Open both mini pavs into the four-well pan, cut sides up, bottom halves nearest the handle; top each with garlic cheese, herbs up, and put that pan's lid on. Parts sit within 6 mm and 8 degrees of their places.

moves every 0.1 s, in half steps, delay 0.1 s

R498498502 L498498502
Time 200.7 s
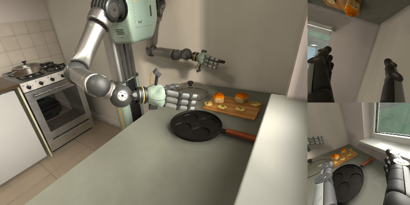C527 R521570402594519530529506404126t500425645i523574647m500574647r477574647e408549440 L594581524578520441556518581126t500576645i523426647m500426647r477426647e489568626

B500497499
B501490498
R498498502 L498500502 B502481495
B504471493
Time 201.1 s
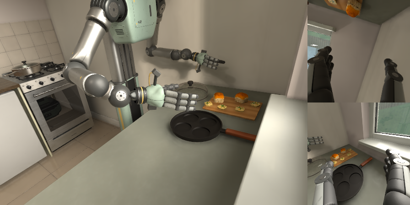C527 R519569399594519529528505404126t500425645i523574647m500574647r477574647e406549437 L593581521578520440557519580126t500576645i523426647m500426647r477426647e488568622

B505462491
B505454489
B505448487
B506442486
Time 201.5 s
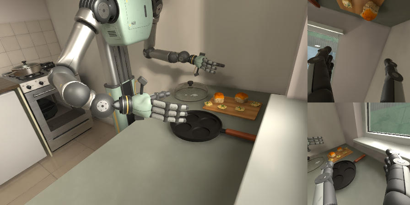C527 R508570382595519526526506404126t500425645i523574647m500574647r477574647e398549426 L585581502576520438559518579126t500576645i523426647m500426647r477426647e484568610

B507439485
B507438485
B506437485
B506438485
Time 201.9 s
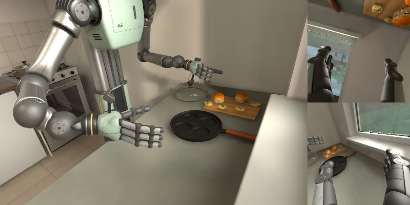C527 R485570352596519522521506402126t500425645i523574647m500574647r477574647e376549400 L568581468573520435563518576126t500576645i523426647m500426647r477426647e472568579

B506441485
B506445486
B506450488
B505456490
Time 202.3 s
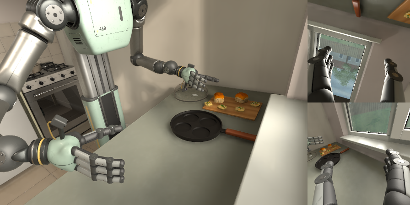C527 R466570330597519518517506402126t500425645i523574647m500574647r477574647e359549382 L554581442570520432566518573126t500576645i523426647m500426647r477426647e462568556

B504464491
B503473493
B502482495
B501492498
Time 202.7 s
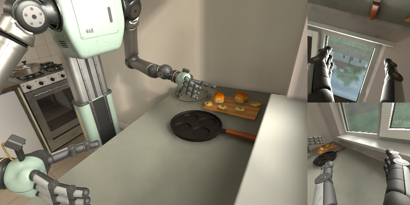C527 R456570319597519516515506401126t500425645i523574647m500574647r477574647e351549374 L546581429569520430567518572126t500576645i523426647m500426647r477426647e458568547

hold
hold
Le513500504 B500500500
Le544494521
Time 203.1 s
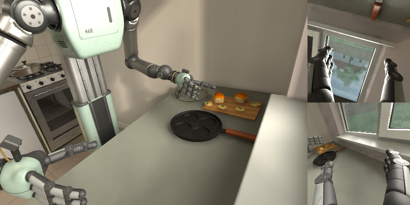C527 R456570319597519515515506401126t500425645i523574647m500574647r477574647e349549373 L546581429569520430567519572126t500576645i523426647m500426647r477426647e457568545

Le575488534
L500498500e585484534
Le588482529
Le589478523
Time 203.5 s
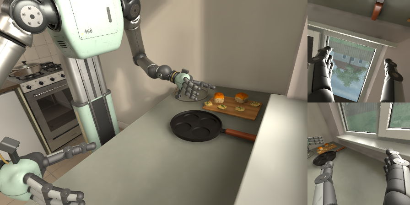C527 R455570318597519515514506401126t500425645i523574647m500574647r477574647e349549373 L546581428569520430567518571126t500576645i523426647m500426647r477426647e475565552

L501498504e586476516
Le585476508
Le582476502
L501498504e577474497
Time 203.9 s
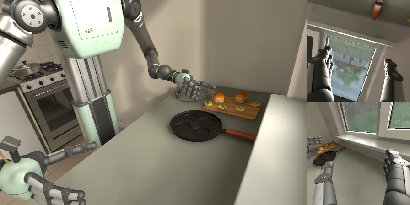C527 R456570318597519515514506401126t500425645i523574647m500574647r477574647e349549373 L546581428569520430568518571126t500576645i523426647m500426647r477426647e489561554

Le572472492
Le569474486
L501498504500498500500e566474483
Le579468476
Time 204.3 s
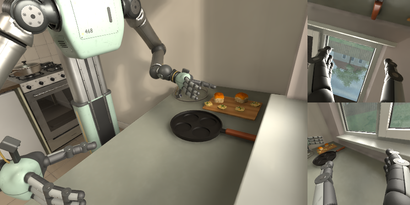C527 R456570318597519515514506401126t500425645i523574647m500574647r477574647e349549373 L545581428569520430567519572126t500576645i523426647m500426647r477426647e507554552

Le571468476
L500502502e555474476
Le550476475
Le548476471
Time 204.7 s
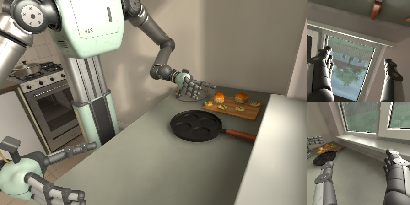C527 R456570318597519515514506401126t500425645i523574647m500574647r477574647e349549373 L546581428569520430567518572126t500576645i523426647m500426647r477426647e517549549

L500498502e535482478
Le516492489
hold
hold
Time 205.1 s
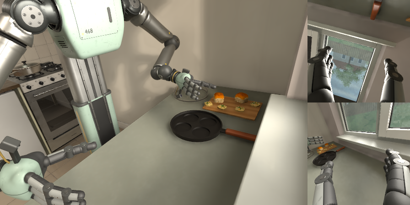C527 R456570318597519515514506401126t500425645i523574647m500574647r477574647e349549373 L546581428569520430567518572126t500576645i523426647m500426647r477426647e524545544

hold
L498498502i500497499r500497499
Li500488494r500488494
Li500482490r500482490
Li500481489r500481489
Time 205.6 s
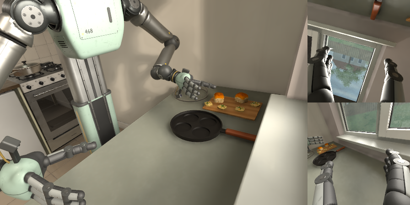C527 R456570318597519515514506401126t500425645i523574647m500574647r477574647e349549373 L546581428569520430567518572126t500576645i523420644m500426647r477420644e524545545

Li500486491r500486491
Li500489492r500489492
Li500492493r500492493
Li500494495r500494495
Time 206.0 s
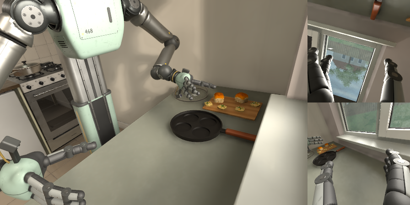C527 R456570318597519515514506401126t500425645i523574647m500574647r477574647e349549373 L546581428569520430567518572126t500576645i523402633m500426647r477402633e524545545

hold
Ri500504499r500504499
Ri500512494r500512494
Ri500518490r500518490
Ri500518490r500518490
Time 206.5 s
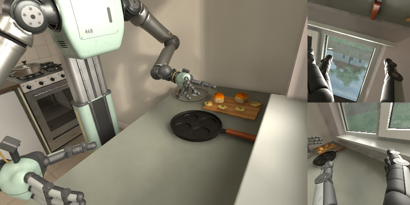C527 R456570318597519515514506401126t500425645i523580644m500574647r477580644e349549373 L546581428569520430567518572126t500576645i523397629m500426647r477397629e524545545

Ri500514491r500514491
Ri500512491r500512491
Ri500506495r500506495
Ri500507494r500507494
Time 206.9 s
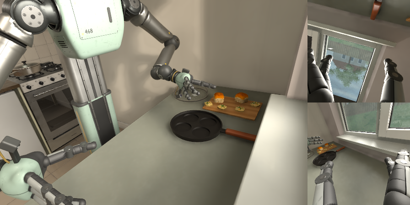C527 R456570318597519515514506401126t500424645i523596634m500574647r477596634e349549373 L546581428569520430567518572126t500576645i523397629m500426647r477397629e524545545

Rt500501500m500499500 Lt500499500m500501500
R510496508497498496500t500505500m500496500 L506502513502502500500t500496500m500505500
R521494519493496493500t500508500m500492500 L517504526504504501500t500492500m500508500
R542490533488492490500t500510500m500490500 L532510545509510505500t500490500m500510500
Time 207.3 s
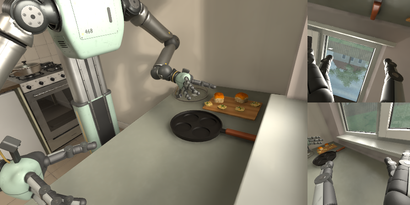C527 R457570319597518516516504401126t500427645i523602630m500571647r477602630e350550373 L547581430568521430568517571126t500573645i523397629m500429647r477397629e526543547

R562484544481488485500t500511500m500490500 L547516563513516506500t500489500m500510500
R576480554476486480500t500509500m500490500 L558520577518516509500t500491500m500511500
R584480561476486478500t500508500m500489500 L561524585521514515500t500493500m500511500
R584482561476484478500t500506499m500496499 L561526585522508521500t500494500m500504500
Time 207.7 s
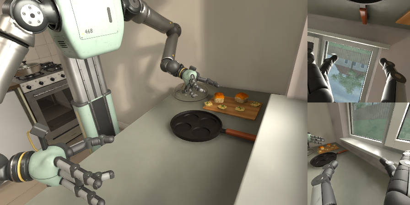C527 R469567327597510522523490403105t500438646i523602629m500560647r477602629e355554373 L556585441561530426574514566104t500562646i523397629m500440647r477397629e530526558

R584480561474482478500t500506499m500496499 L559530585523502525500t500494499m500504500
R579482559474482478500t500502500m500498500 L551528572519496529500t500496500m500501500
R577482560476482480500t500504501i500499501m500485500r500499501 L543526564518490531500t500497501i500503502m500515500r500503502
R573482560477480482500t500498500i500500499m500498500r500500499 L536524557518484531500t500503500i500500501m500501500r500500501
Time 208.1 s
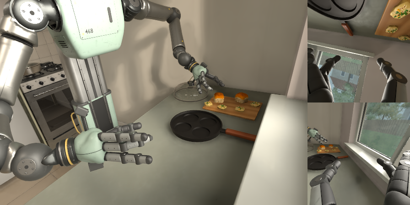C527 R489562342594498535532465412092t500444645i523602629m500553646r477602629e370558370 L569593460551554433571518568091t500556645i523397629m500447647r477397629e530503569

R570482563475478482500t500502500 L531522551517482529500t500499499m500500499
R565492570479476481500t500503499 L527520548517480528500t500497499m500495500
R560502579483474483500i500504496r500504496 L523518551519480527500
R553512586487474484500i500504496r500504496 L521514551521478525500m500499500
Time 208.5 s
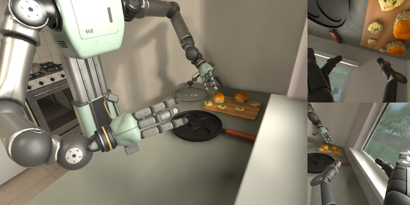C527 R503560355587494549539448424088t500445645i523599632m500550646r477599632e380557366 L576598470546570445559522578088t500556645i523398629m500450647r477398629e530499570

R549522593493474483500i500504496r500504496 L519514553522478523500
R544528592497476482500i500504496r500504496 L515514552524478522500
R540532592499476484500i500504496r500504496 L513510553524478520500
R535534587502476486500t500499500i500504496r500504496 L510508549523478518500
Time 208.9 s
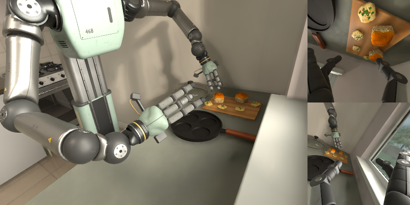C527 R515564375575486565545438436086t500447645i523599632m500551646r477599632e395557365 L581602481540585465542517589087t500553645i523398629m500449647r477398629e531498569

R530532582502478487500 L508508547523480516500
R524528569502482489500 L507504539520484513500
R520522555503486491500 L503504530516486509500
R513514540501490494500i500504496r500504496 L502502522512490508500
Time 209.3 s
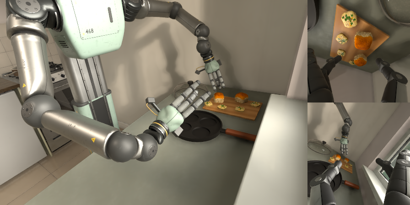C527 R522571392561479576548434442086t500447645i523599633m500551646r477599633e411555365 L583604492533593484527506596087t500553645i523398629m500449647r477398629e533500566

R507508527499494496500 L498500514509494505500
R500504514500496498500 L499498508
Ri500504496r500504496
hold
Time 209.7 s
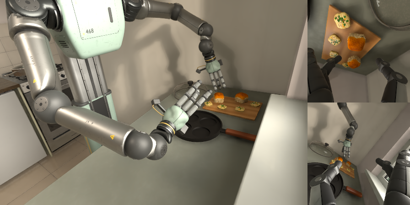C527 R524574399556476579549433445087t500447645i523598633m500551646r477598633e418553366 L584604496531595492522501598087t500553645i523398629m500449647r477398629e535502564

L496498499
Ri500504496r500504496
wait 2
R494496499 L494496499
Ri500504496r500504496
hold
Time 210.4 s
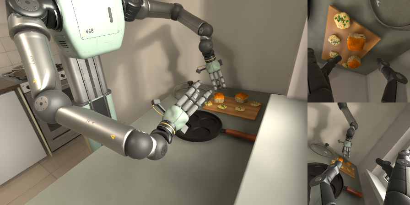C527 R524574399556476579549433445087t500447645i523598633m500551646r477598633e418553366 L584604495531595492522501598087t500553645i523398629m500449647r477398629e535502564

hold
R496498501i500507494 L497508494500498502500t500498500m500502500e508504490
Rr500504496 L494518489t500496500m500505500
Ri500504496 L495532485
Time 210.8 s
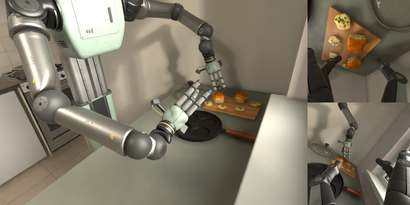C527 R524574399556476579549433445087t500447645i523601630m500551646r477598633e418553366 L583606494530595493522501598084t500552645i523398629m500450647r477398629e536503562

L494544487t500496500m500505500
L494546491m500505500
Ri500504497r500504496 L497542496500498500500m500505500
Ri500504496 L498536500t500497500m500505500
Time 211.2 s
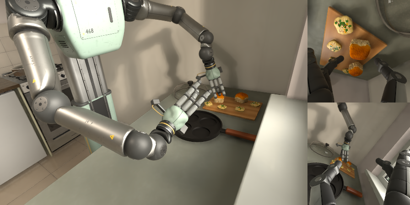C527 R524574399556476579549433445087t500447645i523599633m500551646r477597634e418553366 L583615492530595493521500598076t500549645i523398629m500455647r477398629e537507559

L498526500t500497500m500505500
Ri500501499 L496518501t500496500m500505500
L496510501m500505500
Rr500504497 L498504500t500497500m500505500
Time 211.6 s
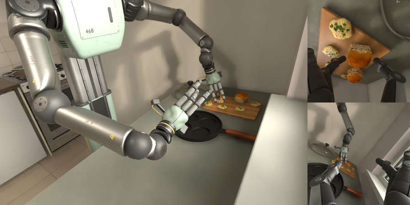C527 R524574399556476579549433445087t500447645i523603629m500551646r477597634e418553366 L583621492529595493521501598067t500546645i523398629m500462647r477398629e537510558

Lt500496500m500505500
Lt500495500m500505500
Rr500504496 Lt500495500m500505500
Lt500499500m500501500
Rr500504497 Lt500497500i500502502m500506499r500502502
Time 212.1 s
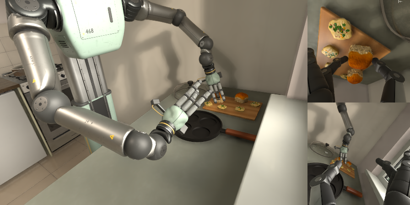C527 R524574399556476579549433445087t500447645i523603629m500551646r477599632e418553366 L583621492529595493521501598059t500542645i523398629m500465647r477398629e537511557

Li500505505r500505505
Lt500496500i500506505r500506505
Rr500501499
Li500503503m500505499r500503503
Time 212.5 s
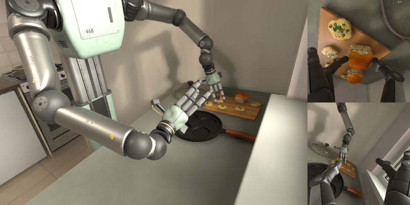C527 R524574399556476579549433445087t500447645i523603629m500551646r477603629e418553366 L583621492529595493521501598057t500542645i523403634m500467646r477403634e537511557

L498496498i500504503r500504503
R496498503500500502500 L498488498
R497498505501498504500 L498478498t500496499i500501500m500505499r500501500
R497496507503496506500 L496464501
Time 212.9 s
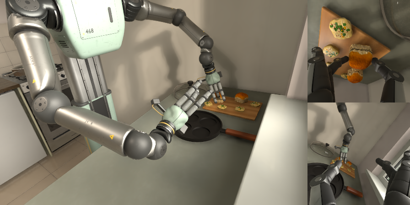C527 R524574399556477580551433445087t500447645i523603629m500551646r477602629e418553366 L583619492530595493521501598056t500541645i523410639m500467646r477410639e537510558

R497496509503496508500 L494452499
R498498511504496510500 L491442493498502498500
R498498513506494511500 L485432484494504499500
R498496514506494513500 L472428464484510501500m500506500
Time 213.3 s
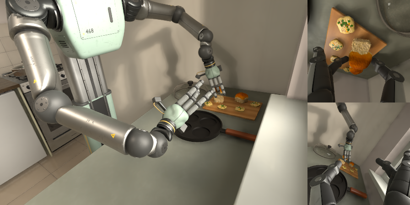C527 R524574401555478581556438445087t500447645i523603629m500551646r477602629e418553366 L582609491530595492522502598055t500540645i523410639m500468646r477410639e537506560

R498496513505494515500 L459434448476514500500
R498498513504494513500 L448444436472518501500
R498498513506494511500 L441452429468520502500
R498498513504494510500 L443458427465520500500
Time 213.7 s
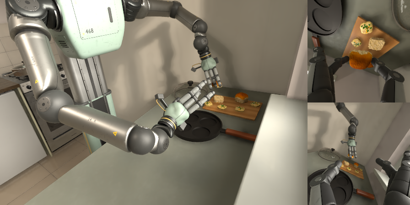C527 R524574404553480582564447445087t500447645i523603629m500551646r477602629e419554367 L573596479527592472532519593054t500540645i523410639m500469647r477410639e533499566

R500498510504494510500 L445460428465520500500t500495500m500505499
R499498506503496508500e505492495 L445462430465520500500
R497498505503498506500 L447462430465520500500
R496498503501498504500 L445464430465520500500
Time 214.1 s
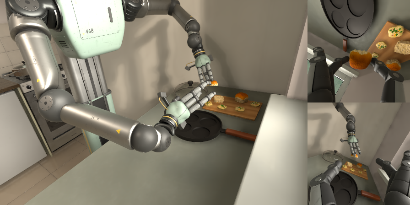C527 R525574406552482584570453446087t500447645i523603629m500551646r477602629e421553367 L560587461520580443545544577053t500539645i523410639m500469647r477410639e530494570

R497496505 L445464430465520500500
L445464428464520500500
L445462428464520500500
R498498498500500500500 L443462429465520500500
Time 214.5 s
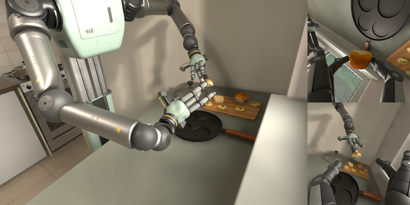C527 R525573406551482584571454447087t500447645i523603629m500551646r477602629e421553367 L550580448511564424554560559052t500539645i523410639m500469647r477410639e530495570

L445464428465520500500
L445464428468520502500
L450466434470518501500
L456470443474516500500m500506499e515538471
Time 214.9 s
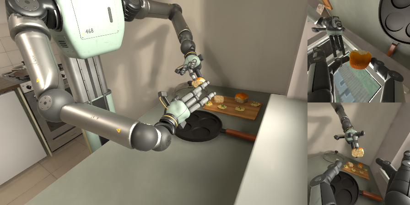C527 R525573406551482584571454447087t500447645i523603629m500551646r477602629e421553367 L538571432499544410560572535052t500538645i523410639m500469647r477410639e532502566

L462476454478512500500e514532473
R496498501 L472480464484508499500
L479488475490506500500
L490492488494504499500
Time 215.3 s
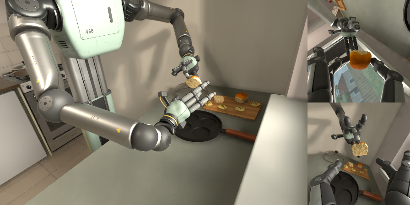C527 R525574406551482584571454447087t500447645i523603629m500551646r477602629e421553367 L531566423491530405562576519051t500538645i523410639m500470647r477410639e535509561

hold
hold
hold
R504492513t500504500m500496500
R513486526t500505500m500494500
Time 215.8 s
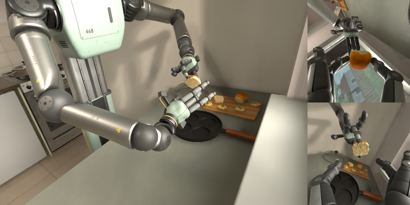C527 R525573407551482584571454447086t500447645i523603629m500551646r477602629e421553368 L530566422490528405562577516051t500538645i523410639m500470647r477410639e535511560

R519480537t500505500
R522476545m500494500
R522478543t500502500m500495500
R516484532t500502500m500495500
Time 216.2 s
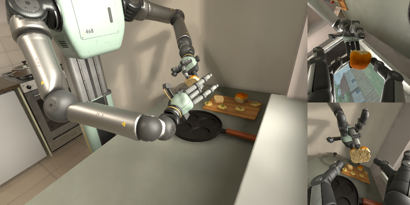C527 R530569416551482584571454447075t500451645i523603629m500544646r477602629e422556372 L530566422490528405562577516051t500538645i523410639m500470647r477410639e535511560

R510488523t500503500m500495500 L496498499
R504490513t500504500m500495500
R501494508t500504500m500495500
Rt500504500m500495500
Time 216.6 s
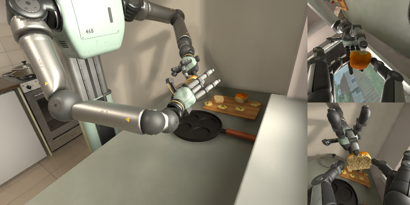C527 R532567419551482584571454447066t500454645i523603629m500538646r477602629e423557374 L530566422490529405562577516051t500538645i523410639m500470647r477410639e535511560

Rt500505500m500495500
Rt500505500m500500501
Rt500505500m500501500
Rt500505500
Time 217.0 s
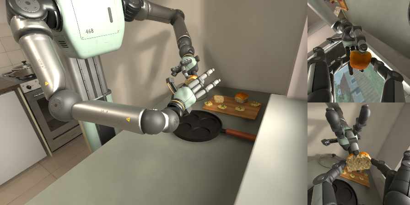C527 R532567419551482584571454447061t500459645i523603629m500537647r477602629e423557374 L530566422490529405562577516050t500538645i523410639m500470646r477410639e535511560

Rt500505500
Rt500505500
Rt500505500
Rt500505500
Rt500501500 Lt500497500i500496497m500504499r500496497
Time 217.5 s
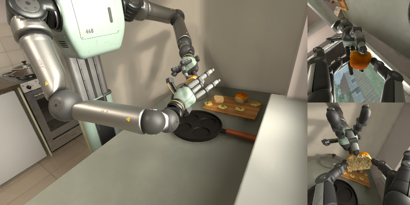C527 R532567420551482584571454447056t500465645i523603629m500538647r477602629e423557374 L530566422490528405562577516050t500538645i523410639m500470646r477410639e535511560

Rt500503499i500498502m500494499r500498502 L496500501t500499500i500499499m500501500r500499499
R496500499i500494505m500493499r500495504 L496502501t500501500i500499500m500499500r500499500
Rr500494505
Rt500504500i500495504 Lt500501500m500499500
R498498500i500495504m500495500r500494504 Lt500502500i500499500r500499500
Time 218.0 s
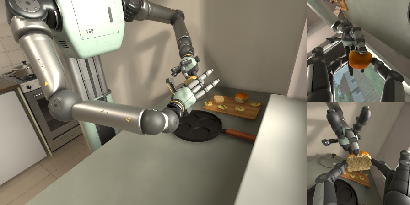C527 R532568419551482584571454447054t500465645i523598633m500536646r477598633e423557374 L530566422490528405562577516054t500540645i523410639m500468647r477410639e535511560

Ri500494504 Lt500504500m500498500
R495500493r500495503 L499494504t500507500i500496497m500491500r500496497
R492502487 L500490510t500512500i500493495m500485500r500493495
R487510482498498498500i500498501r500498502 L503486516t500512500i500491493m500485500r500491493
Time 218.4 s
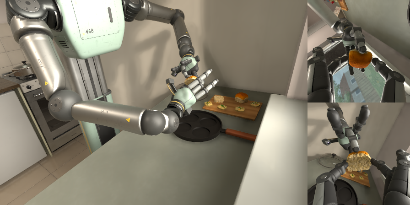C527 R532568418551482584571454447052t500466645i523591638m500536646r477591637e423557374 L531565423490528405562577516067t500546645i523408638m500461647r477408638e535510561

R487518484491494495500t500504499m500494499 L506486521t500511500i500494495m500487500r500494495
R488520492486492492500 L509484529t500506500i500496497m500493500r500496497
R492520501482490489500 L514484534502498502500t500502500i500496497r500496497
R493520507478488488500 L521486541504494501500t500499500i500493494r500493494
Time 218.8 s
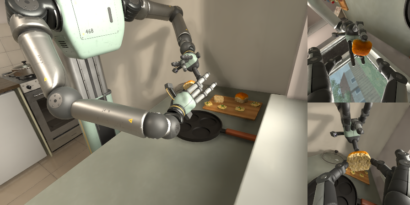C527 R530573416546487588571445455051t500467645i523590638m500535646r477591639e428551369 L534563429491529405562577518088t500555645i523403634m500449647r477403634e533504566

R493520509475486486500 L528492546507492503500i500496497r500496497
R492522510473484484500 L536504546511486502500t500499500i500496496r500496496
R493522509471484483500 L542514542515482504500i500498498r500498498
R493522509471484483500 L543520535517480505500
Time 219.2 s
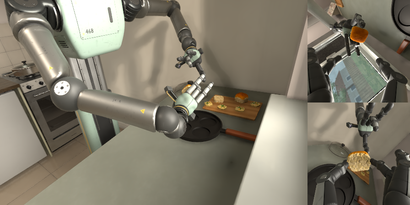C527 R529578418535501594567430475050t500467645i523590638m500534646r477590639e436542366 L542564439499537407558576529087t500554645i523399630m500449647r477399630e530496570

R494522511471484483500 L542524531519478505500
R494520511471482483500 L542526529519478505500
R492520510471484483500 L541524527519478507500
R492518510471484483500 L542526529519478507500
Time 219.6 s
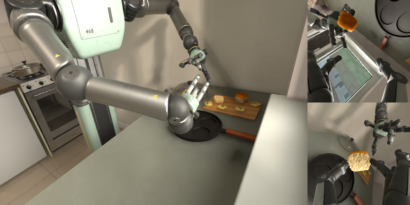C527 R528584420525518595559419500049t500467644i523590638m500534646r477590639e442535365 L552570445511550414548573548087t500554645i523398629m500449647r477398629e529493572

R492518512471484483500 L540526530519478505500
R494518511471482483500 L539524528519476505500
R494520511471482483500 L539522526519476505500
R493518509471484483500 L539522526519478505500
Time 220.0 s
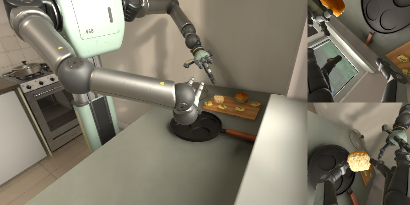C527 R527588422517533593549415521049t500467644i523590638m500534646r477590639e445531364 L560575451521560423537568563087t500554645i523398629m500449647r477398629e529493571

R493516509471484483500 L539524528519478505500
R492516510471484485500 L537524526517478507500
R492518512469484483500 L539524526519478507500
R492518512471484483500 L539522526519478505500
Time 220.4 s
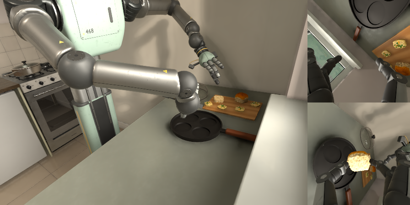C527 R526594424511553584532418548049t500467644i523590638m500534646r477590639e447527363 L571582457530573438521558579087t500554645i523398629m500449647r477398629e531495569

R493518509471484483500 L539524524519478505500
R493518509471484483500e508480497 L539524524519476505500
R492518512471484483500e508480497 L539522526519478505500
R492516512473484482500 L537524526519478507500
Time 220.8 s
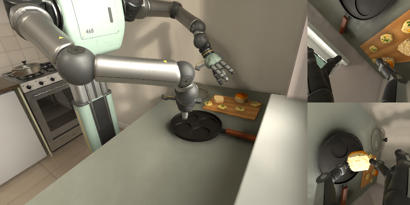C527 R525598426509569572515428568048t500467644i523590638m500533646r477590639e448523362 L580588463536582455505546588087t500554645i523398629m500449647r477398629e534500565

R492518512473484482500 L539524526519478507500
R492520512471484483500t500504500m500496500r500501499 L539524526519478505500e525524459
R492520512471484483500 L539524526519478505500
R492520512471484483500 L541524525519478505500
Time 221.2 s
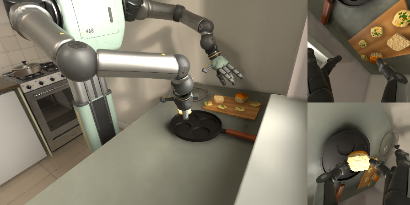C527 R524603428511582557497443582048t500468645i523590638m500534646r477591638e449521362 L589594469538588473489533594087t500554645i523398629m500449647r477398629e539505557

R490520512471484483500m500495500r500499500 L541526525519476507500
R492522514471484483500 L541526527519476507500
R492522514471484483500 L543526527519478505500
R490524514471484483500 L541526527517480505500
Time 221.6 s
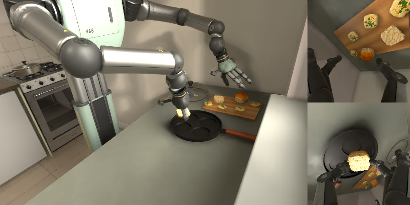C527 R523609430516591539481464591047t500468645i523590638m500533647r477589639e452520364 L599600475537593492472519594087t500554645i523398629m500449647r477398629e543511547

R488524514471484483500 L541526527517478505500
R490524514473484482500 L537524524517480505500
R490524512475486484500 L532522521515484504500
R492522512480488487500 L527516518513486502500
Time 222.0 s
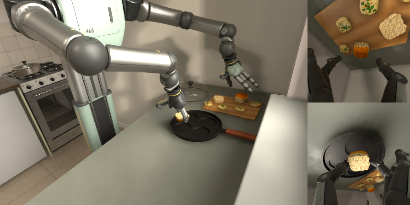C527 R522614433523594524468484593047t500468645i523590638m500533647r477589639e454520366 L607606480533594507459508591087t500554645i523398629m500449647r477398629e546515538

R492518510482490489500 L523512516511488502500
R493514507486492490500 L516508511508492501500
R493508505491496493500 L510506508506494501500
R494504503495498497500t500504499m500494499 L503502504
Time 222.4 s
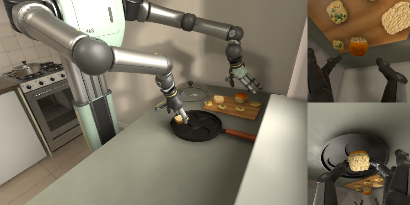C527 R521618434529595514461498592047t500469645i523590638m500533647r477590639e456521369 L612609483531594516453500588087t500554645i523398629m500449647r477398629e548517530

hold
hold
L498496500
R498500498 L498498500t500498500m500501500
R498510498 L502508500t500495500m500504500
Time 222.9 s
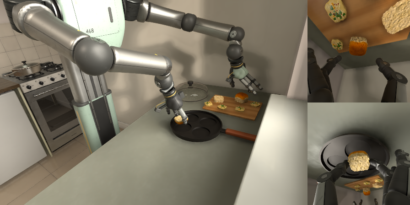C527 R521618434530595513460500592046t500469645i523590638m500533647r477590639e456521370 L613609484531594517452500588087t500554645i523398629m500449647r477398629e548517528

R500522500 L504520499
R500528502 L504532499t500496500m500504500
R500528500498500500500 L502538500m500504500
R500520500 L500534502t500498500m500504500
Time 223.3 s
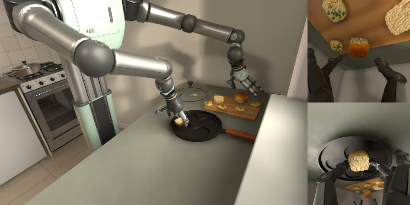C527 R521623435529595513460500592046t500469645i523590638m500533647r477590639e456524372 L614615483531594517452500588079t500549645i523398629m500453647r477398629e548520525

R500512500e505500507 L498526500t500498500m500504500
L496518499t500497500m500504500
L496512501t500497500m500504500
Lt500497500m500505500
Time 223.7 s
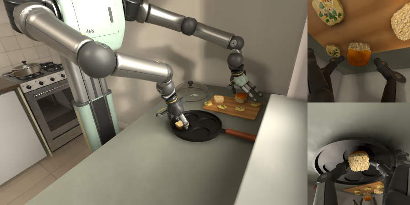C527 R522626434529595513460500592046t500469645i523590638m500533647r477590639e457524373 L614621483531594517452500588073t500547645i523398629m500457647r477398629e547522524

L496500501t500497500m500505500
Lt500497500m500505500
Lt500496500m500505500
Lt500495500m500505500
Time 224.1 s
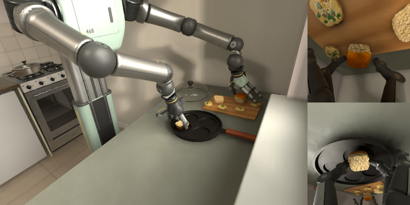C527 R522626434529595513460500592046t500469645i523590638m500533647r477590639e457524373 L614622484531594517452500588066t500545645i523398629m500462647r477398629e547522524

Lm500505500
Lt500495500m500506500
Lt500499500m500503499
Lt500497500i500504503m500506499r500504503
Li500506505r500506505
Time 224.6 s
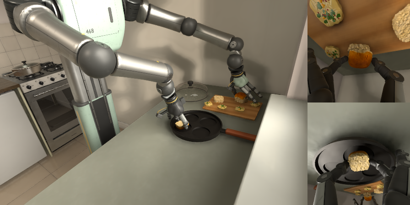C527 R522626434529595513460500592046t500469645i523590638m500533647r477590639e457524373 L614622484531594517452500588058t500541645i523398629m500466647r477398629e547522524

Rt500502500m500496499 Lt500496499i500506505m500506499r500506505
R498500500t500501500m500499500 L496488499t500495499i500506504r500506504
Rt500499500m500501500 L496478499i500506505r500506505
R496500501 L498464500i500505504r500505504
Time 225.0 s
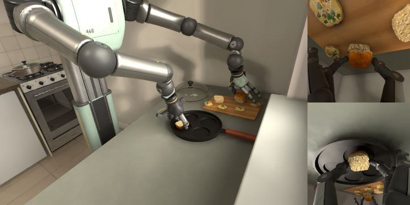C527 R522626434529595512460500592046t500469645i523590638m500533647r477590639e457524373 L614621483531594517452500588056t500541645i523404634m500467647r477404634e547522524

Rt500499500m500501500 L496454501
Rt500499500m500501500 L493440495498502498500i500501501r500501501
Rt500496500m500503500 L489434486495506497500e506468521
Rt500491500i500504497m500507500r500504497 L480436469490512492500e500472535
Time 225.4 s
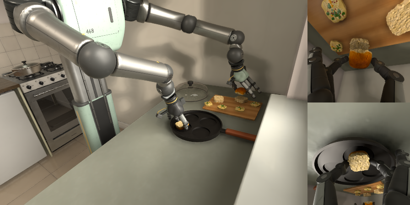C527 R522626435529595513460500592050t500468645i523590638m500535647r477590639e457524373 L614610483532594515453501588055t500540645i523408638m500467647r477408638e548516529

Rt500488500i500508494m500509500r500508495 L469446453485520486500t500496500i500497498m500506499r500497498
R498490500t500487500i500509494m500511500r500510493 L464462443483524485500
R498478500t500487500m500511500r500509494 L463474439481526483500
R498466498t500489500i500505496m500510500 L463482441480528481500
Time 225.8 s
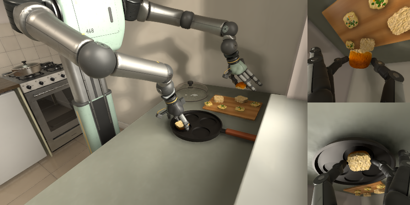C527 R522626435529595513460500592067t500458645i523596634m500543647r477597634e457524373 L609601474540591502465513593054t500539645i523406637m500468646r477406637e547514537

R497458496502500500500i500503497m500506500r500503497 L466482443479528481500
R501448492506502499500 L466482445479528481500
R505440483510504500500r500501499 L466484447479528481500
R511444470516508501500i500501499 L469484449479528483500
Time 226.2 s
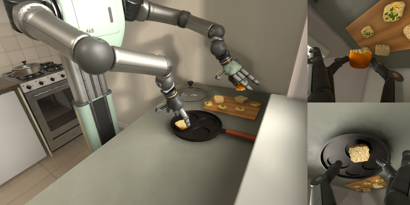C527 R522617434530594514461499592086t500448645i523601630m500552647r477601630e456520369 L602597461550584480487531594053t500539645i523406636m500469646r477406636e543513546

R517454456525512502500 L471486450479528483500
R520464452531516501500 L471486452479528481500
R520470450533516500500 L471486452479528481500
R518474450533516502500 L472486454480528481500
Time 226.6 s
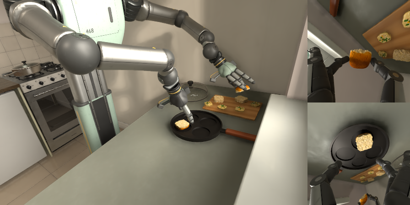C527 R526607426530591527469483593087t500447645i523602629m500552647r477602629e449517360 L596594450554572456510546588052t500539645i523405636m500469646r477405636e540512553

R518476450533516502500 L474486456479528481500
R520476452533516500500 L474486456479528481500
R518476452533516500500 L474486456479528481500
R518476452533518500500 L474488454479528481500e500520488
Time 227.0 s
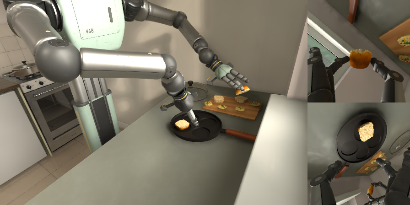C527 R530602416533583545480460589087t500447645i523602629m500552647r477602629e441519354 L590591439551557436534556576052t500539645i523405636m500469646r477405636e538514555

R517476455533518500500 L474488456479528481500e501522484
R515478455533516500500 L474486454479528481500e501526482
R517478455533516500500 L474488456479526481500e502530477
R517478456533516502500 L476488455479526481500
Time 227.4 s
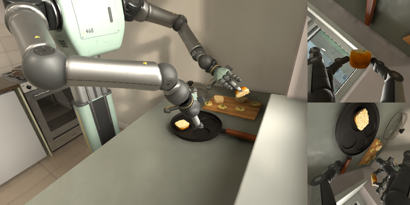C527 R535596405540569560493437577087t500447645i523602629m500552647r477602629e434523350 L584588428541537416558560555051t500538645i523405636m500469646r477405636e538520551

R515478457533516502500 L476488453479528481500t500496500m500505500
R515476457533516500500 L474488454481528483500
R515478457533516500500 L474488454481526483500
R517478456533516500500 L475486451479526481500
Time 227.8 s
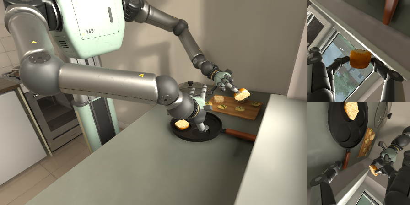C527 R539591397546555569501421562087t500447645i523602629m500552647r477602629e432525351 L579586419528520406573559534051t500538645i523405636m500470647r477405636e538525546

R515480459533516500500 L473488450479528481500
R515478457533518500500 L473486448481528483500
R517476456533518500500 L473486448481528483500
R517478456533516500500 L472486446479528481500
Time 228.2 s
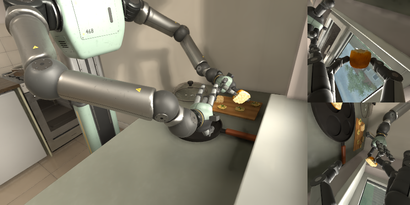C527 R544586386556536574509408537087t500447645i523602629m500552647r477602629e433529353 L573582407507500400586551506050t500538645i523405636m500470647r477405636e539535533

R517476456533516500500 L472486446479526481500
R517476456533516500500 L472484442481526483500
R515476457533516500500 L469484440481526483500
R515476459531516501500 L469484440481526483500t500496500m500506499
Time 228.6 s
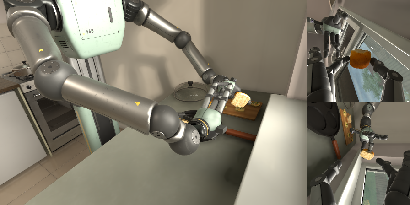C527 R548581378564520574513402515087t500447645i523602629m500552647r477602629e436530356 L568580396489487402590540484050t500538645i523405636m500470647r477405636e538540521

R515476459529516501500 L469482440481524483500
R512480465525512502500 L473484448483520487500
R509482472518510501500 L476486457488516490500
R505484483514508500500 L482488469492512491500
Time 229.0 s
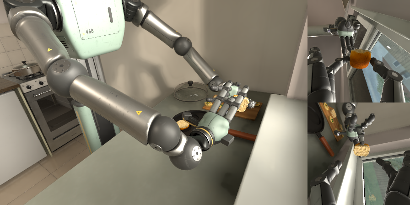C527 R552577369571505570515401493087t500447645i523602629m500552647r477602629e441530360 L562576384469475408589526463049t500537645i523405636m500470647r477405636e535545501

R502488489510506500500 L486490478495510493500
R499492496 L490494490
hold
hold
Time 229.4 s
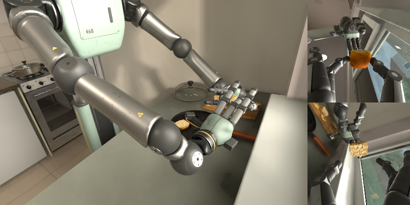C527 R554575365574500567514402485087t500447645i523602629m500552647r477602629e444530362 L559575379461473412588520456049t500537645i523405636m500470647r477405636e532545490

L496496503498500500500
hold
L496498501
hold
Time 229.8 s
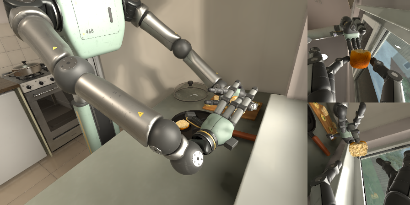C527 R554575365574501567514402485087t500447645i523602629m500552647r477602629e444530362 L559575379462472412587519456049t500537645i523405636m500470647r477405636e532546490

hold
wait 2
R495496505 L497496505
R493494507
hold
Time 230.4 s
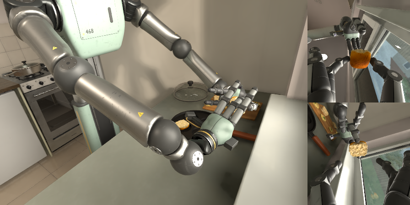C527 R554575365574501567514402485087t500447645i523602629m500552647r477602629e443530362 L559575379462472412587519456049t500537645i523405636m500471647r477405636e532546490

R494496503
hold
hold
R500496514t500503500m500498500
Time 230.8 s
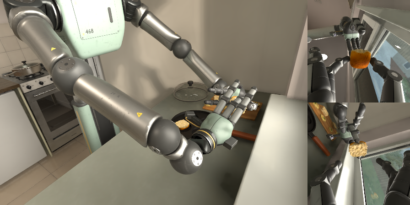C527 R554575365574501567514402485087t500447645i523602629m500552647r477602629e443530362 L559575379462472412587519456049t500537645i523405636m500471647r477405636e532546490

R504494526t500505500m500496500
R508492535 L496496503
R510492537m500496500
R510492537m500496500
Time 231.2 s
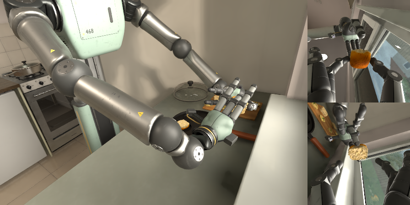C527 R556574370574501567514402485080t500451645i523602629m500549647r477602629e442532362 L559575379462472412587519456049t500537645i523405636m500471647r477405636e532546490

R507494529t500502500m500496500
R504494522t500502500m500496500
R502494514t500503500m500495500
R499496508502500498500t500503500m500495500
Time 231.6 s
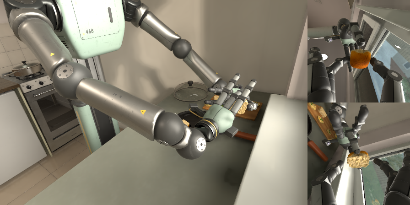C527 R558573375574501567514402485075t500452645i523602629m500545647r477602629e441534363 L559575379462472412587519456049t500537645i523405636m500471647r477405636e532546490

Rt500503500m500495500
Rt500503500m500495500
Rt500504500m500495500
Rt500505500m500495500
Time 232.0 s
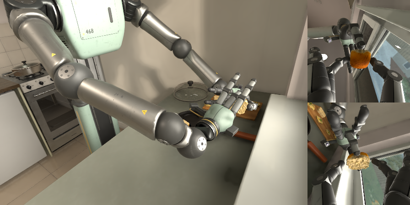C527 R559573376574500567514402484067t500455645i523602629m500540647r477602629e442534364 L559575379462472412587519456049t500537645i523405636m500471647r477405636e532546490

Rt500505500m500495500
Rt500505500m500495500
Rt500505500m500495500
Rt500501500m500499500
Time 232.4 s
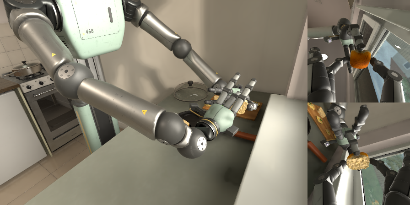C527 R559573376574499567514402484056t500460645i523602629m500534647r477602629e442534364 L559575379462472412587519456049t500537645i523405636m500471647r477405636e532546490

Rt500503500i500498502m500494499r500497502
Ri500496503r500494505 Lm500504499
Rt500504500i500495504m500493499r500494505 Lt500499500m500501500
R496498503i500495504r500495504 L496498501t500501500i500499500m500499500r500499500
Ri500496503r500494504
Ri500496503r500494504 Lt500501500
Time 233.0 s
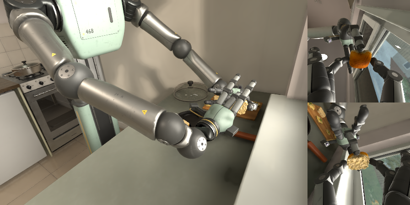C527 R559573376574499567514402484054t500461645i523597633m500532647r477596635e442534364 L559575379462472412587519456052t500538645i523406636m500469647r477406636e532546490

Ri500496503 Lt500501500i500500501m500499500r500500501
R494498503 L496496503t500503500i500500501m500498500r500500501
R491496497i500497503 L500496510t500506500i500498498m500492500r500498498
R488496492i500497503r500499501 L505494517t500510499i500495496m500486499r500495496
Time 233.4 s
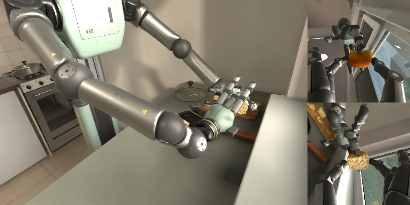C527 R559574376574499567514402484053t500462645i523593636m500532647r477591638e442534364 L559575379462472412587519456056t500541645i523406636m500467647r477406636e532546490

R485500493496498501500t500505499i500497502m500494499 L511492529t500512499i500493494m500484499r500493494
R481508497492496499500 L515492538t500512499i500494495m500487499r500494495
R480512512487492496500i500500499 L519496552504498499500t500509500m500492500
R482514525483490495500i500500499 L521498561506496501500t500504500i500496496r500496496
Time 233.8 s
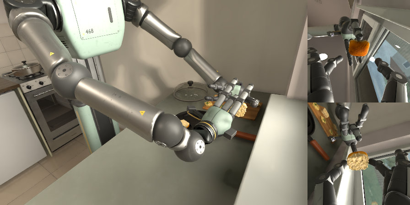C527 R556576375572503569513401490051t500463645i523590639m500531647r477590639e441533362 L563575387462473411588520456086t500554645i523401632m500450646r477401632e534545498

R484516539479488496500 L521506574513490504500t500501500
R485520545475484494500 L518512580519484507500t500499500
R484522549473482495500 L511516577526482508500t500499500i500497498r500497498
R485522551470482493500 L509518574528480509500e520448594
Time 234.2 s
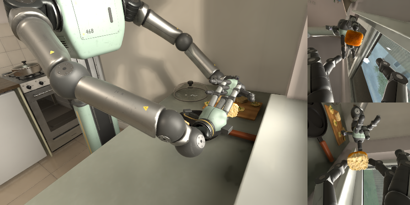C527 R553581384565513575509401509050t500463645i523590638m500531647r477590639e441532361 L568578403473485405591529469088t500554645i523400632m500449647r477400632e539538520

R483522552470482493500 L508520568528478509500i500497497r500497497
R482522548470482493500 L505520564528478509500
R482524548471482495500 L505520562530478509500i500499499r500499499
R484522547471482495500 L505518562530480509500
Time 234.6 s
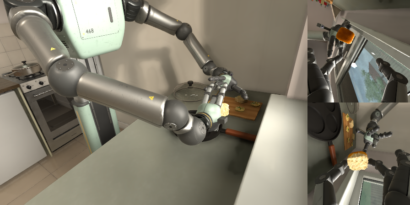C527 R550587395555527579502405531049t500463645i523590638m500530647r477590639e441531360 L570583417489505401591540492088t500554645i523397629m500448647r477397629e541526538

R486522549470482493500 L507518562528480509500
R486522547470482493500 L506518560528478509500
R486522547470482493500 L506518558530478509500
R485520545470482493500 L506516556530480509500
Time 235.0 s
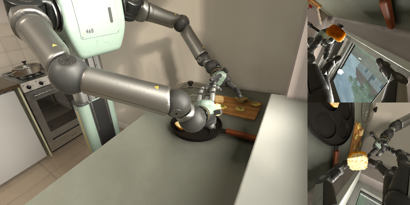C527 R548592404547540579493413548049t500463645i523590638m500530647r477590639e442529360 L572587429502523403588545512088t500554645i523397629m500448647r477397629e540519548

R486520547470480493500 L506518558530480509500
R485520545470482493500 L506516556528478509500
R486520547470482493500 L506516556530478509500
R486520547470482493500 L505516554528478509500
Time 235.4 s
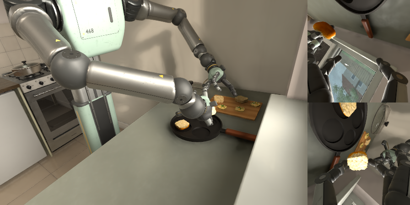C527 R545597413539555574481426565049t500464645i523590638m500530647r477590639e444526360 L575592441515544411581545536088t500554645i523397629m500448647r477397629e538510558

R484520549470480493500e526476512 L506518556530478509500
R484520547468482493500 L506518556530478509500
R486520547471482495500 L507516554528480509500
R486522547471482495500 L507518554528478509500
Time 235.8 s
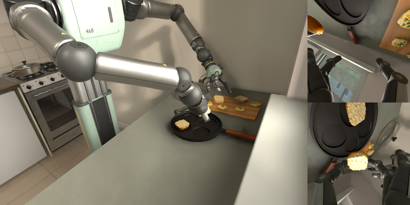C527 R542603424532570564466446577049t500464645i523590638m500530647r477590639e450521363 L577597455525565429570539560088t500554645i523397629m500448647r477397629e535502564

R486522549470482493500 L508518556530478509500
R486522549470482493500 L508518557530478509500
R483524552470482493500 L508518557528478509500
R483524554470482493500 L508522557530478511500
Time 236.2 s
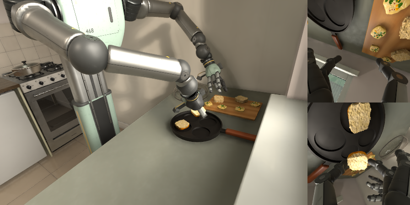C527 R540608434528580553454463581049t500464645i523590638m500530647r477590639e455519367 L579602466530579446558530576088t500554645i523397629m500448647r477397629e534500565

R483524554470482493500 L508520559530478511500
R483524554470482493500 L508520559528478509500
R484524549472484493500 L508522559528480509500
R486522547475486494500 L508520556526482508500
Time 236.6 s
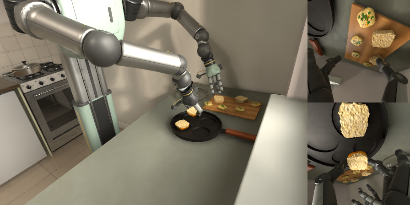C527 R537614445526589538442483580048t500464645i523590638m500530647r477590639e462518375 L582607480530590469543516589088t500554645i523397629m500448647r477397629e535500563

R485520541479488496500 L506516548521484506500e516504477
R486516537483488497500 L505516542519486507500
R490512526487492496500 L505510532515490504500
R493508517489494498500 L500508522511492502500
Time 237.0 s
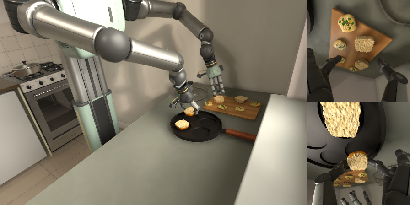C527 R535619453527593526434498575048t500464645i523590638m500530647r477590639e468517387 L584611491528595488532502595088t500554645i523397629m500448647r477397629e538501559

R494504511
hold
R496498499 L498498500
hold
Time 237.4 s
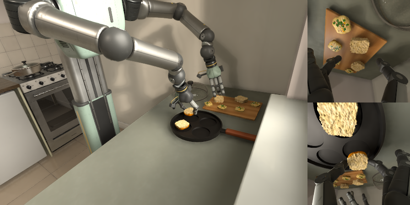C527 R534619455526593524433500574048t500464645i523590638m500530647r477590639e468517389 L584612493528596491530500595088t500554645i523397629m500448647r477397629e539502559

hold
hold
R498498500
R500500498 L498498498
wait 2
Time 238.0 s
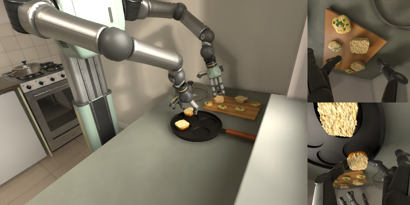C527 R534620454526593524433500574048t500464645i523590638m500530647r477590639e468518389 L584612492528596491530500595088t500554645i523397629m500448647r477397629e539502558

hold
R498508498 L496510501t500497500m500503500
R497518496 L496522501t500495500m500505500
R497520496 L496534501
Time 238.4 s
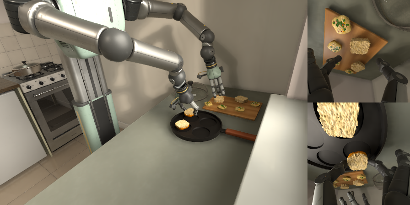C527 R535621454526593524433500574048t500464645i523590638m500530647r477590639e468518389 L584614493528596491530500595086t500553645i523397629m500450647r477397629e539502558

R499518496 L498538498500500500500t500496500m500505500
R500514498 L496534501m500505500
R498510500 L496526501t500498500m500505500
L496518501t500497500m500505500
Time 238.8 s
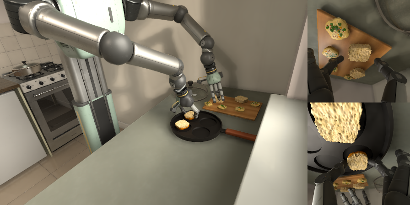C527 R535625454526593524433500574048t500464645i523590638m500530647r477590639e468521391 L584622492528596491530500595075t500549645i523397629m500456647r477397629e540506555

L496512501t500497500m500505500
L498504500t500496500m500505500
Lt500496500m500505500
Lt500496500m500505500
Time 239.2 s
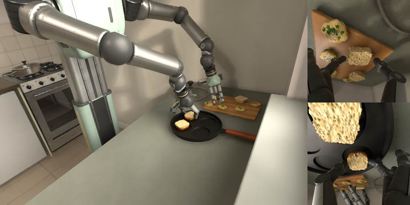C527 R535625454526593524433500574048t500464645i523590638m500530647r477590639e468521391 L584624493528596491530500595066t500545645i523397629m500462647r477397629e540507555

L496498501t500495500m500505500
Lt500495500m500505500
Lt500495500m500505500
Lt500498500i500501501m500504499r500501501
Lt500497500i500505505m500505499r500505505
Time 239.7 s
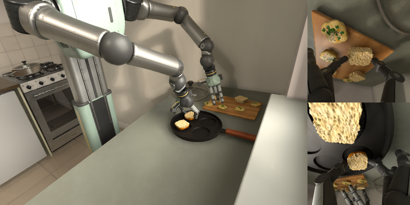C527 R535625454526593524433500574048t500464645i523590638m500530647r477590639e468521391 L584625493528596491530500595059t500542645i523397629m500465647r477397629e540507555

Li500506505m500506499r500506505
Lt500496500i500506505r500506505
Ri500501500 Li500504503r500504503
R496500499t500501500i500501500m500499500 L498494498i500505503r500505503
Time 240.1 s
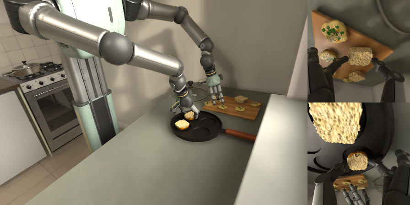C527 R535625454526593524433500574048t500464645i523590638m500530647r477590639e468521391 L584625493528596491530500595058t500541645i523403634m500466646r477403634e540507555

Rt500499500i500499500m500501500 L498488498
Ri500499500 L498482500500502500500i500504503r500504503
Rt500499500m500501500 L498478500
R498500500t500498500m500501500 L498472498500502500500
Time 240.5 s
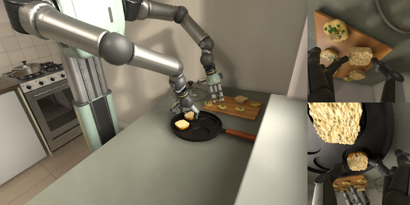C527 R535626453526593524433500574050t500463645i523590638m500531647r477590639e468521391 L584622493528596491531500595057t500541645i523408637m500467646r477408637e540506555

Rt500496500m500503500 L496468499
Rt500493500i500504498m500509500r500504497 L495464497500504500500
R498496498t500490500i500506496m500512500r500508494 L493460493
R496488499t500488500i500507496m500514500r500510493 L489458484500506500500
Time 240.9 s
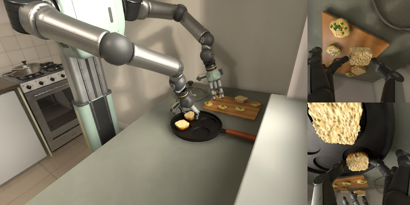C527 R535626453526593524433500574063t500457645i523593636m500538647r477593636e468521391 L584614492527596490533500594056t500541645i523409638m500467646r477409638e539503558

R496478501t500488500i500506496m500513500r500508494 L481462473500506500500
R498466500t500491500i500505496m500510500r500505496 L475470460500508500500
R496456499t500495500i500505496e506472489 L471482450502508500500t500496500m500505500
R484448489500504500500t500499500r500502498e501466473 L466494443502508500500
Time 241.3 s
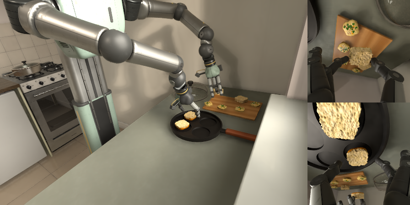C527 R535621453526593524433500574086t500447645i523599632m500550647r477601631e468519389 L580609486527596489538500593055t500541645i523409638m500468646r477409638e539502558

R470444481500508500500 L465502437500508500500
R451450466500512500500 L463506437500510500500
R433460455500514500500 L463506437500510500500
R419470445500518500500 L463506437500508500500
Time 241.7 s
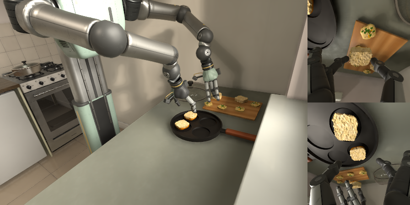C527 R527610448528593522438500579087t500447645i523602629m500552647r477602629e466512380 L573610473526596488544500590054t500540645i523409638m500468647r477409638e543506550

R413476440500520500500e450488423 L463508437500508500500e518520452
R410480438500520500500e447486428 L463510441500508500500t500496499m500506499e518518450
R411480440500520500500 L465510441500508500500e515520449
R413480442500520500500 L466514443500508500500e512524449
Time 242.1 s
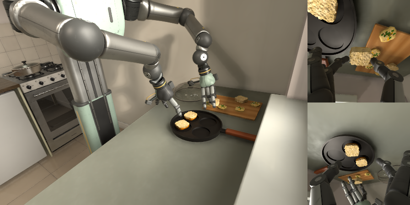C527 R509605435531593518450500587087t500447645i523602629m500552647r477603629e455510363 L565612460525596486549500587053t500539645i523409638m500468647r477409638e547510540

R413480440500522500500 L468516445500506500500e509524448
R413482440500520502500 L469518453500506500500
R413482442500520502500 L472518458
R415482444500520500500 L477518463500504500500
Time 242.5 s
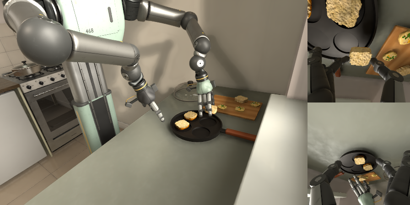C527 R488600420534593512467500594087t500447645i523602629m500552647r477603629e436506346 L558616447524596485553500585052t500539645i523409638m500469647r477409638e549517528

R422482447500518500500 L480516469
R436486456500514500500e436484468 L483514474
R447488464498512500500 L486510480500502500500
R461492476498510500500 L492508487
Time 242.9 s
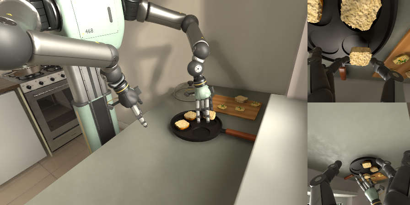C527 R475598411535593509477500597087t500447645i523602629m500552647r477603629e424505340 L555619442524596485555500584052t500539645i523409638m500469647r477409638e549519523

R473494484500506502500 L495506493
hold
R493498497
hold
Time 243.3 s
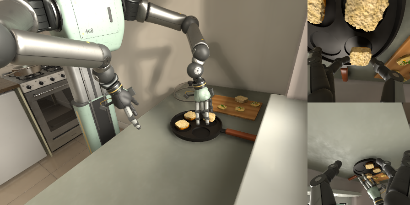C527 R470597408535593507480499598087t500447645i523602629m500552647r477603629e418503337 L554620440524596485555500583052t500539645i523409638m500469647r477409638e549521520

hold
L489504498
L485512496
L487518496
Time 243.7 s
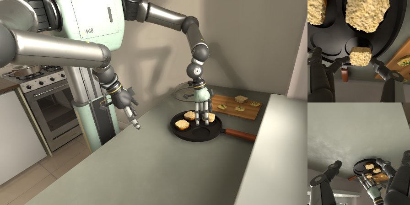C527 R470597408535593507480500598087t500447645i523602629m500552647r477603629e418503337 L553621440524596485555500583051t500538645i523409638m500469647r477409638e548521520

L493518497498500498500t500496500m500505499
L496516499
L498510502
hold
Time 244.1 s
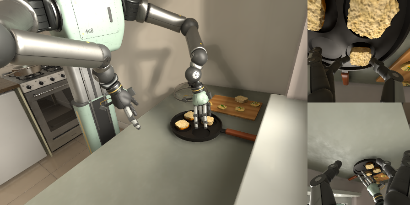C527 R470597408535593507480500598087t500447645i523602629m500552647r477603629e418503337 L552625439524596484555500583051t500538645i523409638m500469647r477409638e548523520

hold
L498498500
hold
Lt500498500m500504499
L498500500t500499500m500501500
Lt500501500m500499500
hold
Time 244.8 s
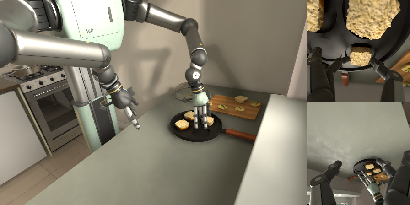C527 R470597408535593507480500598087t500447645i523602629m500552647r477603629e418503337 L552626439524596484555500583051t500538645i523409638m500469647r477409638e547524520

Lt500501500m500499500
Lt500502500m500499500
Lt500504500m500497500
Lt500507500i500496497m500491500r500496497
Lt500509500i500493495m500488500r500493495
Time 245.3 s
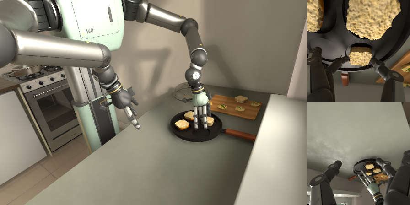C527 R470597408535593507480500598087t500447645i523602629m500552647r477603629e418503337 L552626439524596484555500583056t500540645i523409638m500467647r477409638e547524520

L498490500t500511500i500491493m500487500r500491493
L498478500500496500500t500512500i500493494m500487500r500493494
L500464500500492500500t500508500i500495496r500495496
L500456502500490500500t500504500i500497497r500497497
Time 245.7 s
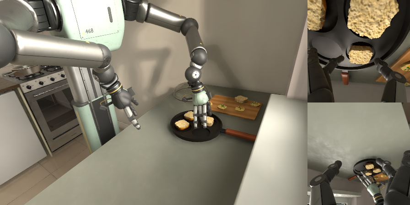C527 R470597408535593507480500598087t500447645i523602629m500552647r477603629e418503337 L552623439524596484553500585083t500552645i523400631m500452647r477400631e548522520

L510450510500484500500t500501500e510476496
L524448520500478500500t500499500
L542456533502472500500i500498498r500498498
L558466545502468500500i500498498r500498498
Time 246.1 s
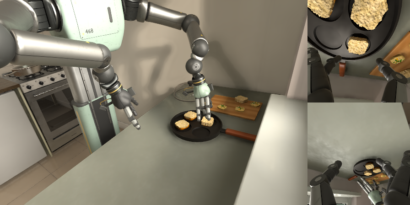C527 R470597408535593507480500598087t500447645i523602629m500552647r477603629e418503337 L556613442527596487542500591087t500553645i523402633m500448647r477402633e550517522

L572476554500464498500
L581484559500462498500
L584486563500462498500i500498498r500498498
L582486561500462498500i500495495r500495495
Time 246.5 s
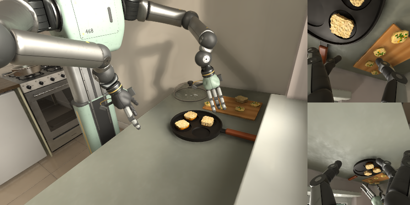C527 R470597408535593507480500598087t500447645i523602629m500552647r477603629e418503337 L570609452529595495519500598087t500553645i523403634m500448647r477403634e550514527

L582486561500462498500
L581486559500462498500e503484506
L582488561500462498500
L582494561500464498500
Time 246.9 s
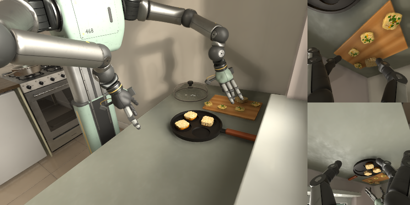C527 R470597408535593507480500598087t500447645i523602629m500552647r477603629e418503337 L589606465530595503491500600087t500553645i523402634m500448647r477402634e550511531

L577506558500466498500
L572514553500470498500
L556520541500478498500
L540522532502484498500
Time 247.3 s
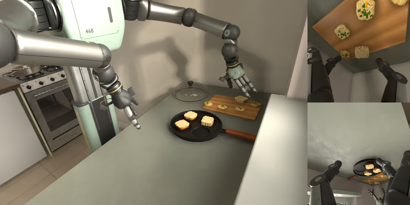C527 R470597408535594507480500598087t500447645i523602629m500552647r477603629e418503337 L606608478529595511466500594087t500553645i523402633m500448647r477402633e550511530

L526516522502488498500
L515510514500492498500
L505504507
hold
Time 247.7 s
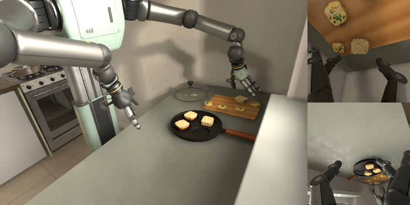C527 R470597408535594507480500598087t500447645i523602629m500552647r477603629e418503337 L614612483529595514457500590087t500553645i523402633m500448647r477402633e550513527

hold
hold
L498508500t500497500m500503500
L498520500t500495500m500504500
L498532500
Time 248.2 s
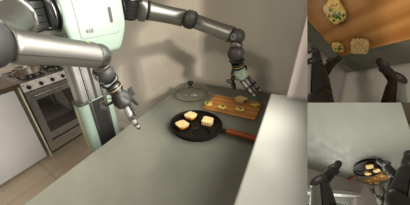C527 R470597408535594507480500598087t500447645i523602629m500552647r477603629e418503337 L614613483529595514456500590087t500553645i523402633m500449647r477402633e550514526

L500536500m500504500
L500534502t500498500m500504500
L498526502500500500500t500498500m500504500
L498518500t500498500m500504500
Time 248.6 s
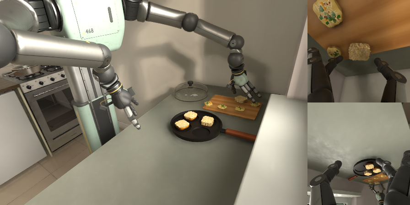C527 R470597408535594507480500598087t500447645i523602629m500552647r477603629e418503337 L615621484529595514456500590078t500549645i523402633m500453647r477402633e549517524

L498510500t500497500m500504500
L496504501t500497500m500505500
Lt500497500m500505500
Lt500497500m500505500
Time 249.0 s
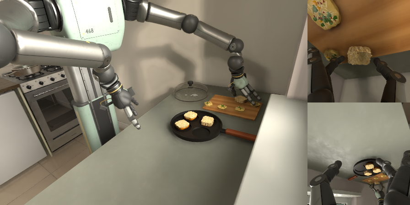C527 R470597408535594507480500598087t500447645i523602629m500552647r477603629e418503337 L614624484529595514456500590070t500546645i523402633m500459647r477402633e549519522

Lt500496500m500505500
Lt500496500m500505500
Lt500495500m500505500
Lt500495500m500505500
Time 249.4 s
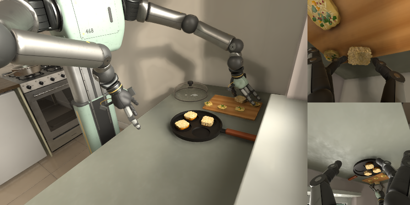C527 R470597408535594507480500598087t500447645i523602629m500552647r477603629e418503337 L614624484529595514456500590061t500542645i523402633m500464647r477402633e549519522

Lt500499500m500502500
Lt500497500i500497498m500506499r500497498
Li500499499r500499499
Li500501500m500506499r500501500
Lt500496499i500502502r500502502
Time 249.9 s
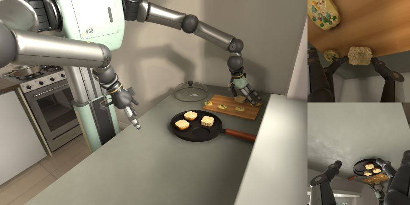C527 R470597408535594507480500598087t500447645i523602629m500552647r477603629e418503337 L614624484529595514456500590058t500542645i523401633m500466647r477401633e549519522

Li500505504r500505504
L498496498i500506504m500505499r500506504
Li500503502r500503502
Lt500497500i500502501r500502501
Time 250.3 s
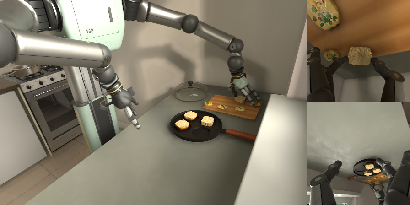C527 R470597408535594507480500598087t500447645i523602629m500552647r477603629e418503337 L615624483529595514456500590057t500541645i523407637m500466647r477407637e549519522

Li500502501r500502501
hold
L496492501
L496484501500502500500
L498472500500504500500
L498462500500506500500
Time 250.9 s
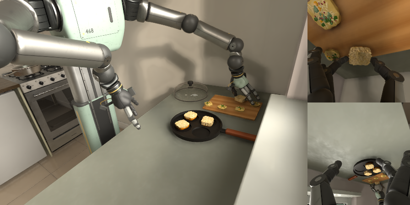C527 R470597408535594507480500598087t500447645i523602629m500552647r477603629e418503337 L614623484529595514457500590056t500540645i523410638m500467646r477410638e549518523

L491450497500510500500e507472515
L484440491500514500500t500496500m500505500
L468442477500518500500
L446454459500522500500
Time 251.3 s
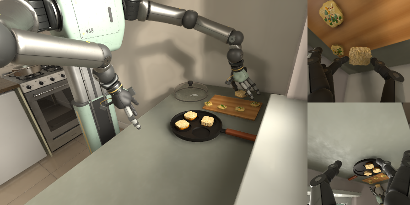C527 R470597408535594507480500598087t500447645i523602629m500552647r477603629e418503337 L613612482530595511465500594055t500540645i523410638m500467646r477410638e550511530

L431472443502526500500
L421492432502528500500
L415504429500526500500
L415506431500526500500e504506479
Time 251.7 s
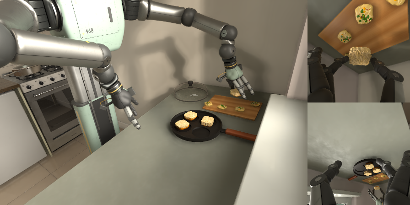C527 R470597408535594507480500598087t500447645i523602629m500552647r477603629e418503337 L600607471532595506482500598054t500539645i523410638m500468647r477410638e550511531

L415506431500526502500t500496500m500506499e505508471
L415504429500526502500
L415506431500526500500
L415506431500528500500
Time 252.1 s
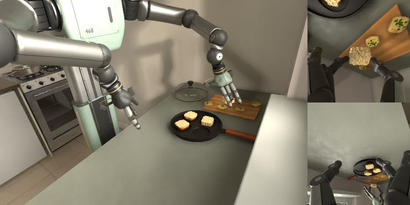C527 R470597408535594507480500598087t500447645i523602629m500552647r477603629e418503337 L582609457532595500501500600053t500539645i523410638m500468647r477410638e550513526

L415506431500528500500
L415506429500526500500
L417508431500526500500e500518439
L417512431500526500500e497518436
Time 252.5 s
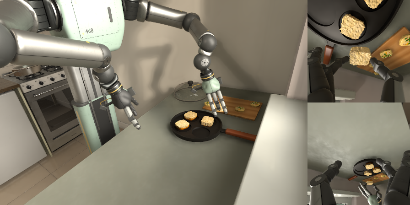C527 R470597408535594507480500598087t500447645i523602629m500552647r477603629e418503337 L564610442531595493521500598052t500538645i523410638m500469647r477410638e550518517

L422516436500524500500
L425524442500524500500
L437526452500522500500
L453526461500518500500
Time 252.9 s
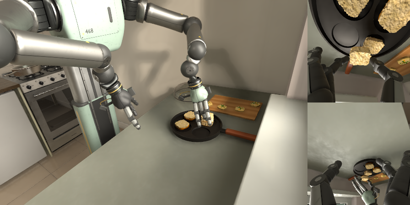C527 R470597408535593507480500598087t500447645i523602629m500552647r477603629e418503337 L545615427529595487541500591052t500538645i523410638m500469647r477410638e548524502

L465522472500514502500
L477516482500508500500
L486508492500504500500
L493502497498502500500
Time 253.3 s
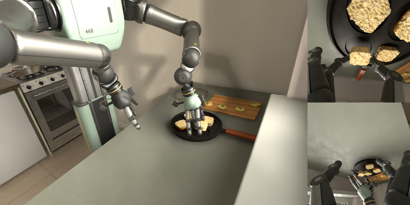C527 R470597408535593507480500598087t500447645i523602629m500552647r477603629e418503337 L539619421528595485549499587052t500538645i523410638m500469647r477410638e546526498

L498498500
hold
hold
hold
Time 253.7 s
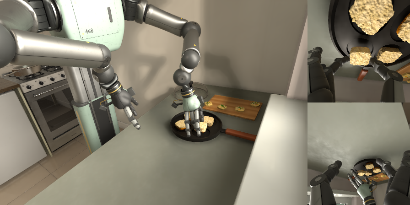C527 R470597408535593507480499598087t500447645i523602629m500552647r477603629e418503337 L538620421527595484549500587051t500538645i523410638m500469647r477410638e546527498

hold
L500500502
hold
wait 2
L498508502
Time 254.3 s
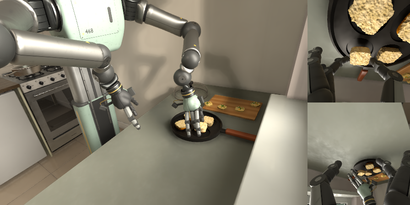C527 R470597408535593507480500598087t500447645i523602629m500552647r477603629e418503337 L538620421527595484549500587051t500538645i523410638m500469647r477410638e546527499

L498516502
L498520500
L498520500
L500516500
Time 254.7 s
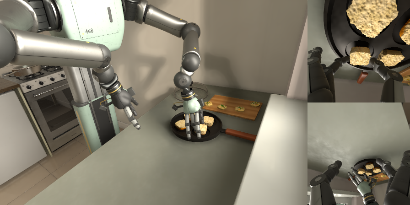C527 R470597408535593507480500598087t500447645i523602629m500552647r477603629e418503337 L538624421527595484549500587051t500538645i523410638m500469647r477410638e545529499

L500508500
L498504500t500496499
hold
L498498502
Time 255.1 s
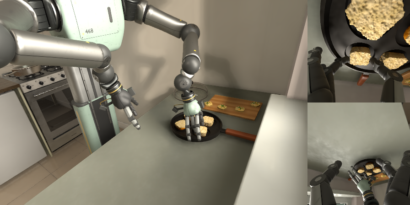C527 R470597408535593507480500598087t500447645i523602629m500552647r477603629e418503337 L538626421527595484549500587051t500538645i523410638m500469647r477410638e545529499

hold
Lt500498500m500504500
L498500502t500499500m500501500
Lt500501500m500499500
hold
Lt500501500m500499500
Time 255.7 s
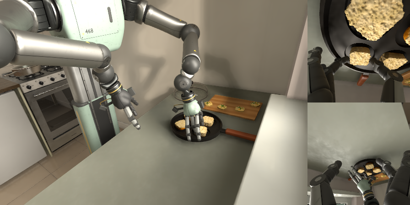C527 R470597408535593507480500598087t500447645i523602629m500552647r477603629e418503337 L538626421527595484549500587053t500538645i523410638m500468647r477410638e545529499

Lt500502500m500499500
Lt500504500m500497500
Lt500507500i500496497m500491500r500496497
Lt500510500i500492495m500488500r500492495
L498490500502498500500t500507500i500492494r500492494
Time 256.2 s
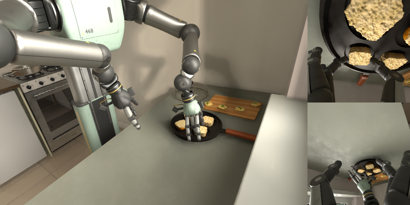C527 R470597408535593507480500598087t500447645i523602629m500552647r477603629e418503337 L538626421527595484549500587059t500541645i523409638m500465647r477409638e545529499

L498478500502496500500t500504500i500493494r500493494
L500466500500494500500t500501500i500496496r500496496e507484491
L501458504498492500500t500499500i500496496r500496496e509478492
L508448513500486500500i500493494r500493494e510480500
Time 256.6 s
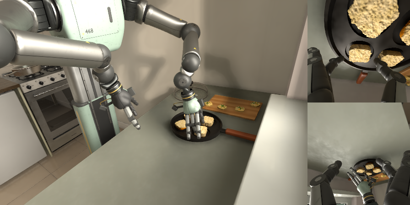C527 R470597408535593507480499598087t500447645i523602629m500552647r477603629e418503337 L538622421528595486547500588075t500548645i523403634m500455647r477403634e545528498

L521446527500480500500e515468506
L538458546500474500500i500496496r500496496e525446516
L552472564500470502500i500498498r500498498e526442534
R500498502 L562482577501468504500e517460554
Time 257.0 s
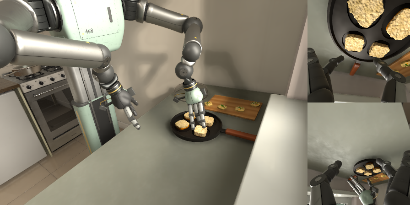C527 R470597408535593507480499598087t500447645i523602629m500552647r477603629e418503337 L545612428530595490532500595074t500547645i523398630m500455647r477398630e551517502

L567488582501466504500e509476565
L567492584500466502500e503484566
L567494584500466502500e501484565
L567498584500468502500
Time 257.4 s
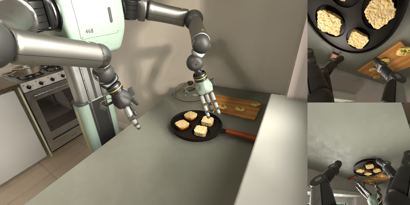C527 R471597408535593507480500598087t500447645i523602629m500552647r477603629e418503337 L558609443529596497510500599074t500547645i523397629m500455647r477397629e552513513

L567502582500470502500
L562512577500472502500
L554518566500476502500
L544522553500482502500
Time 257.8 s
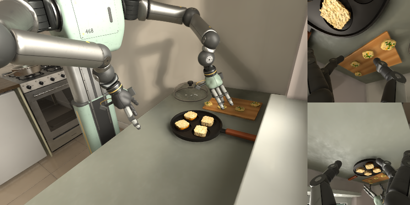C527 R470597408535593507480500598087t500447645i523602629m500552647r477603629e418503337 L573611460527596504487500599074t500547645i523397629m500455647r477397629e551511526

L533522541500488500500
L521518529500492500500
L511510516500496500500
L503504508
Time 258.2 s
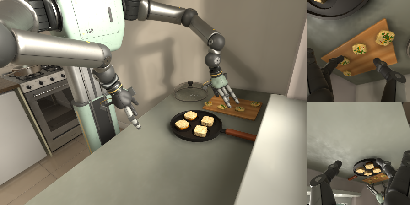C527 R471597408535594507480500598087t500447645i523602629m500552647r477603629e418503337 L581616470525596507477499597074t500547645i523397629m500455647r477397629e550511531

hold
hold
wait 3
L496496499
hold
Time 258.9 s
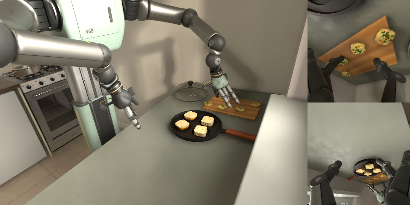C527 R471597408535594507480500598087t500447645i523602629m500552647r477603629e418503337 L582617471525596507476499597074t500547645i523397629m500455647r477397629e549512531

hold
hold
L498508498t500497500m500503500
L498518498t500495500m500505500
L498528498
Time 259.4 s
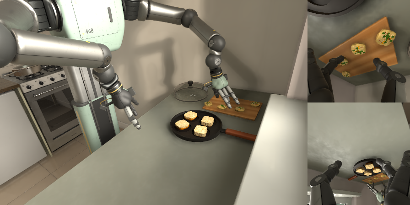C527 R470597408535594507480500598087t500447645i523602629m500552647r477603629e418503337 L581619471525596507476499597071t500545645i523397629m500457647r477397629e549513530

L498532498t500495500m500505500
L498530500t500495500m500505500
L498524498500498498500t500495500m500505500
L498516498t500495500m500505500
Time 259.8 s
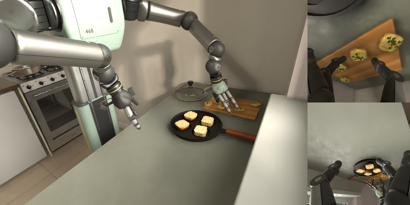C527 R471597408535594507480500598087t500447645i523602629m500552647r477603629e418503337 L582625470525596507476499597061t500541645i523397629m500462647r477397629e549515529

L496512499t500495500m500505500
Lt500495500m500505500
Lt500495500m500505500
Lt500495500m500505500
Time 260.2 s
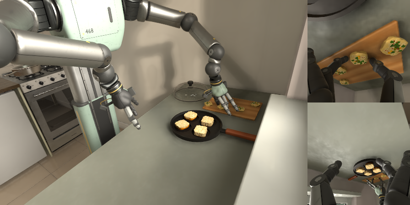C527 R470597408535594507480500598087t500447645i523602629m500552647r477603629e418503337 L581627470526596507475500597051t500536645i523397629m500467647r477397629e549517528

Lt500495500m500506500
Lt500495500m500506500
Lt500495500m500506500
Lt500498500i500501501m500504499r500501501
Lt500497499i500505504m500505498r500505504
Lt500495499i500506505m500507498r500506505
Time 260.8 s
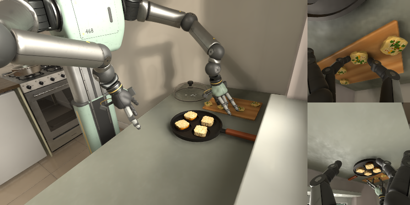C527 R470597408535594507480500598087t500447645i523602629m500552647r477603629e418503337 L581627470526596507475500597041t500531645i523398629m500472647r477398629e549517528

Li500506505r500506505
Li500506505r500506505
L498492500500502500500i500506504r500506504
L498482500
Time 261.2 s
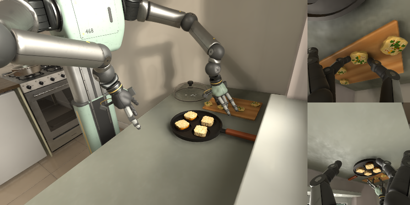C527 R471597408535594507480500598087t500447645i523602629m500552647r477603629e418503337 L581627470526596507475500597040t500531645i523405635m500473647r477405635e549517528

L498470500500504500500
L496462501500506500500i500501501m500504499r500501501
L493450497500508500500t500497500m500503500
L488444490500512500500t500500501i500489492m500499501r500489492
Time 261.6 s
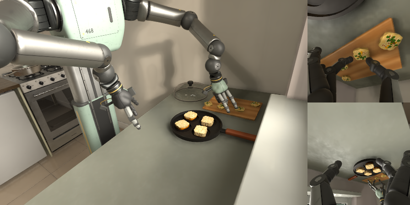C527 R471597408535594507480500598087t500447645i523602629m500552647r477603629e418503337 L581620470526596506479500598030t500527644i523408637m500479645r477408637e549513531

L483456485500514500500t500497500m500502501
L486478488t500496500m500503501
L495494497500502500500t500495500
Lt500495500m500505500
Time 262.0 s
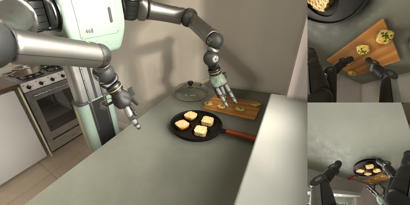C527 R470597408535593507480500598087t500447645i523602629m500552647r477603629e418503337 L579613468526596504486500599027t500525645i523399630m500480646r477399630e549511532

Lt500496500m500505500
L498498500t500496500m500505500
Lt500496500m500505500
Lt500496500m500505500
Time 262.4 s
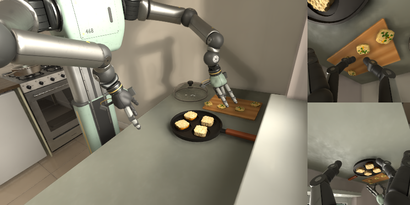C527 R471597408535594507480500598087t500447645i523602629m500552647r477603629e418503337 L579613468526596504486500599017t500520645i523398630m500486647r477398630e549511532

Lt500496500m500505500
Lt500496500m500505500
Lt500496500m500505500
Lt500496500m500505500
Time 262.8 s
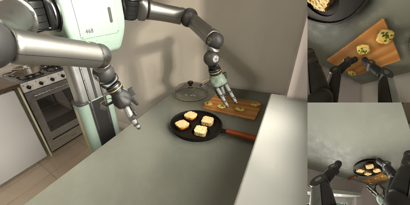C527 R471597408535594507480500598087t500447645i523602629m500552647r477603629e418503337 L579613468526596504486500599006t500515645i523398630m500492647r477398630e549511532

Lt500499500m500496500
Lt500503500m500491500
L498500502500498500500t500507500m500487500
L499504506500496500500t500510500m500487500
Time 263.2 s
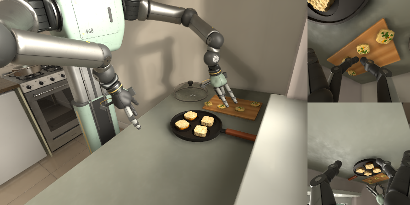C527 R470597408535594507480500598087t500447645i523602629m500552647r477603629e418503337 L579613468526596504486500599005t500513645i523398630m500491647r477398630e549511532

L501506508500496500500t500512500m500487500
L501508508500496500500t500513500m500488500
L501508508500494500500t500513500m500488500
L503508508500494500500t500513500m500488500
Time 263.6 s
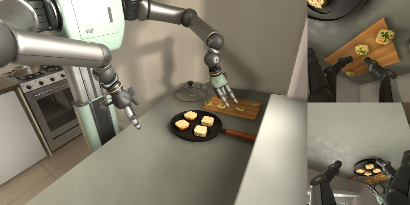C527 R471597408535594507480500598087t500447645i523602629m500552647r477603629e418503337 L580615469526596505483500599031t500525645i523398630m500476647r477398630e549512532

L503506508500494500500t500513500m500488500
L501504508t500513500m500488500
L501502508500496498500t500512500m500489500
L501500508
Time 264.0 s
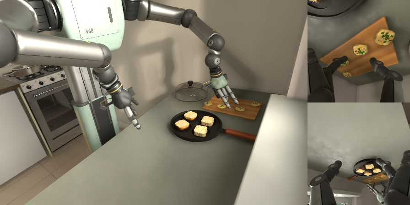C527 R471597408535594507480500598087t500447645i523602629m500552647r477603629e418503337 L581617471526597506479500598062t500541645i523398630m500461647r477398630e549512532

L499498504500498500500
hold
L498498500t500501500
hold
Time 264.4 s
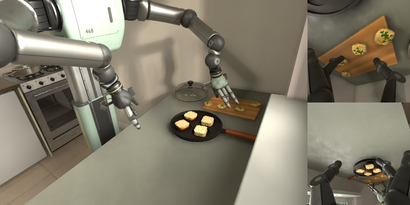C527 R471597408535594507480500598087t500447645i523602629m500552647r477603629e418503337 L581617472526596506478500597074t500547645i523398630m500455647r477398630e549512533

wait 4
L498496502
hold
hold
hold
L498508500t500497500m500503500
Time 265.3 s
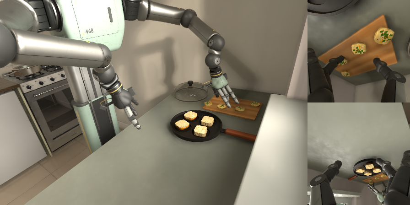C527 R471597408535594507480500598087t500447645i523602629m500552647r477603629e418503337 L582617472526596506478500597074t500547645i523398630m500455647r477398630e549512533

L498520500t500495500m500505500
L498528500
L498532500t500495500m500505500
L496530501t500495500m500505500
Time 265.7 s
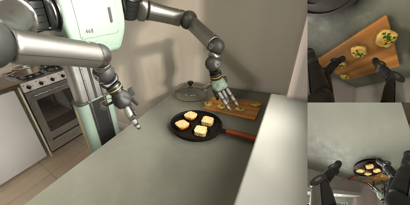C527 R471597408535594507480500598087t500447645i523602629m500552647r477603629e418503337 L582623472526596506478500597065t500542645i523398630m500460647r477398630e548515531

L496524503t500495500m500505500
L498516500t500495500m500505500
L498510500t500495500m500505500
L498504500t500495500m500505500
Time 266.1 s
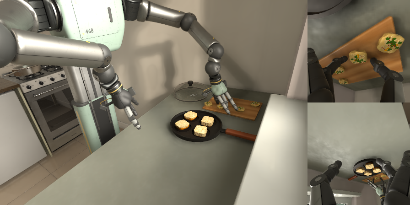C527 R471597408535594507480500598087t500447645i523602629m500552647r477603629e418503337 L582627472526596506478500597056t500538645i523398630m500465647r477398630e548517531

Lt500495500m500505500
Lt500495500m500505500
Lt500495500m500506500
Lt500495500m500506500
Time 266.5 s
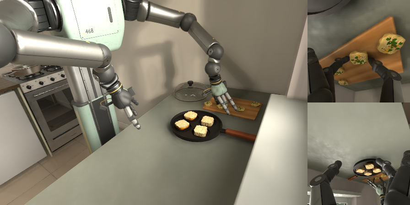C527 R470597408535593507480500598087t500447645i523602629m500552647r477603629e418503337 L582628472526596506478500597046t500534645i523398630m500470647r477398630e548517530

Lt500495500m500506500
Lt500497499m500505498
Lt500497499i500503502m500505498r500503502
Li500504504r500504504
Li500504504r500504504
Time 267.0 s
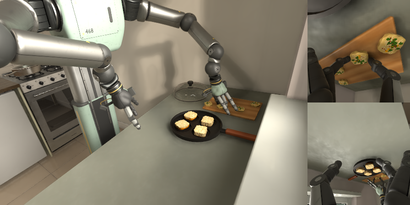C527 R471597408535594507480500598087t500447645i523602629m500552647r477603629e418503337 L582628472526596506478500597043t500532645i523400631m500472646r477400631e548517530

L498496500i500506505r500506505
L498490500i500504503r500504503
L498482500500502500500
L498470500500504500500
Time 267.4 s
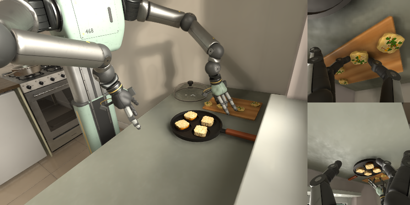C527 R471597408535594507480500598087t500447645i523602629m500552647r477603629e418503337 L582626472526596506478500598043t500532645i523407637m500472646r477407637e548517531

L496460499500506500500
L493448495500510500500
L488442488500514500500
L476446476500520500500
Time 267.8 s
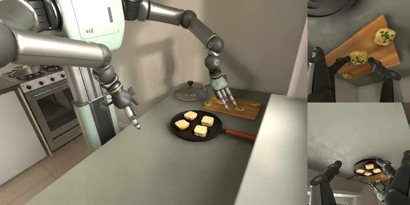C527 R471597408535594507480500598087t500447645i523602629m500552647r477603629e418503337 L581617471526597504484500599043t500532645i523409638m500472646r477409638e548513533

L461458460500526500500e508484488
L450478448500530500500
L444492435500534500500
L439504431502536500500
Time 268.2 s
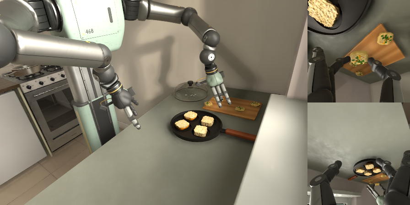C527 R470597408535594507480500598087t500447645i523602629m500552647r477603629e418503337 L573610462526597498505500600043t500532645i523409638m500472646r477409638e549510533

L437510432502534500500
L440516435500530500500
L447518442500522500500
L455520453500516500500e500518455
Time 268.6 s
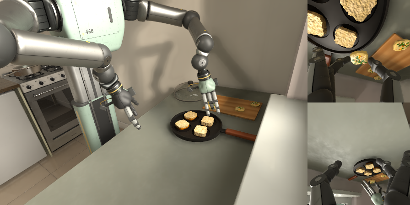C527 R470597408535594507480500598087t500447645i523602629m500552647r477603629e418503337 L560613448525596493528500596043t500532645i523409638m500472646r477409638e550514523

L465518463498510500500e499512462
L477512475498506500500
L485508484500504500500
L491504493
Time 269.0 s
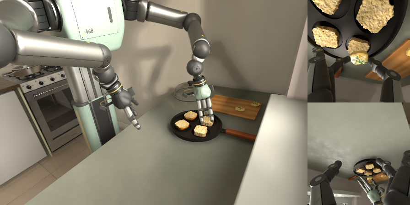C527 R470597408535593507480500598087t500447645i523602629m500552647r477603629e418503337 L553617440524597491535500594043t500532645i523409638m500472646r477409638e550518515

hold
hold
L498508500
L498518498
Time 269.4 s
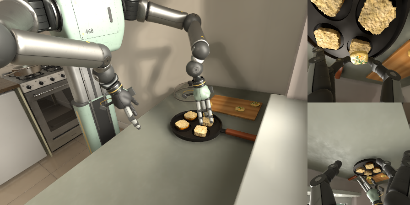C527 R470597408535593507480500598087t500447645i523602629m500552647r477603629e418503337 L553618440524597491535500594043t500532645i523409638m500472646r477409638e550518514

L496522499
L496518499
L496514501500502498500
L498510500
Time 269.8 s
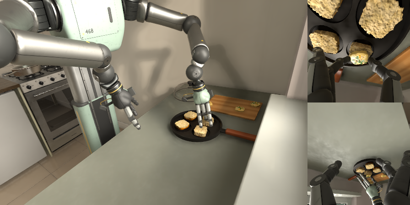C527 R470597408535593507480500598087t500447645i523602629m500552647r477603629e418503337 L552622439524597491535500594043t500532645i523409638m500472646r477409638e549520513

hold
hold
hold
L498498500t500498500i500497498m500502500r500497498
L498500500t500499500i500499500m500501500r500499500
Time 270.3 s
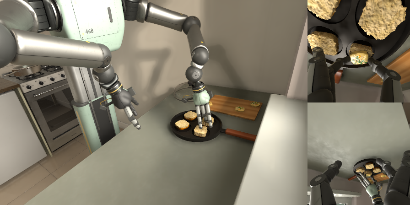C527 R470597408535593507480500598087t500447645i523602629m500552647r477603629e418503337 L552623439525596491536500593043t500532645i523409638m500472646r477409638e549521513

Lt500501500m500499500
Lt500501500
Lt500502500i500501501m500499500r500501501
L498498500t500502500i500500501m500498500r500500501
L498490500500498500500t500506500i500499500m500494500r500499500
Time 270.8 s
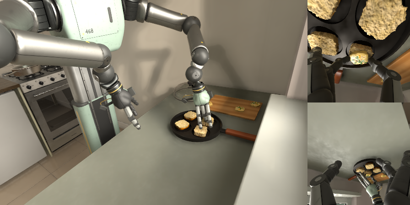C527 R470597408535593507480500598087t500447645i523602629m500552647r477603629e418503337 L552624439525596491536500593045t500534645i523408638m500471647r477408638e549521513

L498480500t500508500i500495496m500488500r500495496
L498470500500496500500t500511500i500494495m500487500r500494495
L498462502500494500500t500511500i500492494m500489500r500492494
L500454512500490500500t500507500i500493494r500493494
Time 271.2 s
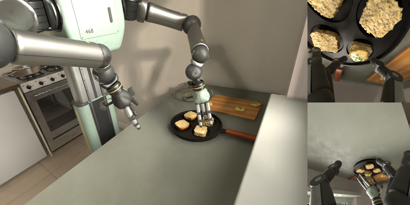C527 R470597408535593507480500598087t500447645i523602629m500552647r477603629e418503337 L552620439525596491534500594061t500540645i523405636m500461647r477405636e550520513

L507450527500484500500
L512460549500478500500i500496497r500496497
L518472568500476500500
L523486585500472502500e497478563
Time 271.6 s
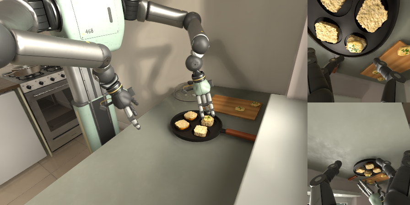C527 R470597408535593507480499598087t500447645i523602629m500552647r477603629e418503337 L554611445526596493524500597074t500547645i523398630m500455647r477398630e551516518

L527498595500470502500e491480566
L526506593500472500500i500499499r500499499e488482569
L526512593500474500500
L525516585500480500500i500498498r500498498
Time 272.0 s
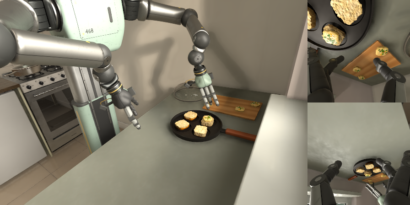C527 R471597408535593507480500598087t500447645i523602629m500552647r477603629e418503337 L561610466526597500500500600074t500547645i523399631m500455647r477399631e548510537

L521520574500484500500
L516520558500488500500
L512520545500494500500
L507514529500496500500
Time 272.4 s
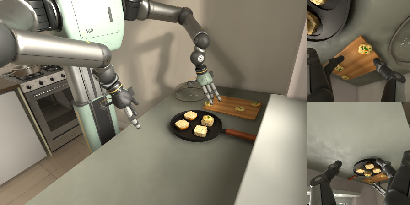C527 R470597408535594507480500598087t500447645i523602629m500552647r477603629e418503337 L565614480525597502490500599074t500547645i523399631m500455647r477399631e545509545

L503508520
hold
L498500502
hold
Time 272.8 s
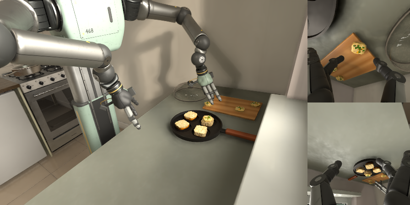C527 R471597408535594507480500598087t500447645i523602629m500552647r477603629e418503337 L567617485525597503488500599074t500547645i523399631m500455647r477399631e544509548

hold
L496508499t500499500i500498498m500502500r500498498
L496518499t500496500m500505500
L496528499
L496532499t500496500m500505500
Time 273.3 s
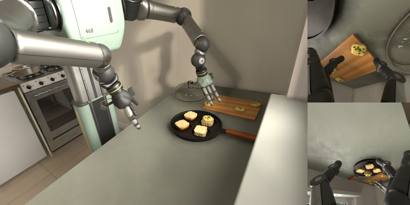C527 R470597408535594507480500598087t500447645i523602629m500552647r477603629e418503337 L567619485525597503488500599072t500546645i523399631m500457647r477399631e544510547

L496530499t500496500m500505500
L496522499t500496500m500505500
L496516499t500495500m500505500
L496510499t500495500m500505500
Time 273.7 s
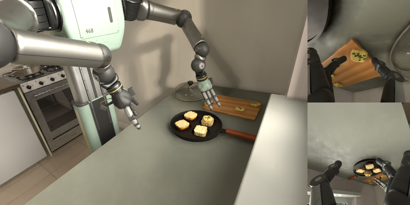C527 R471597408535594507480500598087t500447645i523602629m500552647r477603629e418503337 L566626484525597503488500599062t500542645i523400631m500463647r477400631e544513546

L498504500t500495500m500505500
Lt500495500m500505500
Lt500495500m500505500
Lt500495500m500505500
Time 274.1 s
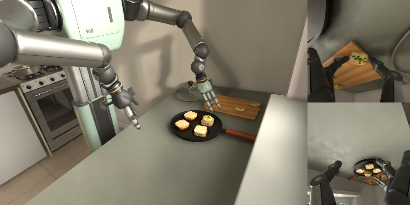C527 R470597408535594507480500598087t500447645i523602629m500552647r477603629e418503337 L566628484525597503488500599052t500537645i523400631m500468647r477400631e544514545

Lt500495500m500505500
Lt500495500m500505500
Lt500498500m500501500
Lt500497499i500499499m500506499r500499499
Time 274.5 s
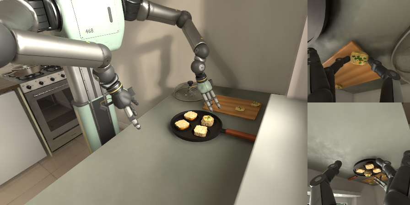C527 R471597408535594507480500598087t500447645i523602629m500552647r477603629e418503337 L566628484525597503488500599042t500532645i523401632m500472647r477401632e544514545

Li500501501r500501501
Lt500496499i500502502m500507498r500502502
Li500502502r500502502
L498490498i500502502m500506499r500502502
L498482498
L498470500500504498500
L496460499500506500500
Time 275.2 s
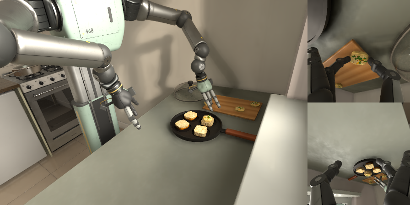C527 R471597408535594507480500598087t500447645i523602629m500552647r477603629e418503337 L566626484525597503488500599042t500532645i523403634m500472647r477403634e544513546

L491446495500510500500
L486442488500514500500e503476506
L471446475502520500500e508482497
L457456461502526500500e510492486
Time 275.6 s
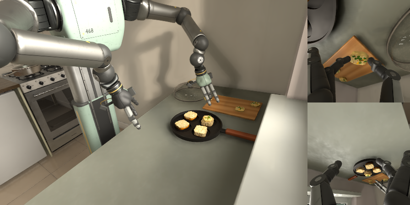C527 R471597408535594507480500598087t500447645i523602629m500552647r477603629e418503337 L565616483526597501496501600042t500532645i523403634m500472647r477403634e543508549

L444474449500532500500e511502472
L437488440500534500500e514514463
L430500435500534500500e514526451
L427506431500534500500e514530441
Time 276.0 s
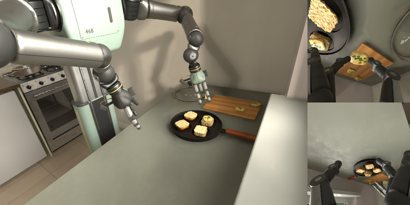C527 R470597408535594507480500598087t500447645i523602629m500552647r477603629e418503337 L554610473525597495518500598042t500532645i523403634m500472647r477403634e546508544

L432512437502530500500e515530436
L439518443500524500500
L452520456500516500500
L462520466500510500500
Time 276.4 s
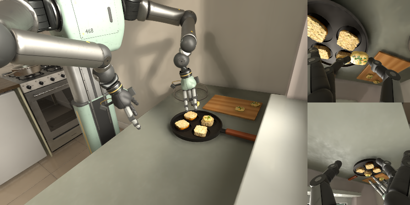C527 R471597408535594507480500598087t500447645i523602629m500552647r477603629e418503337 L540612459524597490539500592042t500532645i523403634m500472647r477403634e548515532

L474514476500506500500
L483508487
L491502493
L496500499
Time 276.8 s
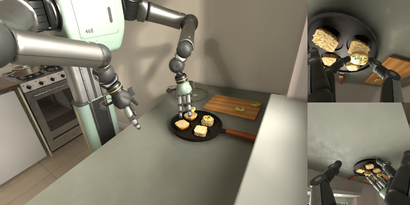C527 R470597408535593507480500598087t500447645i523602629m500552647r477603629e418503337 L534616453523597489544500590042t500532645i523403634m500472647r477403634e548519525

hold
hold
L498508500
L498518500
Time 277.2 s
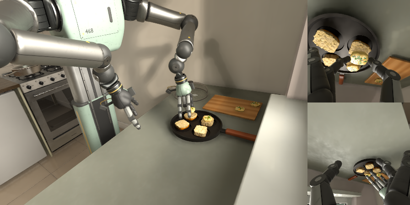C527 R470597408535593507480500598087t500447645i523602629m500552647r477603629e418503337 L534616453523597489544500590042t500532645i523403634m500472647r477403634e548519525

L496522501500502500500
L496518501
L498514500
L498510500
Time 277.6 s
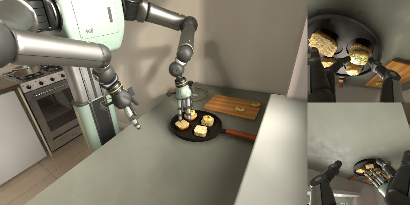C527 R470597408535593507480500598087t500447645i523602629m500552647r477603629e418503337 L533621453523597489544500590042t500532645i523403634m500472647r477403634e548521525

hold
hold
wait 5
L498500502t500498500m500503500
L498502502t500499500m500501500
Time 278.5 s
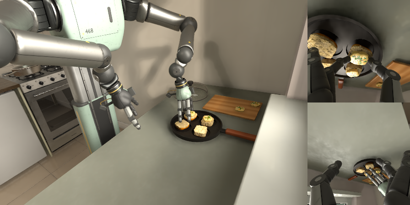C527 R470597408535593507480500598087t500447645i523602629m500552647r477603629e418503337 L533622453523597488545500590042t500532645i523403634m500472647r477403634e547522525

Lt500501500m500499500
Lt500501500
L500500500t500502500m500499500
L500498500t500502500m500498500
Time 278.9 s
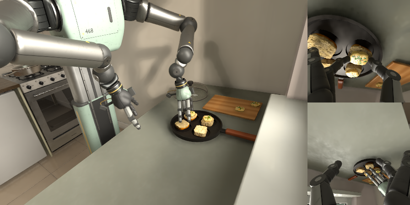C527 R470597408535593507480500598087t500447645i523602629m500552647r477603629e418503337 L533622453523597489545500590044t500533645i523403634m500471647r477403634e547522525

L498490500t500506500m500494500
L498478500t500508500i500497497m500488500r500497497
L498466500t500511500i500496496m500488500r500496496
L500456500t500511500i500495496m500488500r500495496
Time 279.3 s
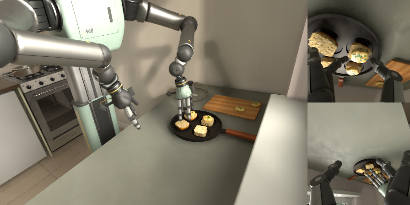C527 R470597408535594507480500598087t500447645i523602629m500552647r477603629e418503337 L533618453523597488545500590060t500540645i523402633m500462647r477402633e548520525

L516450501t500508500
L539450503t500504500i500497498m500496500r500497498
L564464509500502498500e506462525
L585480512
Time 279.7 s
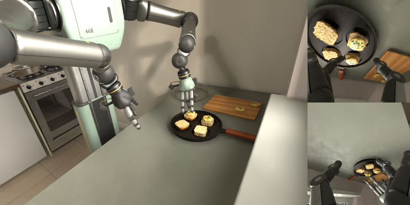C527 R470597408535593507480500598087t500447645i523602629m500552647r477603629e418503337 L542609454523596488545500589074t500546645i523398630m500455647r477398630e549514529

L598492514
L604496513i500499499
L606500512500502498500
L608500512
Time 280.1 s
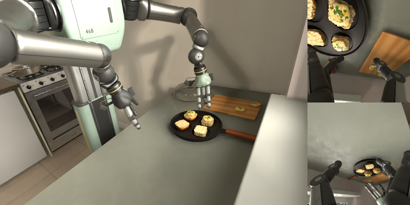C527 R470597408535594507480500598087t500447645i523602629m500552647r477603629e418503337 L561608456523596488546500589074t500546645i523399630m500455647r477399630e549510534

L608504514i500498498
L604508513
L595514512498502498500
L585520510
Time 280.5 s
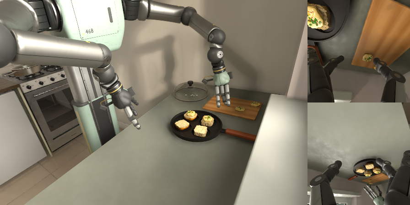C527 R471597408535594507480500598087t500447645i523602629m500552647r477603629e418503337 L585610458524596488546500589074t500546645i523399631m500455647r477399630e549509534

L568524508e507506470
L552522505
L535516504
L517512503
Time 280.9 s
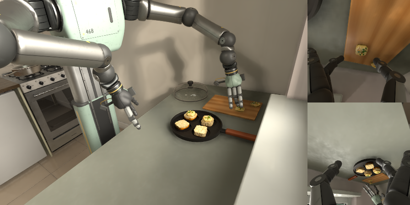C527 R471597408535594507480500598087t500447645i523602629m500552647r477603629e418503337 L600616460524596487547500588074t500546645i523399631m500455647r477399630e550511528

L507504503500500498500
L500500502
hold
hold
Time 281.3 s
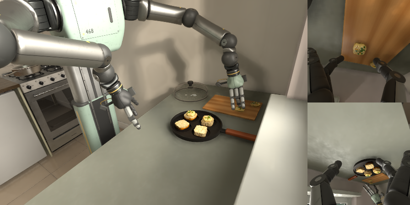C527 R470597408535594507480500598087t500447645i523602629m500552647r477603629e418503337 L601617460525596487547500588074t500546645i523399631m500455647r477399630e550511528

hold
hold
L496496499
L495496497
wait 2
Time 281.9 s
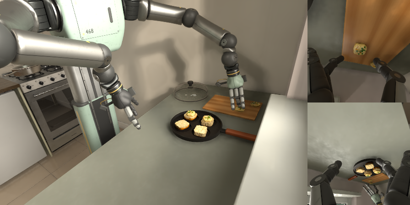C527 R471597408535594507480500598087t500447645i523602629m500552647r477603629e418503337 L601617460525596487547500588074t500546645i523399631m500455647r477399630e550511528

hold
L498508500t500497500i500498498m500503500
L498518500t500496500m500505500
L498528500
L500532502t500496500i500498498m500505500
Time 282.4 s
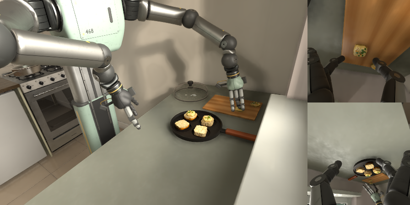C527 R470597408535594507480500598087t500447645i523602629m500552647r477603629e418503337 L601620459524596486547500588069t500544645i523399631m500458647r477399630e550513527

L498530502t500496500m500505500
L498522500t500496500m500505500
L498514500t500496500m500505500
L498510500t500495500m500505500
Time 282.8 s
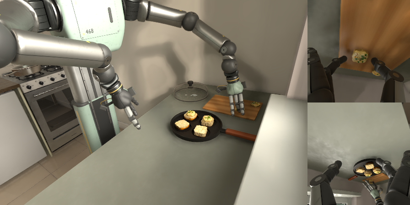C527 R471597408535594507480500598087t500447645i523602629m500552647r477603629e418503337 L601626460524596487547500588060t500541645i523400631m500463647r477399630e550516525

L498504498t500495500m500505500
Lt500495500m500505500
Lt500495500m500506500
Lt500495500m500506500
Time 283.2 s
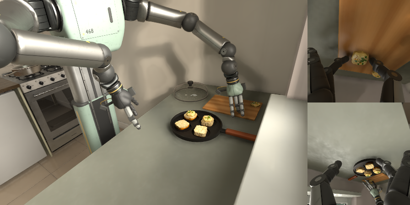C527 R471597408535594507480500598087t500447645i523602629m500552647r477603629e418503337 L601628460524596486547500588048t500535645i523400631m500469647r477399630e549517524

Lt500495500m500506500
Lt500494500m500506500
Lt500494500m500506500
Lt500498499m500503499
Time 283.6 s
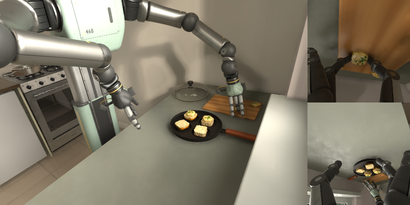C527 R471597408535594507480500598087t500447645i523602629m500552647r477603629e418503337 L601628460525596486547500588039t500531646i523400631m500474647r477399630e549517524

Lt500497499i500500499m500506498r500501501
Li500502501r500503502
L498496500t500495499i500502502m500507498r500504503
L498490500i500501501r500503503
L498480500500502500500r500506504
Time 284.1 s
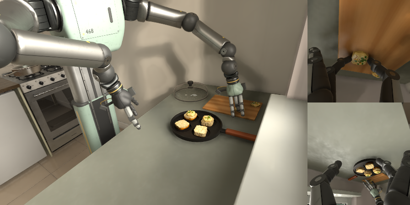C527 R471597408535594507480500598087t500447645i523602629m500552647r477603629e418503337 L601627460524596486547500588038t500531645i523404635m500475647r477402633e550517524

L496466501500504500500
L494456499500506500500
L487446498502508500500r500503502
L477438494502510500500
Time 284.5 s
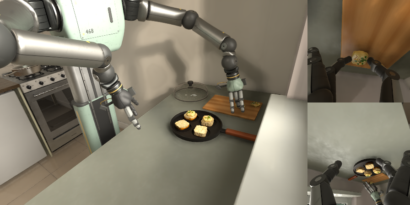C527 R471597408535594507480500598087t500447645i523602629m500552647r477603629e418503337 L601618459524596486551500586038t500531645i523404635m500475647r477408637e550512528

L453446486500512500500
L429456478500514500500
L408474473500516500500e498488514
L399486469500516500500e499494506
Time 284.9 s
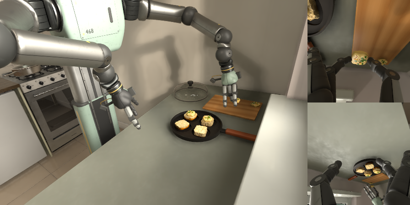C527 R471597408535594507480500598087t500447645i523602629m500552647r477603629e418503337 L587609455523596483559500580038t500531645i523404635m500475647r477409638e550508533

L395494465500516500500e501500496
L397498467500516500500
L397498467500516500500
L397498467500516500500
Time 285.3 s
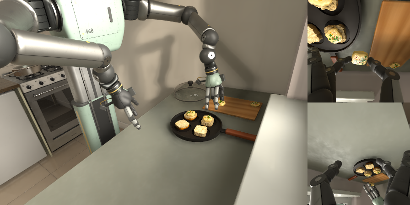C527 R470597408535594507480500598087t500447645i523602629m500552647r477603629e418503337 L565609449521596481569500573038t500530645i523404635m500475647r477409638e550509532

L397496467500516502500
L395498467500516502500
L395502467500516500500
L397508469500516500500
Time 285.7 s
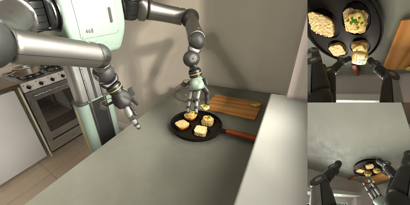C527 R470597408535594507480500598087t500447645i523602629m500552647r477603629e418503337 L545608443518596479576500565038t500530645i523404635m500475647r477409638e550512528

L406514472500514500500e501524447
L416522474502512500500e500526443
L435524479500510500500e496524456
L449524486500508502500e492524467
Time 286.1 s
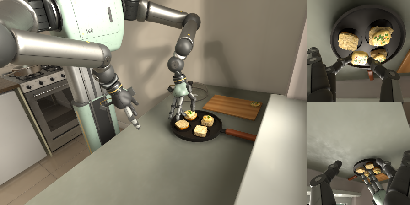C527 R470597408535593507480500598087t500447645i523602629m500552647r477603629e418503337 L526612437516596477582499557038t500530645i523404635m500475647r477409638e550518517

L464518492500506502500
L477512496500504500500
L487506498
hold
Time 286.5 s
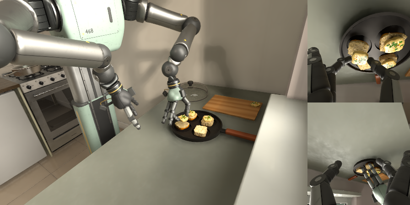C527 R470597408535593507480500598087t500447645i523602629m500552647r477603629e418503337 L520616435515596477584500554038t500530645i523404635m500475647r477409638e549522512

L498498500
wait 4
L500500502
hold
hold
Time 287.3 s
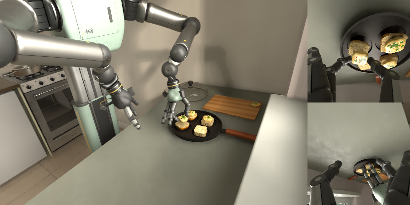C527 R470597408535593507480500598087t500447645i523602629m500552647r477603629e418503337 L520616435515596477584500554038t500530645i523404635m500475647r477409638e549522512

L498498502
hold
L498502500
L496512501
L496520503
L496520503
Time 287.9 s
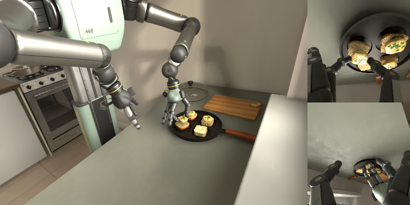C527 R470597408535593507480500598087t500447645i523602629m500552647r477603629e418503337 L520617435515596477584500554038t500530645i523404635m500475647r477409638e548523512

L498514500
L496512501
hold
L498502502
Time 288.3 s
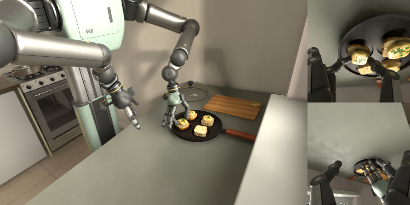C527 R470597408535593507480500598087t500447645i523602629m500552647r477603629e418503337 L519621435515596477584500554038t500530645i523404635m500475647r477409638e548525513

hold
hold
hold
L498500500t500497499m500503499
L498502500t500501500m500501500
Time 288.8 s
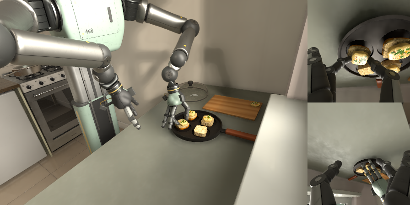C527 R470597408535593507480500598087t500447645i523602629m500552647r477603629e418503337 L519622435515596477584500554038t500530645i523404635m500475647r477409638e548525513

Lm500499500
Lt500501500
Lt500501500m500499500
L498498500t500502500m500498500
L498490500500498500500t500506500m500494500r500499500
L498478500500496500500t500509500i500497497m500488500r500494496
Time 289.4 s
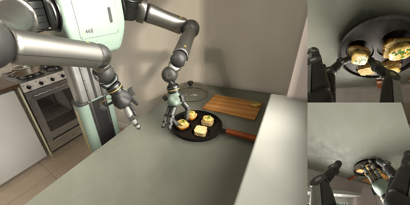C527 R470597408535593507480500598087t500447645i523602629m500552647r477603629e418503337 L519622435515596477584500554042t500533645i523404635m500473647r477409638e548525513

L498466500500494498500t500510500i500495496m500487500r500492494
L502458502500492498500t500511500m500488500r500492493
L513452506500490500500t500510500m500490500r500493495
L530450511500486500500t500506500i500496496
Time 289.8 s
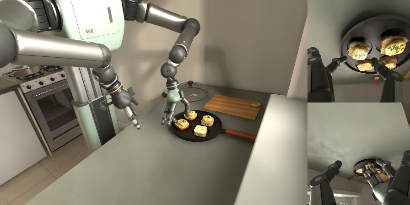C527 R470597408535593507480500598087t500447645i523602629m500552647r477603629e418503337 L519616435517596477582500557063t500541645i523402633m500461647r477402633e548523512

L556462519500484500500r500497498
L575476526500484500500i500497497
L593488533500484500500i500497498e505466554
L597496534500484498500
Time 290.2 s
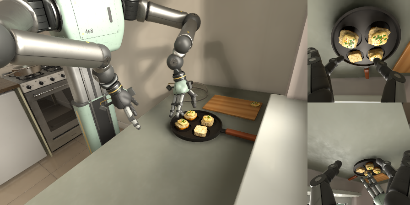C527 R470597408535593507480499598087t500447645i523602629m500552647r477603629e418503337 L531608439519596479575500566074t500547645i523401632m500455647r477397629e550517518

L599498534500484498500i500497497
L599500534498484498500
L599498534498484498500
L597500534500486498500
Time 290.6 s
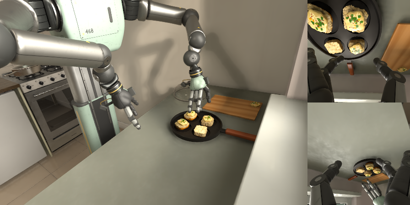C527 R470597408535593507480500598087t500447645i523602629m500552647r477603629e418503337 L553608446522596481566500575074t500547645i523398630m500455647r477397629e550512529

L599498534500486498500
L599498534500484498500
L597498532500484498500e502488502
L599498532498484498500e503490495
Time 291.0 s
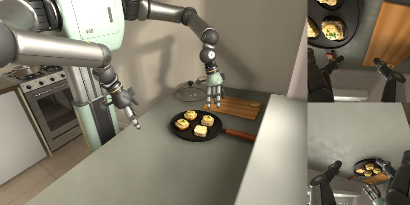C527 R471597408535593507480500598087t500447645i523602629m500552647r477603629e418503337 L575608452524596483558499582075t500547645i523398629m500455647r477397629e549509534

L599498534498484498500e504496489
L597500534500484498500
L595504532500484498500
L595508530500484498500
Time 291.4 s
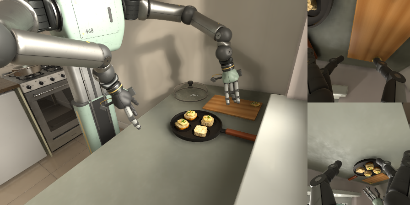C527 R471597408535594507480500598087t500447645i523602629m500552647r477603629e418503337 L600609460527595486546500589075t500547645i523398629m500455647r477397629e550508531

L586514530500486498500
L575520526500486498500
L561522522500488498500
L547520516500490498500
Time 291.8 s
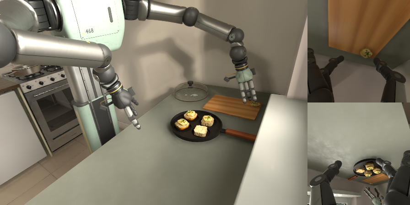C527 R471597408535594507480500598087t500447645i523602629m500552647r477603629e418503337 L617613465528595489537500593075t500547645i523398629m500455647r477397629e551511525

L530516511500492498500
L517510507
L507504503
hold
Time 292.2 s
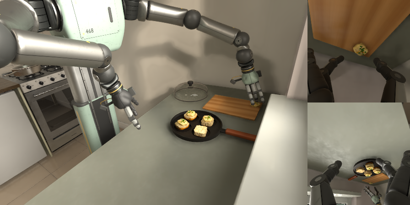C527 R471597408535594507480500598087t500447645i523602629m500552647r477603629e418503337 L625617468530595490532500595075t500547645i523398629m500455647r477397629e551513518

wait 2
L496496501
L496498501t500499500m500501500
L500506502t500496500m500505500
L505516503
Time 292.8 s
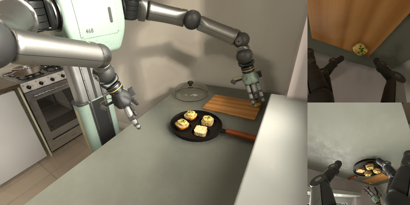C527 R471597408535594507480500598087t500447645i523602629m500552647r477603629e418503337 L625617468530595490532500595074t500547645i523398629m500455647r477397629e551514518

L504526501m500505500
L502532500t500496500m500505500
L498530500t500496500m500505500
L496524503t500496500m500505500
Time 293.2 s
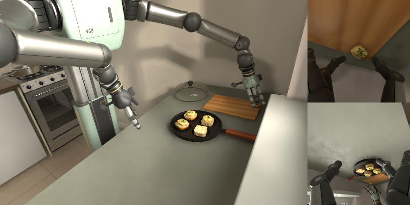C527 R471597408535594507480500598087t500447645i523602629m500552647r477603629e418503337 L627624468530595490532500595064t500543645i523398629m500461647r477397629e550518513

L498514500t500496500m500505500
L496508501t500495500m500505500
L496504501t500495500m500505500
Lt500495500m500505500
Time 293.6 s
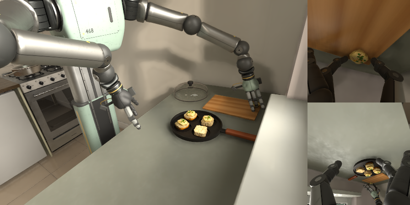C527 R471597408535594507480500598087t500447645i523602629m500552647r477603629e418503337 L627627469530595490532500595054t500538645i523398629m500467647r477397629e550520511

Lt500495500m500505500
Lt500495500m500506500
Lt500495500m500506500
Lt500499499m500502499
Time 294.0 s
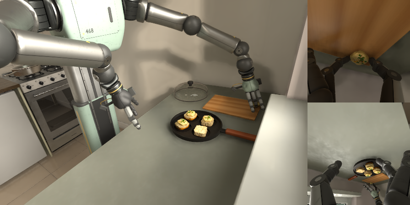C527 R471597408535594507480500598087t500447645i523602629m500552647r477603629e418503337 L627628468530595490532500595045t500534645i523398629m500472647r477397629e550520510

Lt500496499i500503503m500506498r500502501
Li500505505r500504503
Lt500495499i500506505r500504504
Li500504503r500506505
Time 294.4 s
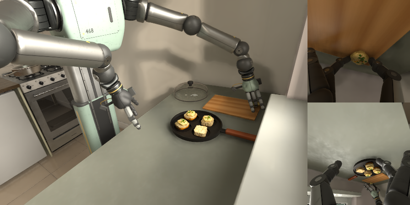C527 R471597408535594507480500598087t500447645i523602629m500552647r477603629e418503337 L627628468530595490532500595044t500534645i523400632m500472646r477400632e550520510

Li500502502r500506505
hold
L496494501
L494494501
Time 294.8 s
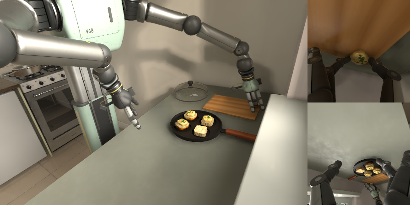C527 R471597408535594507480500598087t500447645i523602629m500552647r477603629e418503337 L627628468530595490532500595043t500533645i523405635m500472646r477406636e550520510

hold
hold
hold
L496488501
L496478499500502500500
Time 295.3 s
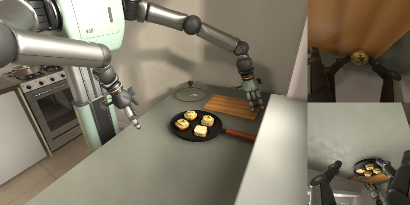C527 R471597408535594507480500598087t500447645i523602629m500552647r477603629e418503337 L626627468530595490532500595043t500533645i523404635m500472646r477407637e550519512

L496466501500504500500
L494454499500506500500
L487442494500510500500
L476438488500512500500e508460533
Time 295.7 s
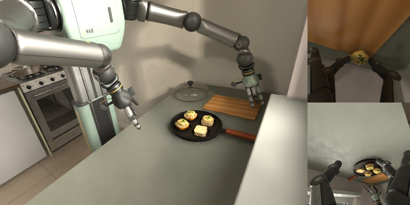C527 R471597408535594507480500598087t500447645i523602629m500552647r477603629e418503337 L626619468530595489535500594043t500533645i523404635m500472646r477407637e551516516

L453444476500516500500
L429460464500518502500
L411476453500520502500
L404490448500518500500
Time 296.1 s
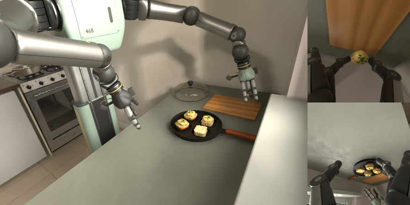C527 R470597408535594507480500598087t500447645i523602629m500552647r477603629e418503337 L612609461527595485548500588043t500533645i523404635m500472646r477407637e551508527

L401498446500518500500
L401498446500518500500
L404498448500518500500
L404500448500518500500e503502483
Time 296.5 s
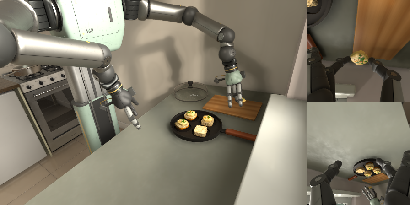C527 R471597408535594507480500598087t500447645i523602629m500552647r477603629e418503337 L594609451526595482558500581043t500533645i523404635m500472646r477407637e551509529

L404498448500518500500
L401498446500518502500
L401500446500518502500
L403500446500518500500
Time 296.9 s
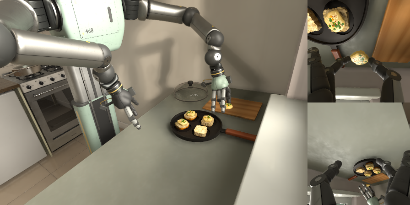C527 R470597408535594507480500598087t500447645i523602629m500552647r477603629e418503337 L570609438522595478570500572043t500533645i523404635m500472646r477407637e551511524

L404502448500518500500
L404508450500518502500e501518449
L411516453500518500500e501516447
L421522457500516500500e497522448
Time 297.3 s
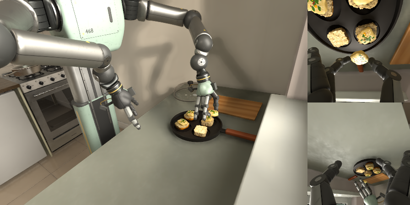C527 R470597408535594507480500598087t500447645i523602629m500552647r477603629e418503337 L553610429519595476578500563043t500533645i523404635m500472646r477407637e551514518

L435524467500514500500
L451524476500510500500
L467518483500506500500
L478512490500504500500
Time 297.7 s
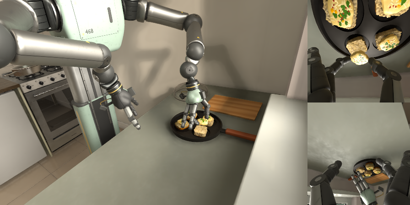C527 R470597408535593507480500598087t500447645i523602629m500552647r477603629e418503337 L539616422517595474583500555043t500533645i523404635m500472646r477407637e550519508

hold
L496502501
hold
hold
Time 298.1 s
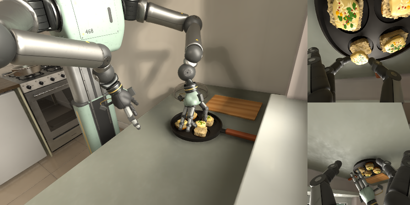C527 R470597408535593507480500598087t500447645i523602629m500552647r477603629e418503337 L538617421517595474584500554043t500533645i523404635m500472646r477407637e550520507

hold
hold
hold
L500498500
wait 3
L498508502
L498518502
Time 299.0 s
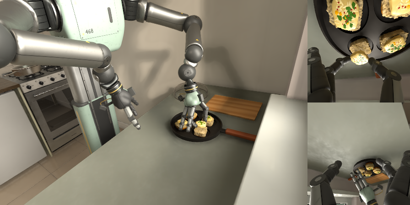C527 R470597408535593507480500598087t500447645i523602629m500552647r477603629e418503337 L538617421517595474584500554043t500533645i523404635m500472646r477407637e550520507

L499522504500502500500
L499518504
L498514502
L498510500
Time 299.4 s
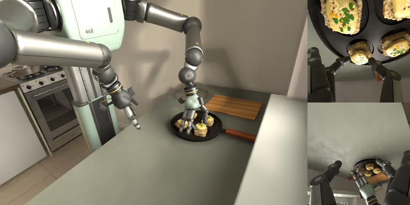C527 R470597408535593507480500598087t500447645i523602629m500552647r477603629e418503337 L538621421517595474584500554043t500533645i523404635m500472646r477407637e549522507

hold
hold
hold
L498498502t500498500m500503500
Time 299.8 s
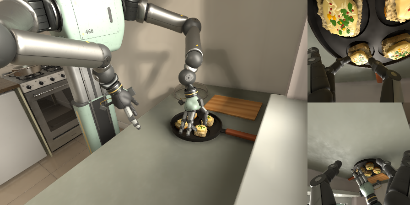C527 R470597408535593507480500598087t500447645i523602629m500552647r477603629e418503337 L538623421517595474584500554043t500533645i523404635m500472646r477407637e549523507

L498500502t500501500m500501500
Lm500499500
Lt500501500
Lt500501500m500499500
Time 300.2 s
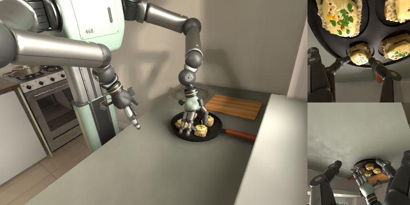C527 R470597408535593507480500598087t500447645i523602629m500552647r477603629e418503337 L538623421517595474584500554046t500535645i523404635m500471647r477407637e549523507

L498498500t500502500m500499500
L498490500500498500500t500506500m500494500r500499500
L498478500500496500500t500509500i500497497m500489500r500495496
L498466502500494500500i500495496r500494495
L499458504500490500500t500504500i500495495r500496497
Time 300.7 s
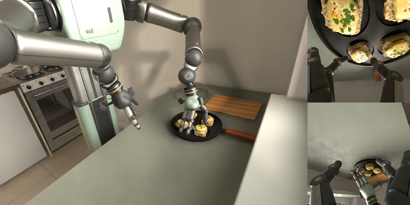C527 R470597408535593507480500598087t500447645i523602629m500552647r477603629e418503337 L538620421517595474583500555058t500540645i523403634m500464647r477405636e549522507

L499450516500486500500t500501500i500496496
L500444533500482500500r500496497
L502450559500480500500r500496496
L502462581500478500500r500496496e506470558
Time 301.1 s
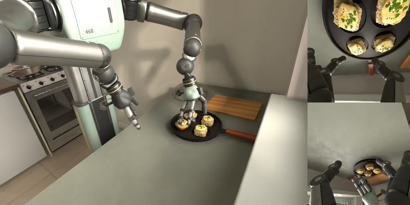C527 R470597408535593507480499598087t500447645i523602629m500552647r477603629e418503337 L539610426520595476576500564065t500542645i523398630m500460647r477401633e550518510

L502474595500478502500i500499500
L506478603500476502500r500498498
L507482608502476502500
L506482606502478500500
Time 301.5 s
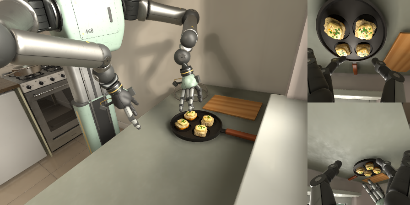C527 R470597408535593507480500598087t500447645i523602629m500552647r477603629e418503337 L541604450523595481563501578065t500542645i523397629m500460647r477403634e549511531

L504482605502478500500r500495495
L504482607500476502500
L504482607500476502500
L504482607502478502500
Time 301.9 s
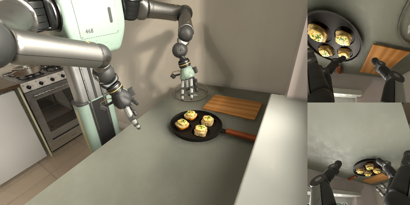C527 R470597408535593507480499598087t500447645i523602629m500552647r477603629e418503337 L542600470525596485550501587065t500542645i523397629m500460647r477403634e545506547

L504482605502478502500
L506482606500476500500
L506482605500478500500
L504482607500478502500
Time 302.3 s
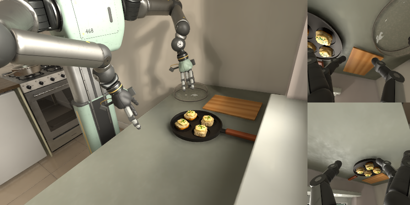C527 R471597408535594507480500598087t500447645i523602629m500552647r477603629e418503337 L544597493527596490534501594065t500542645i523397629m500460647r477402633e533496567

L504486605500476502500
L504494605502476500500e424452554
L505504599502478500500e434464542
L504514584500478500500e448476529
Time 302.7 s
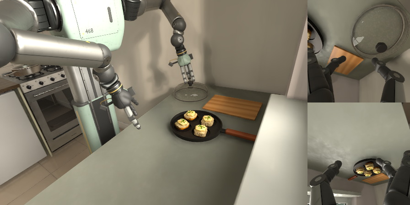C527 R470597408535593507480500598087t500447645i523602629m500552647r477603629e418503337 L546595518527596496516500599065t500542645i523397629m500460647r477402633e513482583

L504520570500482502500e468480516
L503522554500486500500e485490507
L500518536500490500500
L498510523500492500500
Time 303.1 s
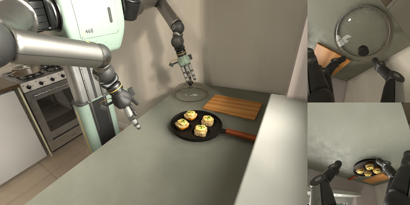C527 R471597408535594507480500598087t500447645i523602629m500552647r477603629e418503337 L547600531527596499504500600065t500542645i523397629m500460647r477402633e508479586

L498504511
hold
hold
hold
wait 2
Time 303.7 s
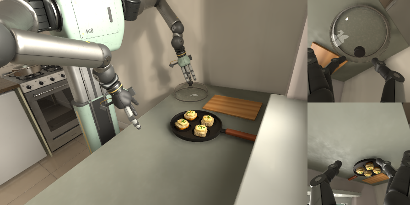C527 R471597408535594507480500598087t500447645i523602629m500552647r477603629e418503337 L547601532526596499502500600065t500542645i523397629m500460647r477402633e508479586

L496498499
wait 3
L502506500t500497500m500504500
L506516501t500495500m500505500
L504524501m500505500
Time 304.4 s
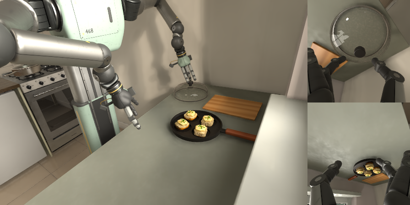C527 R470597408535594507480500598087t500447645i523602629m500552647r477603629e418503337 L548602532527596499502500600062t500541645i523397629m500461647r477402633e509480585

L502530502t500495500m500505500
L500528500t500495500m500505500
L500522500t500495500m500505500
L498514500t500495500m500505500
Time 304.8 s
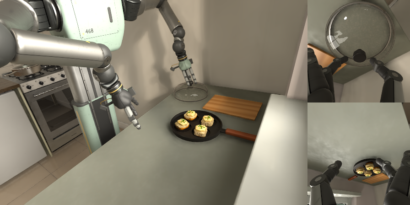C527 R471597408535594507480500598087t500447645i523602629m500552647r477603629e418503337 L549608532526596499503500600051t500536645i523397629m500467647r477402633e513483583

L496510501t500495500m500505500
Lt500495500m500505500
Lt500495500m500505500
Lt500495500m500505500
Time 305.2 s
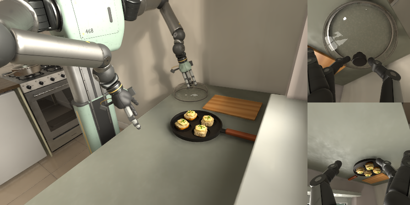C527 R471597408535594507480500598087t500447645i523602629m500552647r477603629e418503337 L549611532526596499502500600042t500532645i523397629m500472647r477402633e514483583

Lt500495500m500505500
Lt500494500m500505500
Lt500500499m500505500
Lt500495499m500507498
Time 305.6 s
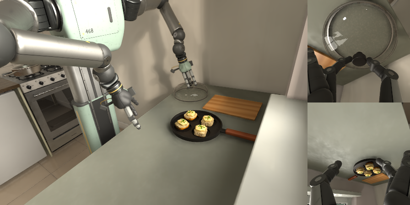C527 R471597408535594507480500598087t500447645i523602629m500552647r477603629e418503337 L549610532526596499502500600033t500528645i523397629m500478647r477402633e514483583

Lt500487496i500503503m500519493r500498498
Lt500479493i500506505m500529487r500501501
Lt500477492i500507506m500530486r500504503
Lt500477492i500506505m500531486r500505504
L498490498500502500500i500506505r500505504
L498480498500504500500i500507505r500505504
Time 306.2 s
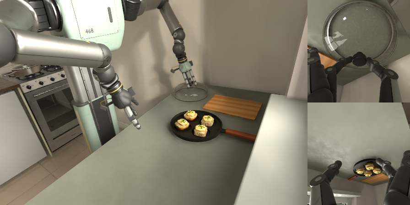C527 R471597408535594507480500598087t500447645i523602629m500552647r477603629e418503337 L549611532526596499502500600030t500526645i523403634m500479646r477406636e514483583

L498464500500506500500m500531485
L496452499500508500500
L492436491500510498500i500504502m500532485
L492430479500514498500e470486513
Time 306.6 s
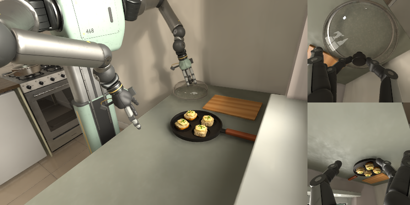C527 R471597408535594507480500598087t500447645i523602629m500552647r477603629e418503337 L549605532526597498507500600030t500526645i523410639m500478647r477412641e510480585

L490434455502522500500i500504502
L488448431502528500500i500505503
L487466411500530500500i500506503
L487482399500530500500
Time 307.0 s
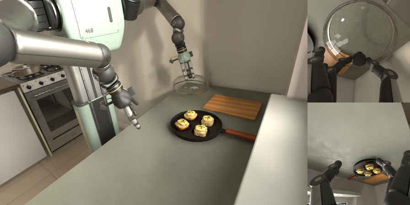C527 R470597408535594507480500598087t500447645i523602629m500552647r477603629e417503337 L547593523526596494522500597030t500526645i523415642m500478647r477413641e508479586

L486488395500530500500
L484490395500530500500i500503501
L482488396500530500500
L482488394500532500500
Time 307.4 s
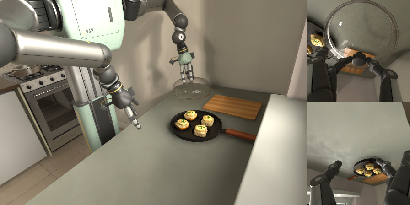C527 R471597408535594507480500598087t500447645i523602629m500552647r477603629e418503337 L544591498523597488546500589029t500526645i523421645m500478647r477413641e527490573

L484488395500530498500
L484488395500530498500
L484488393500530500500e565534406
L484490395500530500500
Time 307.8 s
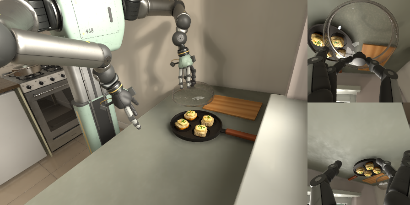C527 R471597408535594507480500598087t500447645i523602629m500552647r477603629e418503337 L541590478521596483563500578030t500526645i523422645m500478647r477413641e538498560

L484492395500532500500
L482498398500530500500
L486508407500528498500
L487516415500526498500
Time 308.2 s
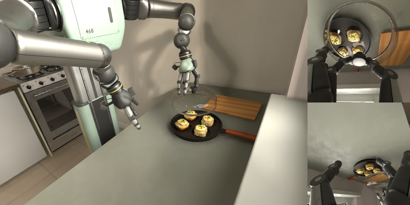C527 R471597408535594507480500598087t500447645i523602629m500552647r477603629e418503337 L538590456516597480579500561029t500526645i523422645m500478647r477413641e548505539

L489518435500520500500
L490518451498516500500
L493512469498512500500
L495506481500508500500
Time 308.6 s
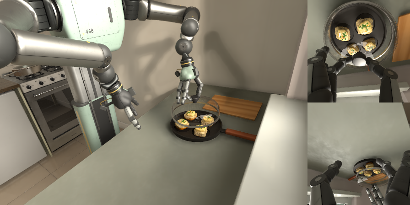C527 R471597408535594507480500598087t500447645i523602629m500552647r477603629e418503337 L536595440512597477588500547029t500525645i523422645m500478647r477413641e551510525

hold
hold
hold
hold
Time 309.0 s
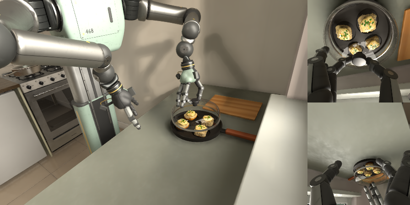C527 R471597408535594507480500598087t500447645i523602629m500552647r477603629e418503337 L536596437511597477590500544029t500526645i523422645m500478647r477413641e551511523

hold
hold
hold
L498506502498500498500
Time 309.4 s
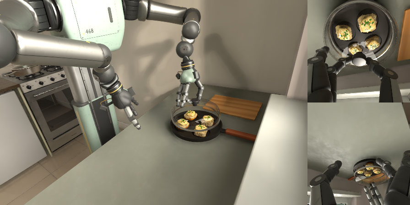C527 R471597408535594507480500598087t500447645i523602629m500552647r477603629e418503337 L536596437511597477590500544029t500525645i523422645m500478647r477413641e551511523

L499520504
L497528507496500499500
L497530505
L498526502496500499500
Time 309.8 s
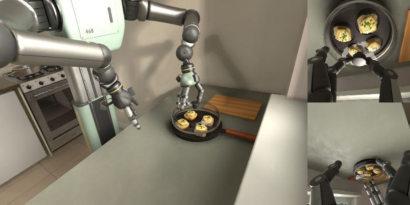C527 R471597408535594507480500598087t500447645i523602629m500552647r477603629e418503337 L536602438512596475590501544029t500526645i523422645m500478647r477413641e550514526

L498520500
L496512503498500498500
L496506503
hold
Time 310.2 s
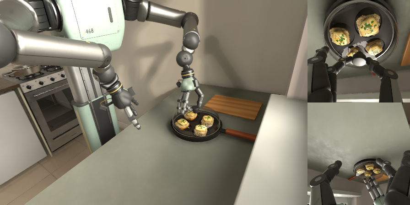C527 R471597408535594507480500598087t500447645i523602629m500552647r477603629e418503337 L536607438512595473590501544029t500526645i523422645m500478647r477413641e549516527

hold
hold
L498504500t500484495m500525490r500499499
Lt500494499m500509498
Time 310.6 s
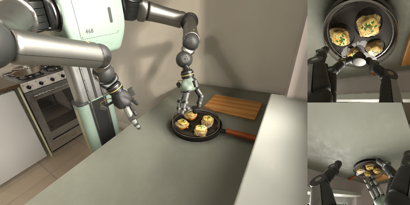C527 R470597408535593507480500598087t500447645i523602629m500552647r477603629e418503337 L536607438512595473590501544030t500525645i523422645m500478647r477413641e549516527

Lt500501500m500500501r500499500
Lm500499500r500498499
Lt500501500
Lm500500499
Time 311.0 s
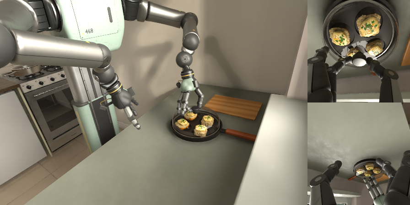C527 R470597408535593507480500598087t500447645i523602629m500552647r477603629e418503337 L536608438513595472590501544034t500528645i523422645m500476647r477413641e549517527

L496492503t500503500m500498500e503492495
L496480503t500507500i500492496m500492500r500495497e506486497
L496464501t500511499i500486492m500488499r500493495
L497454505t500512500i500486492m500488500r500489491
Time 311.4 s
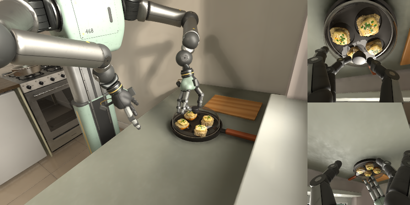C527 R470597408535594507480500598087t500447645i523602629m500552647r477603629e418503337 L536605438512595473590501544041t500531645i523418643m500472647r477411640e549515527

L501444518t500511500i500487491m500489500r500491493
L502438536t500506500i500489492
L504440560i500491494m500496500
L508448580500502500500
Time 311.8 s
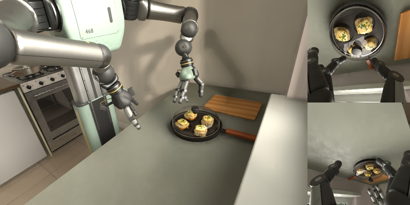C527 R470597408535593507480499598087t500447645i523602629m500552647r477603629e418503337 L537593443513595472590501544064t500542645i523403633m500460647r477405636e550510531

L510456592i500496497r500496497
L509462590
L507470576r500496497
L504478560r500496496
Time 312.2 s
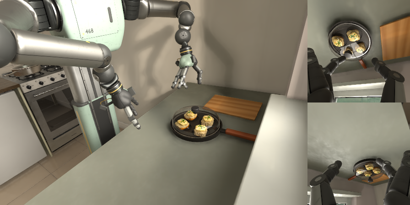C527 R470597409535593507480500598087t500447645i523602629m500552647r477603629e418503337 L540584464512595472590501544065t500542645i523397629m500459647r477402633e541499556

L503484542r500496496
L501488528
hold
L499496504
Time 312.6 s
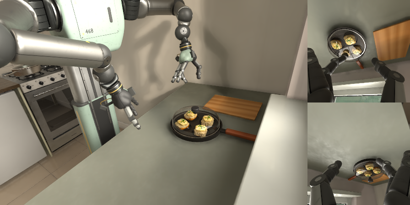C527 R470597408535594507480500598087t500447645i523602629m500552647r477603629e418503337 L540581471512595472590501544065t500542645i523397629m500459647r477398629e536495563

L498498500
hold
hold
hold
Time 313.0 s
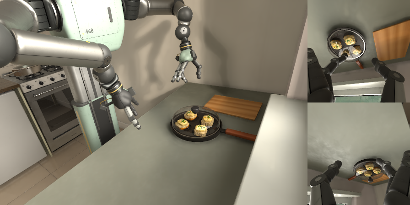C527 R471597408535594507480500598087t500447645i523602629m500552647r477603629e418503337 L541581471512595472590501544065t500542645i523397629m500459647r477398629e536495563

hold
hold
hold
hold
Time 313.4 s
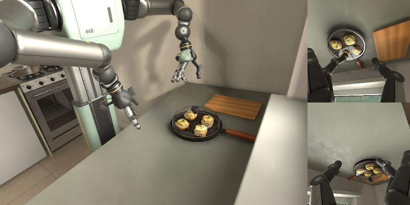C527 R471597408535594507480500598087t500447645i523602629m500552647r477603629e418503337 L541581471512595472590501544065t500542645i523397629m500459647r477398629e536495563

done
